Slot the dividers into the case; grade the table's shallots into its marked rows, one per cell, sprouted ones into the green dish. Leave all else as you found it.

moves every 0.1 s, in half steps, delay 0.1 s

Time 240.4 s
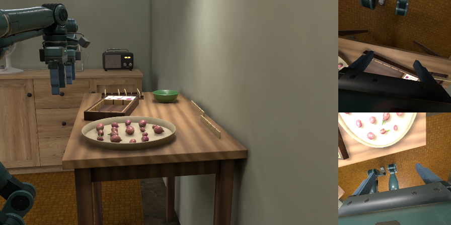C514 R420544494501600501516500401110e388501426 L402552585500600500483500599110e364496649

hold
B504499504
B514498513
B527496526
B541494539
B552492550
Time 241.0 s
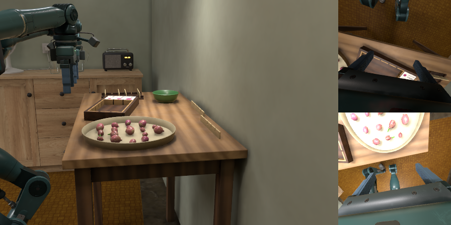C514 R429544499501600501521500402110e397501429 L407551589500600500478500598110e365496651

B560491557
B563491561
B564492562
B560493559
B554493553
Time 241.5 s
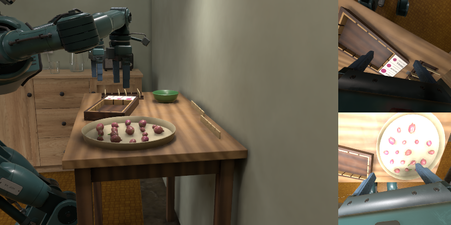C514 R469544531500600501543500410110e457501457 L426552613500600500456500590110e372496664

B545493543
B533495532
B519497519
hold
hold
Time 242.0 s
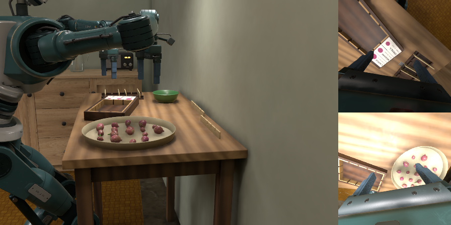C514 R484544548500600500552500415110e479501473 L433552625500600500447500585110e374496670

hold
hold
hold
hold
R504502504501506498460 L487500512500496500500
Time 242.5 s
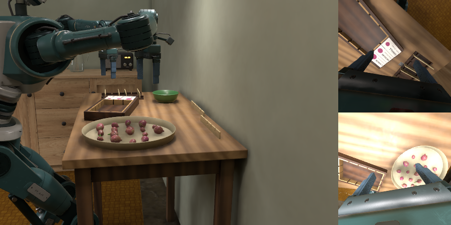C514 R483544547500600501552500414110e479501472 L433552625500600500448500585110e373496670

R511506510501512498460 L473500527500492500500
R517510520500522496460 L452502550500484500500
R525512526501530494460 L437502567500478500500
R529514531502534492460 L426502575500476500500
R529516531503536490460 L428502571500476500500
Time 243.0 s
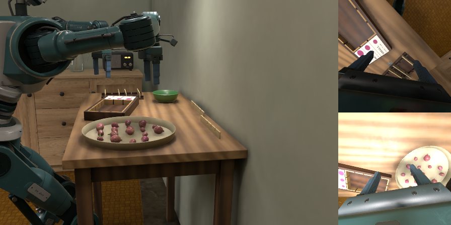C514 R487546552504600501536500407077e480501476 L422552636500600500437500578110e361498674

R530516533505538491460 L445502555500480500500
R532516534505538491460 L463502537499488502500
R533516532506536492464 L482500518
R531516531506536492500
R531516531506536492500 L500500500502500501500
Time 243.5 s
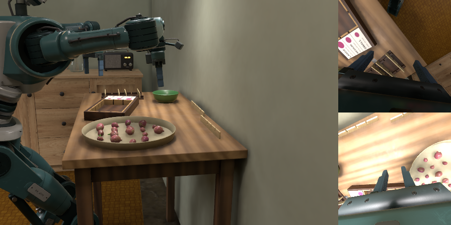C514 R496550560512599502503502400032e482502483 L411552646500600499428500570110e342503675

R530516533506536492500
R531516531506536492500e504498527
R531516531508538493500
R533514532509538491500
R530516533509536491500
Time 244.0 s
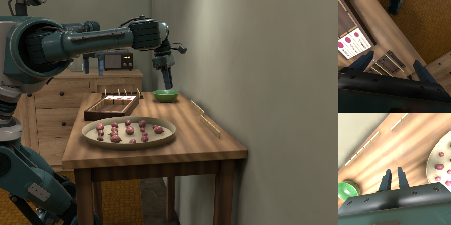C514 R505555569520598503466510406018e484503493 L411552646500600500428500570110e343503675

R530516533509534491500
R531516531511536492500
R531514531513536493500
R531514531511536492500
R530514533511536492500
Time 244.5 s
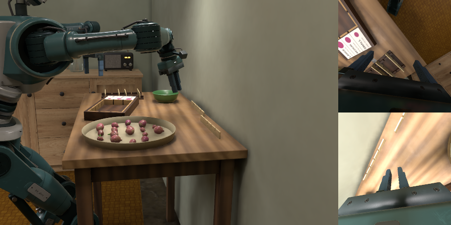C514 R512558577527596504442520421018e485505499 L411552646500600500428500570110e343503675

R530516533513536493500
R531516531513534493500
R531516531514534494500
R530514533515534492500
R530514533515534492500
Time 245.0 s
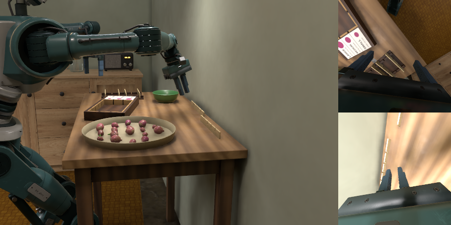C514 R521563586535594505420533450018e484508510 L411552646500600500428500570110e343503675

R530516533515534492500
R533520532514534494500
R531526531514534494500
R528530530514530494500
R520532522512522495500
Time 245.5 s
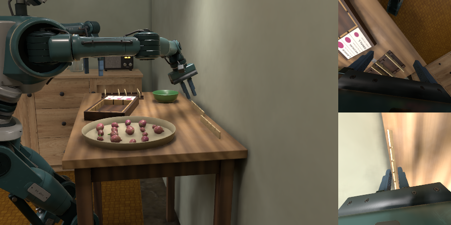C514 R528568594541591506412541478018e483512518 L411552646500600500428500570110e343503675

R512530513506512496500
R504520504504506497500
hold
hold
hold
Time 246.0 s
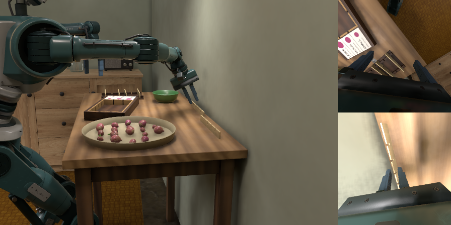C514 R530573596544590506411544487018e482515522 L411552646500600500428500570110e343503675

R506512501
R513526500
R515536501
R515534501500498500500
R509520500
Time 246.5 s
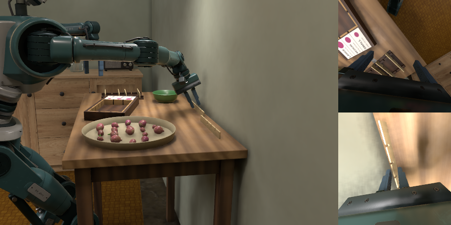C514 R533578596543590506411544487018e482518523 L411552646500600500428500570110e343503675

R504508500
hold
R500500500500500500482
hold
hold
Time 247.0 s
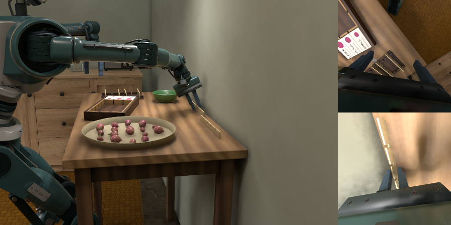C514 R534580596543590507411544486012e481519524 L411552646500600500428500570110e343503675

hold
R500498500
R500484500
R500468500
R499452502
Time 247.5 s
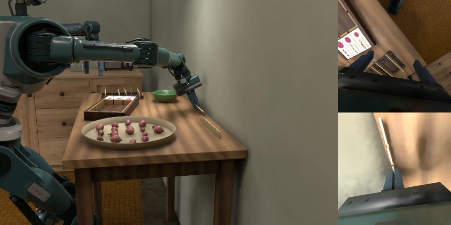C514 R534578596543590507411544487003e482519524 L411552646500600500428500570110e343503675

R496442500
R471438496500502504500
R439444492499504511500
R411466486498506513500
R392488483499508515500e506482474
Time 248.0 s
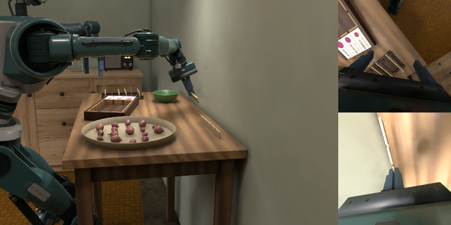C514 R525564595540592506409540488003e483512520 L411552646500600500428500570110e343503675

R384502481498510517500
R386502482497510519500
R383504483497508519500
R383502483495508518500
R383504483496508516500
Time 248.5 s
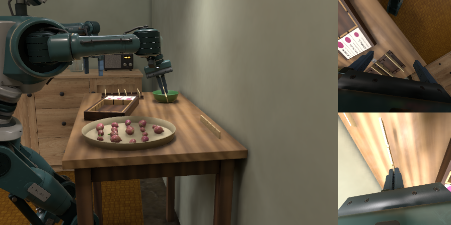C514 R493564591525597502403525495003e484509514 L411552646500600500428500570110e343503675

R383502483496510516500
R383502483497510519500
R383502483497508519500
R383502483496508516500
R385502484496510516500
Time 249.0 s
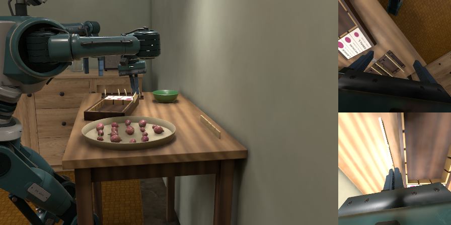C514 R466564587513599499401513501003e484510516 L411552646500600500428500570110e343503675

R386502485496508516500e494504530
R394502484495508515500e492504529 Le501488498
R420504489496506512500e494506524
R448508492498504508500e496510516 Le498508499
R477502497500502504500
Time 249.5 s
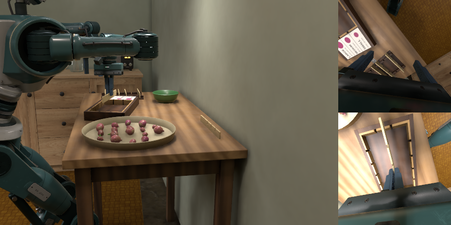C514 R440565583501600495400501508003e482512523 L411552646500600500428500570110e343501675

hold
hold
hold
R499514502
R498526504
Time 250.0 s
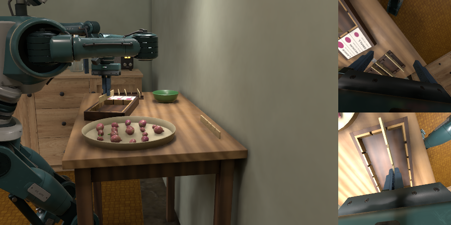C514 R438565583500600495400500508003e482512524 L411552646500600500428500570110e343502675

R496532503
R498528504502502501500
R500520504
R502510505
R500506504503500499500
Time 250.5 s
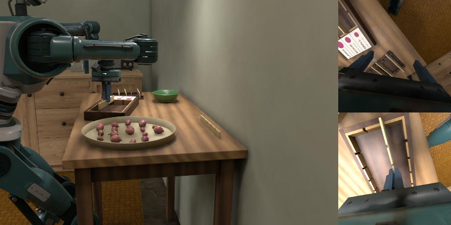C514 R438572584499600495400500509003e482516524 L411552646500600500428500570110e343502675

R499508502507500499500
R499512502507500499500
R499512502507498499500
R499514502
R500518500502500501500
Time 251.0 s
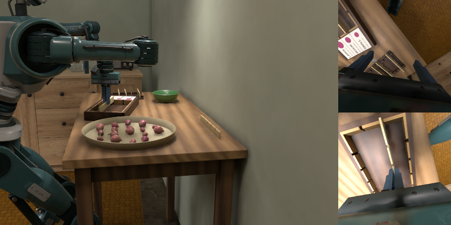C514 R438574584500600501400500509003e482517522 L411552646500600500428500570110e343502675

R500522500
R500520500
R499512502
hold
hold
R500500500
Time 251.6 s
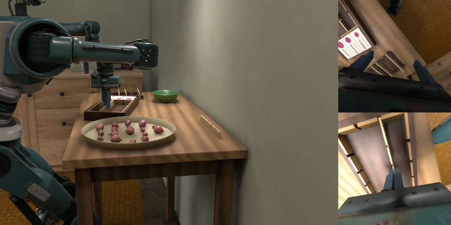C514 R438578584500600501400500509003e482520522 L411552646500600500428500570110e343502675

hold
hold
hold
R500500500500500500512
hold
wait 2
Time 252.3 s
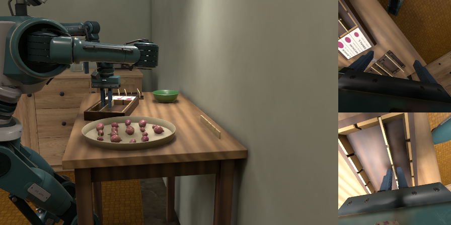C514 R438578584500600501400500509015e482520522 L411552646500600500428500570110e343502675

hold
R500490500
R500476500500500500503
R518460491501498498500
R540452478
R566462464499496497500
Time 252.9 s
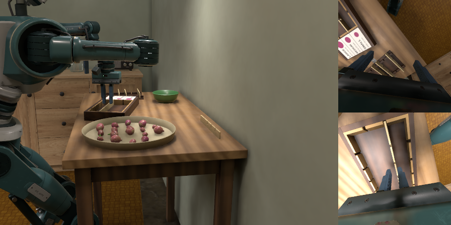C514 R442570582501600501400500508018e483516518 L411552646500600500428500570110e343502675

R584482453500494496500
R595496450500492496500
R599500447500492496500
R597502446500492496500
R597502446501492494500
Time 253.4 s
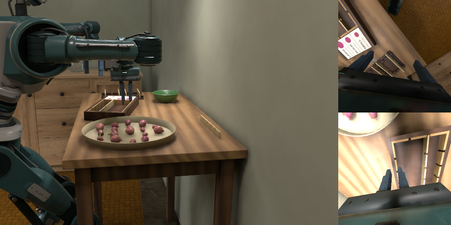C514 R463568570504600501400504502018e485514500 L411552646500600500428500570110e343502675

R596500448499492493500
R598500449498494495500
R598500449500494496500
R599500447501492494500e487496446
R597500446501492494500e483492453
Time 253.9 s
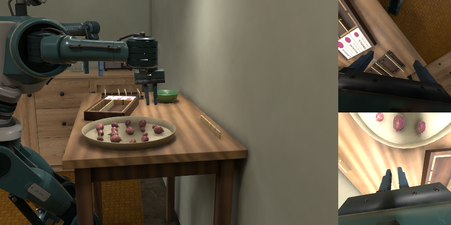C514 R489568556508600502400508496018e483514481 L411552646500600500428500570110e343502675

R597500446498492495500
R596502448498492495500
R598500449501492494500
R598500449501494494500
R599500447498494495500
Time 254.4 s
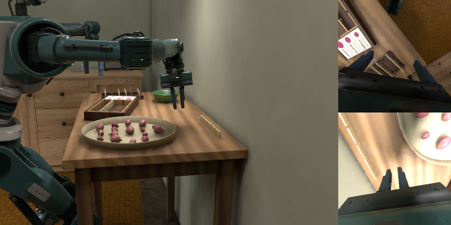C514 R517568541513599503402514488018e479514470 L411552646500600500428500570110e343502675

R596504448498492495500
R590510451501492494500
R566518464
R537524481499498497500
R514518494
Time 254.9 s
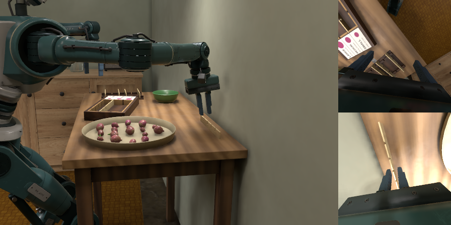C514 R536571530516599503403517483018e479515470 L411552646500600500428500570110e343502675

hold
R502500501
hold
hold
R502512501
R506528501
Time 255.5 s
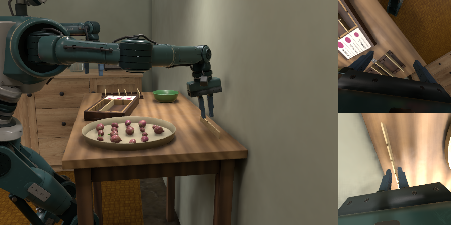C514 R537572530517599503403517483018e479516471 L411552646500600500428500570110e343502675

R509540500
R509540500501500498500
R507526499
hold
hold
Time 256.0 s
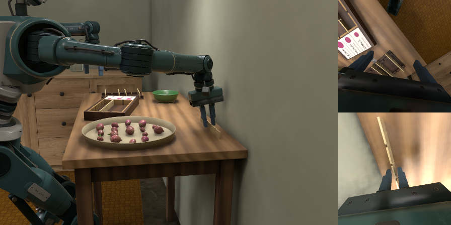C514 R539581530518598503403518483018e479519472 L411552646500600500428500570110e343502675

R500500500500500500482
hold
hold
hold
R498498499
R500488500
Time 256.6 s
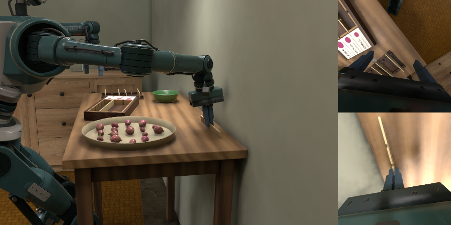C514 R539581530518598503403518483003e479519472 L411552646500600500428500570110e343502675

R500474500
R500454500
R497442501e500472496
R478440513499502502500
R451446531498504504500
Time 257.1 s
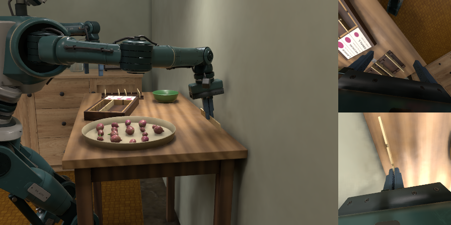C514 R539572530518598503403518483003e479515471 L411552646500600500428500570110e343502675

R425464545500506504500
R411484551499508506500
R405498555499508506500
R404502557499508506500
R402502556496508507500
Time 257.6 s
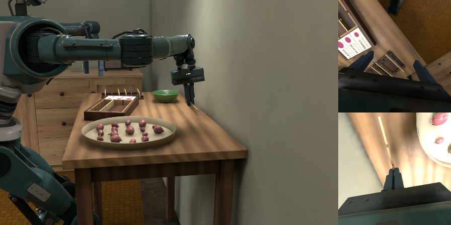C514 R520564541514599502402514489003e480512472 L411552646500600500428500570110e343502675

R404500557496508507500
R404500557499508506500
R405500555499508506500e512496542
R405500555499508506500e512490551
R404500557499508506500
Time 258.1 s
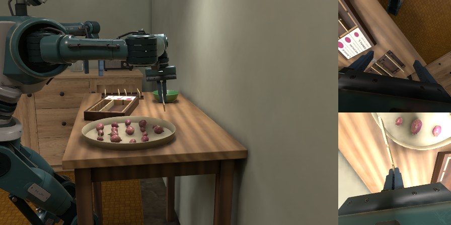C514 R495564556509600499401509496003e483512481 L411552646500600500428500570110e343502675

R404502557497508505500
R404500557497508505500
R404500557497508505500
R405500555499508506500
R408502554499508506500
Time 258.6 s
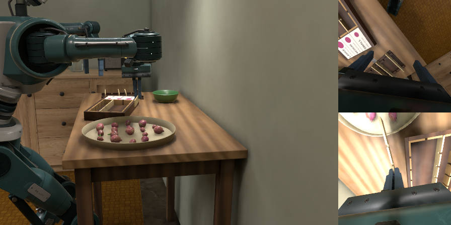C514 R467565572504600496400504504003e485511504 L411552646500600500428500570110e343502675

R413504552499508506500
R433508540
R458512526499504502500
R480510512
R493504505
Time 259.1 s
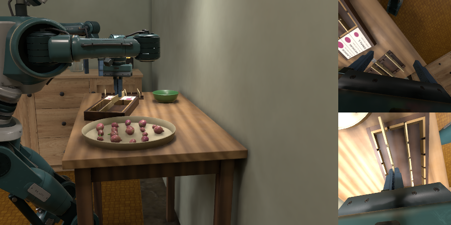C514 R449567582500600495400501509003e483513518 L411552646500600500428500570110e343502675

hold
hold
R501510498502500501500
R501518498
R500524500502500501500
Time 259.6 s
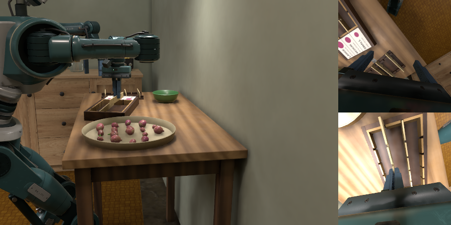C514 R449568583500600496400500509003e483513518 L411552646500600500428500570110e343502675

R499524502
R501518503
R500508504503500499500
R500506504504498500500
R499506502507498499500
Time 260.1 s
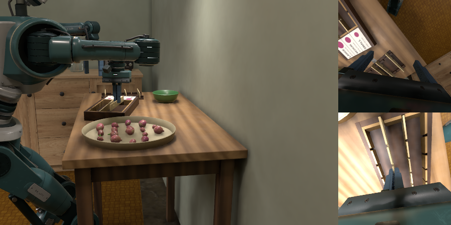C514 R449572583500600497400500509003e483516517 L411552646500600500428500570110e343502675

R500510500507500499500
R500512500506500501500
R500516500
R500518500
R500520500
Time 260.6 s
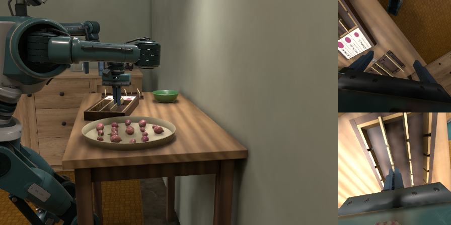C514 R449575583500600502400500508003e484518515 L411552646500600500428500570110e343502675

R500518500
R500512500
hold
hold
R500500500
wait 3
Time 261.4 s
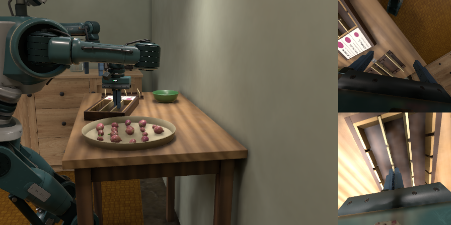C514 R449578583500600501400500509003e484520515 L411552646500600500428500570110e343502675

R500500500500500500512 L503504504500494500460
R500498500 L504508509500486500460
R500488500 L510514516500476500460
R502472496501500498517 L513518522500468500460
R512454477 L514522525500462500460
R522444453 L516522526500462500460
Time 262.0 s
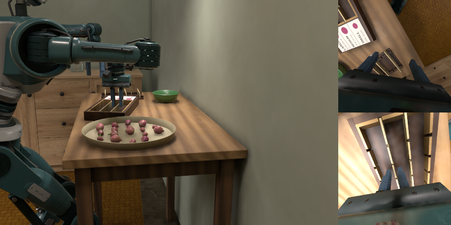C514 R449574582500600501400500509028e484517513 L413556650500600500416500555076e343503675

R533454427 L516522526500462500460
R542472409 L516524526501460498460
R546484400 L516524526501460498465
R547486398 L518522527500460500500
R547486398 L518524527500462500500
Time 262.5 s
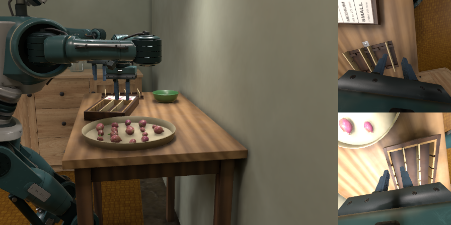C514 R458565564500600502400500509030e485514492 L417561656500600500403500525036e345505676

R547486398497500501500 L516526526500462500500e513500500
R546486400 L516526526500462500500
R546486400 L514524525500464500500
R546486400 L511524519500472500500
R546486400 L507518513501482498500
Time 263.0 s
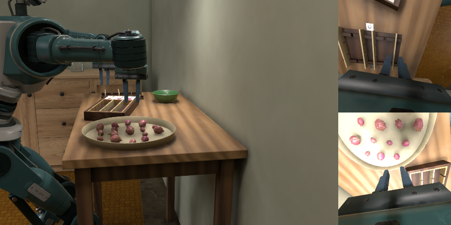C514 R471561537500600501400500509030e474513461 L421568663500600500400499491019e348506676

R549486399 L504510506
R546486400497500501500
R547486403 L500500500500500500500
R543486410
R534490430
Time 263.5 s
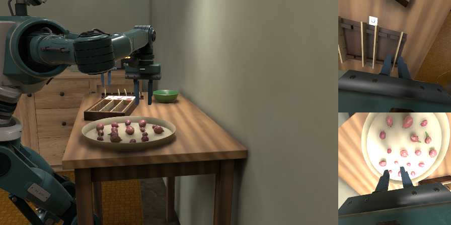C514 R484557508500600501400500509030e453513438 L422570665500600500402500482019e349507676

R521494455
R511498479
hold
hold
hold
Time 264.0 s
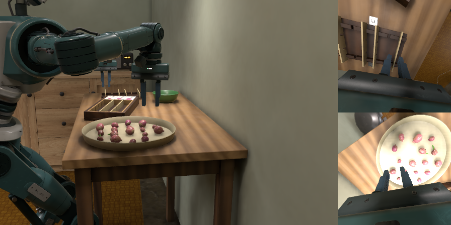C514 R488556500500600500400500508030e450513435 L422570665500600500402500482019e349507676

L496510498
L495520497500498500500
L492532498
L494538499
L496536500
L500528500
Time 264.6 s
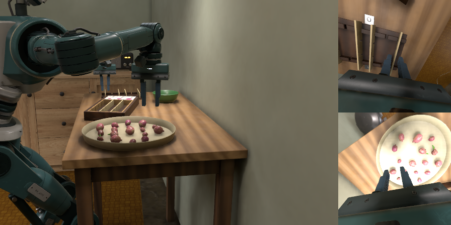C514 R488556500500600500400500509030e450513436 L420577664500600500402500482019e348510676

L502514501
L500504500
hold
L500500500500500500481
L500500500
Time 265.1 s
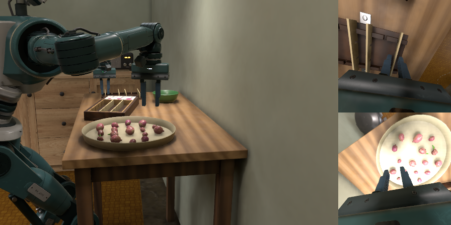C514 R488556500500600500400500509030e450513436 L420580665500600500402500482018e348510676

hold
hold
L500492500
L500478500
L501456498
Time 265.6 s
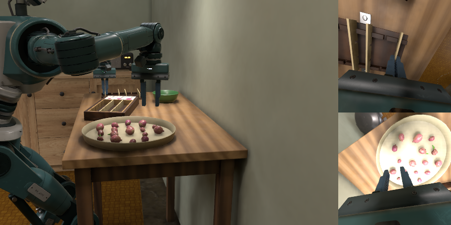C514 R488556500500600500400500509030e450513436 L420579665500600500402500482003e348510676

L501436494502498501500
L506436471501488503500e513472497
L513456435499476502500e531472496
R500500500 L518480408500466504500
L519494400501462503500
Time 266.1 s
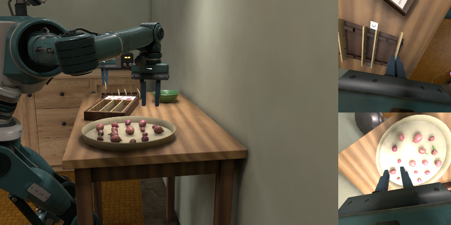C514 R488556500500600500400500509030e450513436 L422566658500600500404500473003e350505676

L519498400499462502500
L520502398499462502500
L520502398501462503500
L522500399501462503500e580482475
L519500400499460502500e582482467
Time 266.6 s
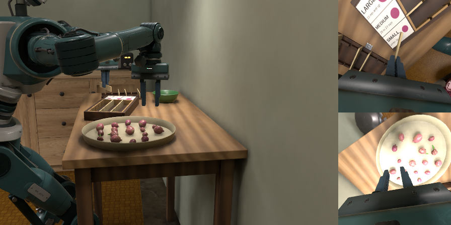C514 R488556500500600500400500509030e450513436 L428565629497600501420498440003e372501671

L519500400501460503500e582484463
L520500398501462503500e582488458
L522498399502462501500e581488451
L519500400502462501500e577486445
L519500400501462503500
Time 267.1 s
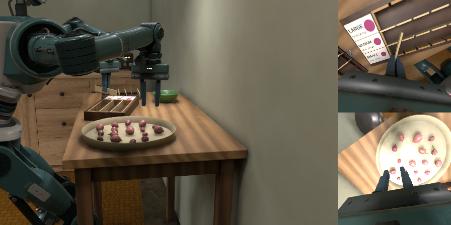C514 R488556500500600500400500509030e450513436 L433565606495600501443498418003e390498662

L521500401501462503500
L519500400501462503500
L519500400502462501500
L519502404504462502500
L517504419504468502500
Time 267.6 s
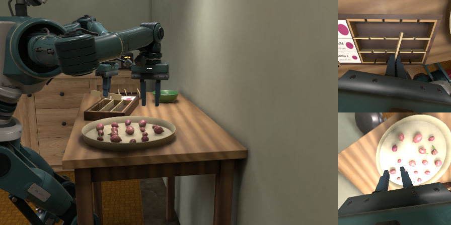C514 R488556500500600500400500509030e450513436 L438565580492600500474498404003e409496644

L511506443502478501500
L507504468500488500500
L504502488
hold
hold
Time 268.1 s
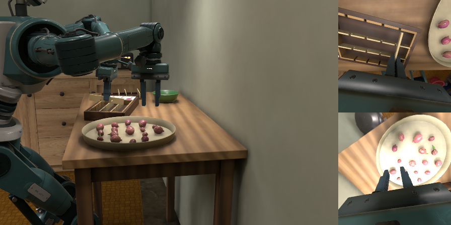C514 R488556500500600500400500508030e450513436 L441566566491600501491500400003e416496632

L503510504499500497500
L506522505
L504528504
L504524502
L504516500
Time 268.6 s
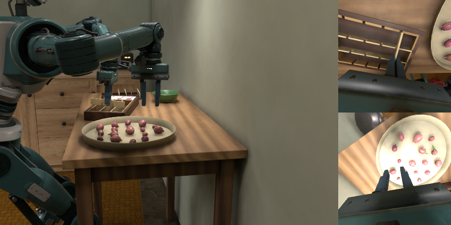C514 R488556500500600500400500509030e450513436 L442571567492600500491500400003e416498632

L504508500501498498500
L503506499500498496500
L500508500498500490500
L500510500499500488500
L500512500499500488500
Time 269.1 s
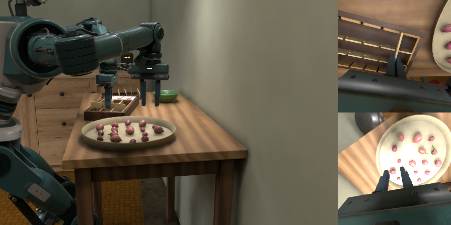C514 R488556500500600500400500509030e450513436 L442573567498600500492500400003e416498633

L500514500
L499518502
L499520502
L500520500
L500514500
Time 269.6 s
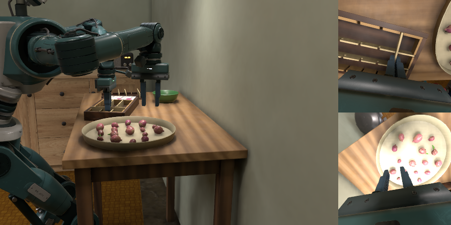C514 R488556500500600500400500509030e450513436 L442578567501600500492500400003e416500633

hold
hold
hold
L499500502500500500512
hold
hold
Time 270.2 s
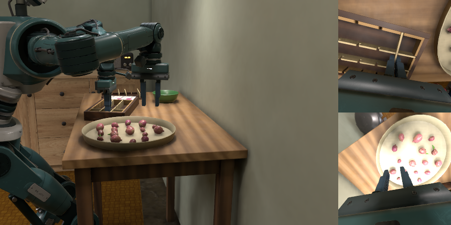C514 R488556500500600500400500509030e450513436 L442578567501600500492500400009e416500633

hold
L501492498
L500478500
L499462511500504500503
L498452535500514500500
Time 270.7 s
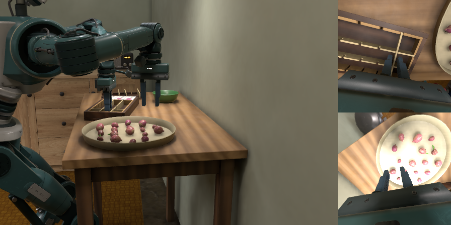C514 R488556500500600500400500509030e450513436 L442576567501600500492500400015e416499633

L498458562500524500500
L498476584500530500500
L497494595500534500500
L495500598500536500500e444504566
L495500598502538501500e442504560
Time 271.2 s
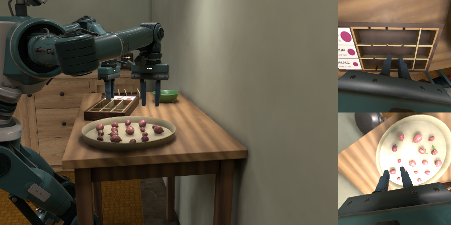C514 R488556500500600500400500509030e450513436 L441569586501600499468500405018e406496647

L497500599502538501500e440504557
L497502599500538500500e437508553
L497500599500538500500
L497500599500536500500
L497500599502536501500
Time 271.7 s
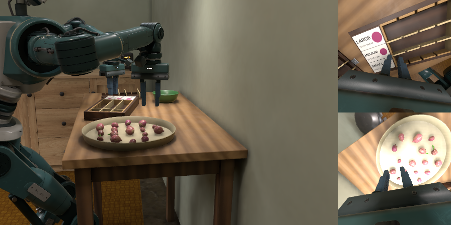C514 R488556500500600500400500509030e450513436 L440569612500600499438500422018e389498662

L495500598503538499500
L496500597501538498500
L497500599500538500500
L497500599502538501500
L497500599502538501500
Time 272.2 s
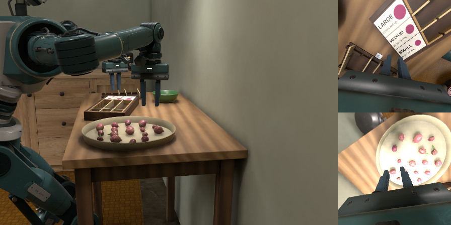C514 R488556500500600500400500509030e450513436 L439569638500600499416500446018e374502671

L497500599500538500500e463502511
L496500597500536500500
L497504595501536498500
L497510577502530501500
L499518551502520501500
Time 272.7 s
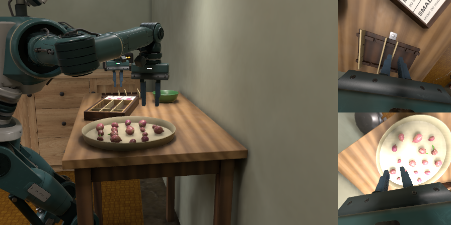C514 R488556500500600500400500509030e450513436 L437569663500600499403500476018e365504674

L501516525
L500510509501504498500
L499502502
L500500500500500500500
hold
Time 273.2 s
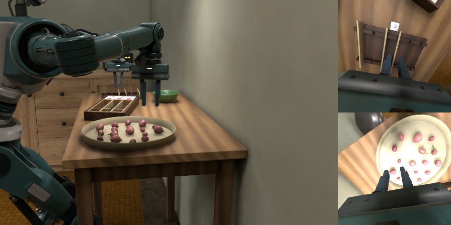C514 R488556500500600500400500509030e450513436 L437572668500600500401500483018e364506674

hold
L499514497
L499528497500498500500
L499536497
L500534500
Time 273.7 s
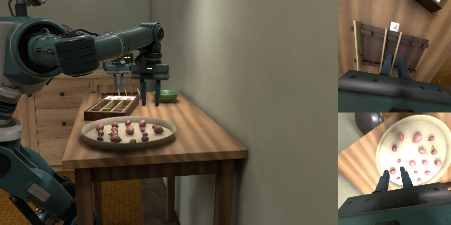C514 R488556500500600500400500509030e450513436 L437576668500600499402500482018e364507674

L500522500
hold
hold
L500500500502498501482
hold
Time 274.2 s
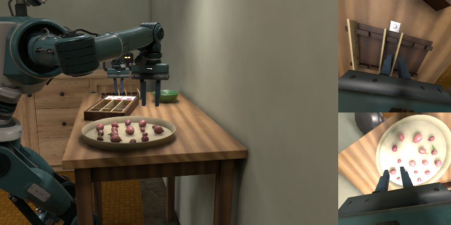C514 R488556500500600500400500509030e450513436 L437579668500600500402500482017e365509674

L500500500500500500500
hold
L500498500
L500486500
L500468500
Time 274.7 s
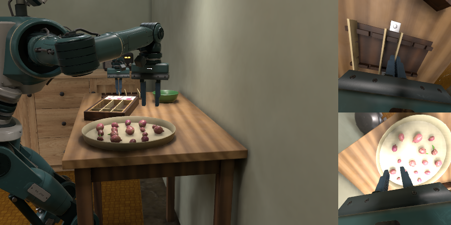C514 R488556500500600500400500509030e450513436 L437579668500600500402500481003e365508674

L500444496500498500500
L501432485500494500500
L502444456502482501500e507470495
L504470426501470503500e520474492
L505488411500464504500e530482490
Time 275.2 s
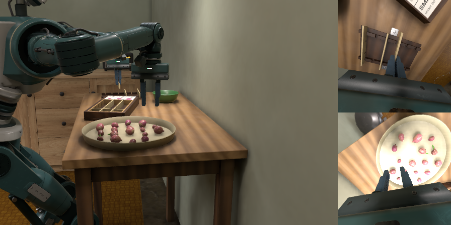C514 R488556500500600500400500509030e450513436 L438566662500600501404500472003e364503674

L504496408498462504500e535488489
L504500408499462502500
L504500408501462503500
L504500408501460503500
L506500409501460503500
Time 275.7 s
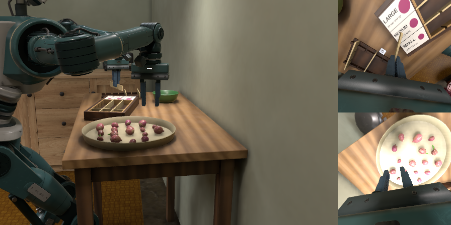C514 R488556500500600500400500509030e450513436 L439565638497600501419498442003e374500671

L506502409501462503500
L505500406501462503500e557484466
L504500408501462503500e554480465
L504500408502462501500
L504500408502460501500
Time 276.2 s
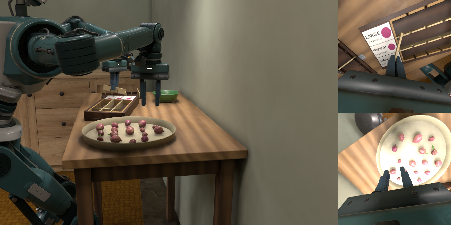C514 R488556500500600500400500509030e450513436 L441565614494600501444497418003e388496663

L506500409501460503500
L506500409501462503500
L506502409501462503500
L504502412504462502500
L504504417504464502500
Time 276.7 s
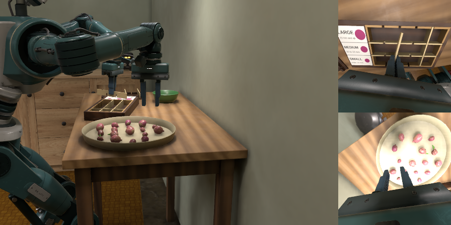C514 R488556500500600500400500509030e450513436 L442565590492600500475499403003e403494650

L503508437502474501500
L502512461500484500500
L500508482500492500500
hold
hold
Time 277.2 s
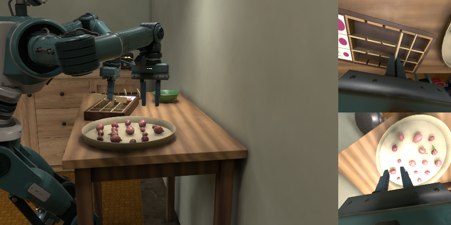C514 R488556500500600500400500508030e450513436 L443567578492600501493500400003e411493639

hold
L502510501
L504518502499502497500
L504522502
L502520501
L503514499
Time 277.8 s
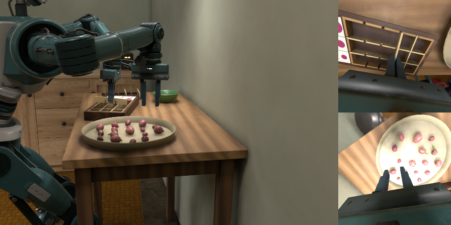C514 R488556500500600500400500509030e450513436 L443570578493600500492500400003e411495639

L504508500
L504506500500500496500
L504508502498500490500
L502510501499500488500
L502514501499500488500
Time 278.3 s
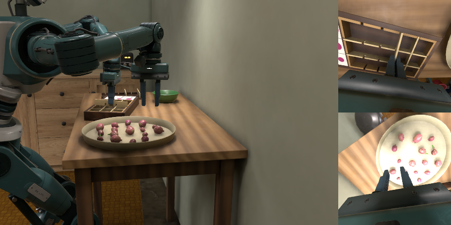C514 R488556500500600500400500509030e450513436 L443573578495600500491500400003e411496640

L502516501
L502520501
L502520501
L502520501
L502514501
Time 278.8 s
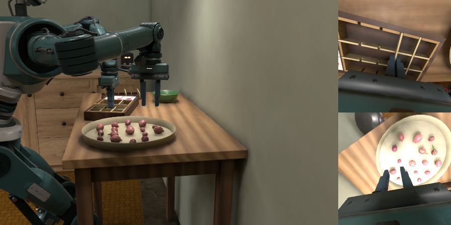C514 R488556500500600500400500509030e450513436 L443577578500600500492500400003e411497641

hold
hold
hold
L502500501500500500512
hold
hold
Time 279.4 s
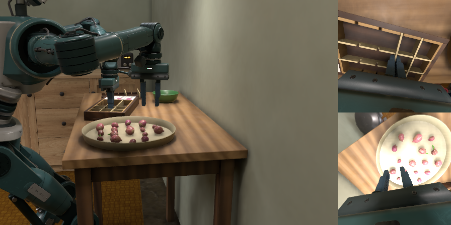C514 R488556500500600500400500509030e450513436 L444578578500600500492500400007e411498640

L498500499
L498492499
L500474500
L502460514501506498503e485474512
L502454541501516498500e469470529
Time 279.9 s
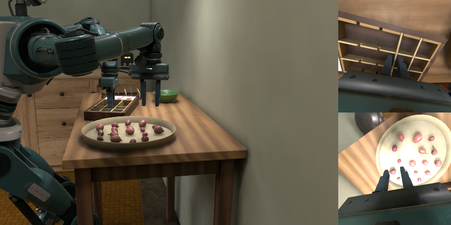C514 R488556500500600500400500509030e450513436 L444575578501600500491500400015e410495641

L501462568500528500500
L503480587499536502500
L503494596499540502500
L503500600500540500500
L504500598503540499500
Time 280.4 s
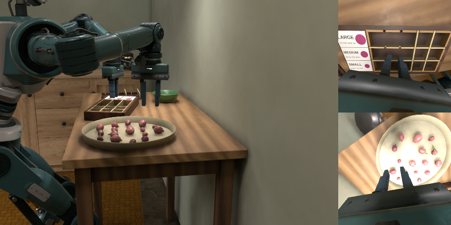C514 R488556500500600500400500509030e450513436 L444569598500600499464499407018e397495656

L504500598502540501500
L504500598500540500500
L504500598500540500500
L505500597503540499500e454508528
L505500597502542501500e456506525
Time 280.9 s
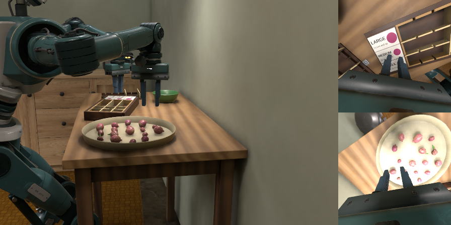C514 R488556500500600500400500509030e450513436 L445569621500600499436500423018e386498665

L504500598500540500500e461506520
L501502599500540500500
L504500598501540498500
L505500597503542499500
L505500597502542501500
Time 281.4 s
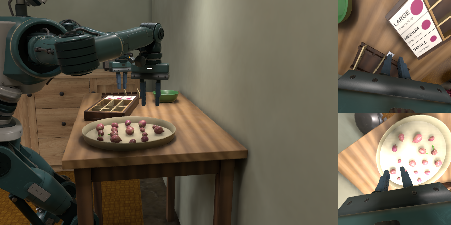C514 R488556500500600500400500509030e450513436 L445569647500600499413500451018e376501670

L503504596502540501500
L502512580500532500500
L501518555500522500500
L502518528500512500500
hold
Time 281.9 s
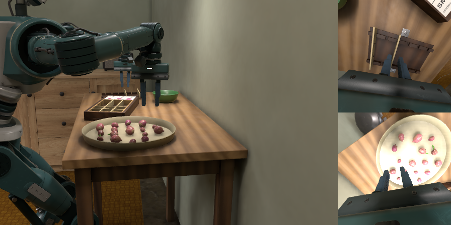C514 R488556500500600500400500509030e450513436 L446571669499600499402499480018e373505672

hold
hold
hold
L500514500
L498528499501500498500
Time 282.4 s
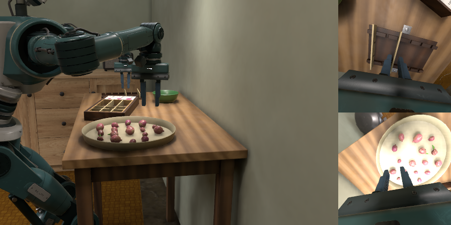C514 R488556500500600500400500509030e450513436 L446572670500600500402500481018e373505672

L498536499
L498534499
L501520498
hold
L500500500
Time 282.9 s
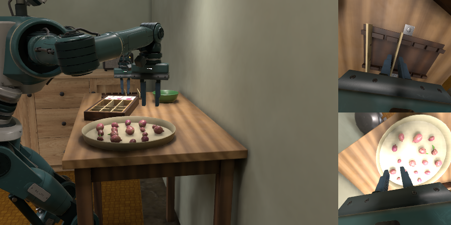C514 R488556500500600500400500509030e450513436 L446579669500600500402500481018e373508672

L500500500502500501482
hold
hold
hold
L500498500
L500486500
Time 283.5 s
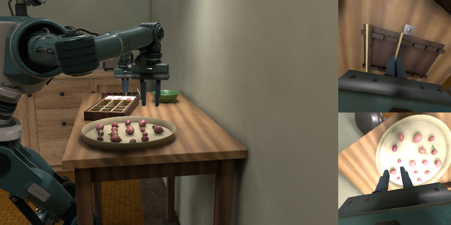C514 R488556500500600500400500509030e450513436 L446579669500600501402500481003e373508672

L500468500
L500446496e492468498
L498432486500494500500
L498444461500482500500
L497468436499470502500
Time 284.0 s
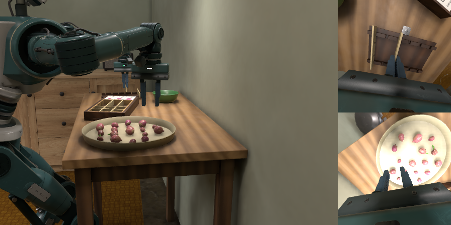C514 R488556500500600500400500509030e450513436 L446569668500600501402500480003e372503672

L498488420500464504500
L500496417500462504500
L497500418501460503500
L497500418499460502500
L497500418499462502500
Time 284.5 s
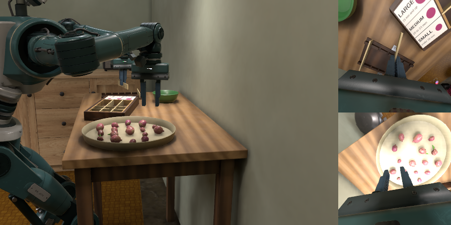C514 R488556500500600500400500509030e450513436 L445565649498600501413499451003e376499669

L499500419501462503500
L497500418501462503500
L497500418501462503500e540484475
L497500418501462503500e541482472
L497502418503460504500e542484470
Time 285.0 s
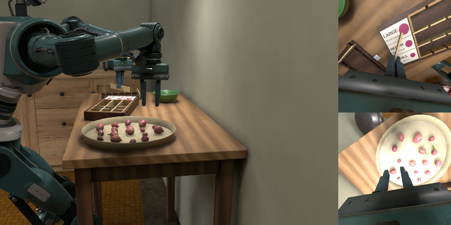C514 R488556500500600500400500509030e450513436 L445565627496600501435498424003e385496665

L497502418503460504500e543488468
L498500420502462501500e542488465
L497500418502462501500e542486461
L497500418501462503500
L498502420503462504500
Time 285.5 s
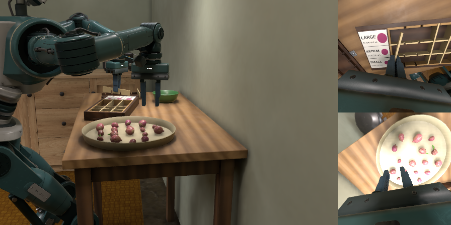C514 R488556500500600500400500509030e450513436 L444565604493600501468499405003e398492653

L499504428504466502500
L497510445502474501500
L498512463500484500500
L500508482500492500500
hold
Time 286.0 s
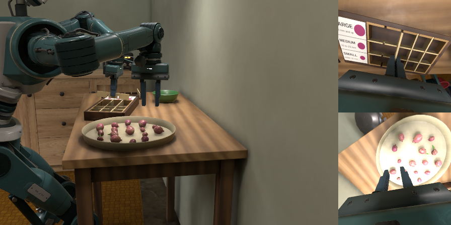C514 R488556500500600500400500509030e450513436 L444567590491600501490500400003e405491646

hold
hold
L499508502
L499516502498500499500
L499522502
L502522501
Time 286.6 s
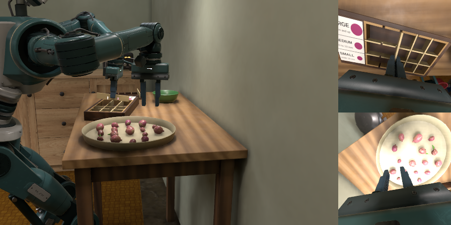C514 R488556500500600500400500509030e450513436 L444569589492600501492500400003e406493646

L504516500
L505508498501500498500
L504508500501498494500
L500508500498498490500
L499510502497500487500
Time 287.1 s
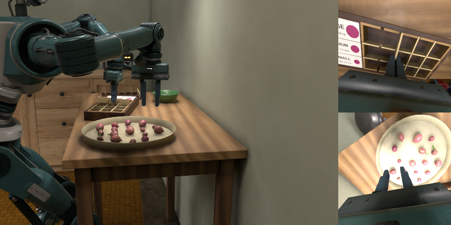C514 R488556500500600500400500509030e450513436 L444573589493600501492500400003e406494645

L499512502498500490500
L499514502
L499518502501500498500
L499520502
L499520502
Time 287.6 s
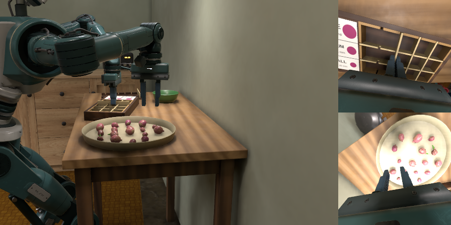C514 R488556500500600500400500509030e450513436 L444576589500600499492499400003e405494647

L499514502
hold
hold
L502500501500500500512
hold
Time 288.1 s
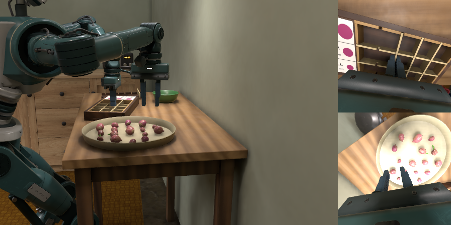C514 R488556500500600500400500509030e450513436 L444578589500600500492500400003e406496647

L500500500
hold
L500498500
L500482500
L500466504500502500503
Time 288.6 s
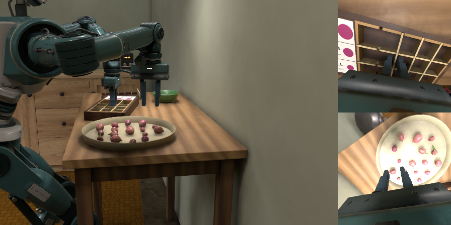C514 R488556500500600500400500509030e450513436 L444578589500600500492500400015e406496647

L505456525500510500500
L513456549500522500500
L517470572500532500500
L520488584500538500500
L520498589500540500500
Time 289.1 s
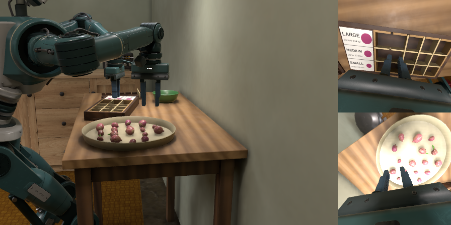C514 R488556500500600500400500509030e450513436 L446569600501600500475500403018e397493655

L522500590500540500500e467508530
L521500591502540501500
L520500589502540501500
L520502589500540500500
L522500590501540498500
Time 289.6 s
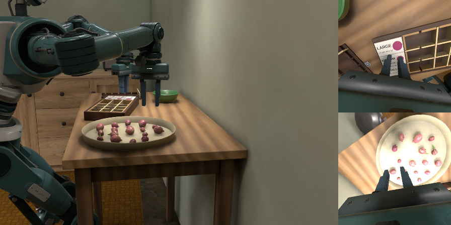C514 R488556500500600500400500509030e450513436 L451569622500600500445500416018e391496661

L522500590501542498500
L520500589500542500500
L520500589502540501500
L520500589503540499500
L522500590501540498500
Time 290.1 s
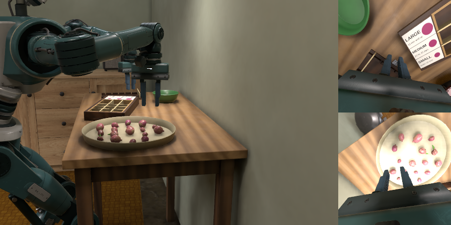C514 R488556500500600500400500509030e450513436 L456569645499600500419499442018e386500665

L522500590500540500500
L521504587500540500500
L518508579502538501500
L514514561503528499500
L511518537501518498500
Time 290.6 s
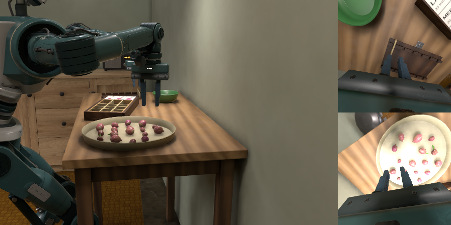C514 R488556500500600500400500509030e450513436 L461570668499600500404499473018e388505665

L505514516
hold
hold
hold
L499512502500502500500
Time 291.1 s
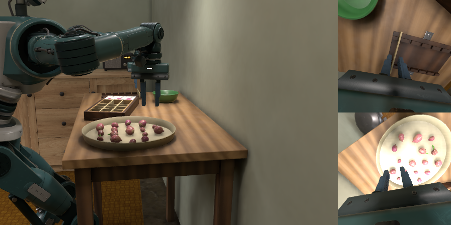C514 R488556500500600500400500509030e450513436 L462572673500600500402500481018e389507664

L497526501
L498536499
L498534499
L498520499503500499500
L498506499
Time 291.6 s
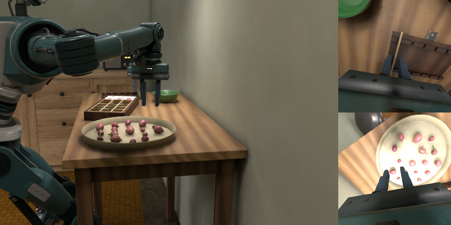C514 R488556500500600500400500509030e450513436 L462578673500600500402500482018e390510664

L500500500500500500500
L500500500500500500482
hold
hold
hold
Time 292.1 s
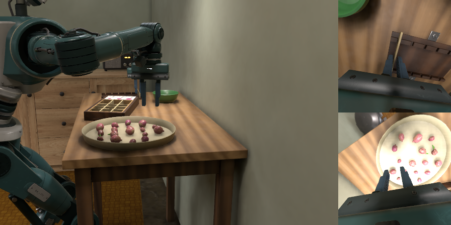C514 R488556500500600500400500509030e450513436 L462579673500600501402500482008e389510664

L502498501
L500486500
L501468498
L500444496500498500500e494466499
L497432487499494502500
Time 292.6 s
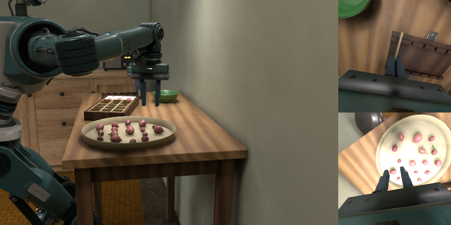C514 R488556500500600500400500509030e450513436 L462576673500600501402500482003e389509664

L489446463499482502500
L483470440499468502500
L481488427501462503500
L482496426500462504500
L482500426500462504500
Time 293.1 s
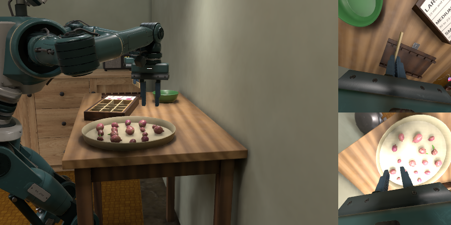C514 R488556500500600500400500509030e450513436 L459565662499600501407499463003e386501665

L482500426499462502500
L481500427499462502500
L481500427501462503500
L482500426501462503500
L483500424501460503500e516482486
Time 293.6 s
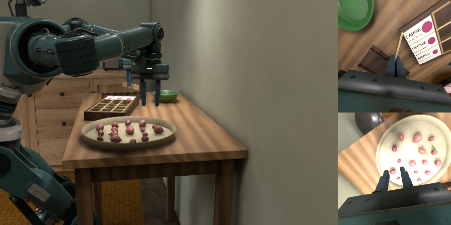C514 R488556500500600500400500509030e450513436 L455565643496600501425498434003e387498664

L482500426501460503500e517480484
L481500427501462503500
L481502427501462503500
L482500426503462504500
L482500426503462504500
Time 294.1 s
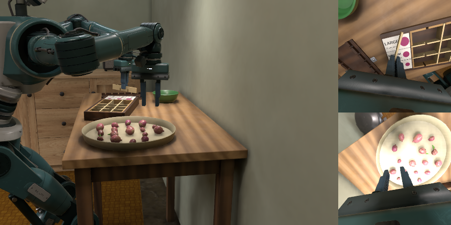C514 R488556500500600500400500509030e450513436 L450565623494600501452498412003e391494660

L483500427503462504500
L483504428502462501500
L483506433502464501500
L487510451502474501500
L491510469501484503500
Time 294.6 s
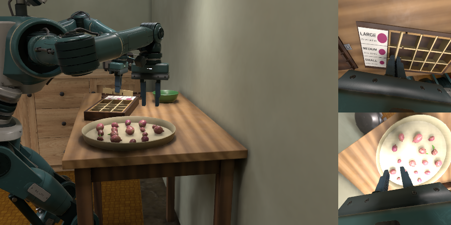C514 R488556500500600500400500509030e450513436 L446566604492600501484500401003e398491653

L497508485499492502500
hold
hold
hold
L500508500501500498500
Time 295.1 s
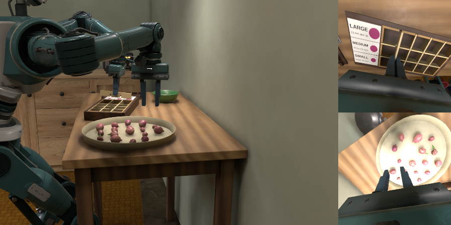C514 R488556500500600500400500509030e450513436 L445567600491600500492500400003e400491651

L500516500
L500522500501500498500
L502520501
L503514499501500498500
L504508500
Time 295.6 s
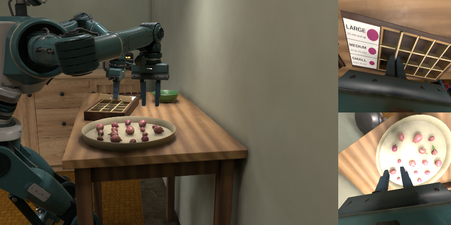C514 R488556500500600500400500509030e450513436 L445571600492600501492500400003e401492651

L504506500500500496500
L504508502498500490500
L502512501498500486500
L502514501499498488500
L502516501e496496503
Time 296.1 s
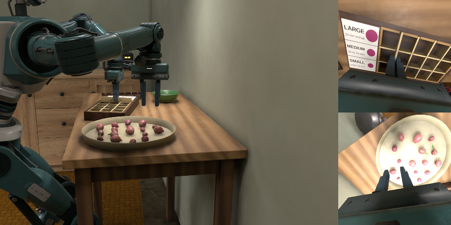C514 R488556500500600500400500509030e450513436 L445574600499600501492501400003e400493652

L502516501499500497500
L502520501
L502520501
L502514501
hold
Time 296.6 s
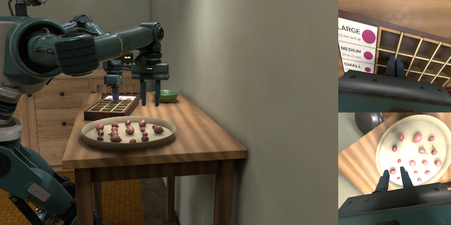C514 R488556500500600500400500509030e450513436 L445578600501600500492500400003e400494652

hold
L502502501500500500512
hold
hold
hold
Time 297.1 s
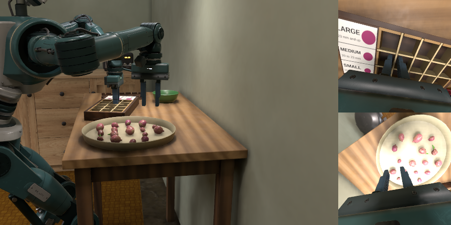C514 R488556500500600500400500509030e450513436 L445578600501600500492500400015e401494652

L498496499
L500486500
L500470500500500500508
L500448500
L500432500
L500440500
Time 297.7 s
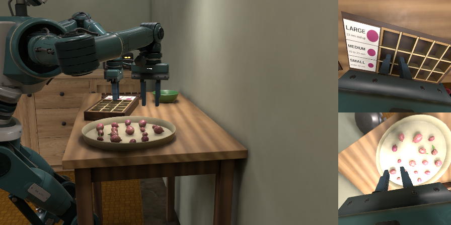C514 R488556500500600500400500509030e450513436 L445570600501600500492500400023e399491653

L500458500501500503500
L500480500
L500494500
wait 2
B500499497
B500497487
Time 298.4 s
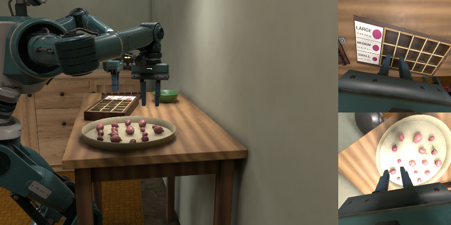C514 R488556500500600500400500509030e450513435 L445563600500600501492501400023e397487652

B499494472
B498491457
B497488444
B497485434
B497484428
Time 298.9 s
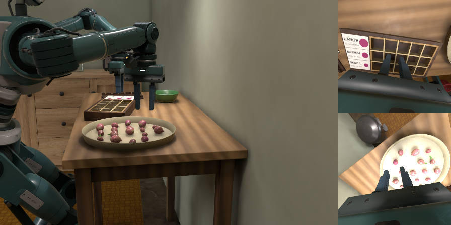C514 R482556479500600500403500522030e433513419 L453563584500600500478500402023e416487641

B497483424
B497484425
B497484428
B497486435
B497488444
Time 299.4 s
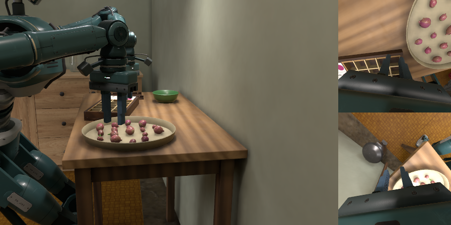C514 R464556442500600500412500547030e400513397 L464563552500600501453501412023e443487617

B498490455
B499493469
B499497485
hold
hold
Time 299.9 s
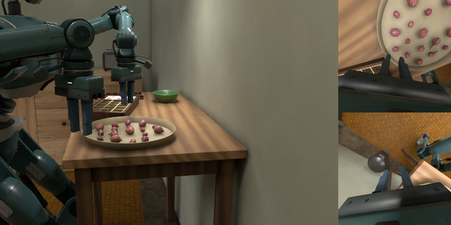C514 R452556428500600500418500558030e387513392 L465563536500600501443501418023e450487606

hold
hold
hold
L497502487500500500512
L494504468
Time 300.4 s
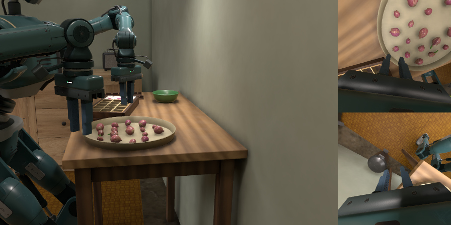C514 R452556428500600500418500557030e387513392 L465563537500600500443501418023e450487606

L489508438
L486512417
L483514402
L483516397
L481520401
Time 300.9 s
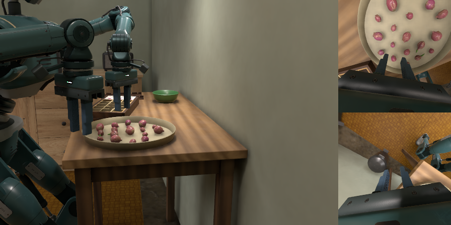C514 R452556428500600500418500557030e387513392 L462565520500600501443501418035e454489590

L483524410
L489528438497500501500
L496528469
L500518491
hold
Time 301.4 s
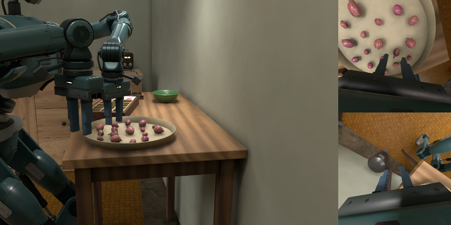C514 R452556428500600500418500557030e387513392 L459572501500600500443500418035e455495572

hold
hold
L503514495
L503530490
L502540492
L501536498501500498500
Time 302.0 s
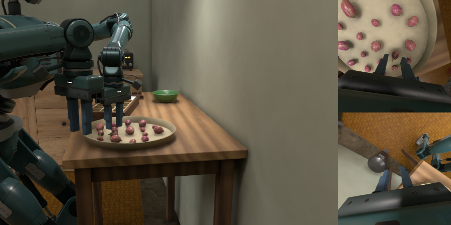C514 R452556428500600500418500557030e387513392 L459575500500600500443500418035e455497570

L500522500
L500510500
hold
L500500500500500500484
hold
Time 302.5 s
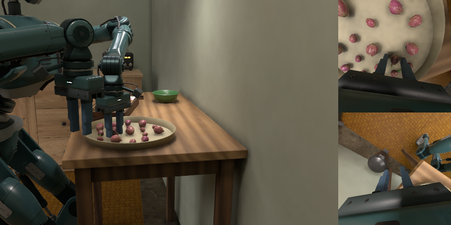C514 R452556428500600500418500557030e387513392 L460581500500600500443500418035e455500569

hold
hold
L500496500
L500482500500500500495
L501464503
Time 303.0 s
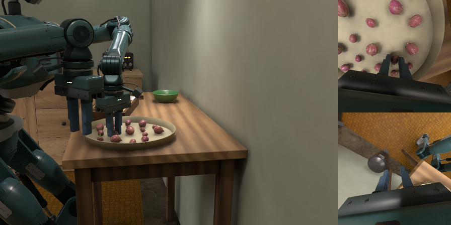C514 R452556428500600500418500557030e387513392 L460580500500600500443500418023e455499569

L503436508
L505418521e492450529
L518432554500502500500
L527464588500504500500
L532488608499504502500
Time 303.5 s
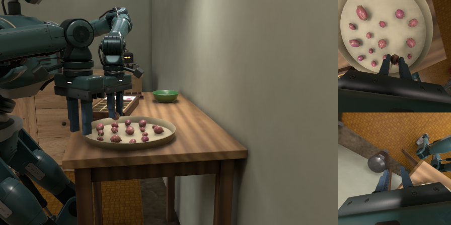C514 R452556428500600500418500557030e387513392 L461565505501600500442501418023e454490576

L533496611502504501500
L533500611502504501500
L533500611502504501500
L533500611500504500500
L532500610500506500500e468502589
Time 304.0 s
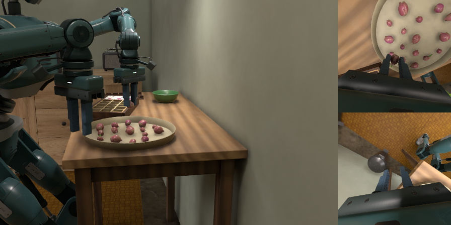C514 R452556428500600500418500557030e387513392 L469563533500600500439500420023e452490603

L533500611
L533500611503504499500
L534500609503504499500
L532500608500504500500
L533500611500504500500
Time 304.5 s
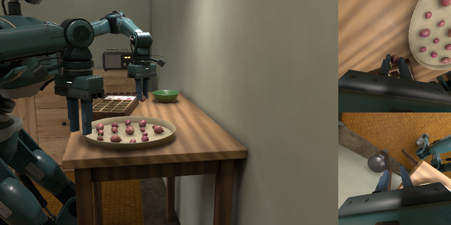C514 R452556428500600500418500557030e387513392 L478563562500600500436500423023e442492626

L533500611501504498500e456510556
L533500611503504499500e459508546
L534498609502504501500e461512541
L533500611500504500500e466518536
L533500611500504500500e469514531
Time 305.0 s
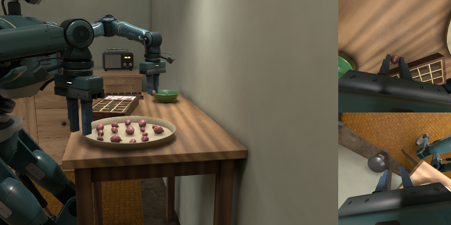C514 R452556428500600500418500557030e387513392 L486563591500600500433500426023e431496640

L533500611501504498500e474514525
L534500609503506499500e479514519
L533500611e487510512
L534500609500504500500e495510506
L532502608500504500500e499510502
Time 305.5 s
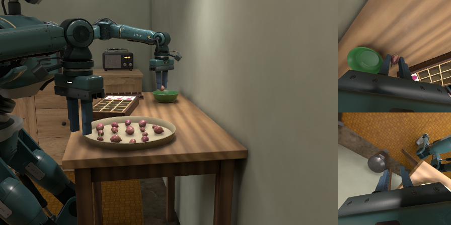C514 R452556428500600500418500557030e387513392 L494564620500600500430500428023e425499646

L531514603501504498500e508512497
L522546576503504499500
L514576543
L507574517
L503550504
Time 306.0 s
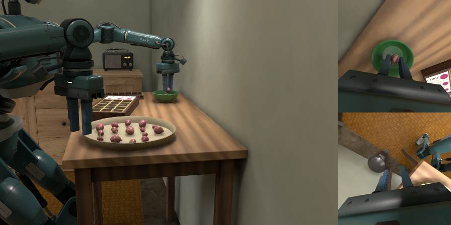C514 R452556428500600500418500557030e387513392 L501572643500600500428500431023e427504646

L501524498
hold
hold
hold
L500500500498500499510
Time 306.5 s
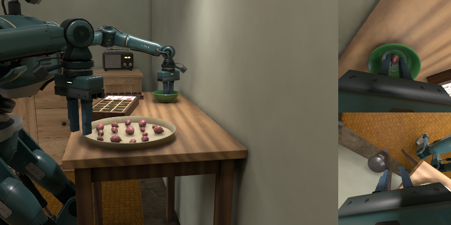C514 R452556428500600500418500557030e387513392 L501579643500600500428500431023e428507645

L500500500498500499506
L500500500500500500500
hold
L500492500
L500476500
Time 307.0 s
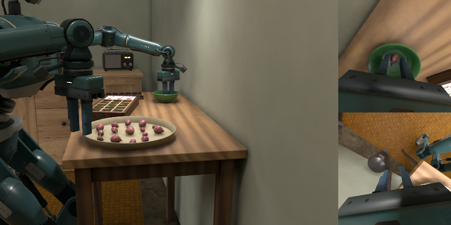C514 R452556428500600500418500557030e387513392 L501579643500600500428500431029e428507645

L495458488500500500503
L487446469500502500500
L476452441500504500500
L467472416500504500500
L461492400499506502500
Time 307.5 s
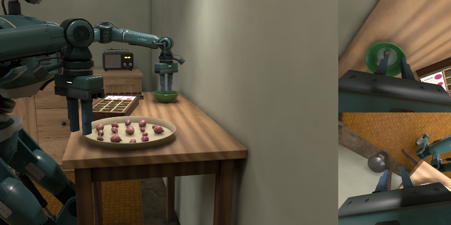C514 R452556428500600500418500557030e387513392 L498568634501600500427501432032e425503647

L459500396499506502500e498488499
L457502395499506502500e503484495
L458502393
L459500394500506500500
L459500394500506500500
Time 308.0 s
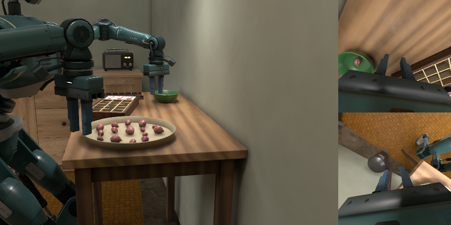C514 R452556428500600500418500557030e387513392 L487568607500600500424501435032e425500647

L457500395497506501500
L457502395497506501500e535486466
L459502394499506502500e538478461
L459500394499506502500
L459500396499506502500
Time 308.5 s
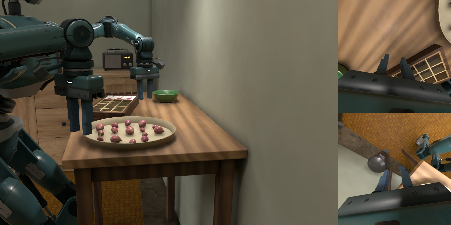C514 R452556428500600500418500557030e387513392 L477568579500600500420501440032e433496639

L457500395500506500500
L458500393500506500500
L458500393500506500500
L459500396497506501500e543488421
L459500396497506501500e539488414
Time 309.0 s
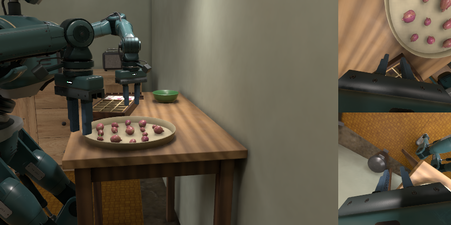C514 R452556428500600500418500557030e387513392 L466568552500600501417501444032e445493623

L459500396e535490405
L459500394500506500500
L459500394500506500500
L457500395500506500500
L459504399498506499500
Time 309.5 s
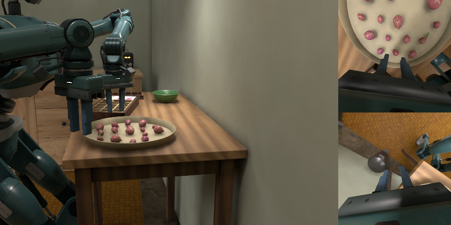C514 R452556428500600500418500557030e387513392 L455568524500600501415501448032e454491598

L462510402497506501500
L468518421497504501500
L480526452
L492524480500502500500
L499512493
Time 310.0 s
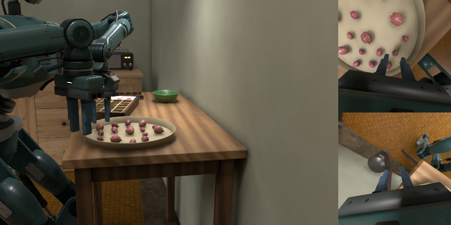C514 R452556428500600500418500557030e387513392 L448572505500600500413500451032e455494576

L501502498
hold
hold
hold
hold
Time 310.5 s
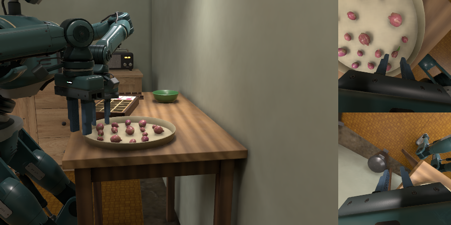C514 R452556428500600500418500557030e387513392 L448573505500600500412500452032e455495575

hold
hold
hold
hold
hold
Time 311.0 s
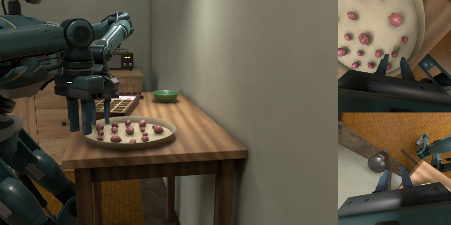C514 R452556428500600500418500557030e387513392 L448573505500600500412500452032e455495575

hold
hold
hold
hold
hold
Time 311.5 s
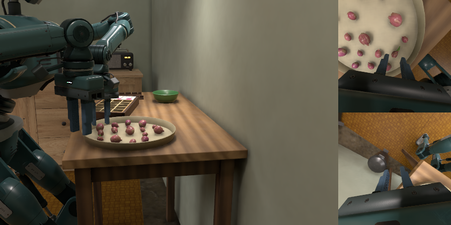C514 R452556428500600500418500557030e387513392 L448573505500600500412500452032e455495575

hold
hold
hold
hold
hold
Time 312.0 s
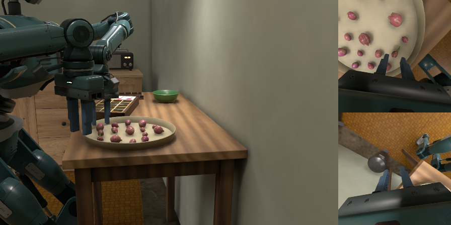C514 R452556428500600500418500557030e387513392 L448573505500600500412500452032e455495575

L500516500
L500532500
L500538500
L500536500
L500522500498500499500
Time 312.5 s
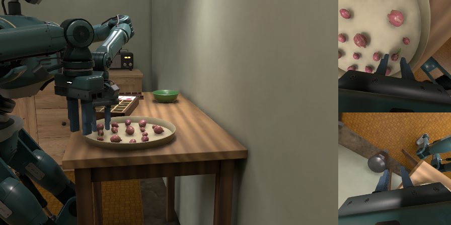C514 R452556428500600500418500557030e387513392 L448579505500600500412500452032e456498574

hold
hold
L500500500500500500483
hold
hold
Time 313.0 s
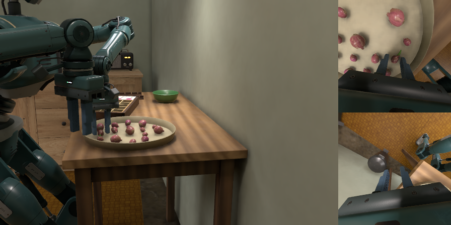C514 R452556428500600500418500557030e387513392 L448581505500600499413500452023e456499574

hold
L500498500
L500482500
L502462501500500500495
L503434508
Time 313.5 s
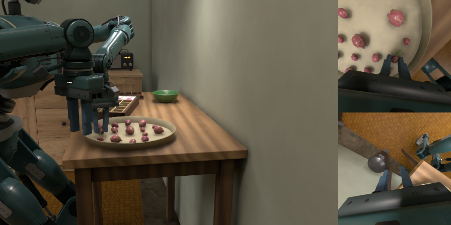C514 R452556428500600500418500557030e387513392 L448577505500600500413500452020e456497575

L507416522
L519430555e491456563
L531462590
L537488608
L540498612
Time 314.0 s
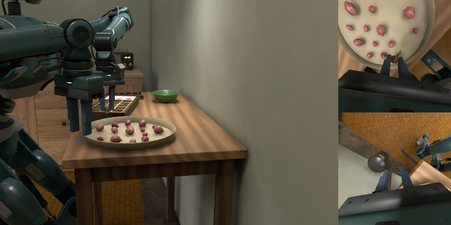C514 R452556428500600500418500557030e387513392 L452564518500600499413500452020e454490587

L539500609
L540500612503500499500
L540500612
L540500612e456506595
L538500611e451504587
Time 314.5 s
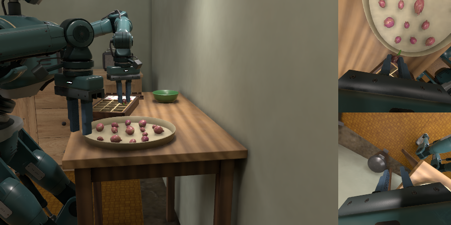C514 R452556428500600500418500557030e387513392 L462564547500600499412500452020e448491616

L538500611
L540500612
L540500610
L539500609
L538500611
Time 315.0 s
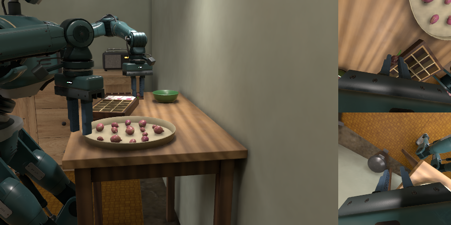C514 R452556428500600500418500557030e387513392 L472564577500600499412500452020e434495637

L538500611e451514544
L540500612e454510537
L540498612e463512528
L540500612e468512524
L539500609501500498500e478512516
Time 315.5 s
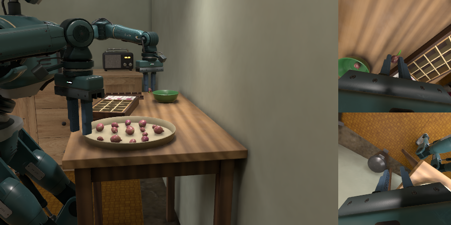C514 R452556428500600500418500557030e387513392 L482564606500600499412500452020e422499648

L538500611e482512513
L538500611e492510507
L540500610e500504500
L539504609
L538512602
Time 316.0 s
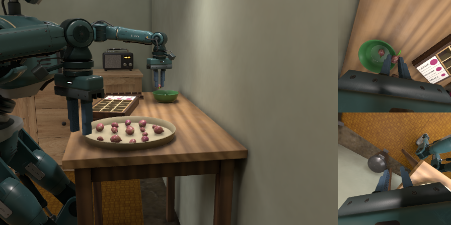C514 R452556428500600500418500557030e387513392 L491564635500600499413500452020e419502651

L527546574
L517578542
L508578515
L503554504
L501526498
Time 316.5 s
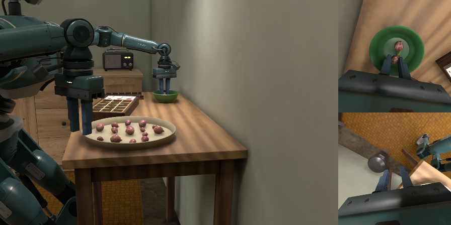C514 R452556428500600500418500557030e387513392 L496579649500600500412500452020e423508649

hold
hold
hold
L500502500500500500510
L500502500500500500506
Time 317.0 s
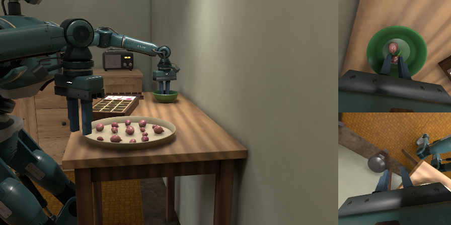C514 R452556428500600500418500557030e387513392 L496580649500600500412500452024e423509649

hold
hold
L500496500
L500482500
L500464496500500500508
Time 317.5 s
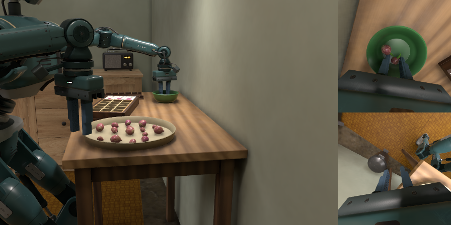C514 R452556428500600500418500557030e387513392 L496578649500600500412500452026e423508649

L497444476500502500500
L490438448500506500500
L486452417500510500500e496472500
L484474395500512500500
L483486384499512502500
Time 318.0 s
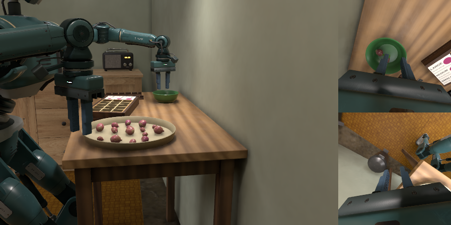C514 R452556428500600500418500557030e387513392 L494567636501600500410501456034e421504650

L482488381499512502500
L482486385500512500500
L482488394500512500500
L485492419499508502500e522482480
L491494444497506501500
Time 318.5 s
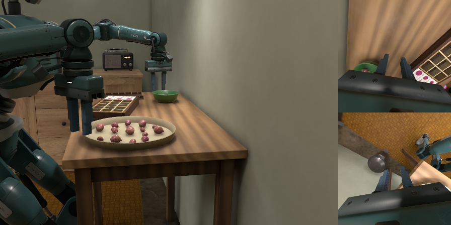C514 R452556428500600500418500557030e387513392 L490563607501600500406501466034e426500646

L496496473
hold
L500502500
hold
hold
L500500500 B498497502
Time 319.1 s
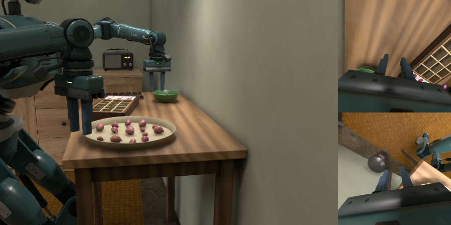C514 R452556428500600500418500557030e387513392 L489563602501600499405500468034e428498644

B496490504
B492483507
B489476509
B487471511
B486467512
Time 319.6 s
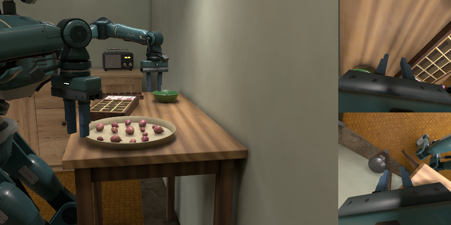C514 R451556424500600500417500556030e386513386 L485563598501600499406500466034e423498639

B485465513
B484465513
B485466513
B486468512
B488473511
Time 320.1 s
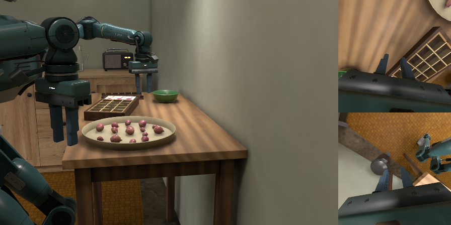C514 R448556408500600500414500552030e386513366 L473563584501600499408500461034e408498620

B490478509
B493485506
B496492503
B499496501
B499494503
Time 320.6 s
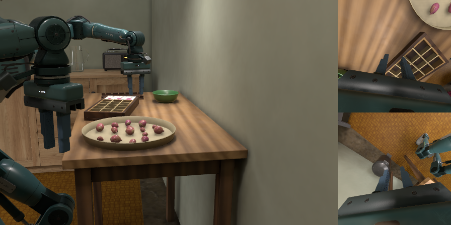C514 R447556401500600500413500550030e386513359 L468563577501600500409501459034e403498614

B497487506
B494479509
B492472511
B491468513
B491466514
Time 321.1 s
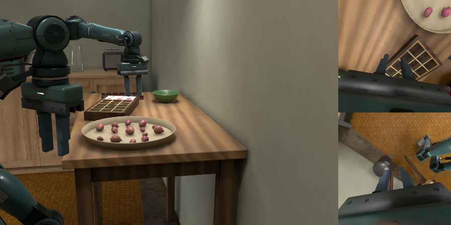C514 R448556395500600500412500548030e388513352 L465563572501600499410500457034e399498607

B491465515
B492466515
B492468513
B493473511
B494478509
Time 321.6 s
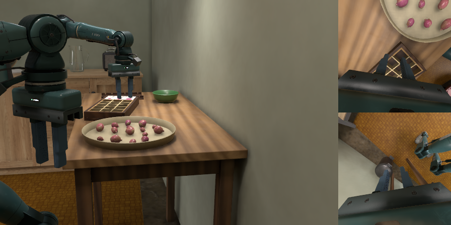C514 R451556382500600500410500543030e393513335 L459563559501600499412500452034e391498591

B496485507
B498492504
hold
hold
hold
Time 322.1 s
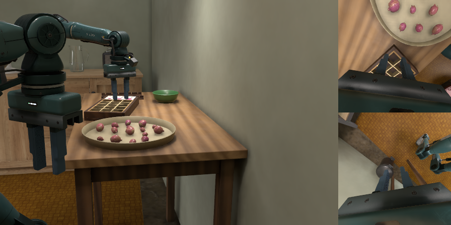C514 R452556377500600500409500541030e395513329 L456563554501600500413500450034e388498584

hold
L501500498
L505504489
L513506475
L524512454
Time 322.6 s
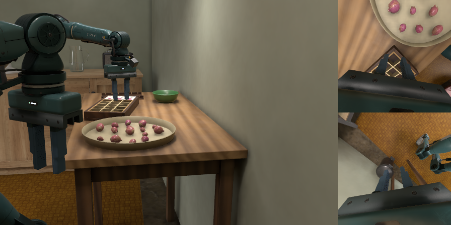C514 R452556377500600500409500541030e395513329 L457564553501600499413500450034e389498584

L533518436
L537528427502500501500
L534534432
L524532454500500500500
L512526477
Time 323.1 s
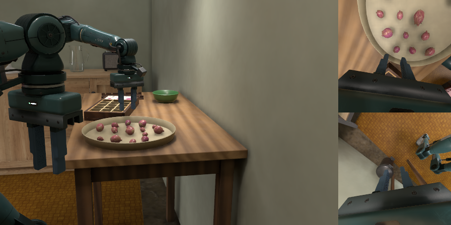C514 R452556377500600500409500541030e395513329 L465570537500600501413500451034e402500575

L504516493
hold
hold
hold
L496516500
L493532501
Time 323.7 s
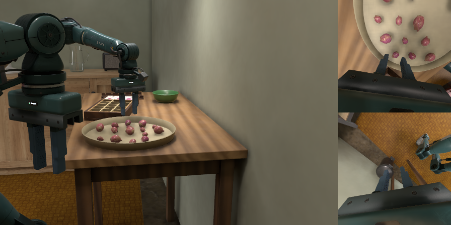C514 R452556377500600500409500541030e395513329 L466573536500600500413500450034e404501574

L493542501e502512501
L498538499e503510499
L501522498e504506497
L500508500
hold
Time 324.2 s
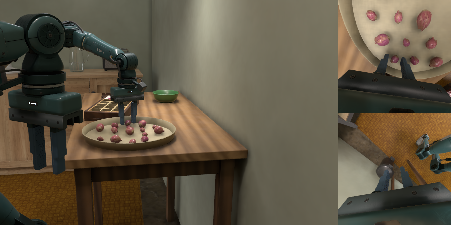C514 R452556377500600500409500541030e395513329 L465581535500600500413500450034e405504574

L500500500500500500483
hold
hold
hold
L500498500
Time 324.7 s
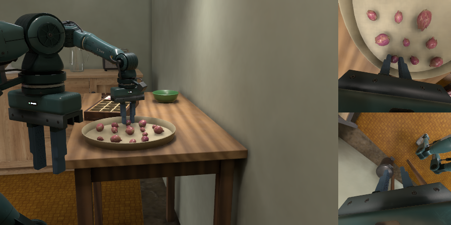C514 R452556377500600500409500541030e395513329 L465581535500600500413500450021e405504573

L500484500
L499466502500500500496
L495440513
L491426531
L484444563
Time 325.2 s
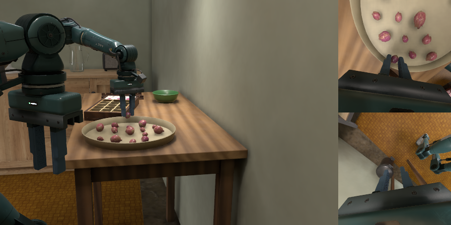C514 R452556377500600500409500541030e395513329 L464572537501600500413501450020e403501575

L474474590
L469494605
L469498610e438506538
L469500610e441506533
L470500608e443506527
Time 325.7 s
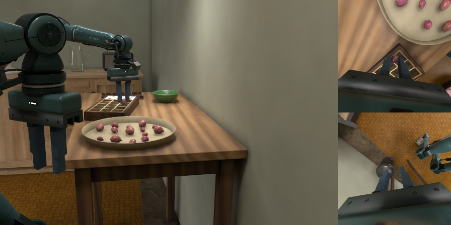C514 R452556377500600500409500541030e395513329 L457566562500600500413500451020e389500584

L467502609
L469500610
L469500610
L470502608
L472512600
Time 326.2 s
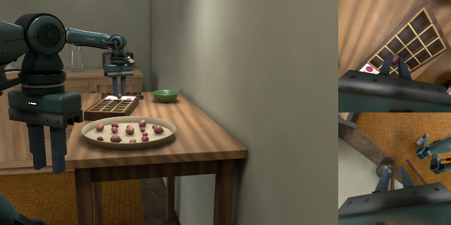C514 R452556377500600500409500541030e395513329 L449567590500600499413500450020e376503590

L475526588
L484536557
L492534525
L498522504
L500508500
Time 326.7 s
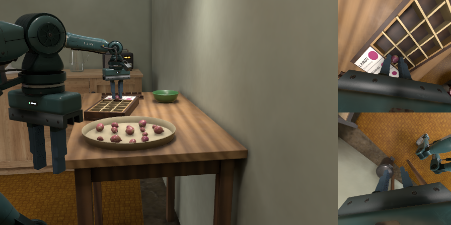C514 R452556377500600500409500541030e395513329 L444574606500600500413500450020e372507592

hold
hold
L502502496
L503506495500500500510
L501506494500500500506
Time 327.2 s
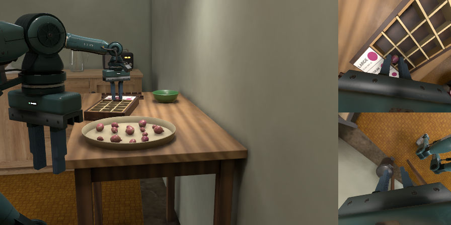C514 R452556377500600500409500541030e395513329 L444574605500600500413500450020e372508592

L501502498
hold
L500496500
L500482500e498488499
L501468494
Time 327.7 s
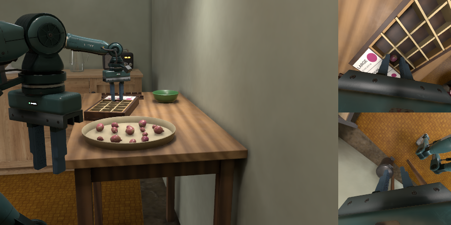C514 R452556377500600500409500541030e395513329 L444574605500600500413500450026e372508592

L512466459
L520476421500500500503
L528486396
L528496391
L530500387e544486484
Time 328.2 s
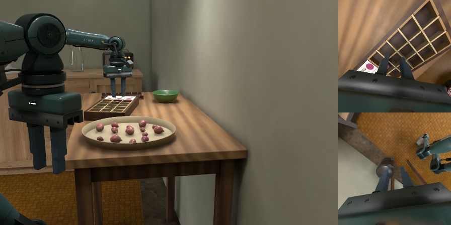C514 R452556377500600500409500541030e395513329 L449568588500600500413500450029e374504591

L530500387e548482480
L530500387e553482475
L530502387
L532500388
L530500387
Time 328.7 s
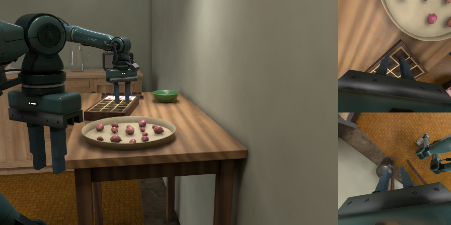C514 R452556377500600500409500541030e395513329 L457568559500600500413500450029e387501585

L530500387
L530502387
L528506391497500501500e567492444
L527512399
L519522431
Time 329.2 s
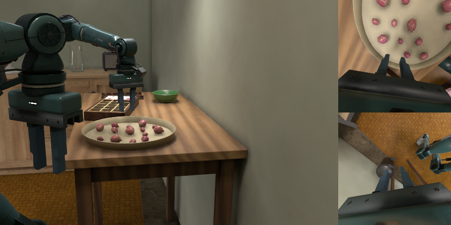C514 R452556377500600500409500541030e395513329 L465569530500600500413500450029e404499573

L510528462
L504520488
hold
L500500500
hold
L500502500
L502516501
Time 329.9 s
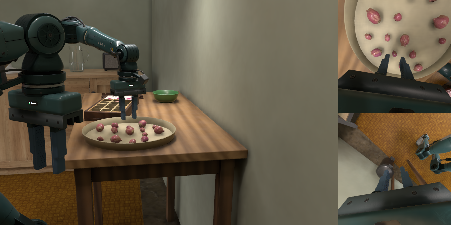C514 R452556377500600500409500541030e395513329 L467573523500600500413500450029e410500567

L502532501
L500542500
L500538500503500499500
L500524500
L501508498500500500500
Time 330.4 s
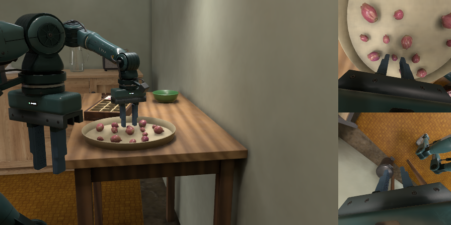C514 R452556377500600500409500541030e395513329 L467581523500600500413500450029e411504567

hold
L500500500500500500482
hold
hold
hold
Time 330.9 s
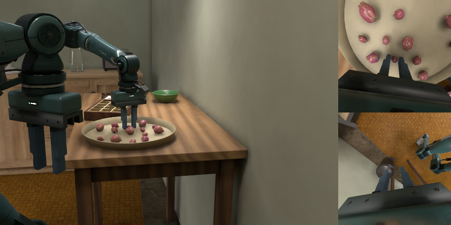C514 R452556377500600500409500541030e395513329 L468582523500600501413500450018e412504566

L500496500
L500482500
L498462504
L495438515
L487424534
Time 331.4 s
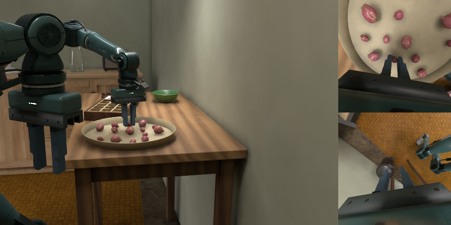C514 R452556377500600500409500541030e395513329 L467578523500600501413500450016e411503567

L474442565
L463474595e433488558
L456496610e425496559
L455500612
L456500610
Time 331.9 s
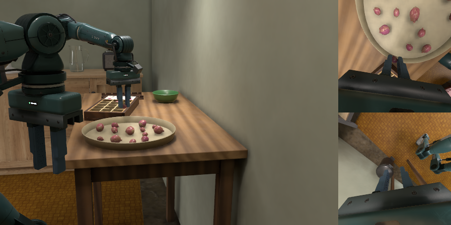C514 R452556377500600500409500541030e395513329 L460567541500600500413500450016e397498579

L457500611
L457500611
L455498612
L456498610
L457500611
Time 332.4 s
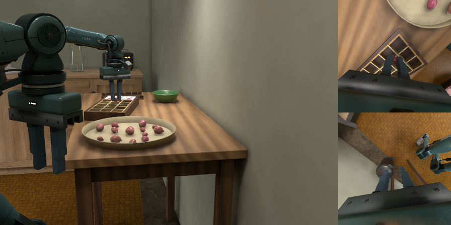C514 R452556377500600500409500541030e395513329 L448567570500600500413500450016e377502590

L456500610e444510514
L456502610
L459512603
L463528591
L476538560
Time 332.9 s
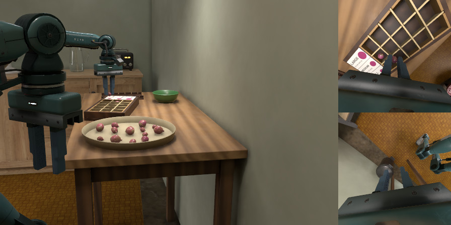C514 R452556377500600500409500541030e395513329 L435568600500600499413500450016e361507594

L488538528
L499524506
L500510500
hold
hold
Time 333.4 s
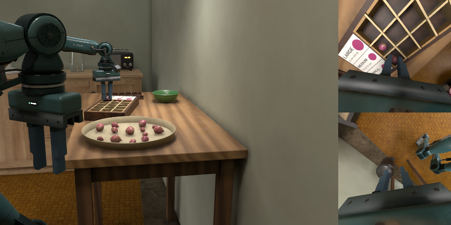C514 R452556377500600500409500541030e395513329 L433575606500600500413500450016e361509594

L501500498500500500510
L501500498500500500506
hold
hold
L500496500500500500516
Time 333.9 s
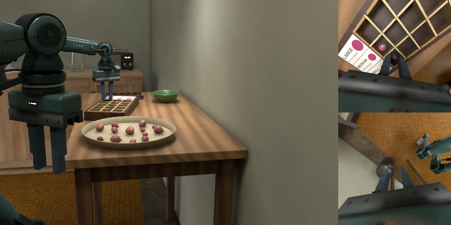C514 R452556377500600500409500541030e395513329 L433575606500600500413500450022e361509594

L500484500
L503470495
L514468464
L526474430
L534486407e530484495
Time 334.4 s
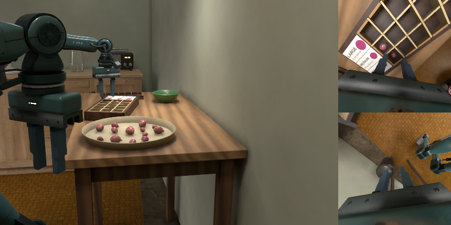C514 R452556377500600500409500541030e395513329 L434570603500600500413500450038e361508594

L537496400e538480492
L539500396e548480489
L540500395e552482486
L537500396
L537500396
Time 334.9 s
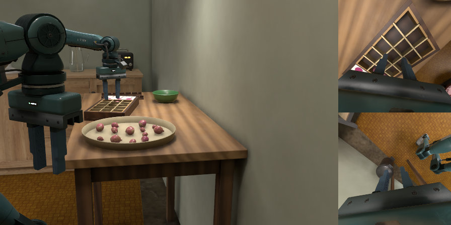C514 R452556377500600500409500541030e395513329 L444568578500600501413500450038e372503591

L539500396
L539500396
L537502396e571482462
L537500396
L539500396
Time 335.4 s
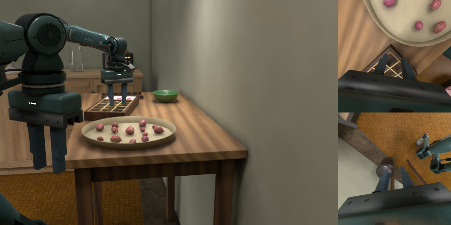C514 R452556377500600500409500541030e395513329 L454568551500600501413500450038e389500584

L539500396
L537500396
L537502396
L537508400e565498430
L535514410
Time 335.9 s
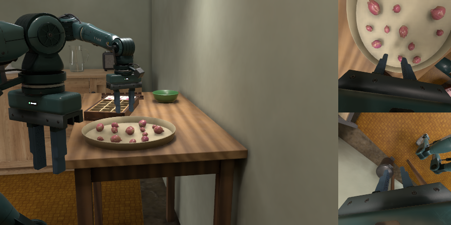C514 R452556377500600500409500541030e395513329 L464568523500600501413500450038e408498569

L522522439
L512526468
L505518491
L501508498
hold
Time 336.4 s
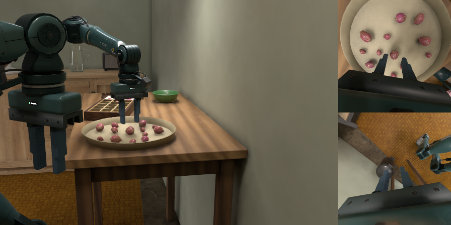C514 R452556377500600500409500541030e395513329 L470573510500600501413500450038e417500558

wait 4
L501498503
hold
hold
hold
L500514500
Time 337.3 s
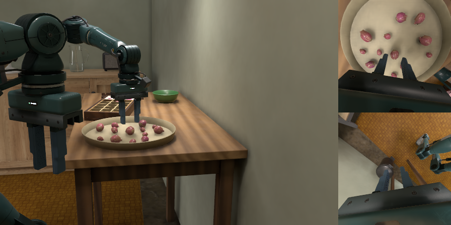C514 R452556377500600500409500541030e395513329 L470573510500600501413500450038e417500559

L500530500
L500538500497500501500
L501534498
L500520500
hold
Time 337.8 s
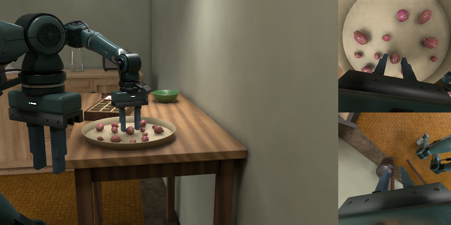C514 R452556377500600500409500541030e395513329 L470580510500600499413499450038e418504558

L500500500
L500500500500500500484
hold
hold
hold
L500498500
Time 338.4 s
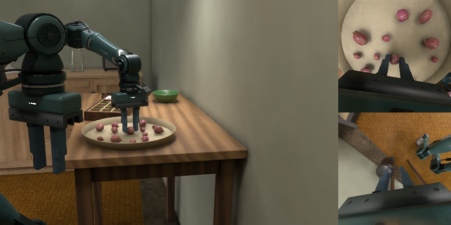C514 R452556377500600500409500541030e395513329 L470580510500600499413500450026e418504558

L500486500
L499468502
L497442514
L494428533
L490446564
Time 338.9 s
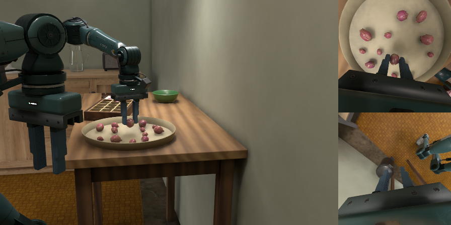C514 R452556377500600500409500541030e395513329 L470572512500600499413500450026e416501560

L486476594e453486552
L485494609
L484498611
L484500611
L484502611
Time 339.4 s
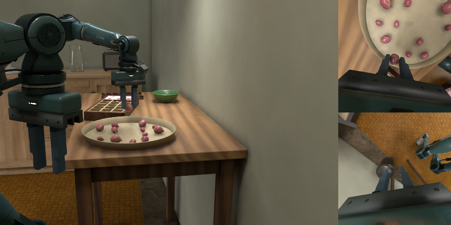C514 R452556377500600500409500541030e395513329 L466567537500600499413499450026e404498573

L484500611
L482500610
L482500610e453506530
L484500611e459502524
L484498611503500499500
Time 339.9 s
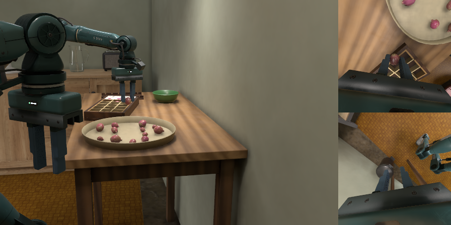C514 R452556377500600500409500541030e395513329 L461567566500600499413499450026e391501583

L484500611
L484500611
L485502609
L485516600
L487528588
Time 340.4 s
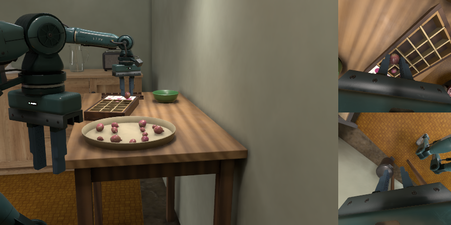C514 R452556377500600500409500541030e395513329 L456568597500600499413499450026e383504588

L492538556
L497534523
L500522504
hold
hold
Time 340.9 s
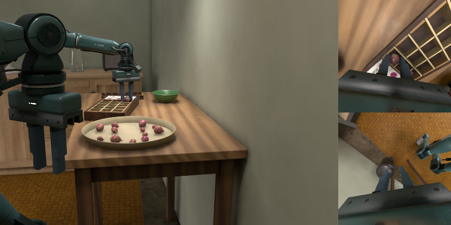C514 R452556377500600500409500541030e395513329 L455575604500600500413500451026e383508588

hold
hold
L501500498500500500510
L501500498500500500506
hold
hold
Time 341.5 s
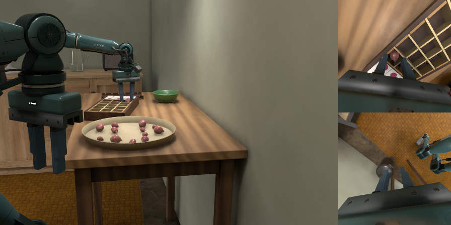C514 R452556377500600500409500541030e395513329 L455575604500600500413500450033e383508588

L500498500500500500495
L500484500
L503472495
L509468464e502480496
L518474429e508476493
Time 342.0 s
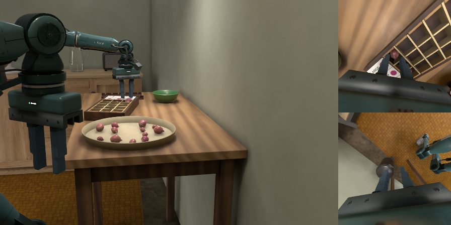C514 R452556377500600500409500541030e395513329 L455571603500600500413500450027e383507588

L526486405
L529496398
L528500396
L529500394
L527500393
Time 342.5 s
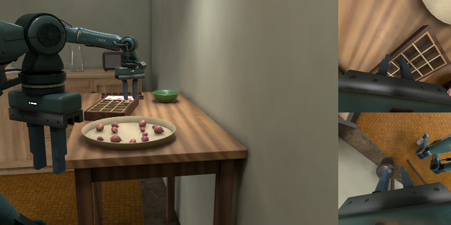C514 R452556377500600500409500541030e395513329 L462568578500600500413500450027e388503585

L529502394
L529502394e549488465
L529500394
L528498396498500499500
L527500393
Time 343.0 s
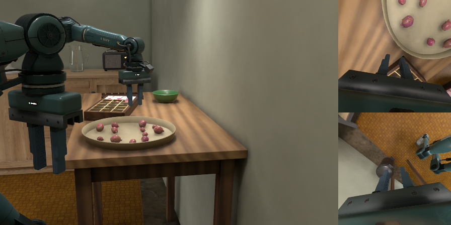C514 R452556377500600500409500541030e395513329 L470568550500600500413500450027e400500577

L528502396
L528502396
L527506399
L524514409e546502440
L518524437
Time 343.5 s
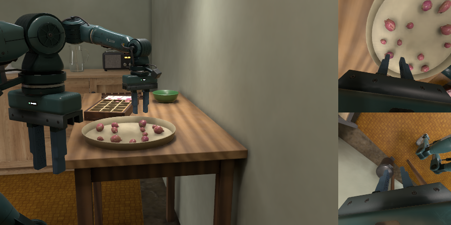C514 R452556377500600500409500541030e395513329 L478569523500600500413500450027e414501563

L510526467
L503520490
hold
hold
hold
L500514500
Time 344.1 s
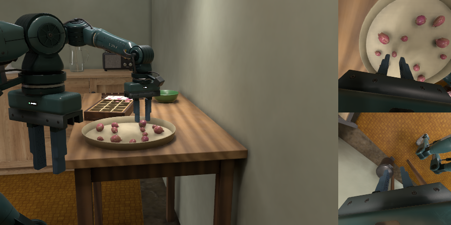C514 R452556377500600500409500541030e395513329 L479574517500600500413500450027e418502557

L500530500
L501540503
L501538503
L500524500
hold
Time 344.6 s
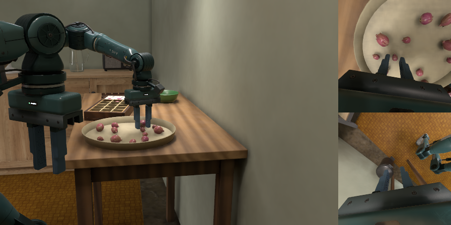C514 R452556377500600500409500541030e395513329 L480580517500600500413500450027e419506556

hold
L500500500500500500484
hold
hold
hold
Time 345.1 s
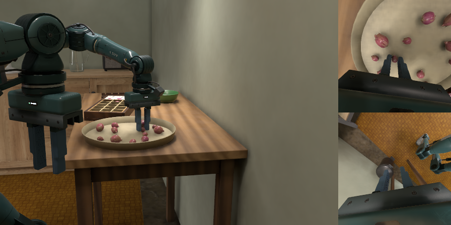C514 R452556377500600500409500541030e395513329 L480582517500600500413500450016e419506556

L500498500
L500484500
L499468502
L496442507
L488426519
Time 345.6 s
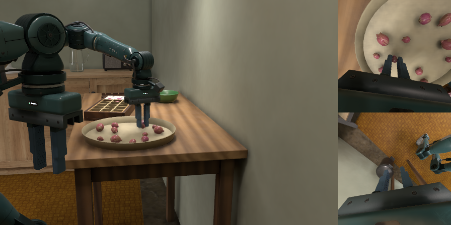C514 R452556377500600500409500541030e395513329 L479575518500600500413500450015e418503557

L471438548
L455468576
L447490592e438488569
L443498594e433492567
L444500593
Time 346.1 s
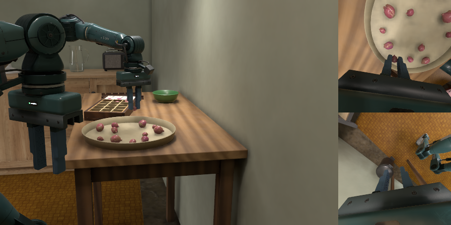C514 R452556377500600500409500541030e395513329 L470567534501600500413500450015e408498569

L446500594
L446500594
L444500593
L443500594
L443500594
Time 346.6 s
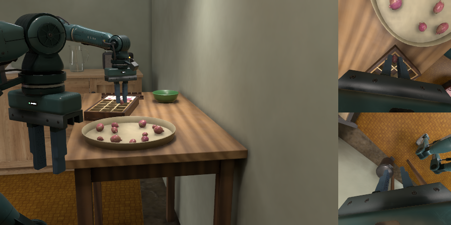C514 R452556377500600500409500541030e395513329 L455567558500600499413500450015e388500584

L444500593e425506529
L444500593e427508524
L446498594502500501500
L446504594
L449516586
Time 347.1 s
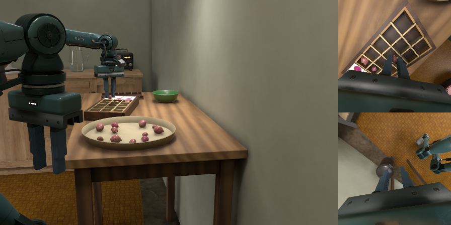C514 R452556377500600500409500541030e395513329 L439567585500600500413500451015e365505593

L457530572
L473536545
L488534519
L497522505
hold
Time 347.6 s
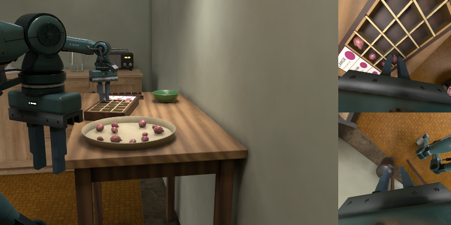C514 R452556377500600500409500541030e395513329 L432574595500600500413500451015e359508594

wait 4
L501500498
hold
L501500498
hold
hold
L500500500500500500510
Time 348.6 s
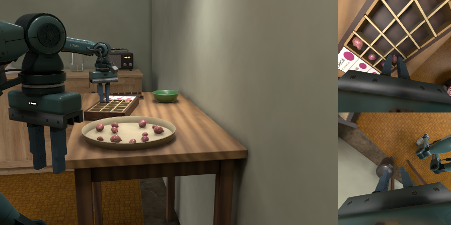C514 R452556377500600500409500541030e395513329 L432574595500600500413500450015e359509594

L500500500500500500506
hold
hold
L500492500500500500511
L500476500
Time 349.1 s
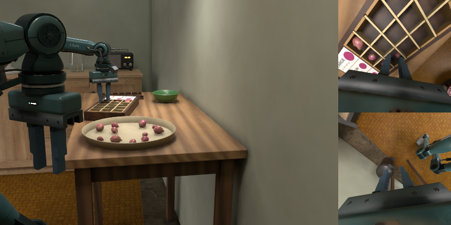C514 R452556377500600500409500541030e395513329 L432574595500600500413500450025e359509594

L507466477
L518472437
L528482404e537480494
L530494392e549478491
L532498388e556476488
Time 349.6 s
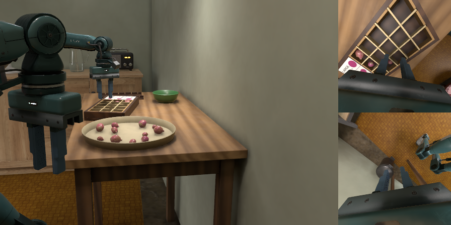C514 R452556377500600500409500541030e395513329 L436568581500600500413500451032e362506593

L532502388
L532500388
L533500387
L531500386
L530500387e578482461
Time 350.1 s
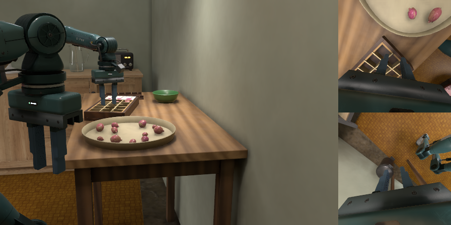C514 R452556377500600500409500541030e395513329 L445568552500600501413500450032e379501588

L532500388e580480453
L534500389e582482445
L531504390497500501500e580492440
L529510394e575496437
L526518414
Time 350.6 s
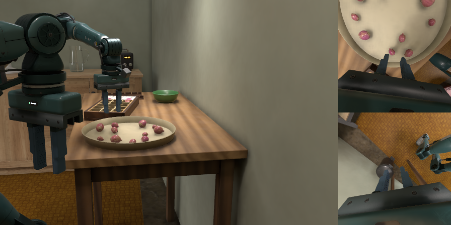C514 R452556377500600500409500541030e395513329 L454569523499600500413499450032e401497575

L516526447
L506526479
hold
hold
L500500500
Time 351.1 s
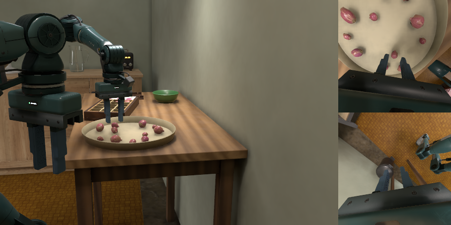C514 R452556377500600500409500541030e395513329 L457573513499600500413499450032e410499567

hold
L500508500
L499522502
L499534502501500498500
L499538502
L499530502
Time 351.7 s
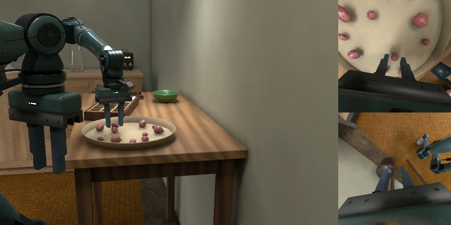C514 R452556377500600500409500541030e395513329 L457579513500600500413500451032e411501567

L499516502
hold
hold
L500500500500500500483
hold
hold
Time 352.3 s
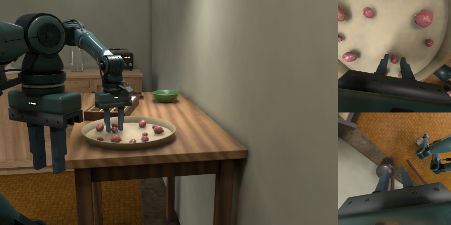C514 R452556377500600500409500541030e395513329 L456581513500600500413500450027e411502567

hold
hold
hold
L500492500
L500476500
L499454506
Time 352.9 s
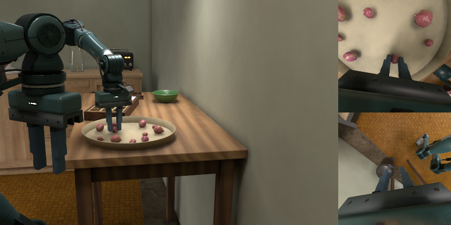C514 R452556377500600500409500541030e395513329 L456580513500600500413500450020e411502567

L498430517
L494432542
L488458577500498500500
L484484602500496500500e438496552
L482496610
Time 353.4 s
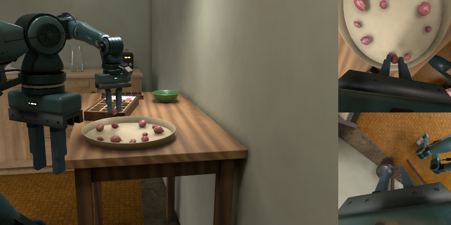C514 R452556377500600500409500541030e395513329 L455567525501600500414501450020e403497574

L482498610502498501500
L482502610502498501500
L484502611
L484500611502496501500
L483500608e445506524
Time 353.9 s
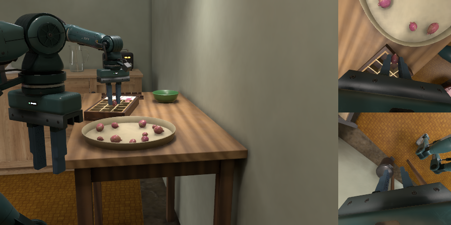C514 R452556377500600500409500541030e395513329 L450567553500600500414500448020e386500586

L483500608
L482498610500498500500
L482498610500496500500
L485508605
L486524594503498499500
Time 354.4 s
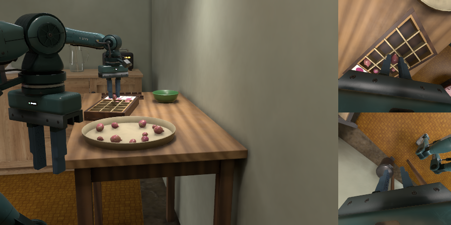C514 R452556377500600500409500541030e395513329 L445567584500600499416500446020e371504592

L489536571
L494538538
L500528513
L501514503500500500500
hold
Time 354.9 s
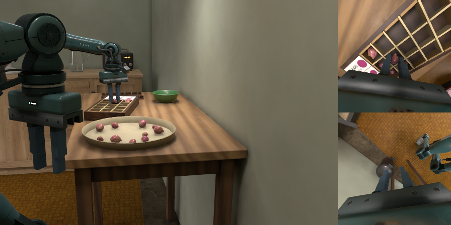C514 R452556377500600500409500541030e395513329 L443574594500600500416501445020e370507592

hold
hold
L501500498500500500510
L501500498500500500506
hold
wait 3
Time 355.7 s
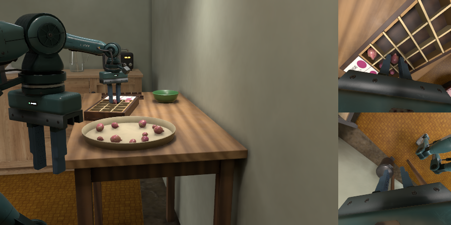C514 R452556377500600500409500541030e395513329 L443575594500600500416500445026e370507592

L500492500500500500513
L500478500
L500470482500498500500
L499470448500496500500e501484498
L500478417500496500500e504484497
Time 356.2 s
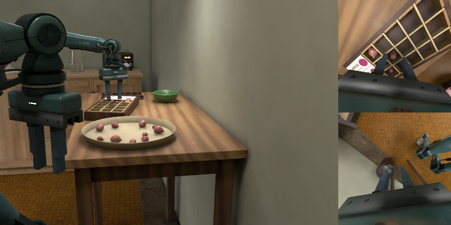C514 R452556377500600500409500541030e395513329 L443570591500600500417500444039e369506592

L500490399500496500500e513488496
L498498394499494502500e522488493
L499500392
L499500392498494499500
L498502394498494499500
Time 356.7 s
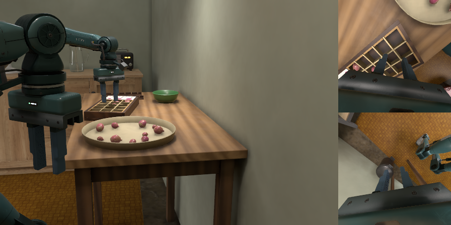C514 R452556377500600500409500541030e395513329 L443568565500600501419501441039e373502591

L500502394499494502500
L501500393499496502500e555482476
L499500392500496500500e557478471
L499500392498494499500e560480465
L499504396
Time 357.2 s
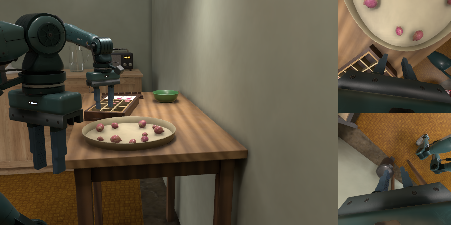C514 R452556377500600500409500541030e395513329 L443568537500600501422501437039e386499585

L501512402499496502500
L500520421500496500500
L501526453
L500522482
L500512496
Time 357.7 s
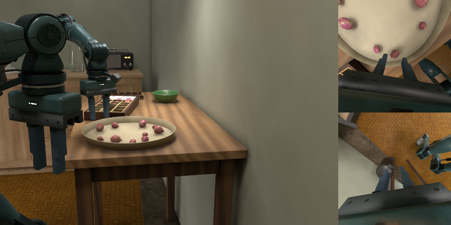C514 R452556377500600500409500541030e395513329 L443573518500600501424501435039e401497576

hold
hold
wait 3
L499500502
hold
hold
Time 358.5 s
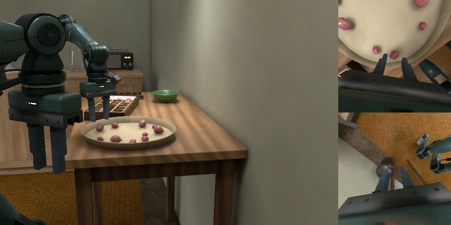C514 R452556377500600500409500541030e395513329 L443573518500600500424501435039e401498575

hold
L500514500
L502528501499500502500
L502534501
L502530501
L500520500
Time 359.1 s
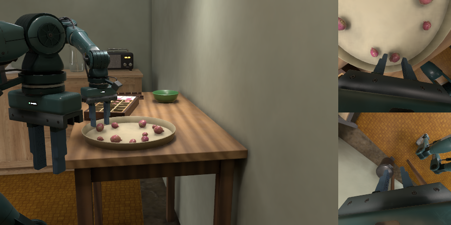C514 R452556377500600500409500541030e395513329 L444579518500600500424500435039e402501575

hold
hold
L500500500500500500482
hold
hold
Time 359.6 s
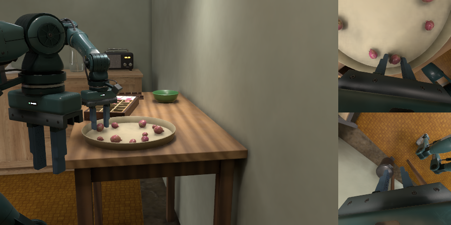C514 R452556377500600500409500541030e395513329 L444580518500600500424500435028e403502575

hold
L500496500
L500482500
L499464502e493478501
L503442517e479470510
L505432538e466472519
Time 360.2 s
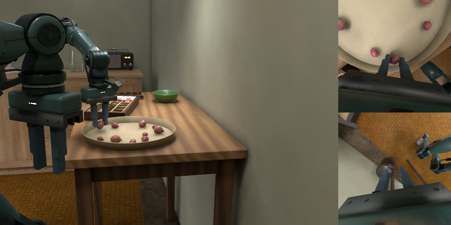C514 R452556377500600500409500541030e395513329 L444577518500600500424500435027e402500575

L511450571e450488533
L516476600e445504537
L518494615e442516540
L517500616e448514532
L516502614e456514525
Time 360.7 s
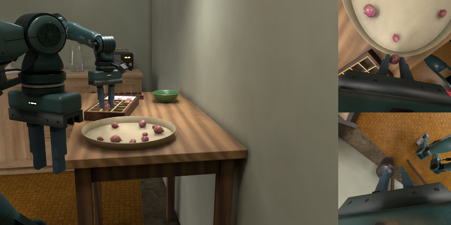C514 R452556377500600500409500541030e395513329 L447566538500600499424499435027e389498583

L518500615e461510520
L518500615501500498500
L518500615
L517500616
L516502614
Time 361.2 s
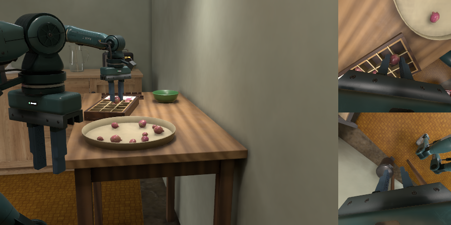C514 R452556377500600500409500541030e395513329 L451567568500600499424499435027e380501588

L517512607
L516526593
L510536559
L505538525
L503524504
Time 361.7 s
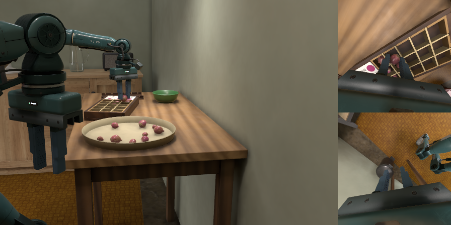C514 R452556377500600500409500541030e395513329 L454571593500600499424499434027e381505589

hold
hold
hold
L500500500
hold
L500500500500500500510
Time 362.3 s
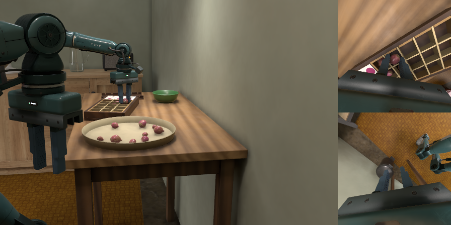C514 R452556377500600500409500541030e395513329 L454575593500600500424500435027e381506589

L500500500500500500506
hold
hold
L500492500e501488498
L500478500e498486499
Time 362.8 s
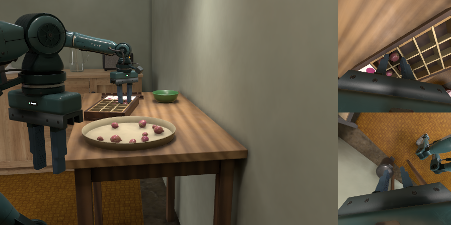C514 R452556377500600500409500541030e395513329 L454574593500600500424500435033e381506589

L499470479e496486500
L499472445
L501480415
L500490399
L499498392
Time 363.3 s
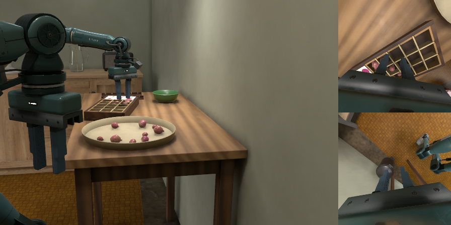C514 R452556377500600500409500541030e395513329 L454568578500600500424500435033e381503588

L499500392
L499500392e531482482
L501500393e535482480
L502500391
L500500390
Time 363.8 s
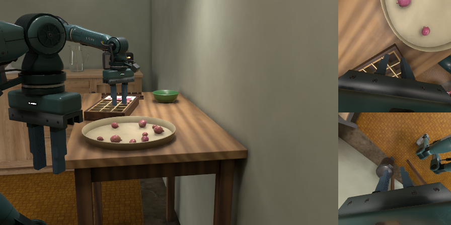C514 R452556377500600500409500541030e395513329 L455568552500600500424500435033e387500585

L500504394
L500512399
L500522421
L498526454e530502477
L499522479
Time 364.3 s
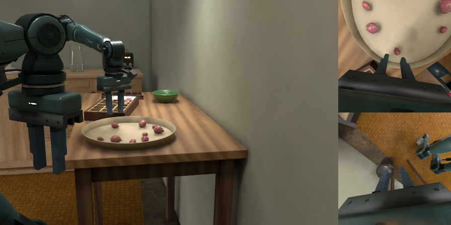C514 R452556377500600500409500541030e395513329 L455571528500600500424500435033e400499577

L499512493
L500504500
hold
hold
L502514501
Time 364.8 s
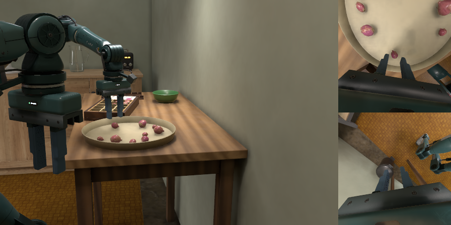C514 R452556377500600500409500541030e395513329 L455574527500600500424500435033e402499575

L501528503
L499536502
L499534502
L500522500
hold
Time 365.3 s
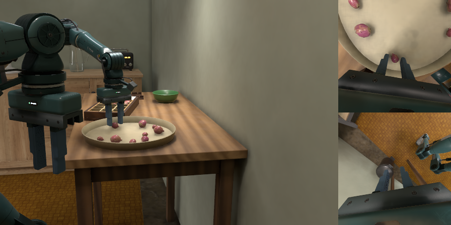C514 R452556377500600500409500541030e395513329 L455581527500600500424500435033e402502575

hold
L500500500499500502484
hold
hold
hold
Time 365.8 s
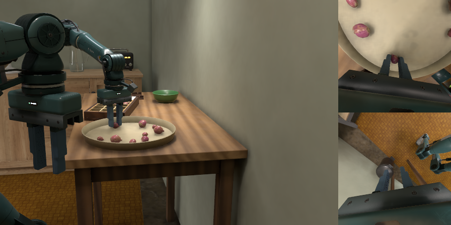C514 R452556377500600500409500541030e395513329 L455581527499600499424499435021e403503575

L500496500
L500484500500500500495
L501468503
L499444511
L494428524500498500500
L487442556
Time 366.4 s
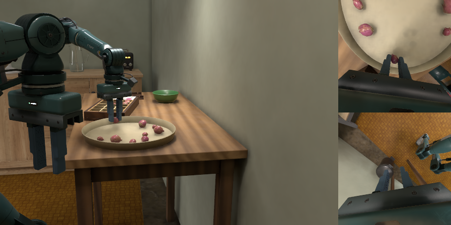C514 R452556377500600500409500541030e395513329 L455575528499600499424499435021e401500576

L480470588502496501500e440492539
L478492605e434502541
L480498606500496500500e434510538
L479500608e435516534
L477500607500496500500e438514529
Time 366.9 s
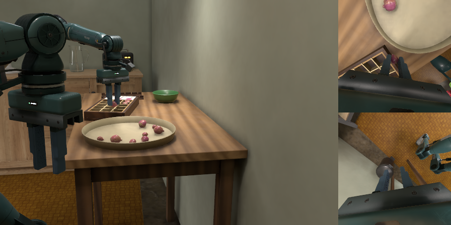C514 R452556377500600500409500541030e395513329 L449567552500600499427499432021e383500587

L477500607502496501500
L478504605502496501500
L481516596
L483530581501498498500
L490536551
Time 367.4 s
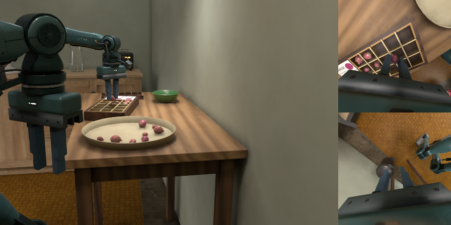C514 R452556377500600500409500541030e395513329 L444568576499600499428499430021e372503591

L495534522
L500520504
hold
L500500500
hold
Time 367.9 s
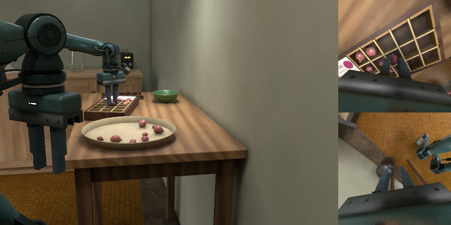C514 R452556377500600500409500541030e395513329 L442574583500600500429500430021e370506592

L500500500500498500510
L500500500500498500506
hold
hold
L500498500500500500503
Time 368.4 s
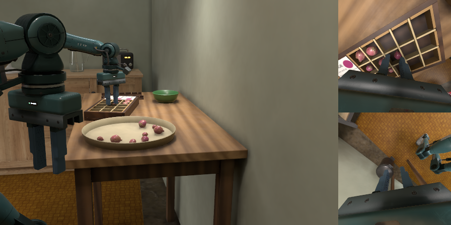C514 R452556377500600500409500541030e395513329 L442574583500600500429500429027e370506592

L500484500
L501470494
L503470459
L505478424499498502500e520478492
L506488400499496502500e533476488
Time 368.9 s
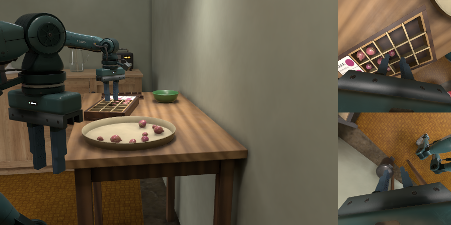C514 R452556377500600500409500541030e395513329 L443569578500600500429500429030e370505592

L508494392500496500500e541482485
L507500389500496500500
L507500389500494500500
L505502388
L507500389500496500500
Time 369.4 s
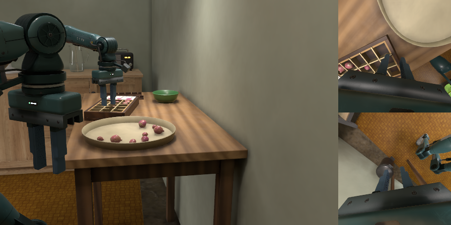C514 R452556377500600500409500541030e395513329 L445568550500600500433500426030e381500588

L507500389499496502500
L507500389497496501500e567482456
L505502388498496499500e568480449
L506500391500494500500e569484443
L507500389e567488438
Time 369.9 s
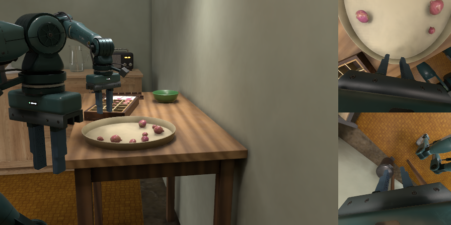C514 R452556377500600500409500541030e395513329 L447568521500600500435500424030e398496577

L507502389498496499500e564490432
L507508394498496499500
L506514404498496499500
L504522435
L502524465500498500500
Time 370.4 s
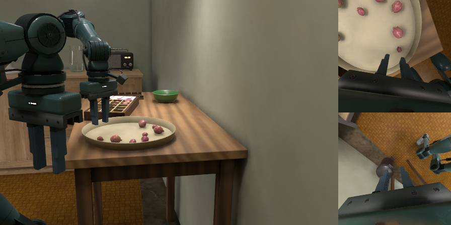C514 R452556377500600500409500541030e395513329 L449570494500600500438500421030e415495559

L501518489
hold
L500500500
hold
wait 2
L502516501
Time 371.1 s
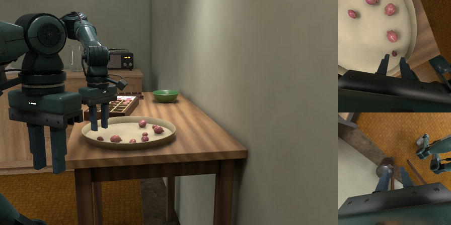C514 R452556377500600500409500541030e395513329 L449573492500600500439500421030e418496555

L502532501
L502542501
L502538501
L500526500
hold
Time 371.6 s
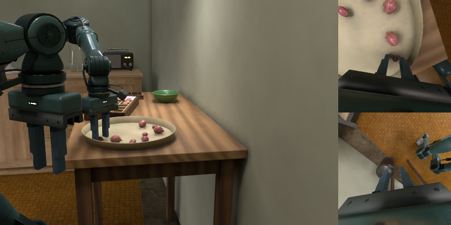C514 R452556377500600500409500541030e395513329 L449581492499600500439500421030e419500555

hold
L500500500498500499482
hold
hold
hold
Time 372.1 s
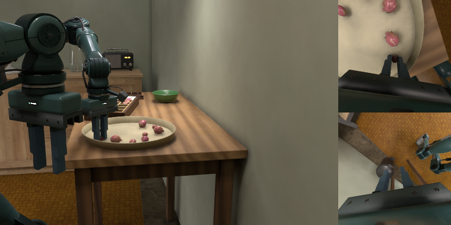C514 R452556377500600500409500541030e395513329 L449582492500600499439499421016e419501555

L500496500
L500484500
L501466503
L499440511
L496426525
L489440557
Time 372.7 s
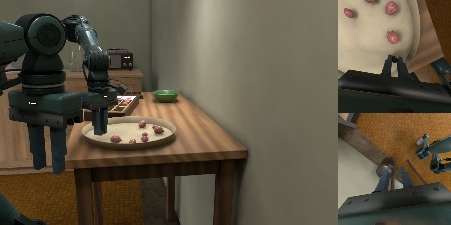C514 R452556377500600500409500541030e395513329 L449575493500600499439499421016e417498556

L483470590502498501500e443482568
L481492607e432494576
L480498611500498500500e427504573
L481500609500498500500
L481500609
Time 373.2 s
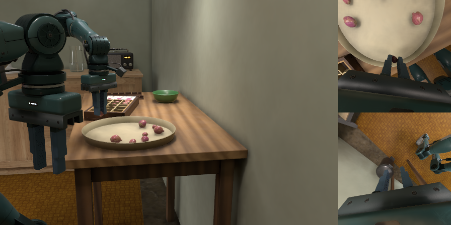C514 R452556377500600500409500541030e395513329 L445567514500600499440499420016e402494573

L481500609502498501500
L480500611
L480500611502496501500
L481500609e426516532
L481500609e429514525
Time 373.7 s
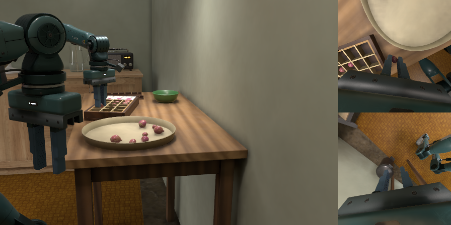C514 R452556377500600500409500541030e395513329 L439567546500600499442499419016e377500589

L481500609502498501500
L480500611
L481502609501498498500
L482514601501498498500
L485528587
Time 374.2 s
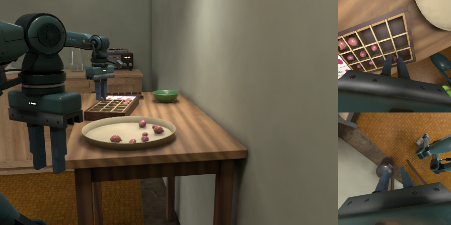C514 R452556377500600500409500541030e395513329 L434567572500600499443499418016e363505593

L490536555502498501500
L494534524
L500522504
hold
hold
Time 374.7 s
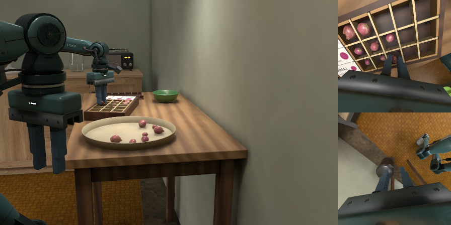C514 R452556377500600500409500541030e395513329 L431574584500600500444500417016e359508594

hold
hold
L500500500500500500510
L500500500500500500506
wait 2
L500498500500500500520
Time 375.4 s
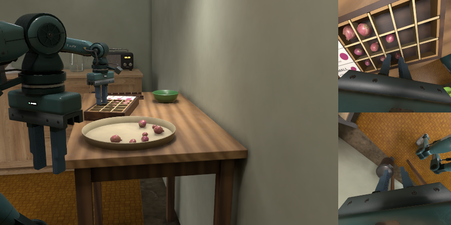C514 R452556377500600500409500541030e395513329 L432575584500600500444500417022e359508594

L500484500
L501472494
L512470463500498500500e513482497
L520476429
L529486407500496500500
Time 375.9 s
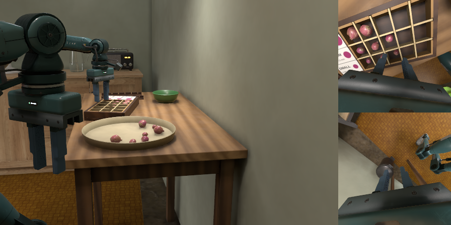C514 R452556377500600500409500541030e395513329 L432570581500600500444500417042e359507594

L529496398
L531500395497496501500
L531500395497496501500e575472475
L533500396500496500500
L533500396500496500500
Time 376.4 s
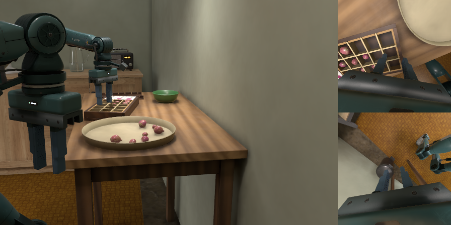C514 R452556377500600500409500541030e395513329 L440568556500600500447499415042e376501590

L531502395498496499500
L531502395498496499500
L530500396500496500500
L531500395500496500500e578484439
L533500396498496499500e574488434
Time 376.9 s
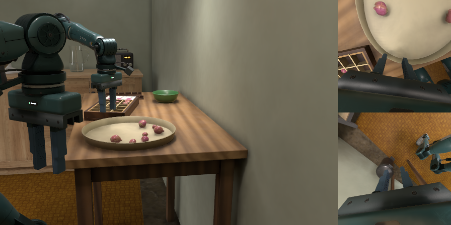C514 R452556377500600500409500541030e395513329 L449568528500600500450500413042e397497578

L532500397498496499500e569492430
L530500396e565496425
L530500396500496500500
L530506401
L528514409498496499500
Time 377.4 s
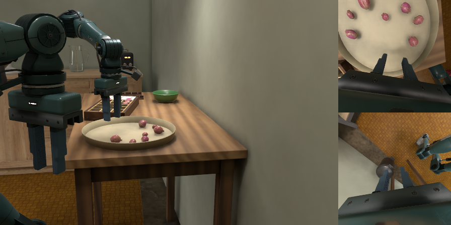C514 R452556377500600500409500541030e395513329 L457568501500600500454500411042e415495559

L518524437
L509526469
L505518491
hold
hold
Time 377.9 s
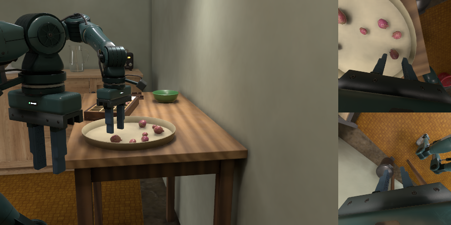C514 R452556377500600500409500541030e395513329 L462573487500600499455499411042e422498547

hold
L499514502
L499528502
L499536502
L500532500503500499500
L500520500
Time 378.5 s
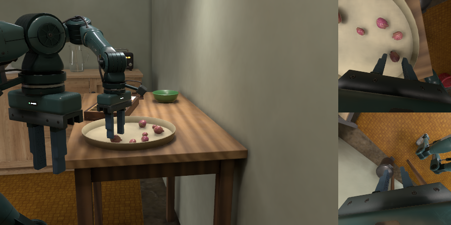C514 R452556377500600500409500541030e395513329 L462578488500600499455499411042e423501547

hold
hold
L500500500500500500481
hold
hold
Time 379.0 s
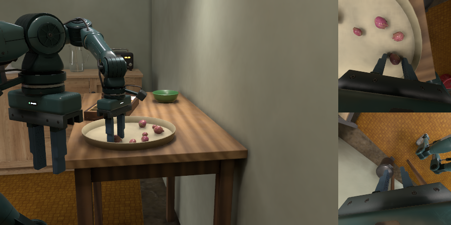C514 R452556377500600500409500541030e395513329 L462581488500600501455501411035e424502547

hold
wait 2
L500496500
L500484500
L500466504
L499444515
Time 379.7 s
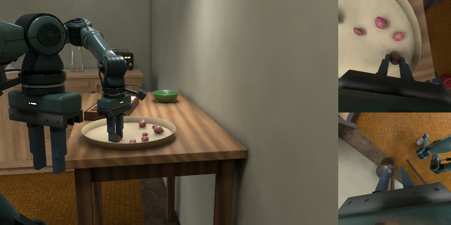C514 R452556377500600500409500541030e395513329 L462578488500600501455501411027e423500547

L497432532500502500500
L494448564500504500500e465468552
L492476595499506502500
L491494610499506502500
L490500612500506500500
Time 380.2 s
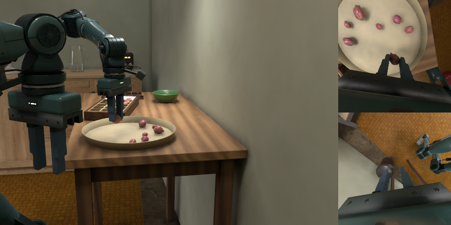C514 R452556377500600500409500541030e395513329 L461567500500600500453500412027e416495557

L490500612501506498500
L492500613502506501500
L493500611502508501500e444504552
L493500611502508501500
L491498610500506500500
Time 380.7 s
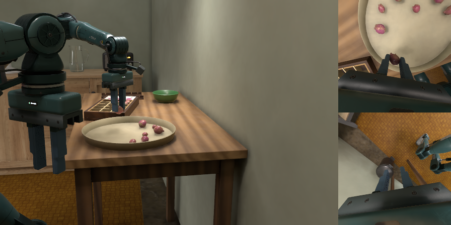C514 R452556377500600500409500541030e395513329 L458567532500600500447500415027e398497577

L490500612500506500500
L490500612500506500500
L491500610502506501500
L491500610502506501500e457508523
L491502610501506498500e461504519
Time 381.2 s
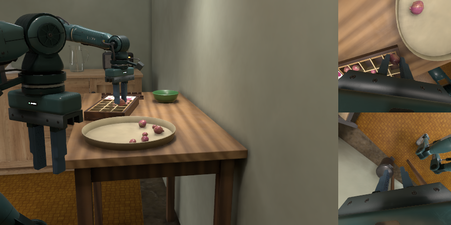C514 R452556377500600500409500541030e395513329 L455567558500600500443500418027e387500585

L493514602501506498500
L493528589502506501500
L496536556
L499534524
L502520505501500498500
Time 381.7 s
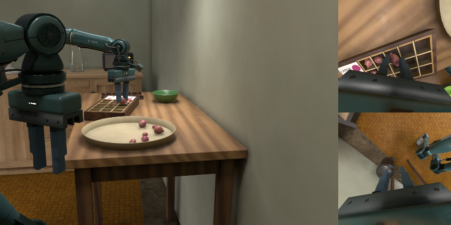C514 R452556377500600500409500541030e395513329 L453572582499600500439500421027e381504589

L500508500
hold
hold
hold
hold
L500500500500500500510
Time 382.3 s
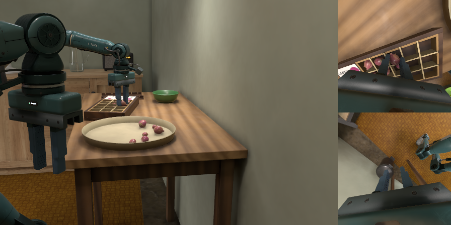C514 R452556377500600500409500541030e395513329 L453575582500600500439500421027e380505589

L500500500500500500506
hold
hold
L500492500
L500476500
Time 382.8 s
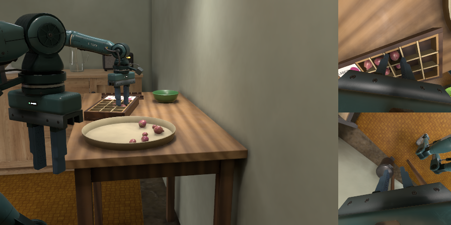C514 R452556377500600500409500541030e395513329 L453575582500600500439500421033e380505589

L506468479500502500500
L513472444500504500500
L518484411500506500500
L521492396500508500500
L523498393500508500500e549484473
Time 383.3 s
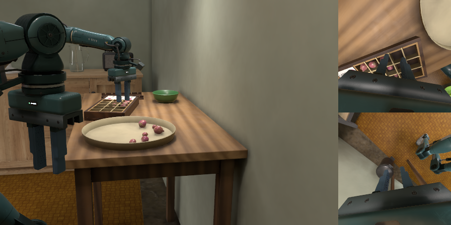C514 R452556377500600500409500541030e395513329 L456569570500600500436501423033e383502587

L523500393500508500500e555482467
L521502392500508500500
L521502392499508502500
L523500393497508501500
L523500393498508499500
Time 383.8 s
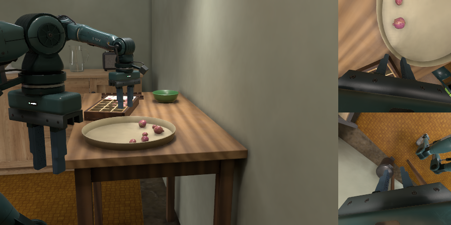C514 R452556377500600500409500541030e395513329 L462568542500600501431500428033e397499579

L521500392498508499500
L521500392500508500500e559492438
L523500393500508500500e557492432
L523500393500508500500e554498429
L521500392498508499500e551502425
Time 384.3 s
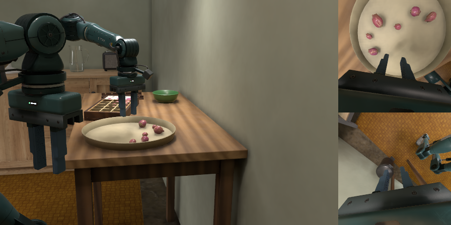C514 R452556377500600500409500541030e395513329 L468568514500600501426500433033e413498563

L523500393498508499500e547504421
L521504396500508500500e542506418
L520510398500508500500
L517518419498506499500
L510526454498504499500
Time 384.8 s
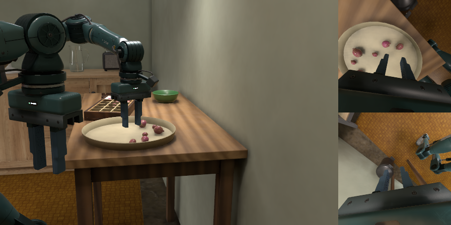C514 R452556377500600500409500541030e395513329 L474570486500600500421500439033e425499542

L505524482
L503512495
hold
hold
hold
L499516502
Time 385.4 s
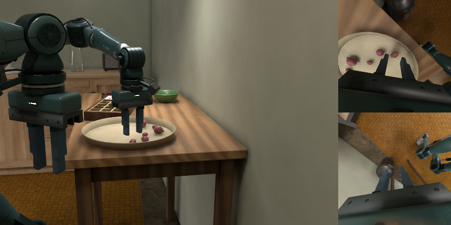C514 R452556377500600500409500541030e395513329 L475573482500600500420500440033e427502537

L499530502
L499538502
L500534500501500498500
L500522500
hold
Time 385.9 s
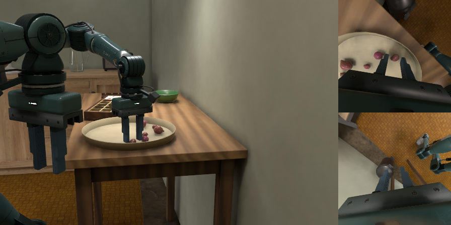C514 R452556377500600500409500541030e395513329 L475580483500600500420500439033e428506536

hold
L500500500500500500483
hold
hold
hold
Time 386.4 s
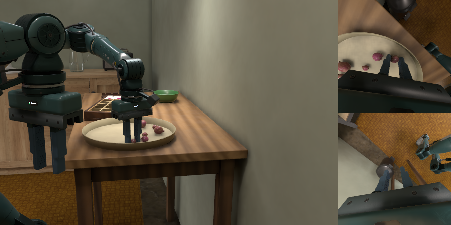C514 R452556377500600500409500541030e395513329 L475581482500600500420500439021e428506536

L500496500
L500484500
L499466502
L495442513
L490428529500502500500
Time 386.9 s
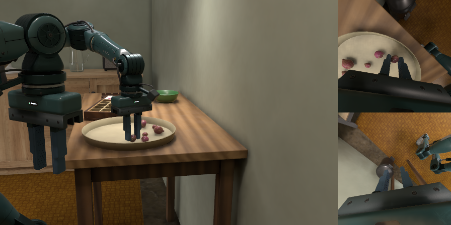C514 R452556377500600500409500541030e395513329 L475577483501600500420501440021e427504537

L478444561500504500500
L468472589499506502500
L463492604501506503500
L462500606502506501500e448488586
L462500606502508501500
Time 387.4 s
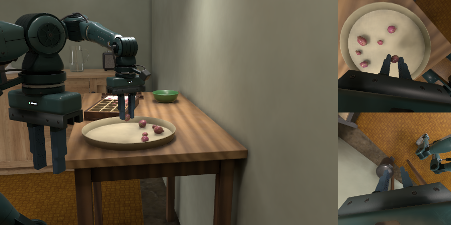C514 R452556377500600500409500541030e395513329 L468567502500600500418500443021e419498554

L462500606500508500500
L462500606500506500500
L462500606502506501500
L463500604501506503500
L463500604499506502500e427506555
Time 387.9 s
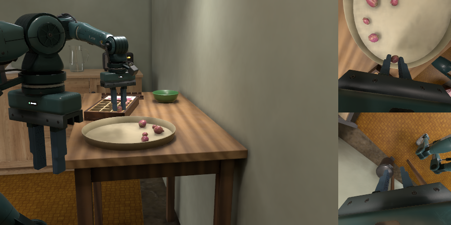C514 R452556377500600500409500541030e395513329 L457567530501600500414501448021e402498574

L462500606500506500500
L462500606502506501500
L462500606502506501500
L463502604500506500500
L464514598500506500500
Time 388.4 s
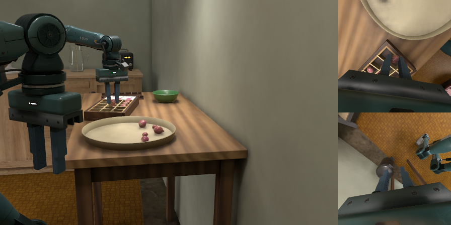C514 R452556377500600500409500541030e395513329 L447567557500600500412500453021e382501587

L470526586502506501500
L481536555
L493534523e489506504
L497522505
hold
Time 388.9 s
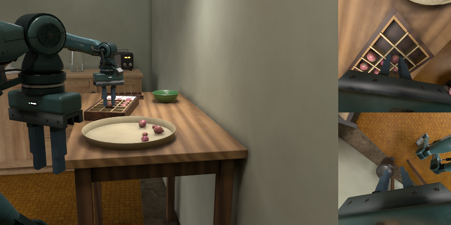C514 R452556377500600500409500541030e395513329 L442574572500600500410500456021e371506592

hold
hold
L501500498500500500510
L500500500500500500506
hold
L500500500
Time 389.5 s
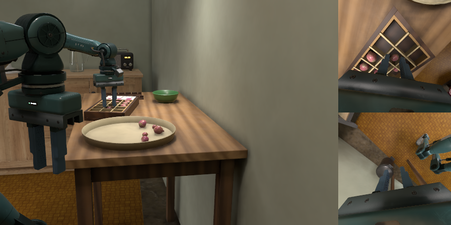C514 R452556377500600500409500541030e395513329 L442574572500600500410500456027e371506592

L500492500500500500507
L501478498
L510470480500502500500
L527474446500506500500
L543482416500508500500
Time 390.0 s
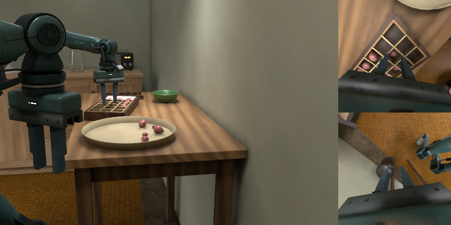C514 R452556377500600500409500541030e395513329 L444569568500600500409500458034e374504591

L547492403500508500500e576478469
L549500399500508500500e580478462
L548502401498510499500e581484456
L549502399498510499500
L549500399498508499500
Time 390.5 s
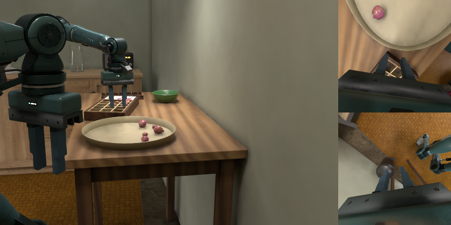C514 R452556377500600500409500541030e395513329 L457569542500600500406500465034e395499580

L551500400500508500500
L551500400500510500500
L549500399500510500500
L549500399498508499500
L550500402498508499500e560500418
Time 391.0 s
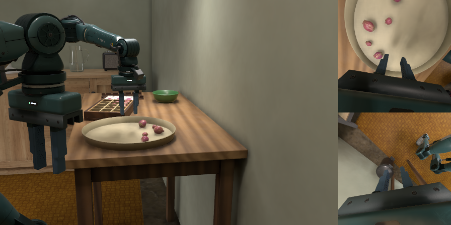C514 R452556377500600500409500541030e395513329 L469569519500600500404500472034e411499566

L550500402498510499500
L548502401501510498500
L546510405501508498500
L538518425498506499500
L523526455498504499500
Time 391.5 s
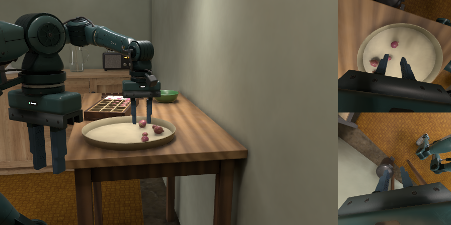C514 R452556377500600500409500541030e395513329 L482570493500600500402500480034e425502543

L511524483
hold
hold
hold
L499514502
L499530502
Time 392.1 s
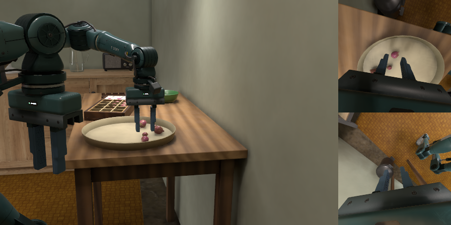C514 R452556377500600500409500541030e395513329 L484574490500600500402500481034e427506537

L499538502
L499534502
L498522499
L500510500
hold
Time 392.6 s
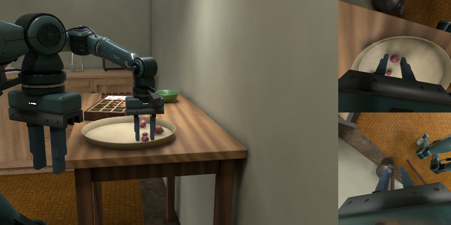C514 R452556377500600500409500541030e395513329 L484581490500600500402500481034e428509537

L500500500500500500482
hold
hold
hold
L499496502
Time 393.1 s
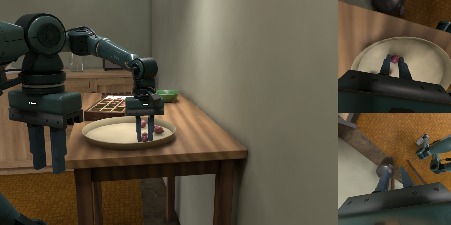C514 R452556377500600500409500541030e395513329 L484581490500600500402500481021e428509536

L499484502
L499466502
L495442511500502500500
L486428524
L468444553500504500500
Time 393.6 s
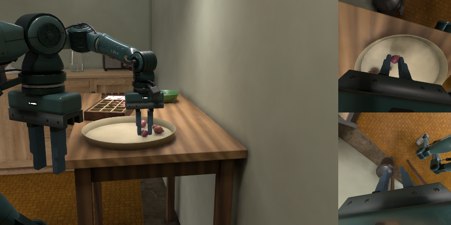C514 R452556377500600500409500541030e395513329 L483575491500600500402500481021e427506538

L455474580502506501500
L447494596502508501500e450480594
L443498599501508503500e446484589
L441500598499508502500e437490589
L442502596499508502500
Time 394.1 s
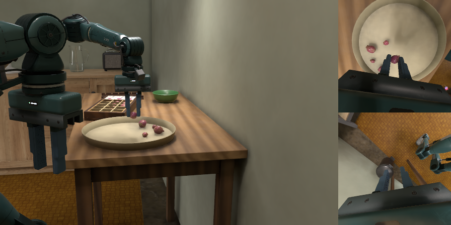C514 R452556377500600500409500541030e395513329 L472567510501600500401501487021e416498559

L444500597500508500500
L444500597502508501500
L444500597502506501500
L445500595501506503500
L444500597499508502500
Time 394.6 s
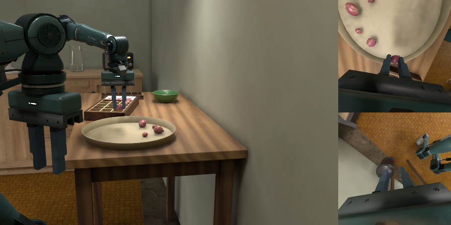C514 R452556377500600500409500541030e395513329 L456567535501600500400501494021e397499579

L445502595500508500500e415508544
L448514590502506501500
L455526576502506501500
L471536548
L489534521
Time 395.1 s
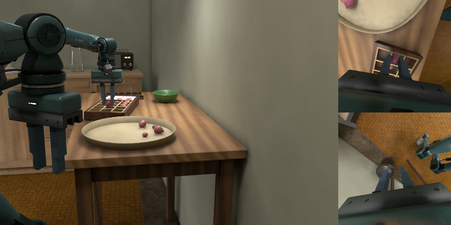C514 R452556377500600500409500541030e395513329 L442570559500600500400500500021e376503590

L498522504
hold
hold
L500500500
L500500500500500500510
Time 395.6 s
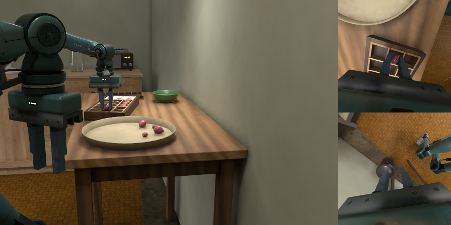C514 R452556377500600500409500541030e395513329 L441574561500600500400500500021e374505591

L500500500500500500506
hold
hold
L500498500500500500503
L500484500
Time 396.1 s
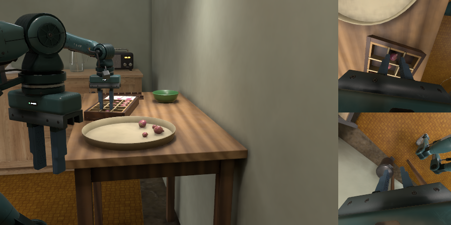C514 R452556377500600500409500541030e395513329 L441574561500600500400500500027e374505591

L505470494
L524468465500502500500
L547478434500506500500
L560490414500506500500
L567498408500506500500e594482451
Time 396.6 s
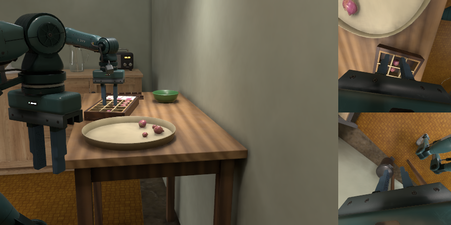C514 R452556377500600500409500541030e395513329 L449568550500600500400500503030e385502586

L565500407500506500500e591484445
L565500407500506500500e587490439
L566500406498506499500e584496433
L568500406498506499500e580500426
L565500407498506499500e573502423
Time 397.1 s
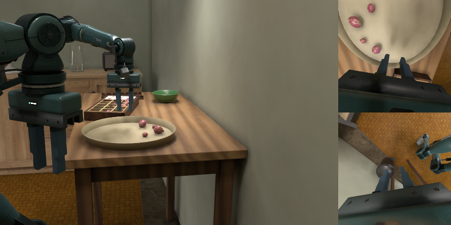C514 R452556377500600500409500541030e395513329 L465568528500600500400500508030e404500573

L564502409501506498500
L563506411501506498500
L558514417
L541524442498504499500
L522528471
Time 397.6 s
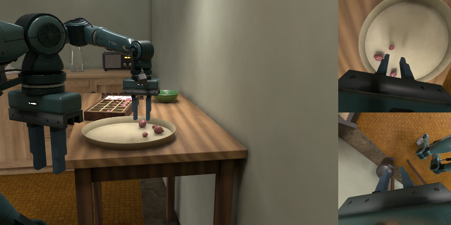C514 R452556377500600500409500541030e395513329 L481570506499600500401499513030e421502551

L508520493
hold
hold
hold
L500516500
L500530500
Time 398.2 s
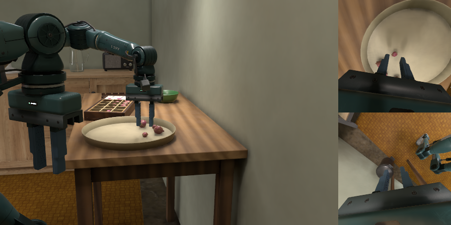C514 R452556377500600500409500541030e395513329 L483574504500600500401500514030e424505547

L500540500
L500536500
L500524500501500498500
hold
hold
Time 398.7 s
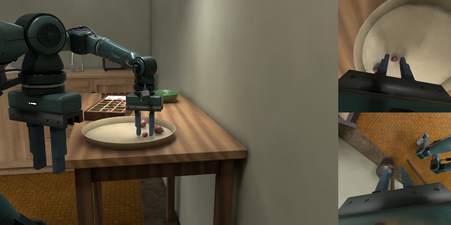C514 R452556377500600500409500541030e395513329 L483582504500600500401500514030e424509547

L500498500500500500482
hold
hold
hold
L500498500
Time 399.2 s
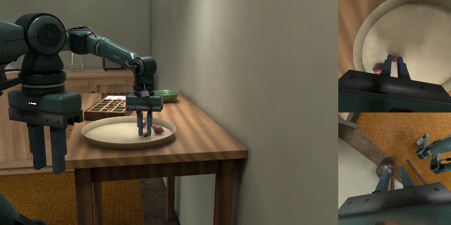C514 R452556377500600500409500541030e395513329 L483582504501600500401501514016e424509547

L500484500500500500496
L499464502
L492438512
L481426524
L461442554
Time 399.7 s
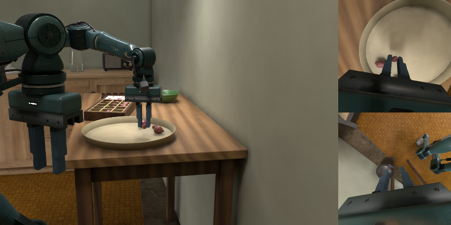C514 R452556377500600500409500541030e395513329 L482572505501600500401501514016e423505548

L444474579e449474579
L432494594e434482590
L431498593
L430500594
L431502595
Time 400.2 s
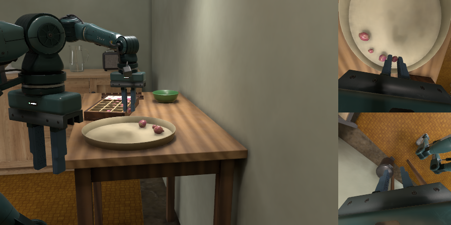C514 R452556377500600500409500541030e395513329 L466566526501600500401501514016e409499568

L432502594
L432500594
L432500594e408504552
L431500593
L432498594
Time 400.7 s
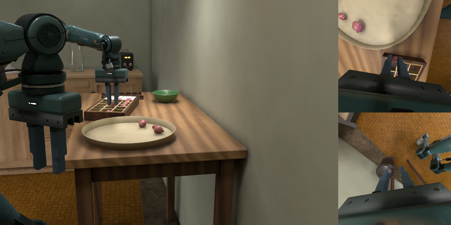C514 R452556377500600500409500541030e395513329 L448567550501600500401501514016e386501586

L432502594
L436516586
L443528577
L464536549502500501500
L485536521
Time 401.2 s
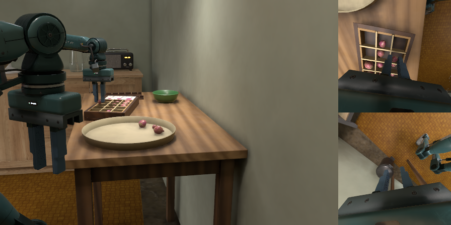C514 R452556377500600500409500541030e395513329 L431570572501600499401501514016e362507594

L497524505
hold
hold
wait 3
L501498498
hold
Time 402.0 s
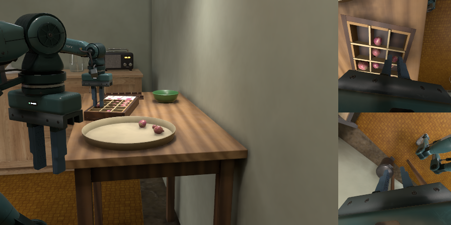C514 R452556377500600500409500541030e395513329 L431574573501600500401501514016e360509594

L501500498
hold
hold
L500500500500500500510
L500500500500500500506
hold
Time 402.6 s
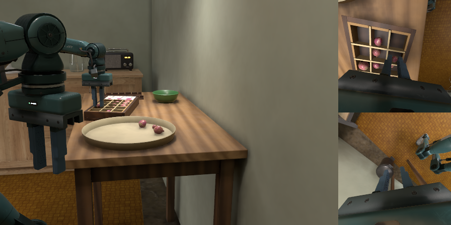C514 R452556377500600500409500541030e395513329 L431574573501600500401501514022e360509594

hold
L500498500500500500518
L500486500
L504474496
L525470477
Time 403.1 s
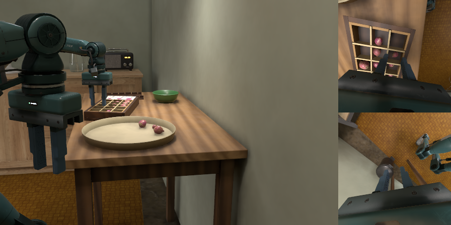C514 R452556377500600500409500541030e395513329 L431573573501600500401501514040e360509594

L549474456e562474489
L569484439e586470481
L577494432e595470472
L576502431
L578500430
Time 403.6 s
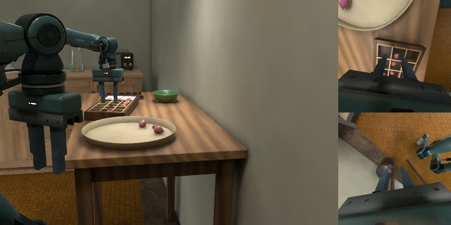C514 R452556377500600500409500541030e395513329 L446568559500600500401500514040e376503590

L578500430
L578500430
L578500430
L578502430
L575508432
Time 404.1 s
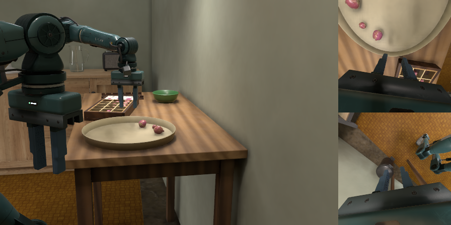C514 R452556377500600500409500541030e395513329 L466568541500600500401500514040e400501577

L567516440
L545524460
L522526482
L506516496
hold
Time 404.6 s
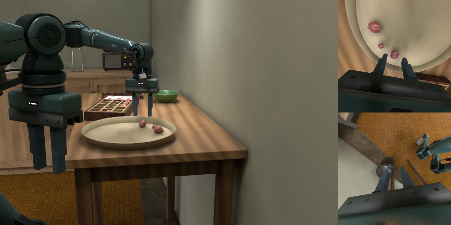C514 R452556377500600500409500541030e395513329 L479573531500600500401500514040e413504564

L500500500
hold
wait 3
L499502502
hold
hold
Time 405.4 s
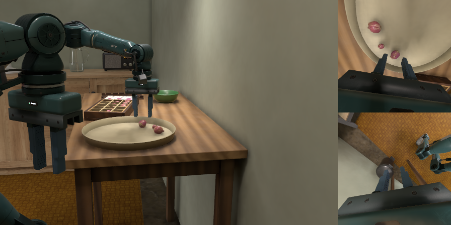C514 R452556377500600500409500541030e395513329 L479573531501600500401501514040e413504564

hold
L499512497499500502500e502498496
L499526497
L499532497
L498532499
L500518500
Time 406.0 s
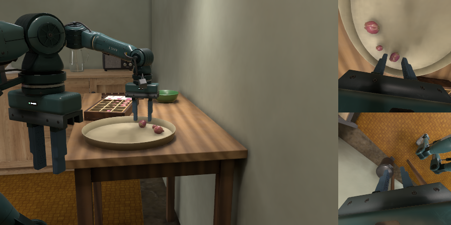C514 R452556377500600500409500541030e395513329 L478578531500600500401500514040e414506564

L500508500
hold
L500500500500500500483
hold
hold
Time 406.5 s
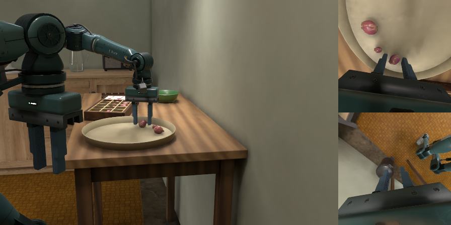C514 R452556377500600500409500541030e395513329 L478580531500600500401500514036e414507564

hold
L500496500
L500484500
L499468502
L492444512500502500500
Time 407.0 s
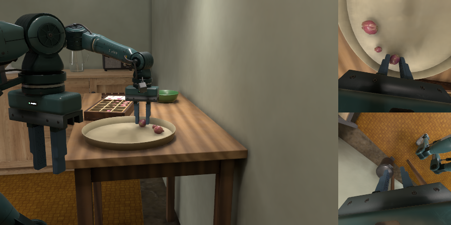C514 R452556377500600500409500541030e395513329 L478579531500600500401500514026e414506564

L484432528500504500500
L465448556499508502500
L450476580499510502500
L443494594500512500500
L441498594500512500500
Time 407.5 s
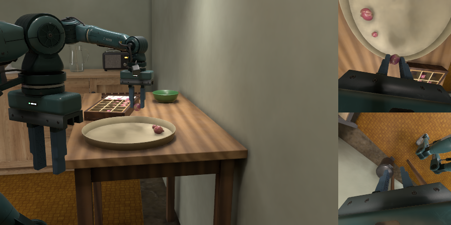C514 R452556377500600500409500541030e395513329 L472567541500600500402500519026e405501573

L441500594500514500500e426502552
L441502594502514501500e425500545
L447516587502512501500
L453530575499510502500
L469538547499506502500
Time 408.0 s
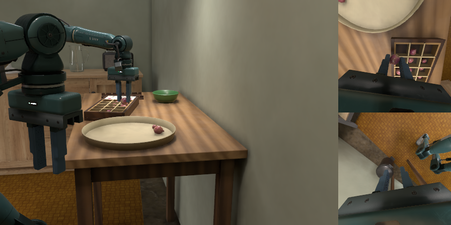C514 R452556377500600500409500541030e395513329 L457568565500600500405500530026e386502586

L487534520
L498522504
hold
hold
hold
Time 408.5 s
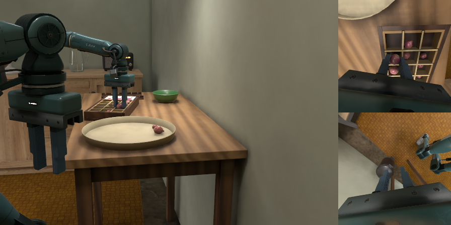C514 R452556377500600500409500541030e395513329 L452575571500600499406500533026e381506588

hold
hold
L501498498
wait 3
L500500500500500500510
L500500500500500500506
hold
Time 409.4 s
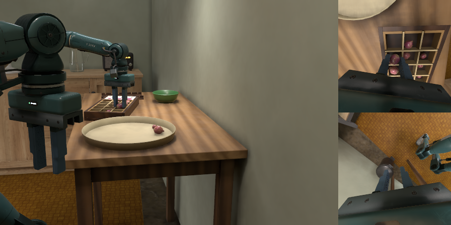C514 R452556377500600500409500541030e395513329 L453574571500600499406500533028e382506588

hold
L500492500500500500497
L500476500
L514468482500504500500
L538472452500508500500
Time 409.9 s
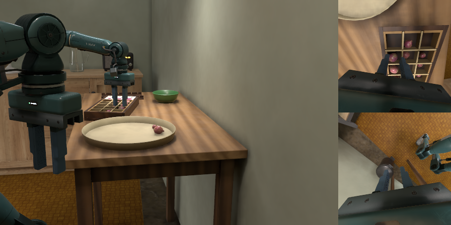C514 R452556377500600500409500541030e395513329 L453571571500600499406500533029e382504588

L559484427500512500500
L568494414500514500500e583488452
L569500412500514500500e582490445
L570500410501514498500e580496440
L570500410500514500500e576500433
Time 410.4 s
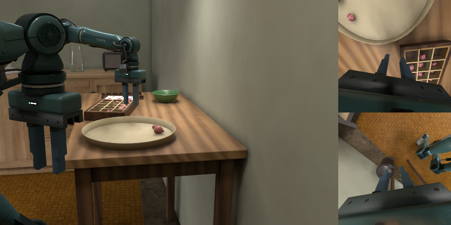C514 R452556377500600500409500541030e395513329 L467568553499600500409500542029e398502579

L570500410500514500500
L568504414501514498500
L565512416501514498500
L551518434499512497500
L532526458498508499500
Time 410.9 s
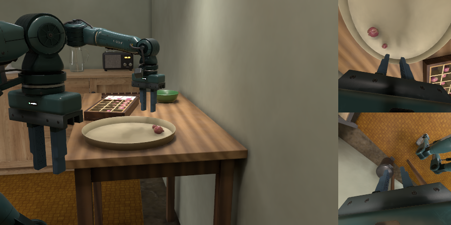C514 R452556377500600500409500541030e395513329 L485569531499600500415499553029e417504559

L514524485
L504514496
hold
hold
hold
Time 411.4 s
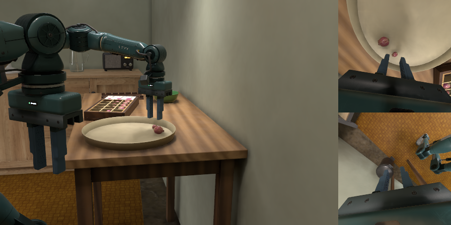C514 R452556377500600500409500541030e395513329 L489573525500600500417500556029e421507553

hold
L499516502
L499532502
L499542502
L500538500501500498500
L500524500
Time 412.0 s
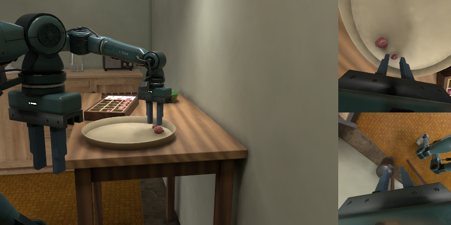C514 R452556377500600500409500541030e395513329 L489580526500600500417500556029e422511553

hold
hold
L500498500500500500483
hold
hold
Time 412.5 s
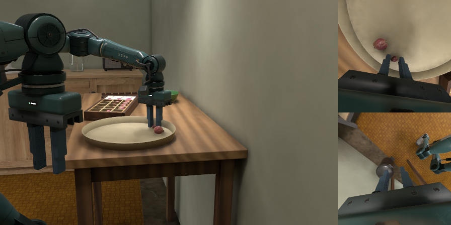C514 R452556377500600500409500541030e395513329 L489582526500600500417500556019e421511553

hold
L500498500
L500486500500500500496
L498468499
L491440504
L479426514
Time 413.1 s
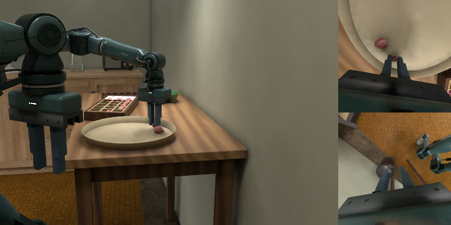C514 R452556377500600500409500541030e395513329 L489578526501600500417500556016e421510553

L452440532500502500500
L424470549e441466576
L408492558501502503500
L405498559501504503500
L405502559
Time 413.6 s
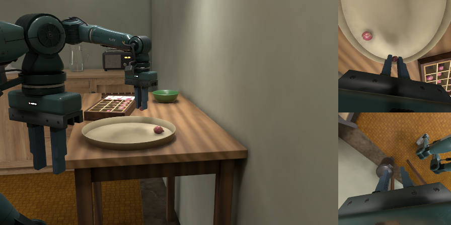C514 R452556377500600500409500541030e395513329 L475567534501600500418501557016e409501568

L404502561499502502500
L407500560499502502500
L407500560499504502500
L405502559
L405506559502502501500
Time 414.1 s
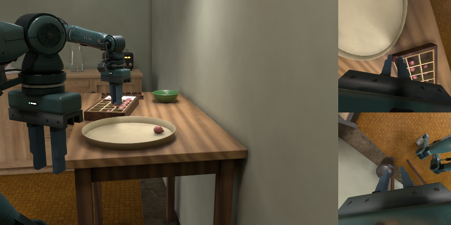C514 R452556377500600500409500541030e395513329 L451566549501600500420501560016e386502586

L414516555502502501500
L426530548
L453538530499502502500
L480536512
L495522502
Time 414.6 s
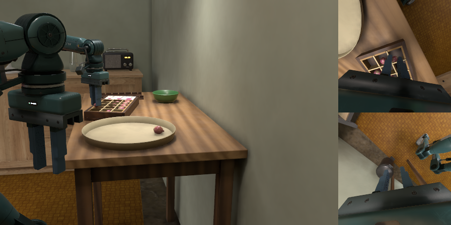C514 R452556377500600500409500541030e395513329 L430572562501600500421501561016e363508593

L500508500
hold
hold
L500498500500500500510
L500498500500500500506
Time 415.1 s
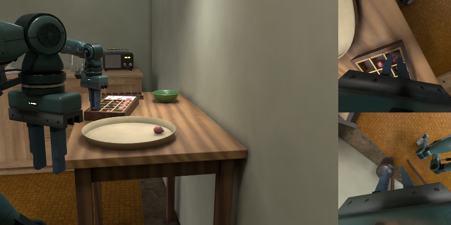C514 R452556377500600500409500541030e395513329 L430575562500600500421500561016e363509594

hold
hold
L500492500500500500517
L500478500
L518470487500502500500e521480495
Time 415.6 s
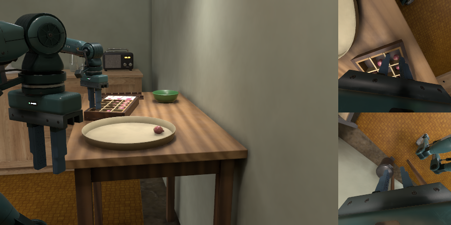C514 R452556377500600500409500541030e395513329 L430573562500600500421500561026e363508594

L545472464
L571480444500504500500
L581492433500506500500
L584500431500506500500
L586500432500504500500
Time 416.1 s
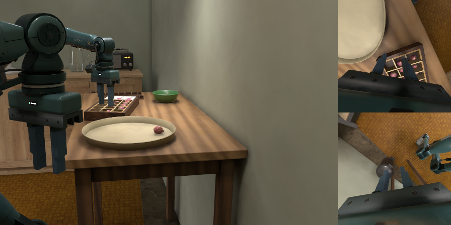C514 R452556377500600500409500541030e395513329 L445568550500600500423500564043e379503589

L585500433500504500500
L586500432501506498500
L586502432499506497500e585496433
L587500430498506499500e580496426
L588500433
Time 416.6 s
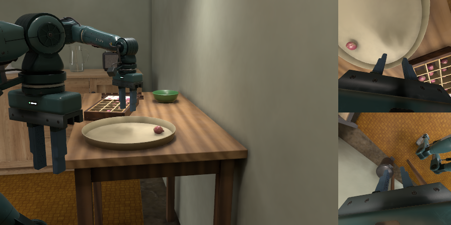C514 R452556377500600500409500541030e395513329 L467568533500600500426500567043e404501574

L588500433501506498500
L584504435501506498500
L582510436499506497500
L564520449
L540526471501502498500
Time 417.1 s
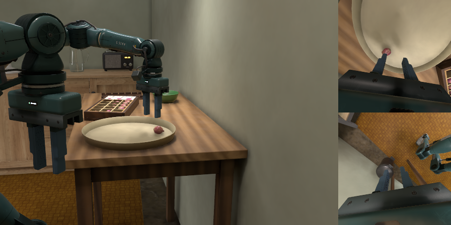C514 R452556377500600500409500541030e395513329 L489570516500600500429500571043e422504551

L519524489
hold
hold
hold
hold
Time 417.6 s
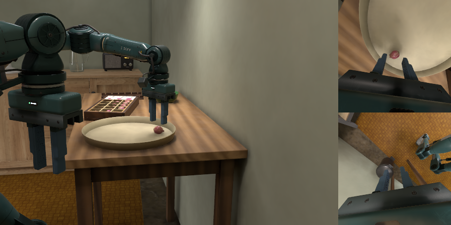C514 R452556377500600500409500541030e395513329 L493573513500600500430500571043e426508543

hold
hold
L499500502
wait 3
L500514500
L500528500
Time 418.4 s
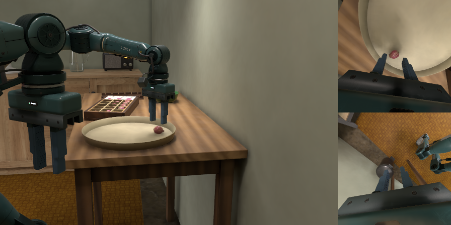C514 R452556377500600500409500541030e395513329 L493573513500600500430500571043e425508544

L499536497
L499530497
L499520497
hold
hold
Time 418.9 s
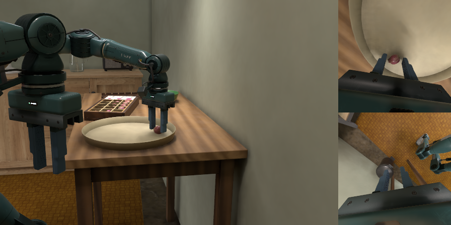C514 R452556377500600500409500541030e395513329 L493580513500600500430500571043e426512543

L500500500498500499481
hold
L500500500499500502500
hold
L500500500
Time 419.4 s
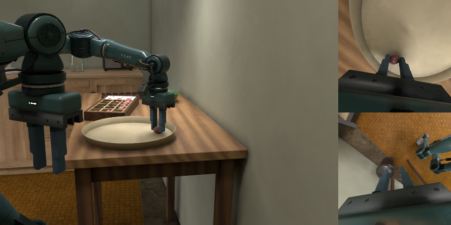C514 R452556377500600500409500541030e395513329 L493580513500600500430500571027e426512543

hold
L499496502500500500496
L500484500
L499466502
L489442512
L477430528
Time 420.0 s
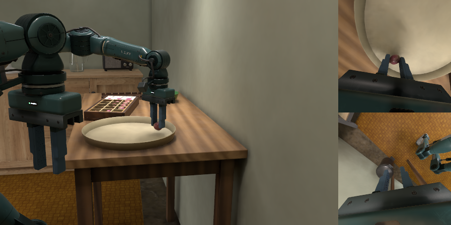C514 R452556377500600500409500541030e395513329 L492576513500600500430500571027e426510544

L455448553
L438478574
L427496586e436480595
L424500587
L424500587
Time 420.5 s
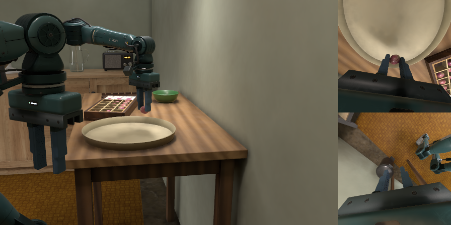C514 R452556377500600500409500541030e395513329 L478567530500600500430501571027e415502562

L426502588
L425500590
L426502588
L432514582502500501500
L440528570
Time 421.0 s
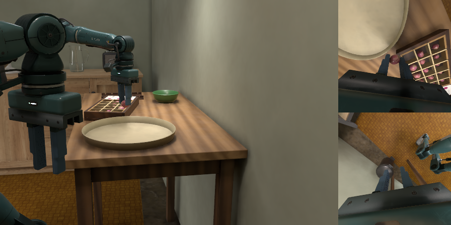C514 R452556377500600500409500541030e395513329 L459567553500600499430501571027e394502582

L461536545e458508521
L484534519e485508508
L497522505e499508502
Le500500500
hold
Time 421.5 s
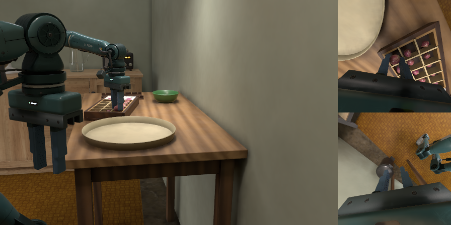C514 R452556377500600500409500541030e395513329 L452574561500600500430500571027e384505587

hold
L501498498500500500510
L501500498500500500506
L500500500
hold
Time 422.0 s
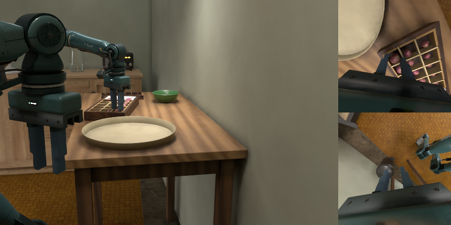C514 R452556377500600500409500541030e395513329 L452574560500600500430500571033e384505587

L500498500500500500540
L500484500500500500540
L496468500500500500540
L469450504500500500534
L440440508
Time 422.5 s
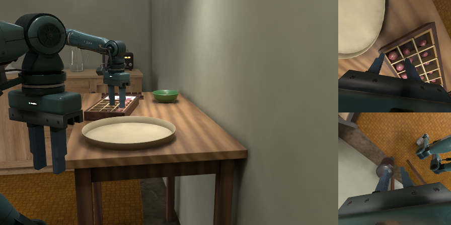C514 R452556377500600500409500541030e395513329 L451570560500600500430500571060e383504587

L419436510
L411438511
L409440512
L416446511
L436460508
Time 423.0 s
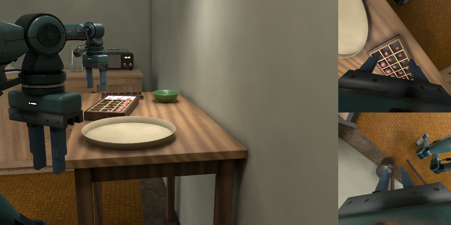C514 R452556377500600500409500541030e395513329 L430554563501600500430501571080e363504593

L457474505
L479488503
hold
hold
hold
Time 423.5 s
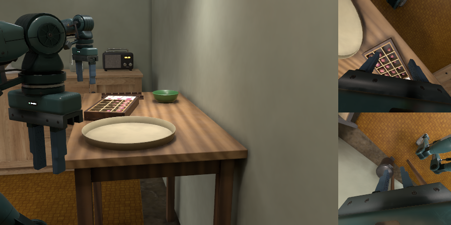C514 R452556377500600500409500541030e395513329 L422549564500600500430500571080e355506594

L500500500
hold
hold
hold
hold
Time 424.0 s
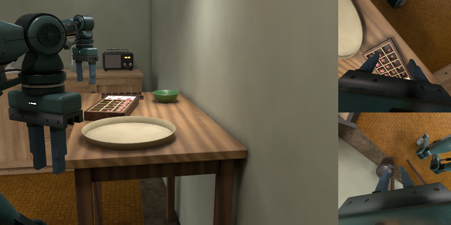C514 R452556377500600500409500541030e395513329 L422549564500600500430500571080e355506594

hold
hold
hold
hold
hold
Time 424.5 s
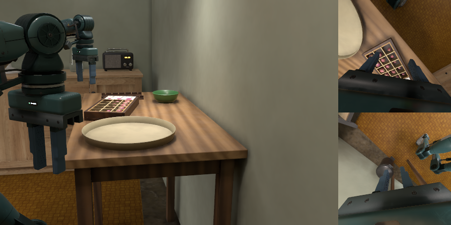C514 R452556377500600500409500541030e395513329 L422549564500600500430500571080e355506594

done
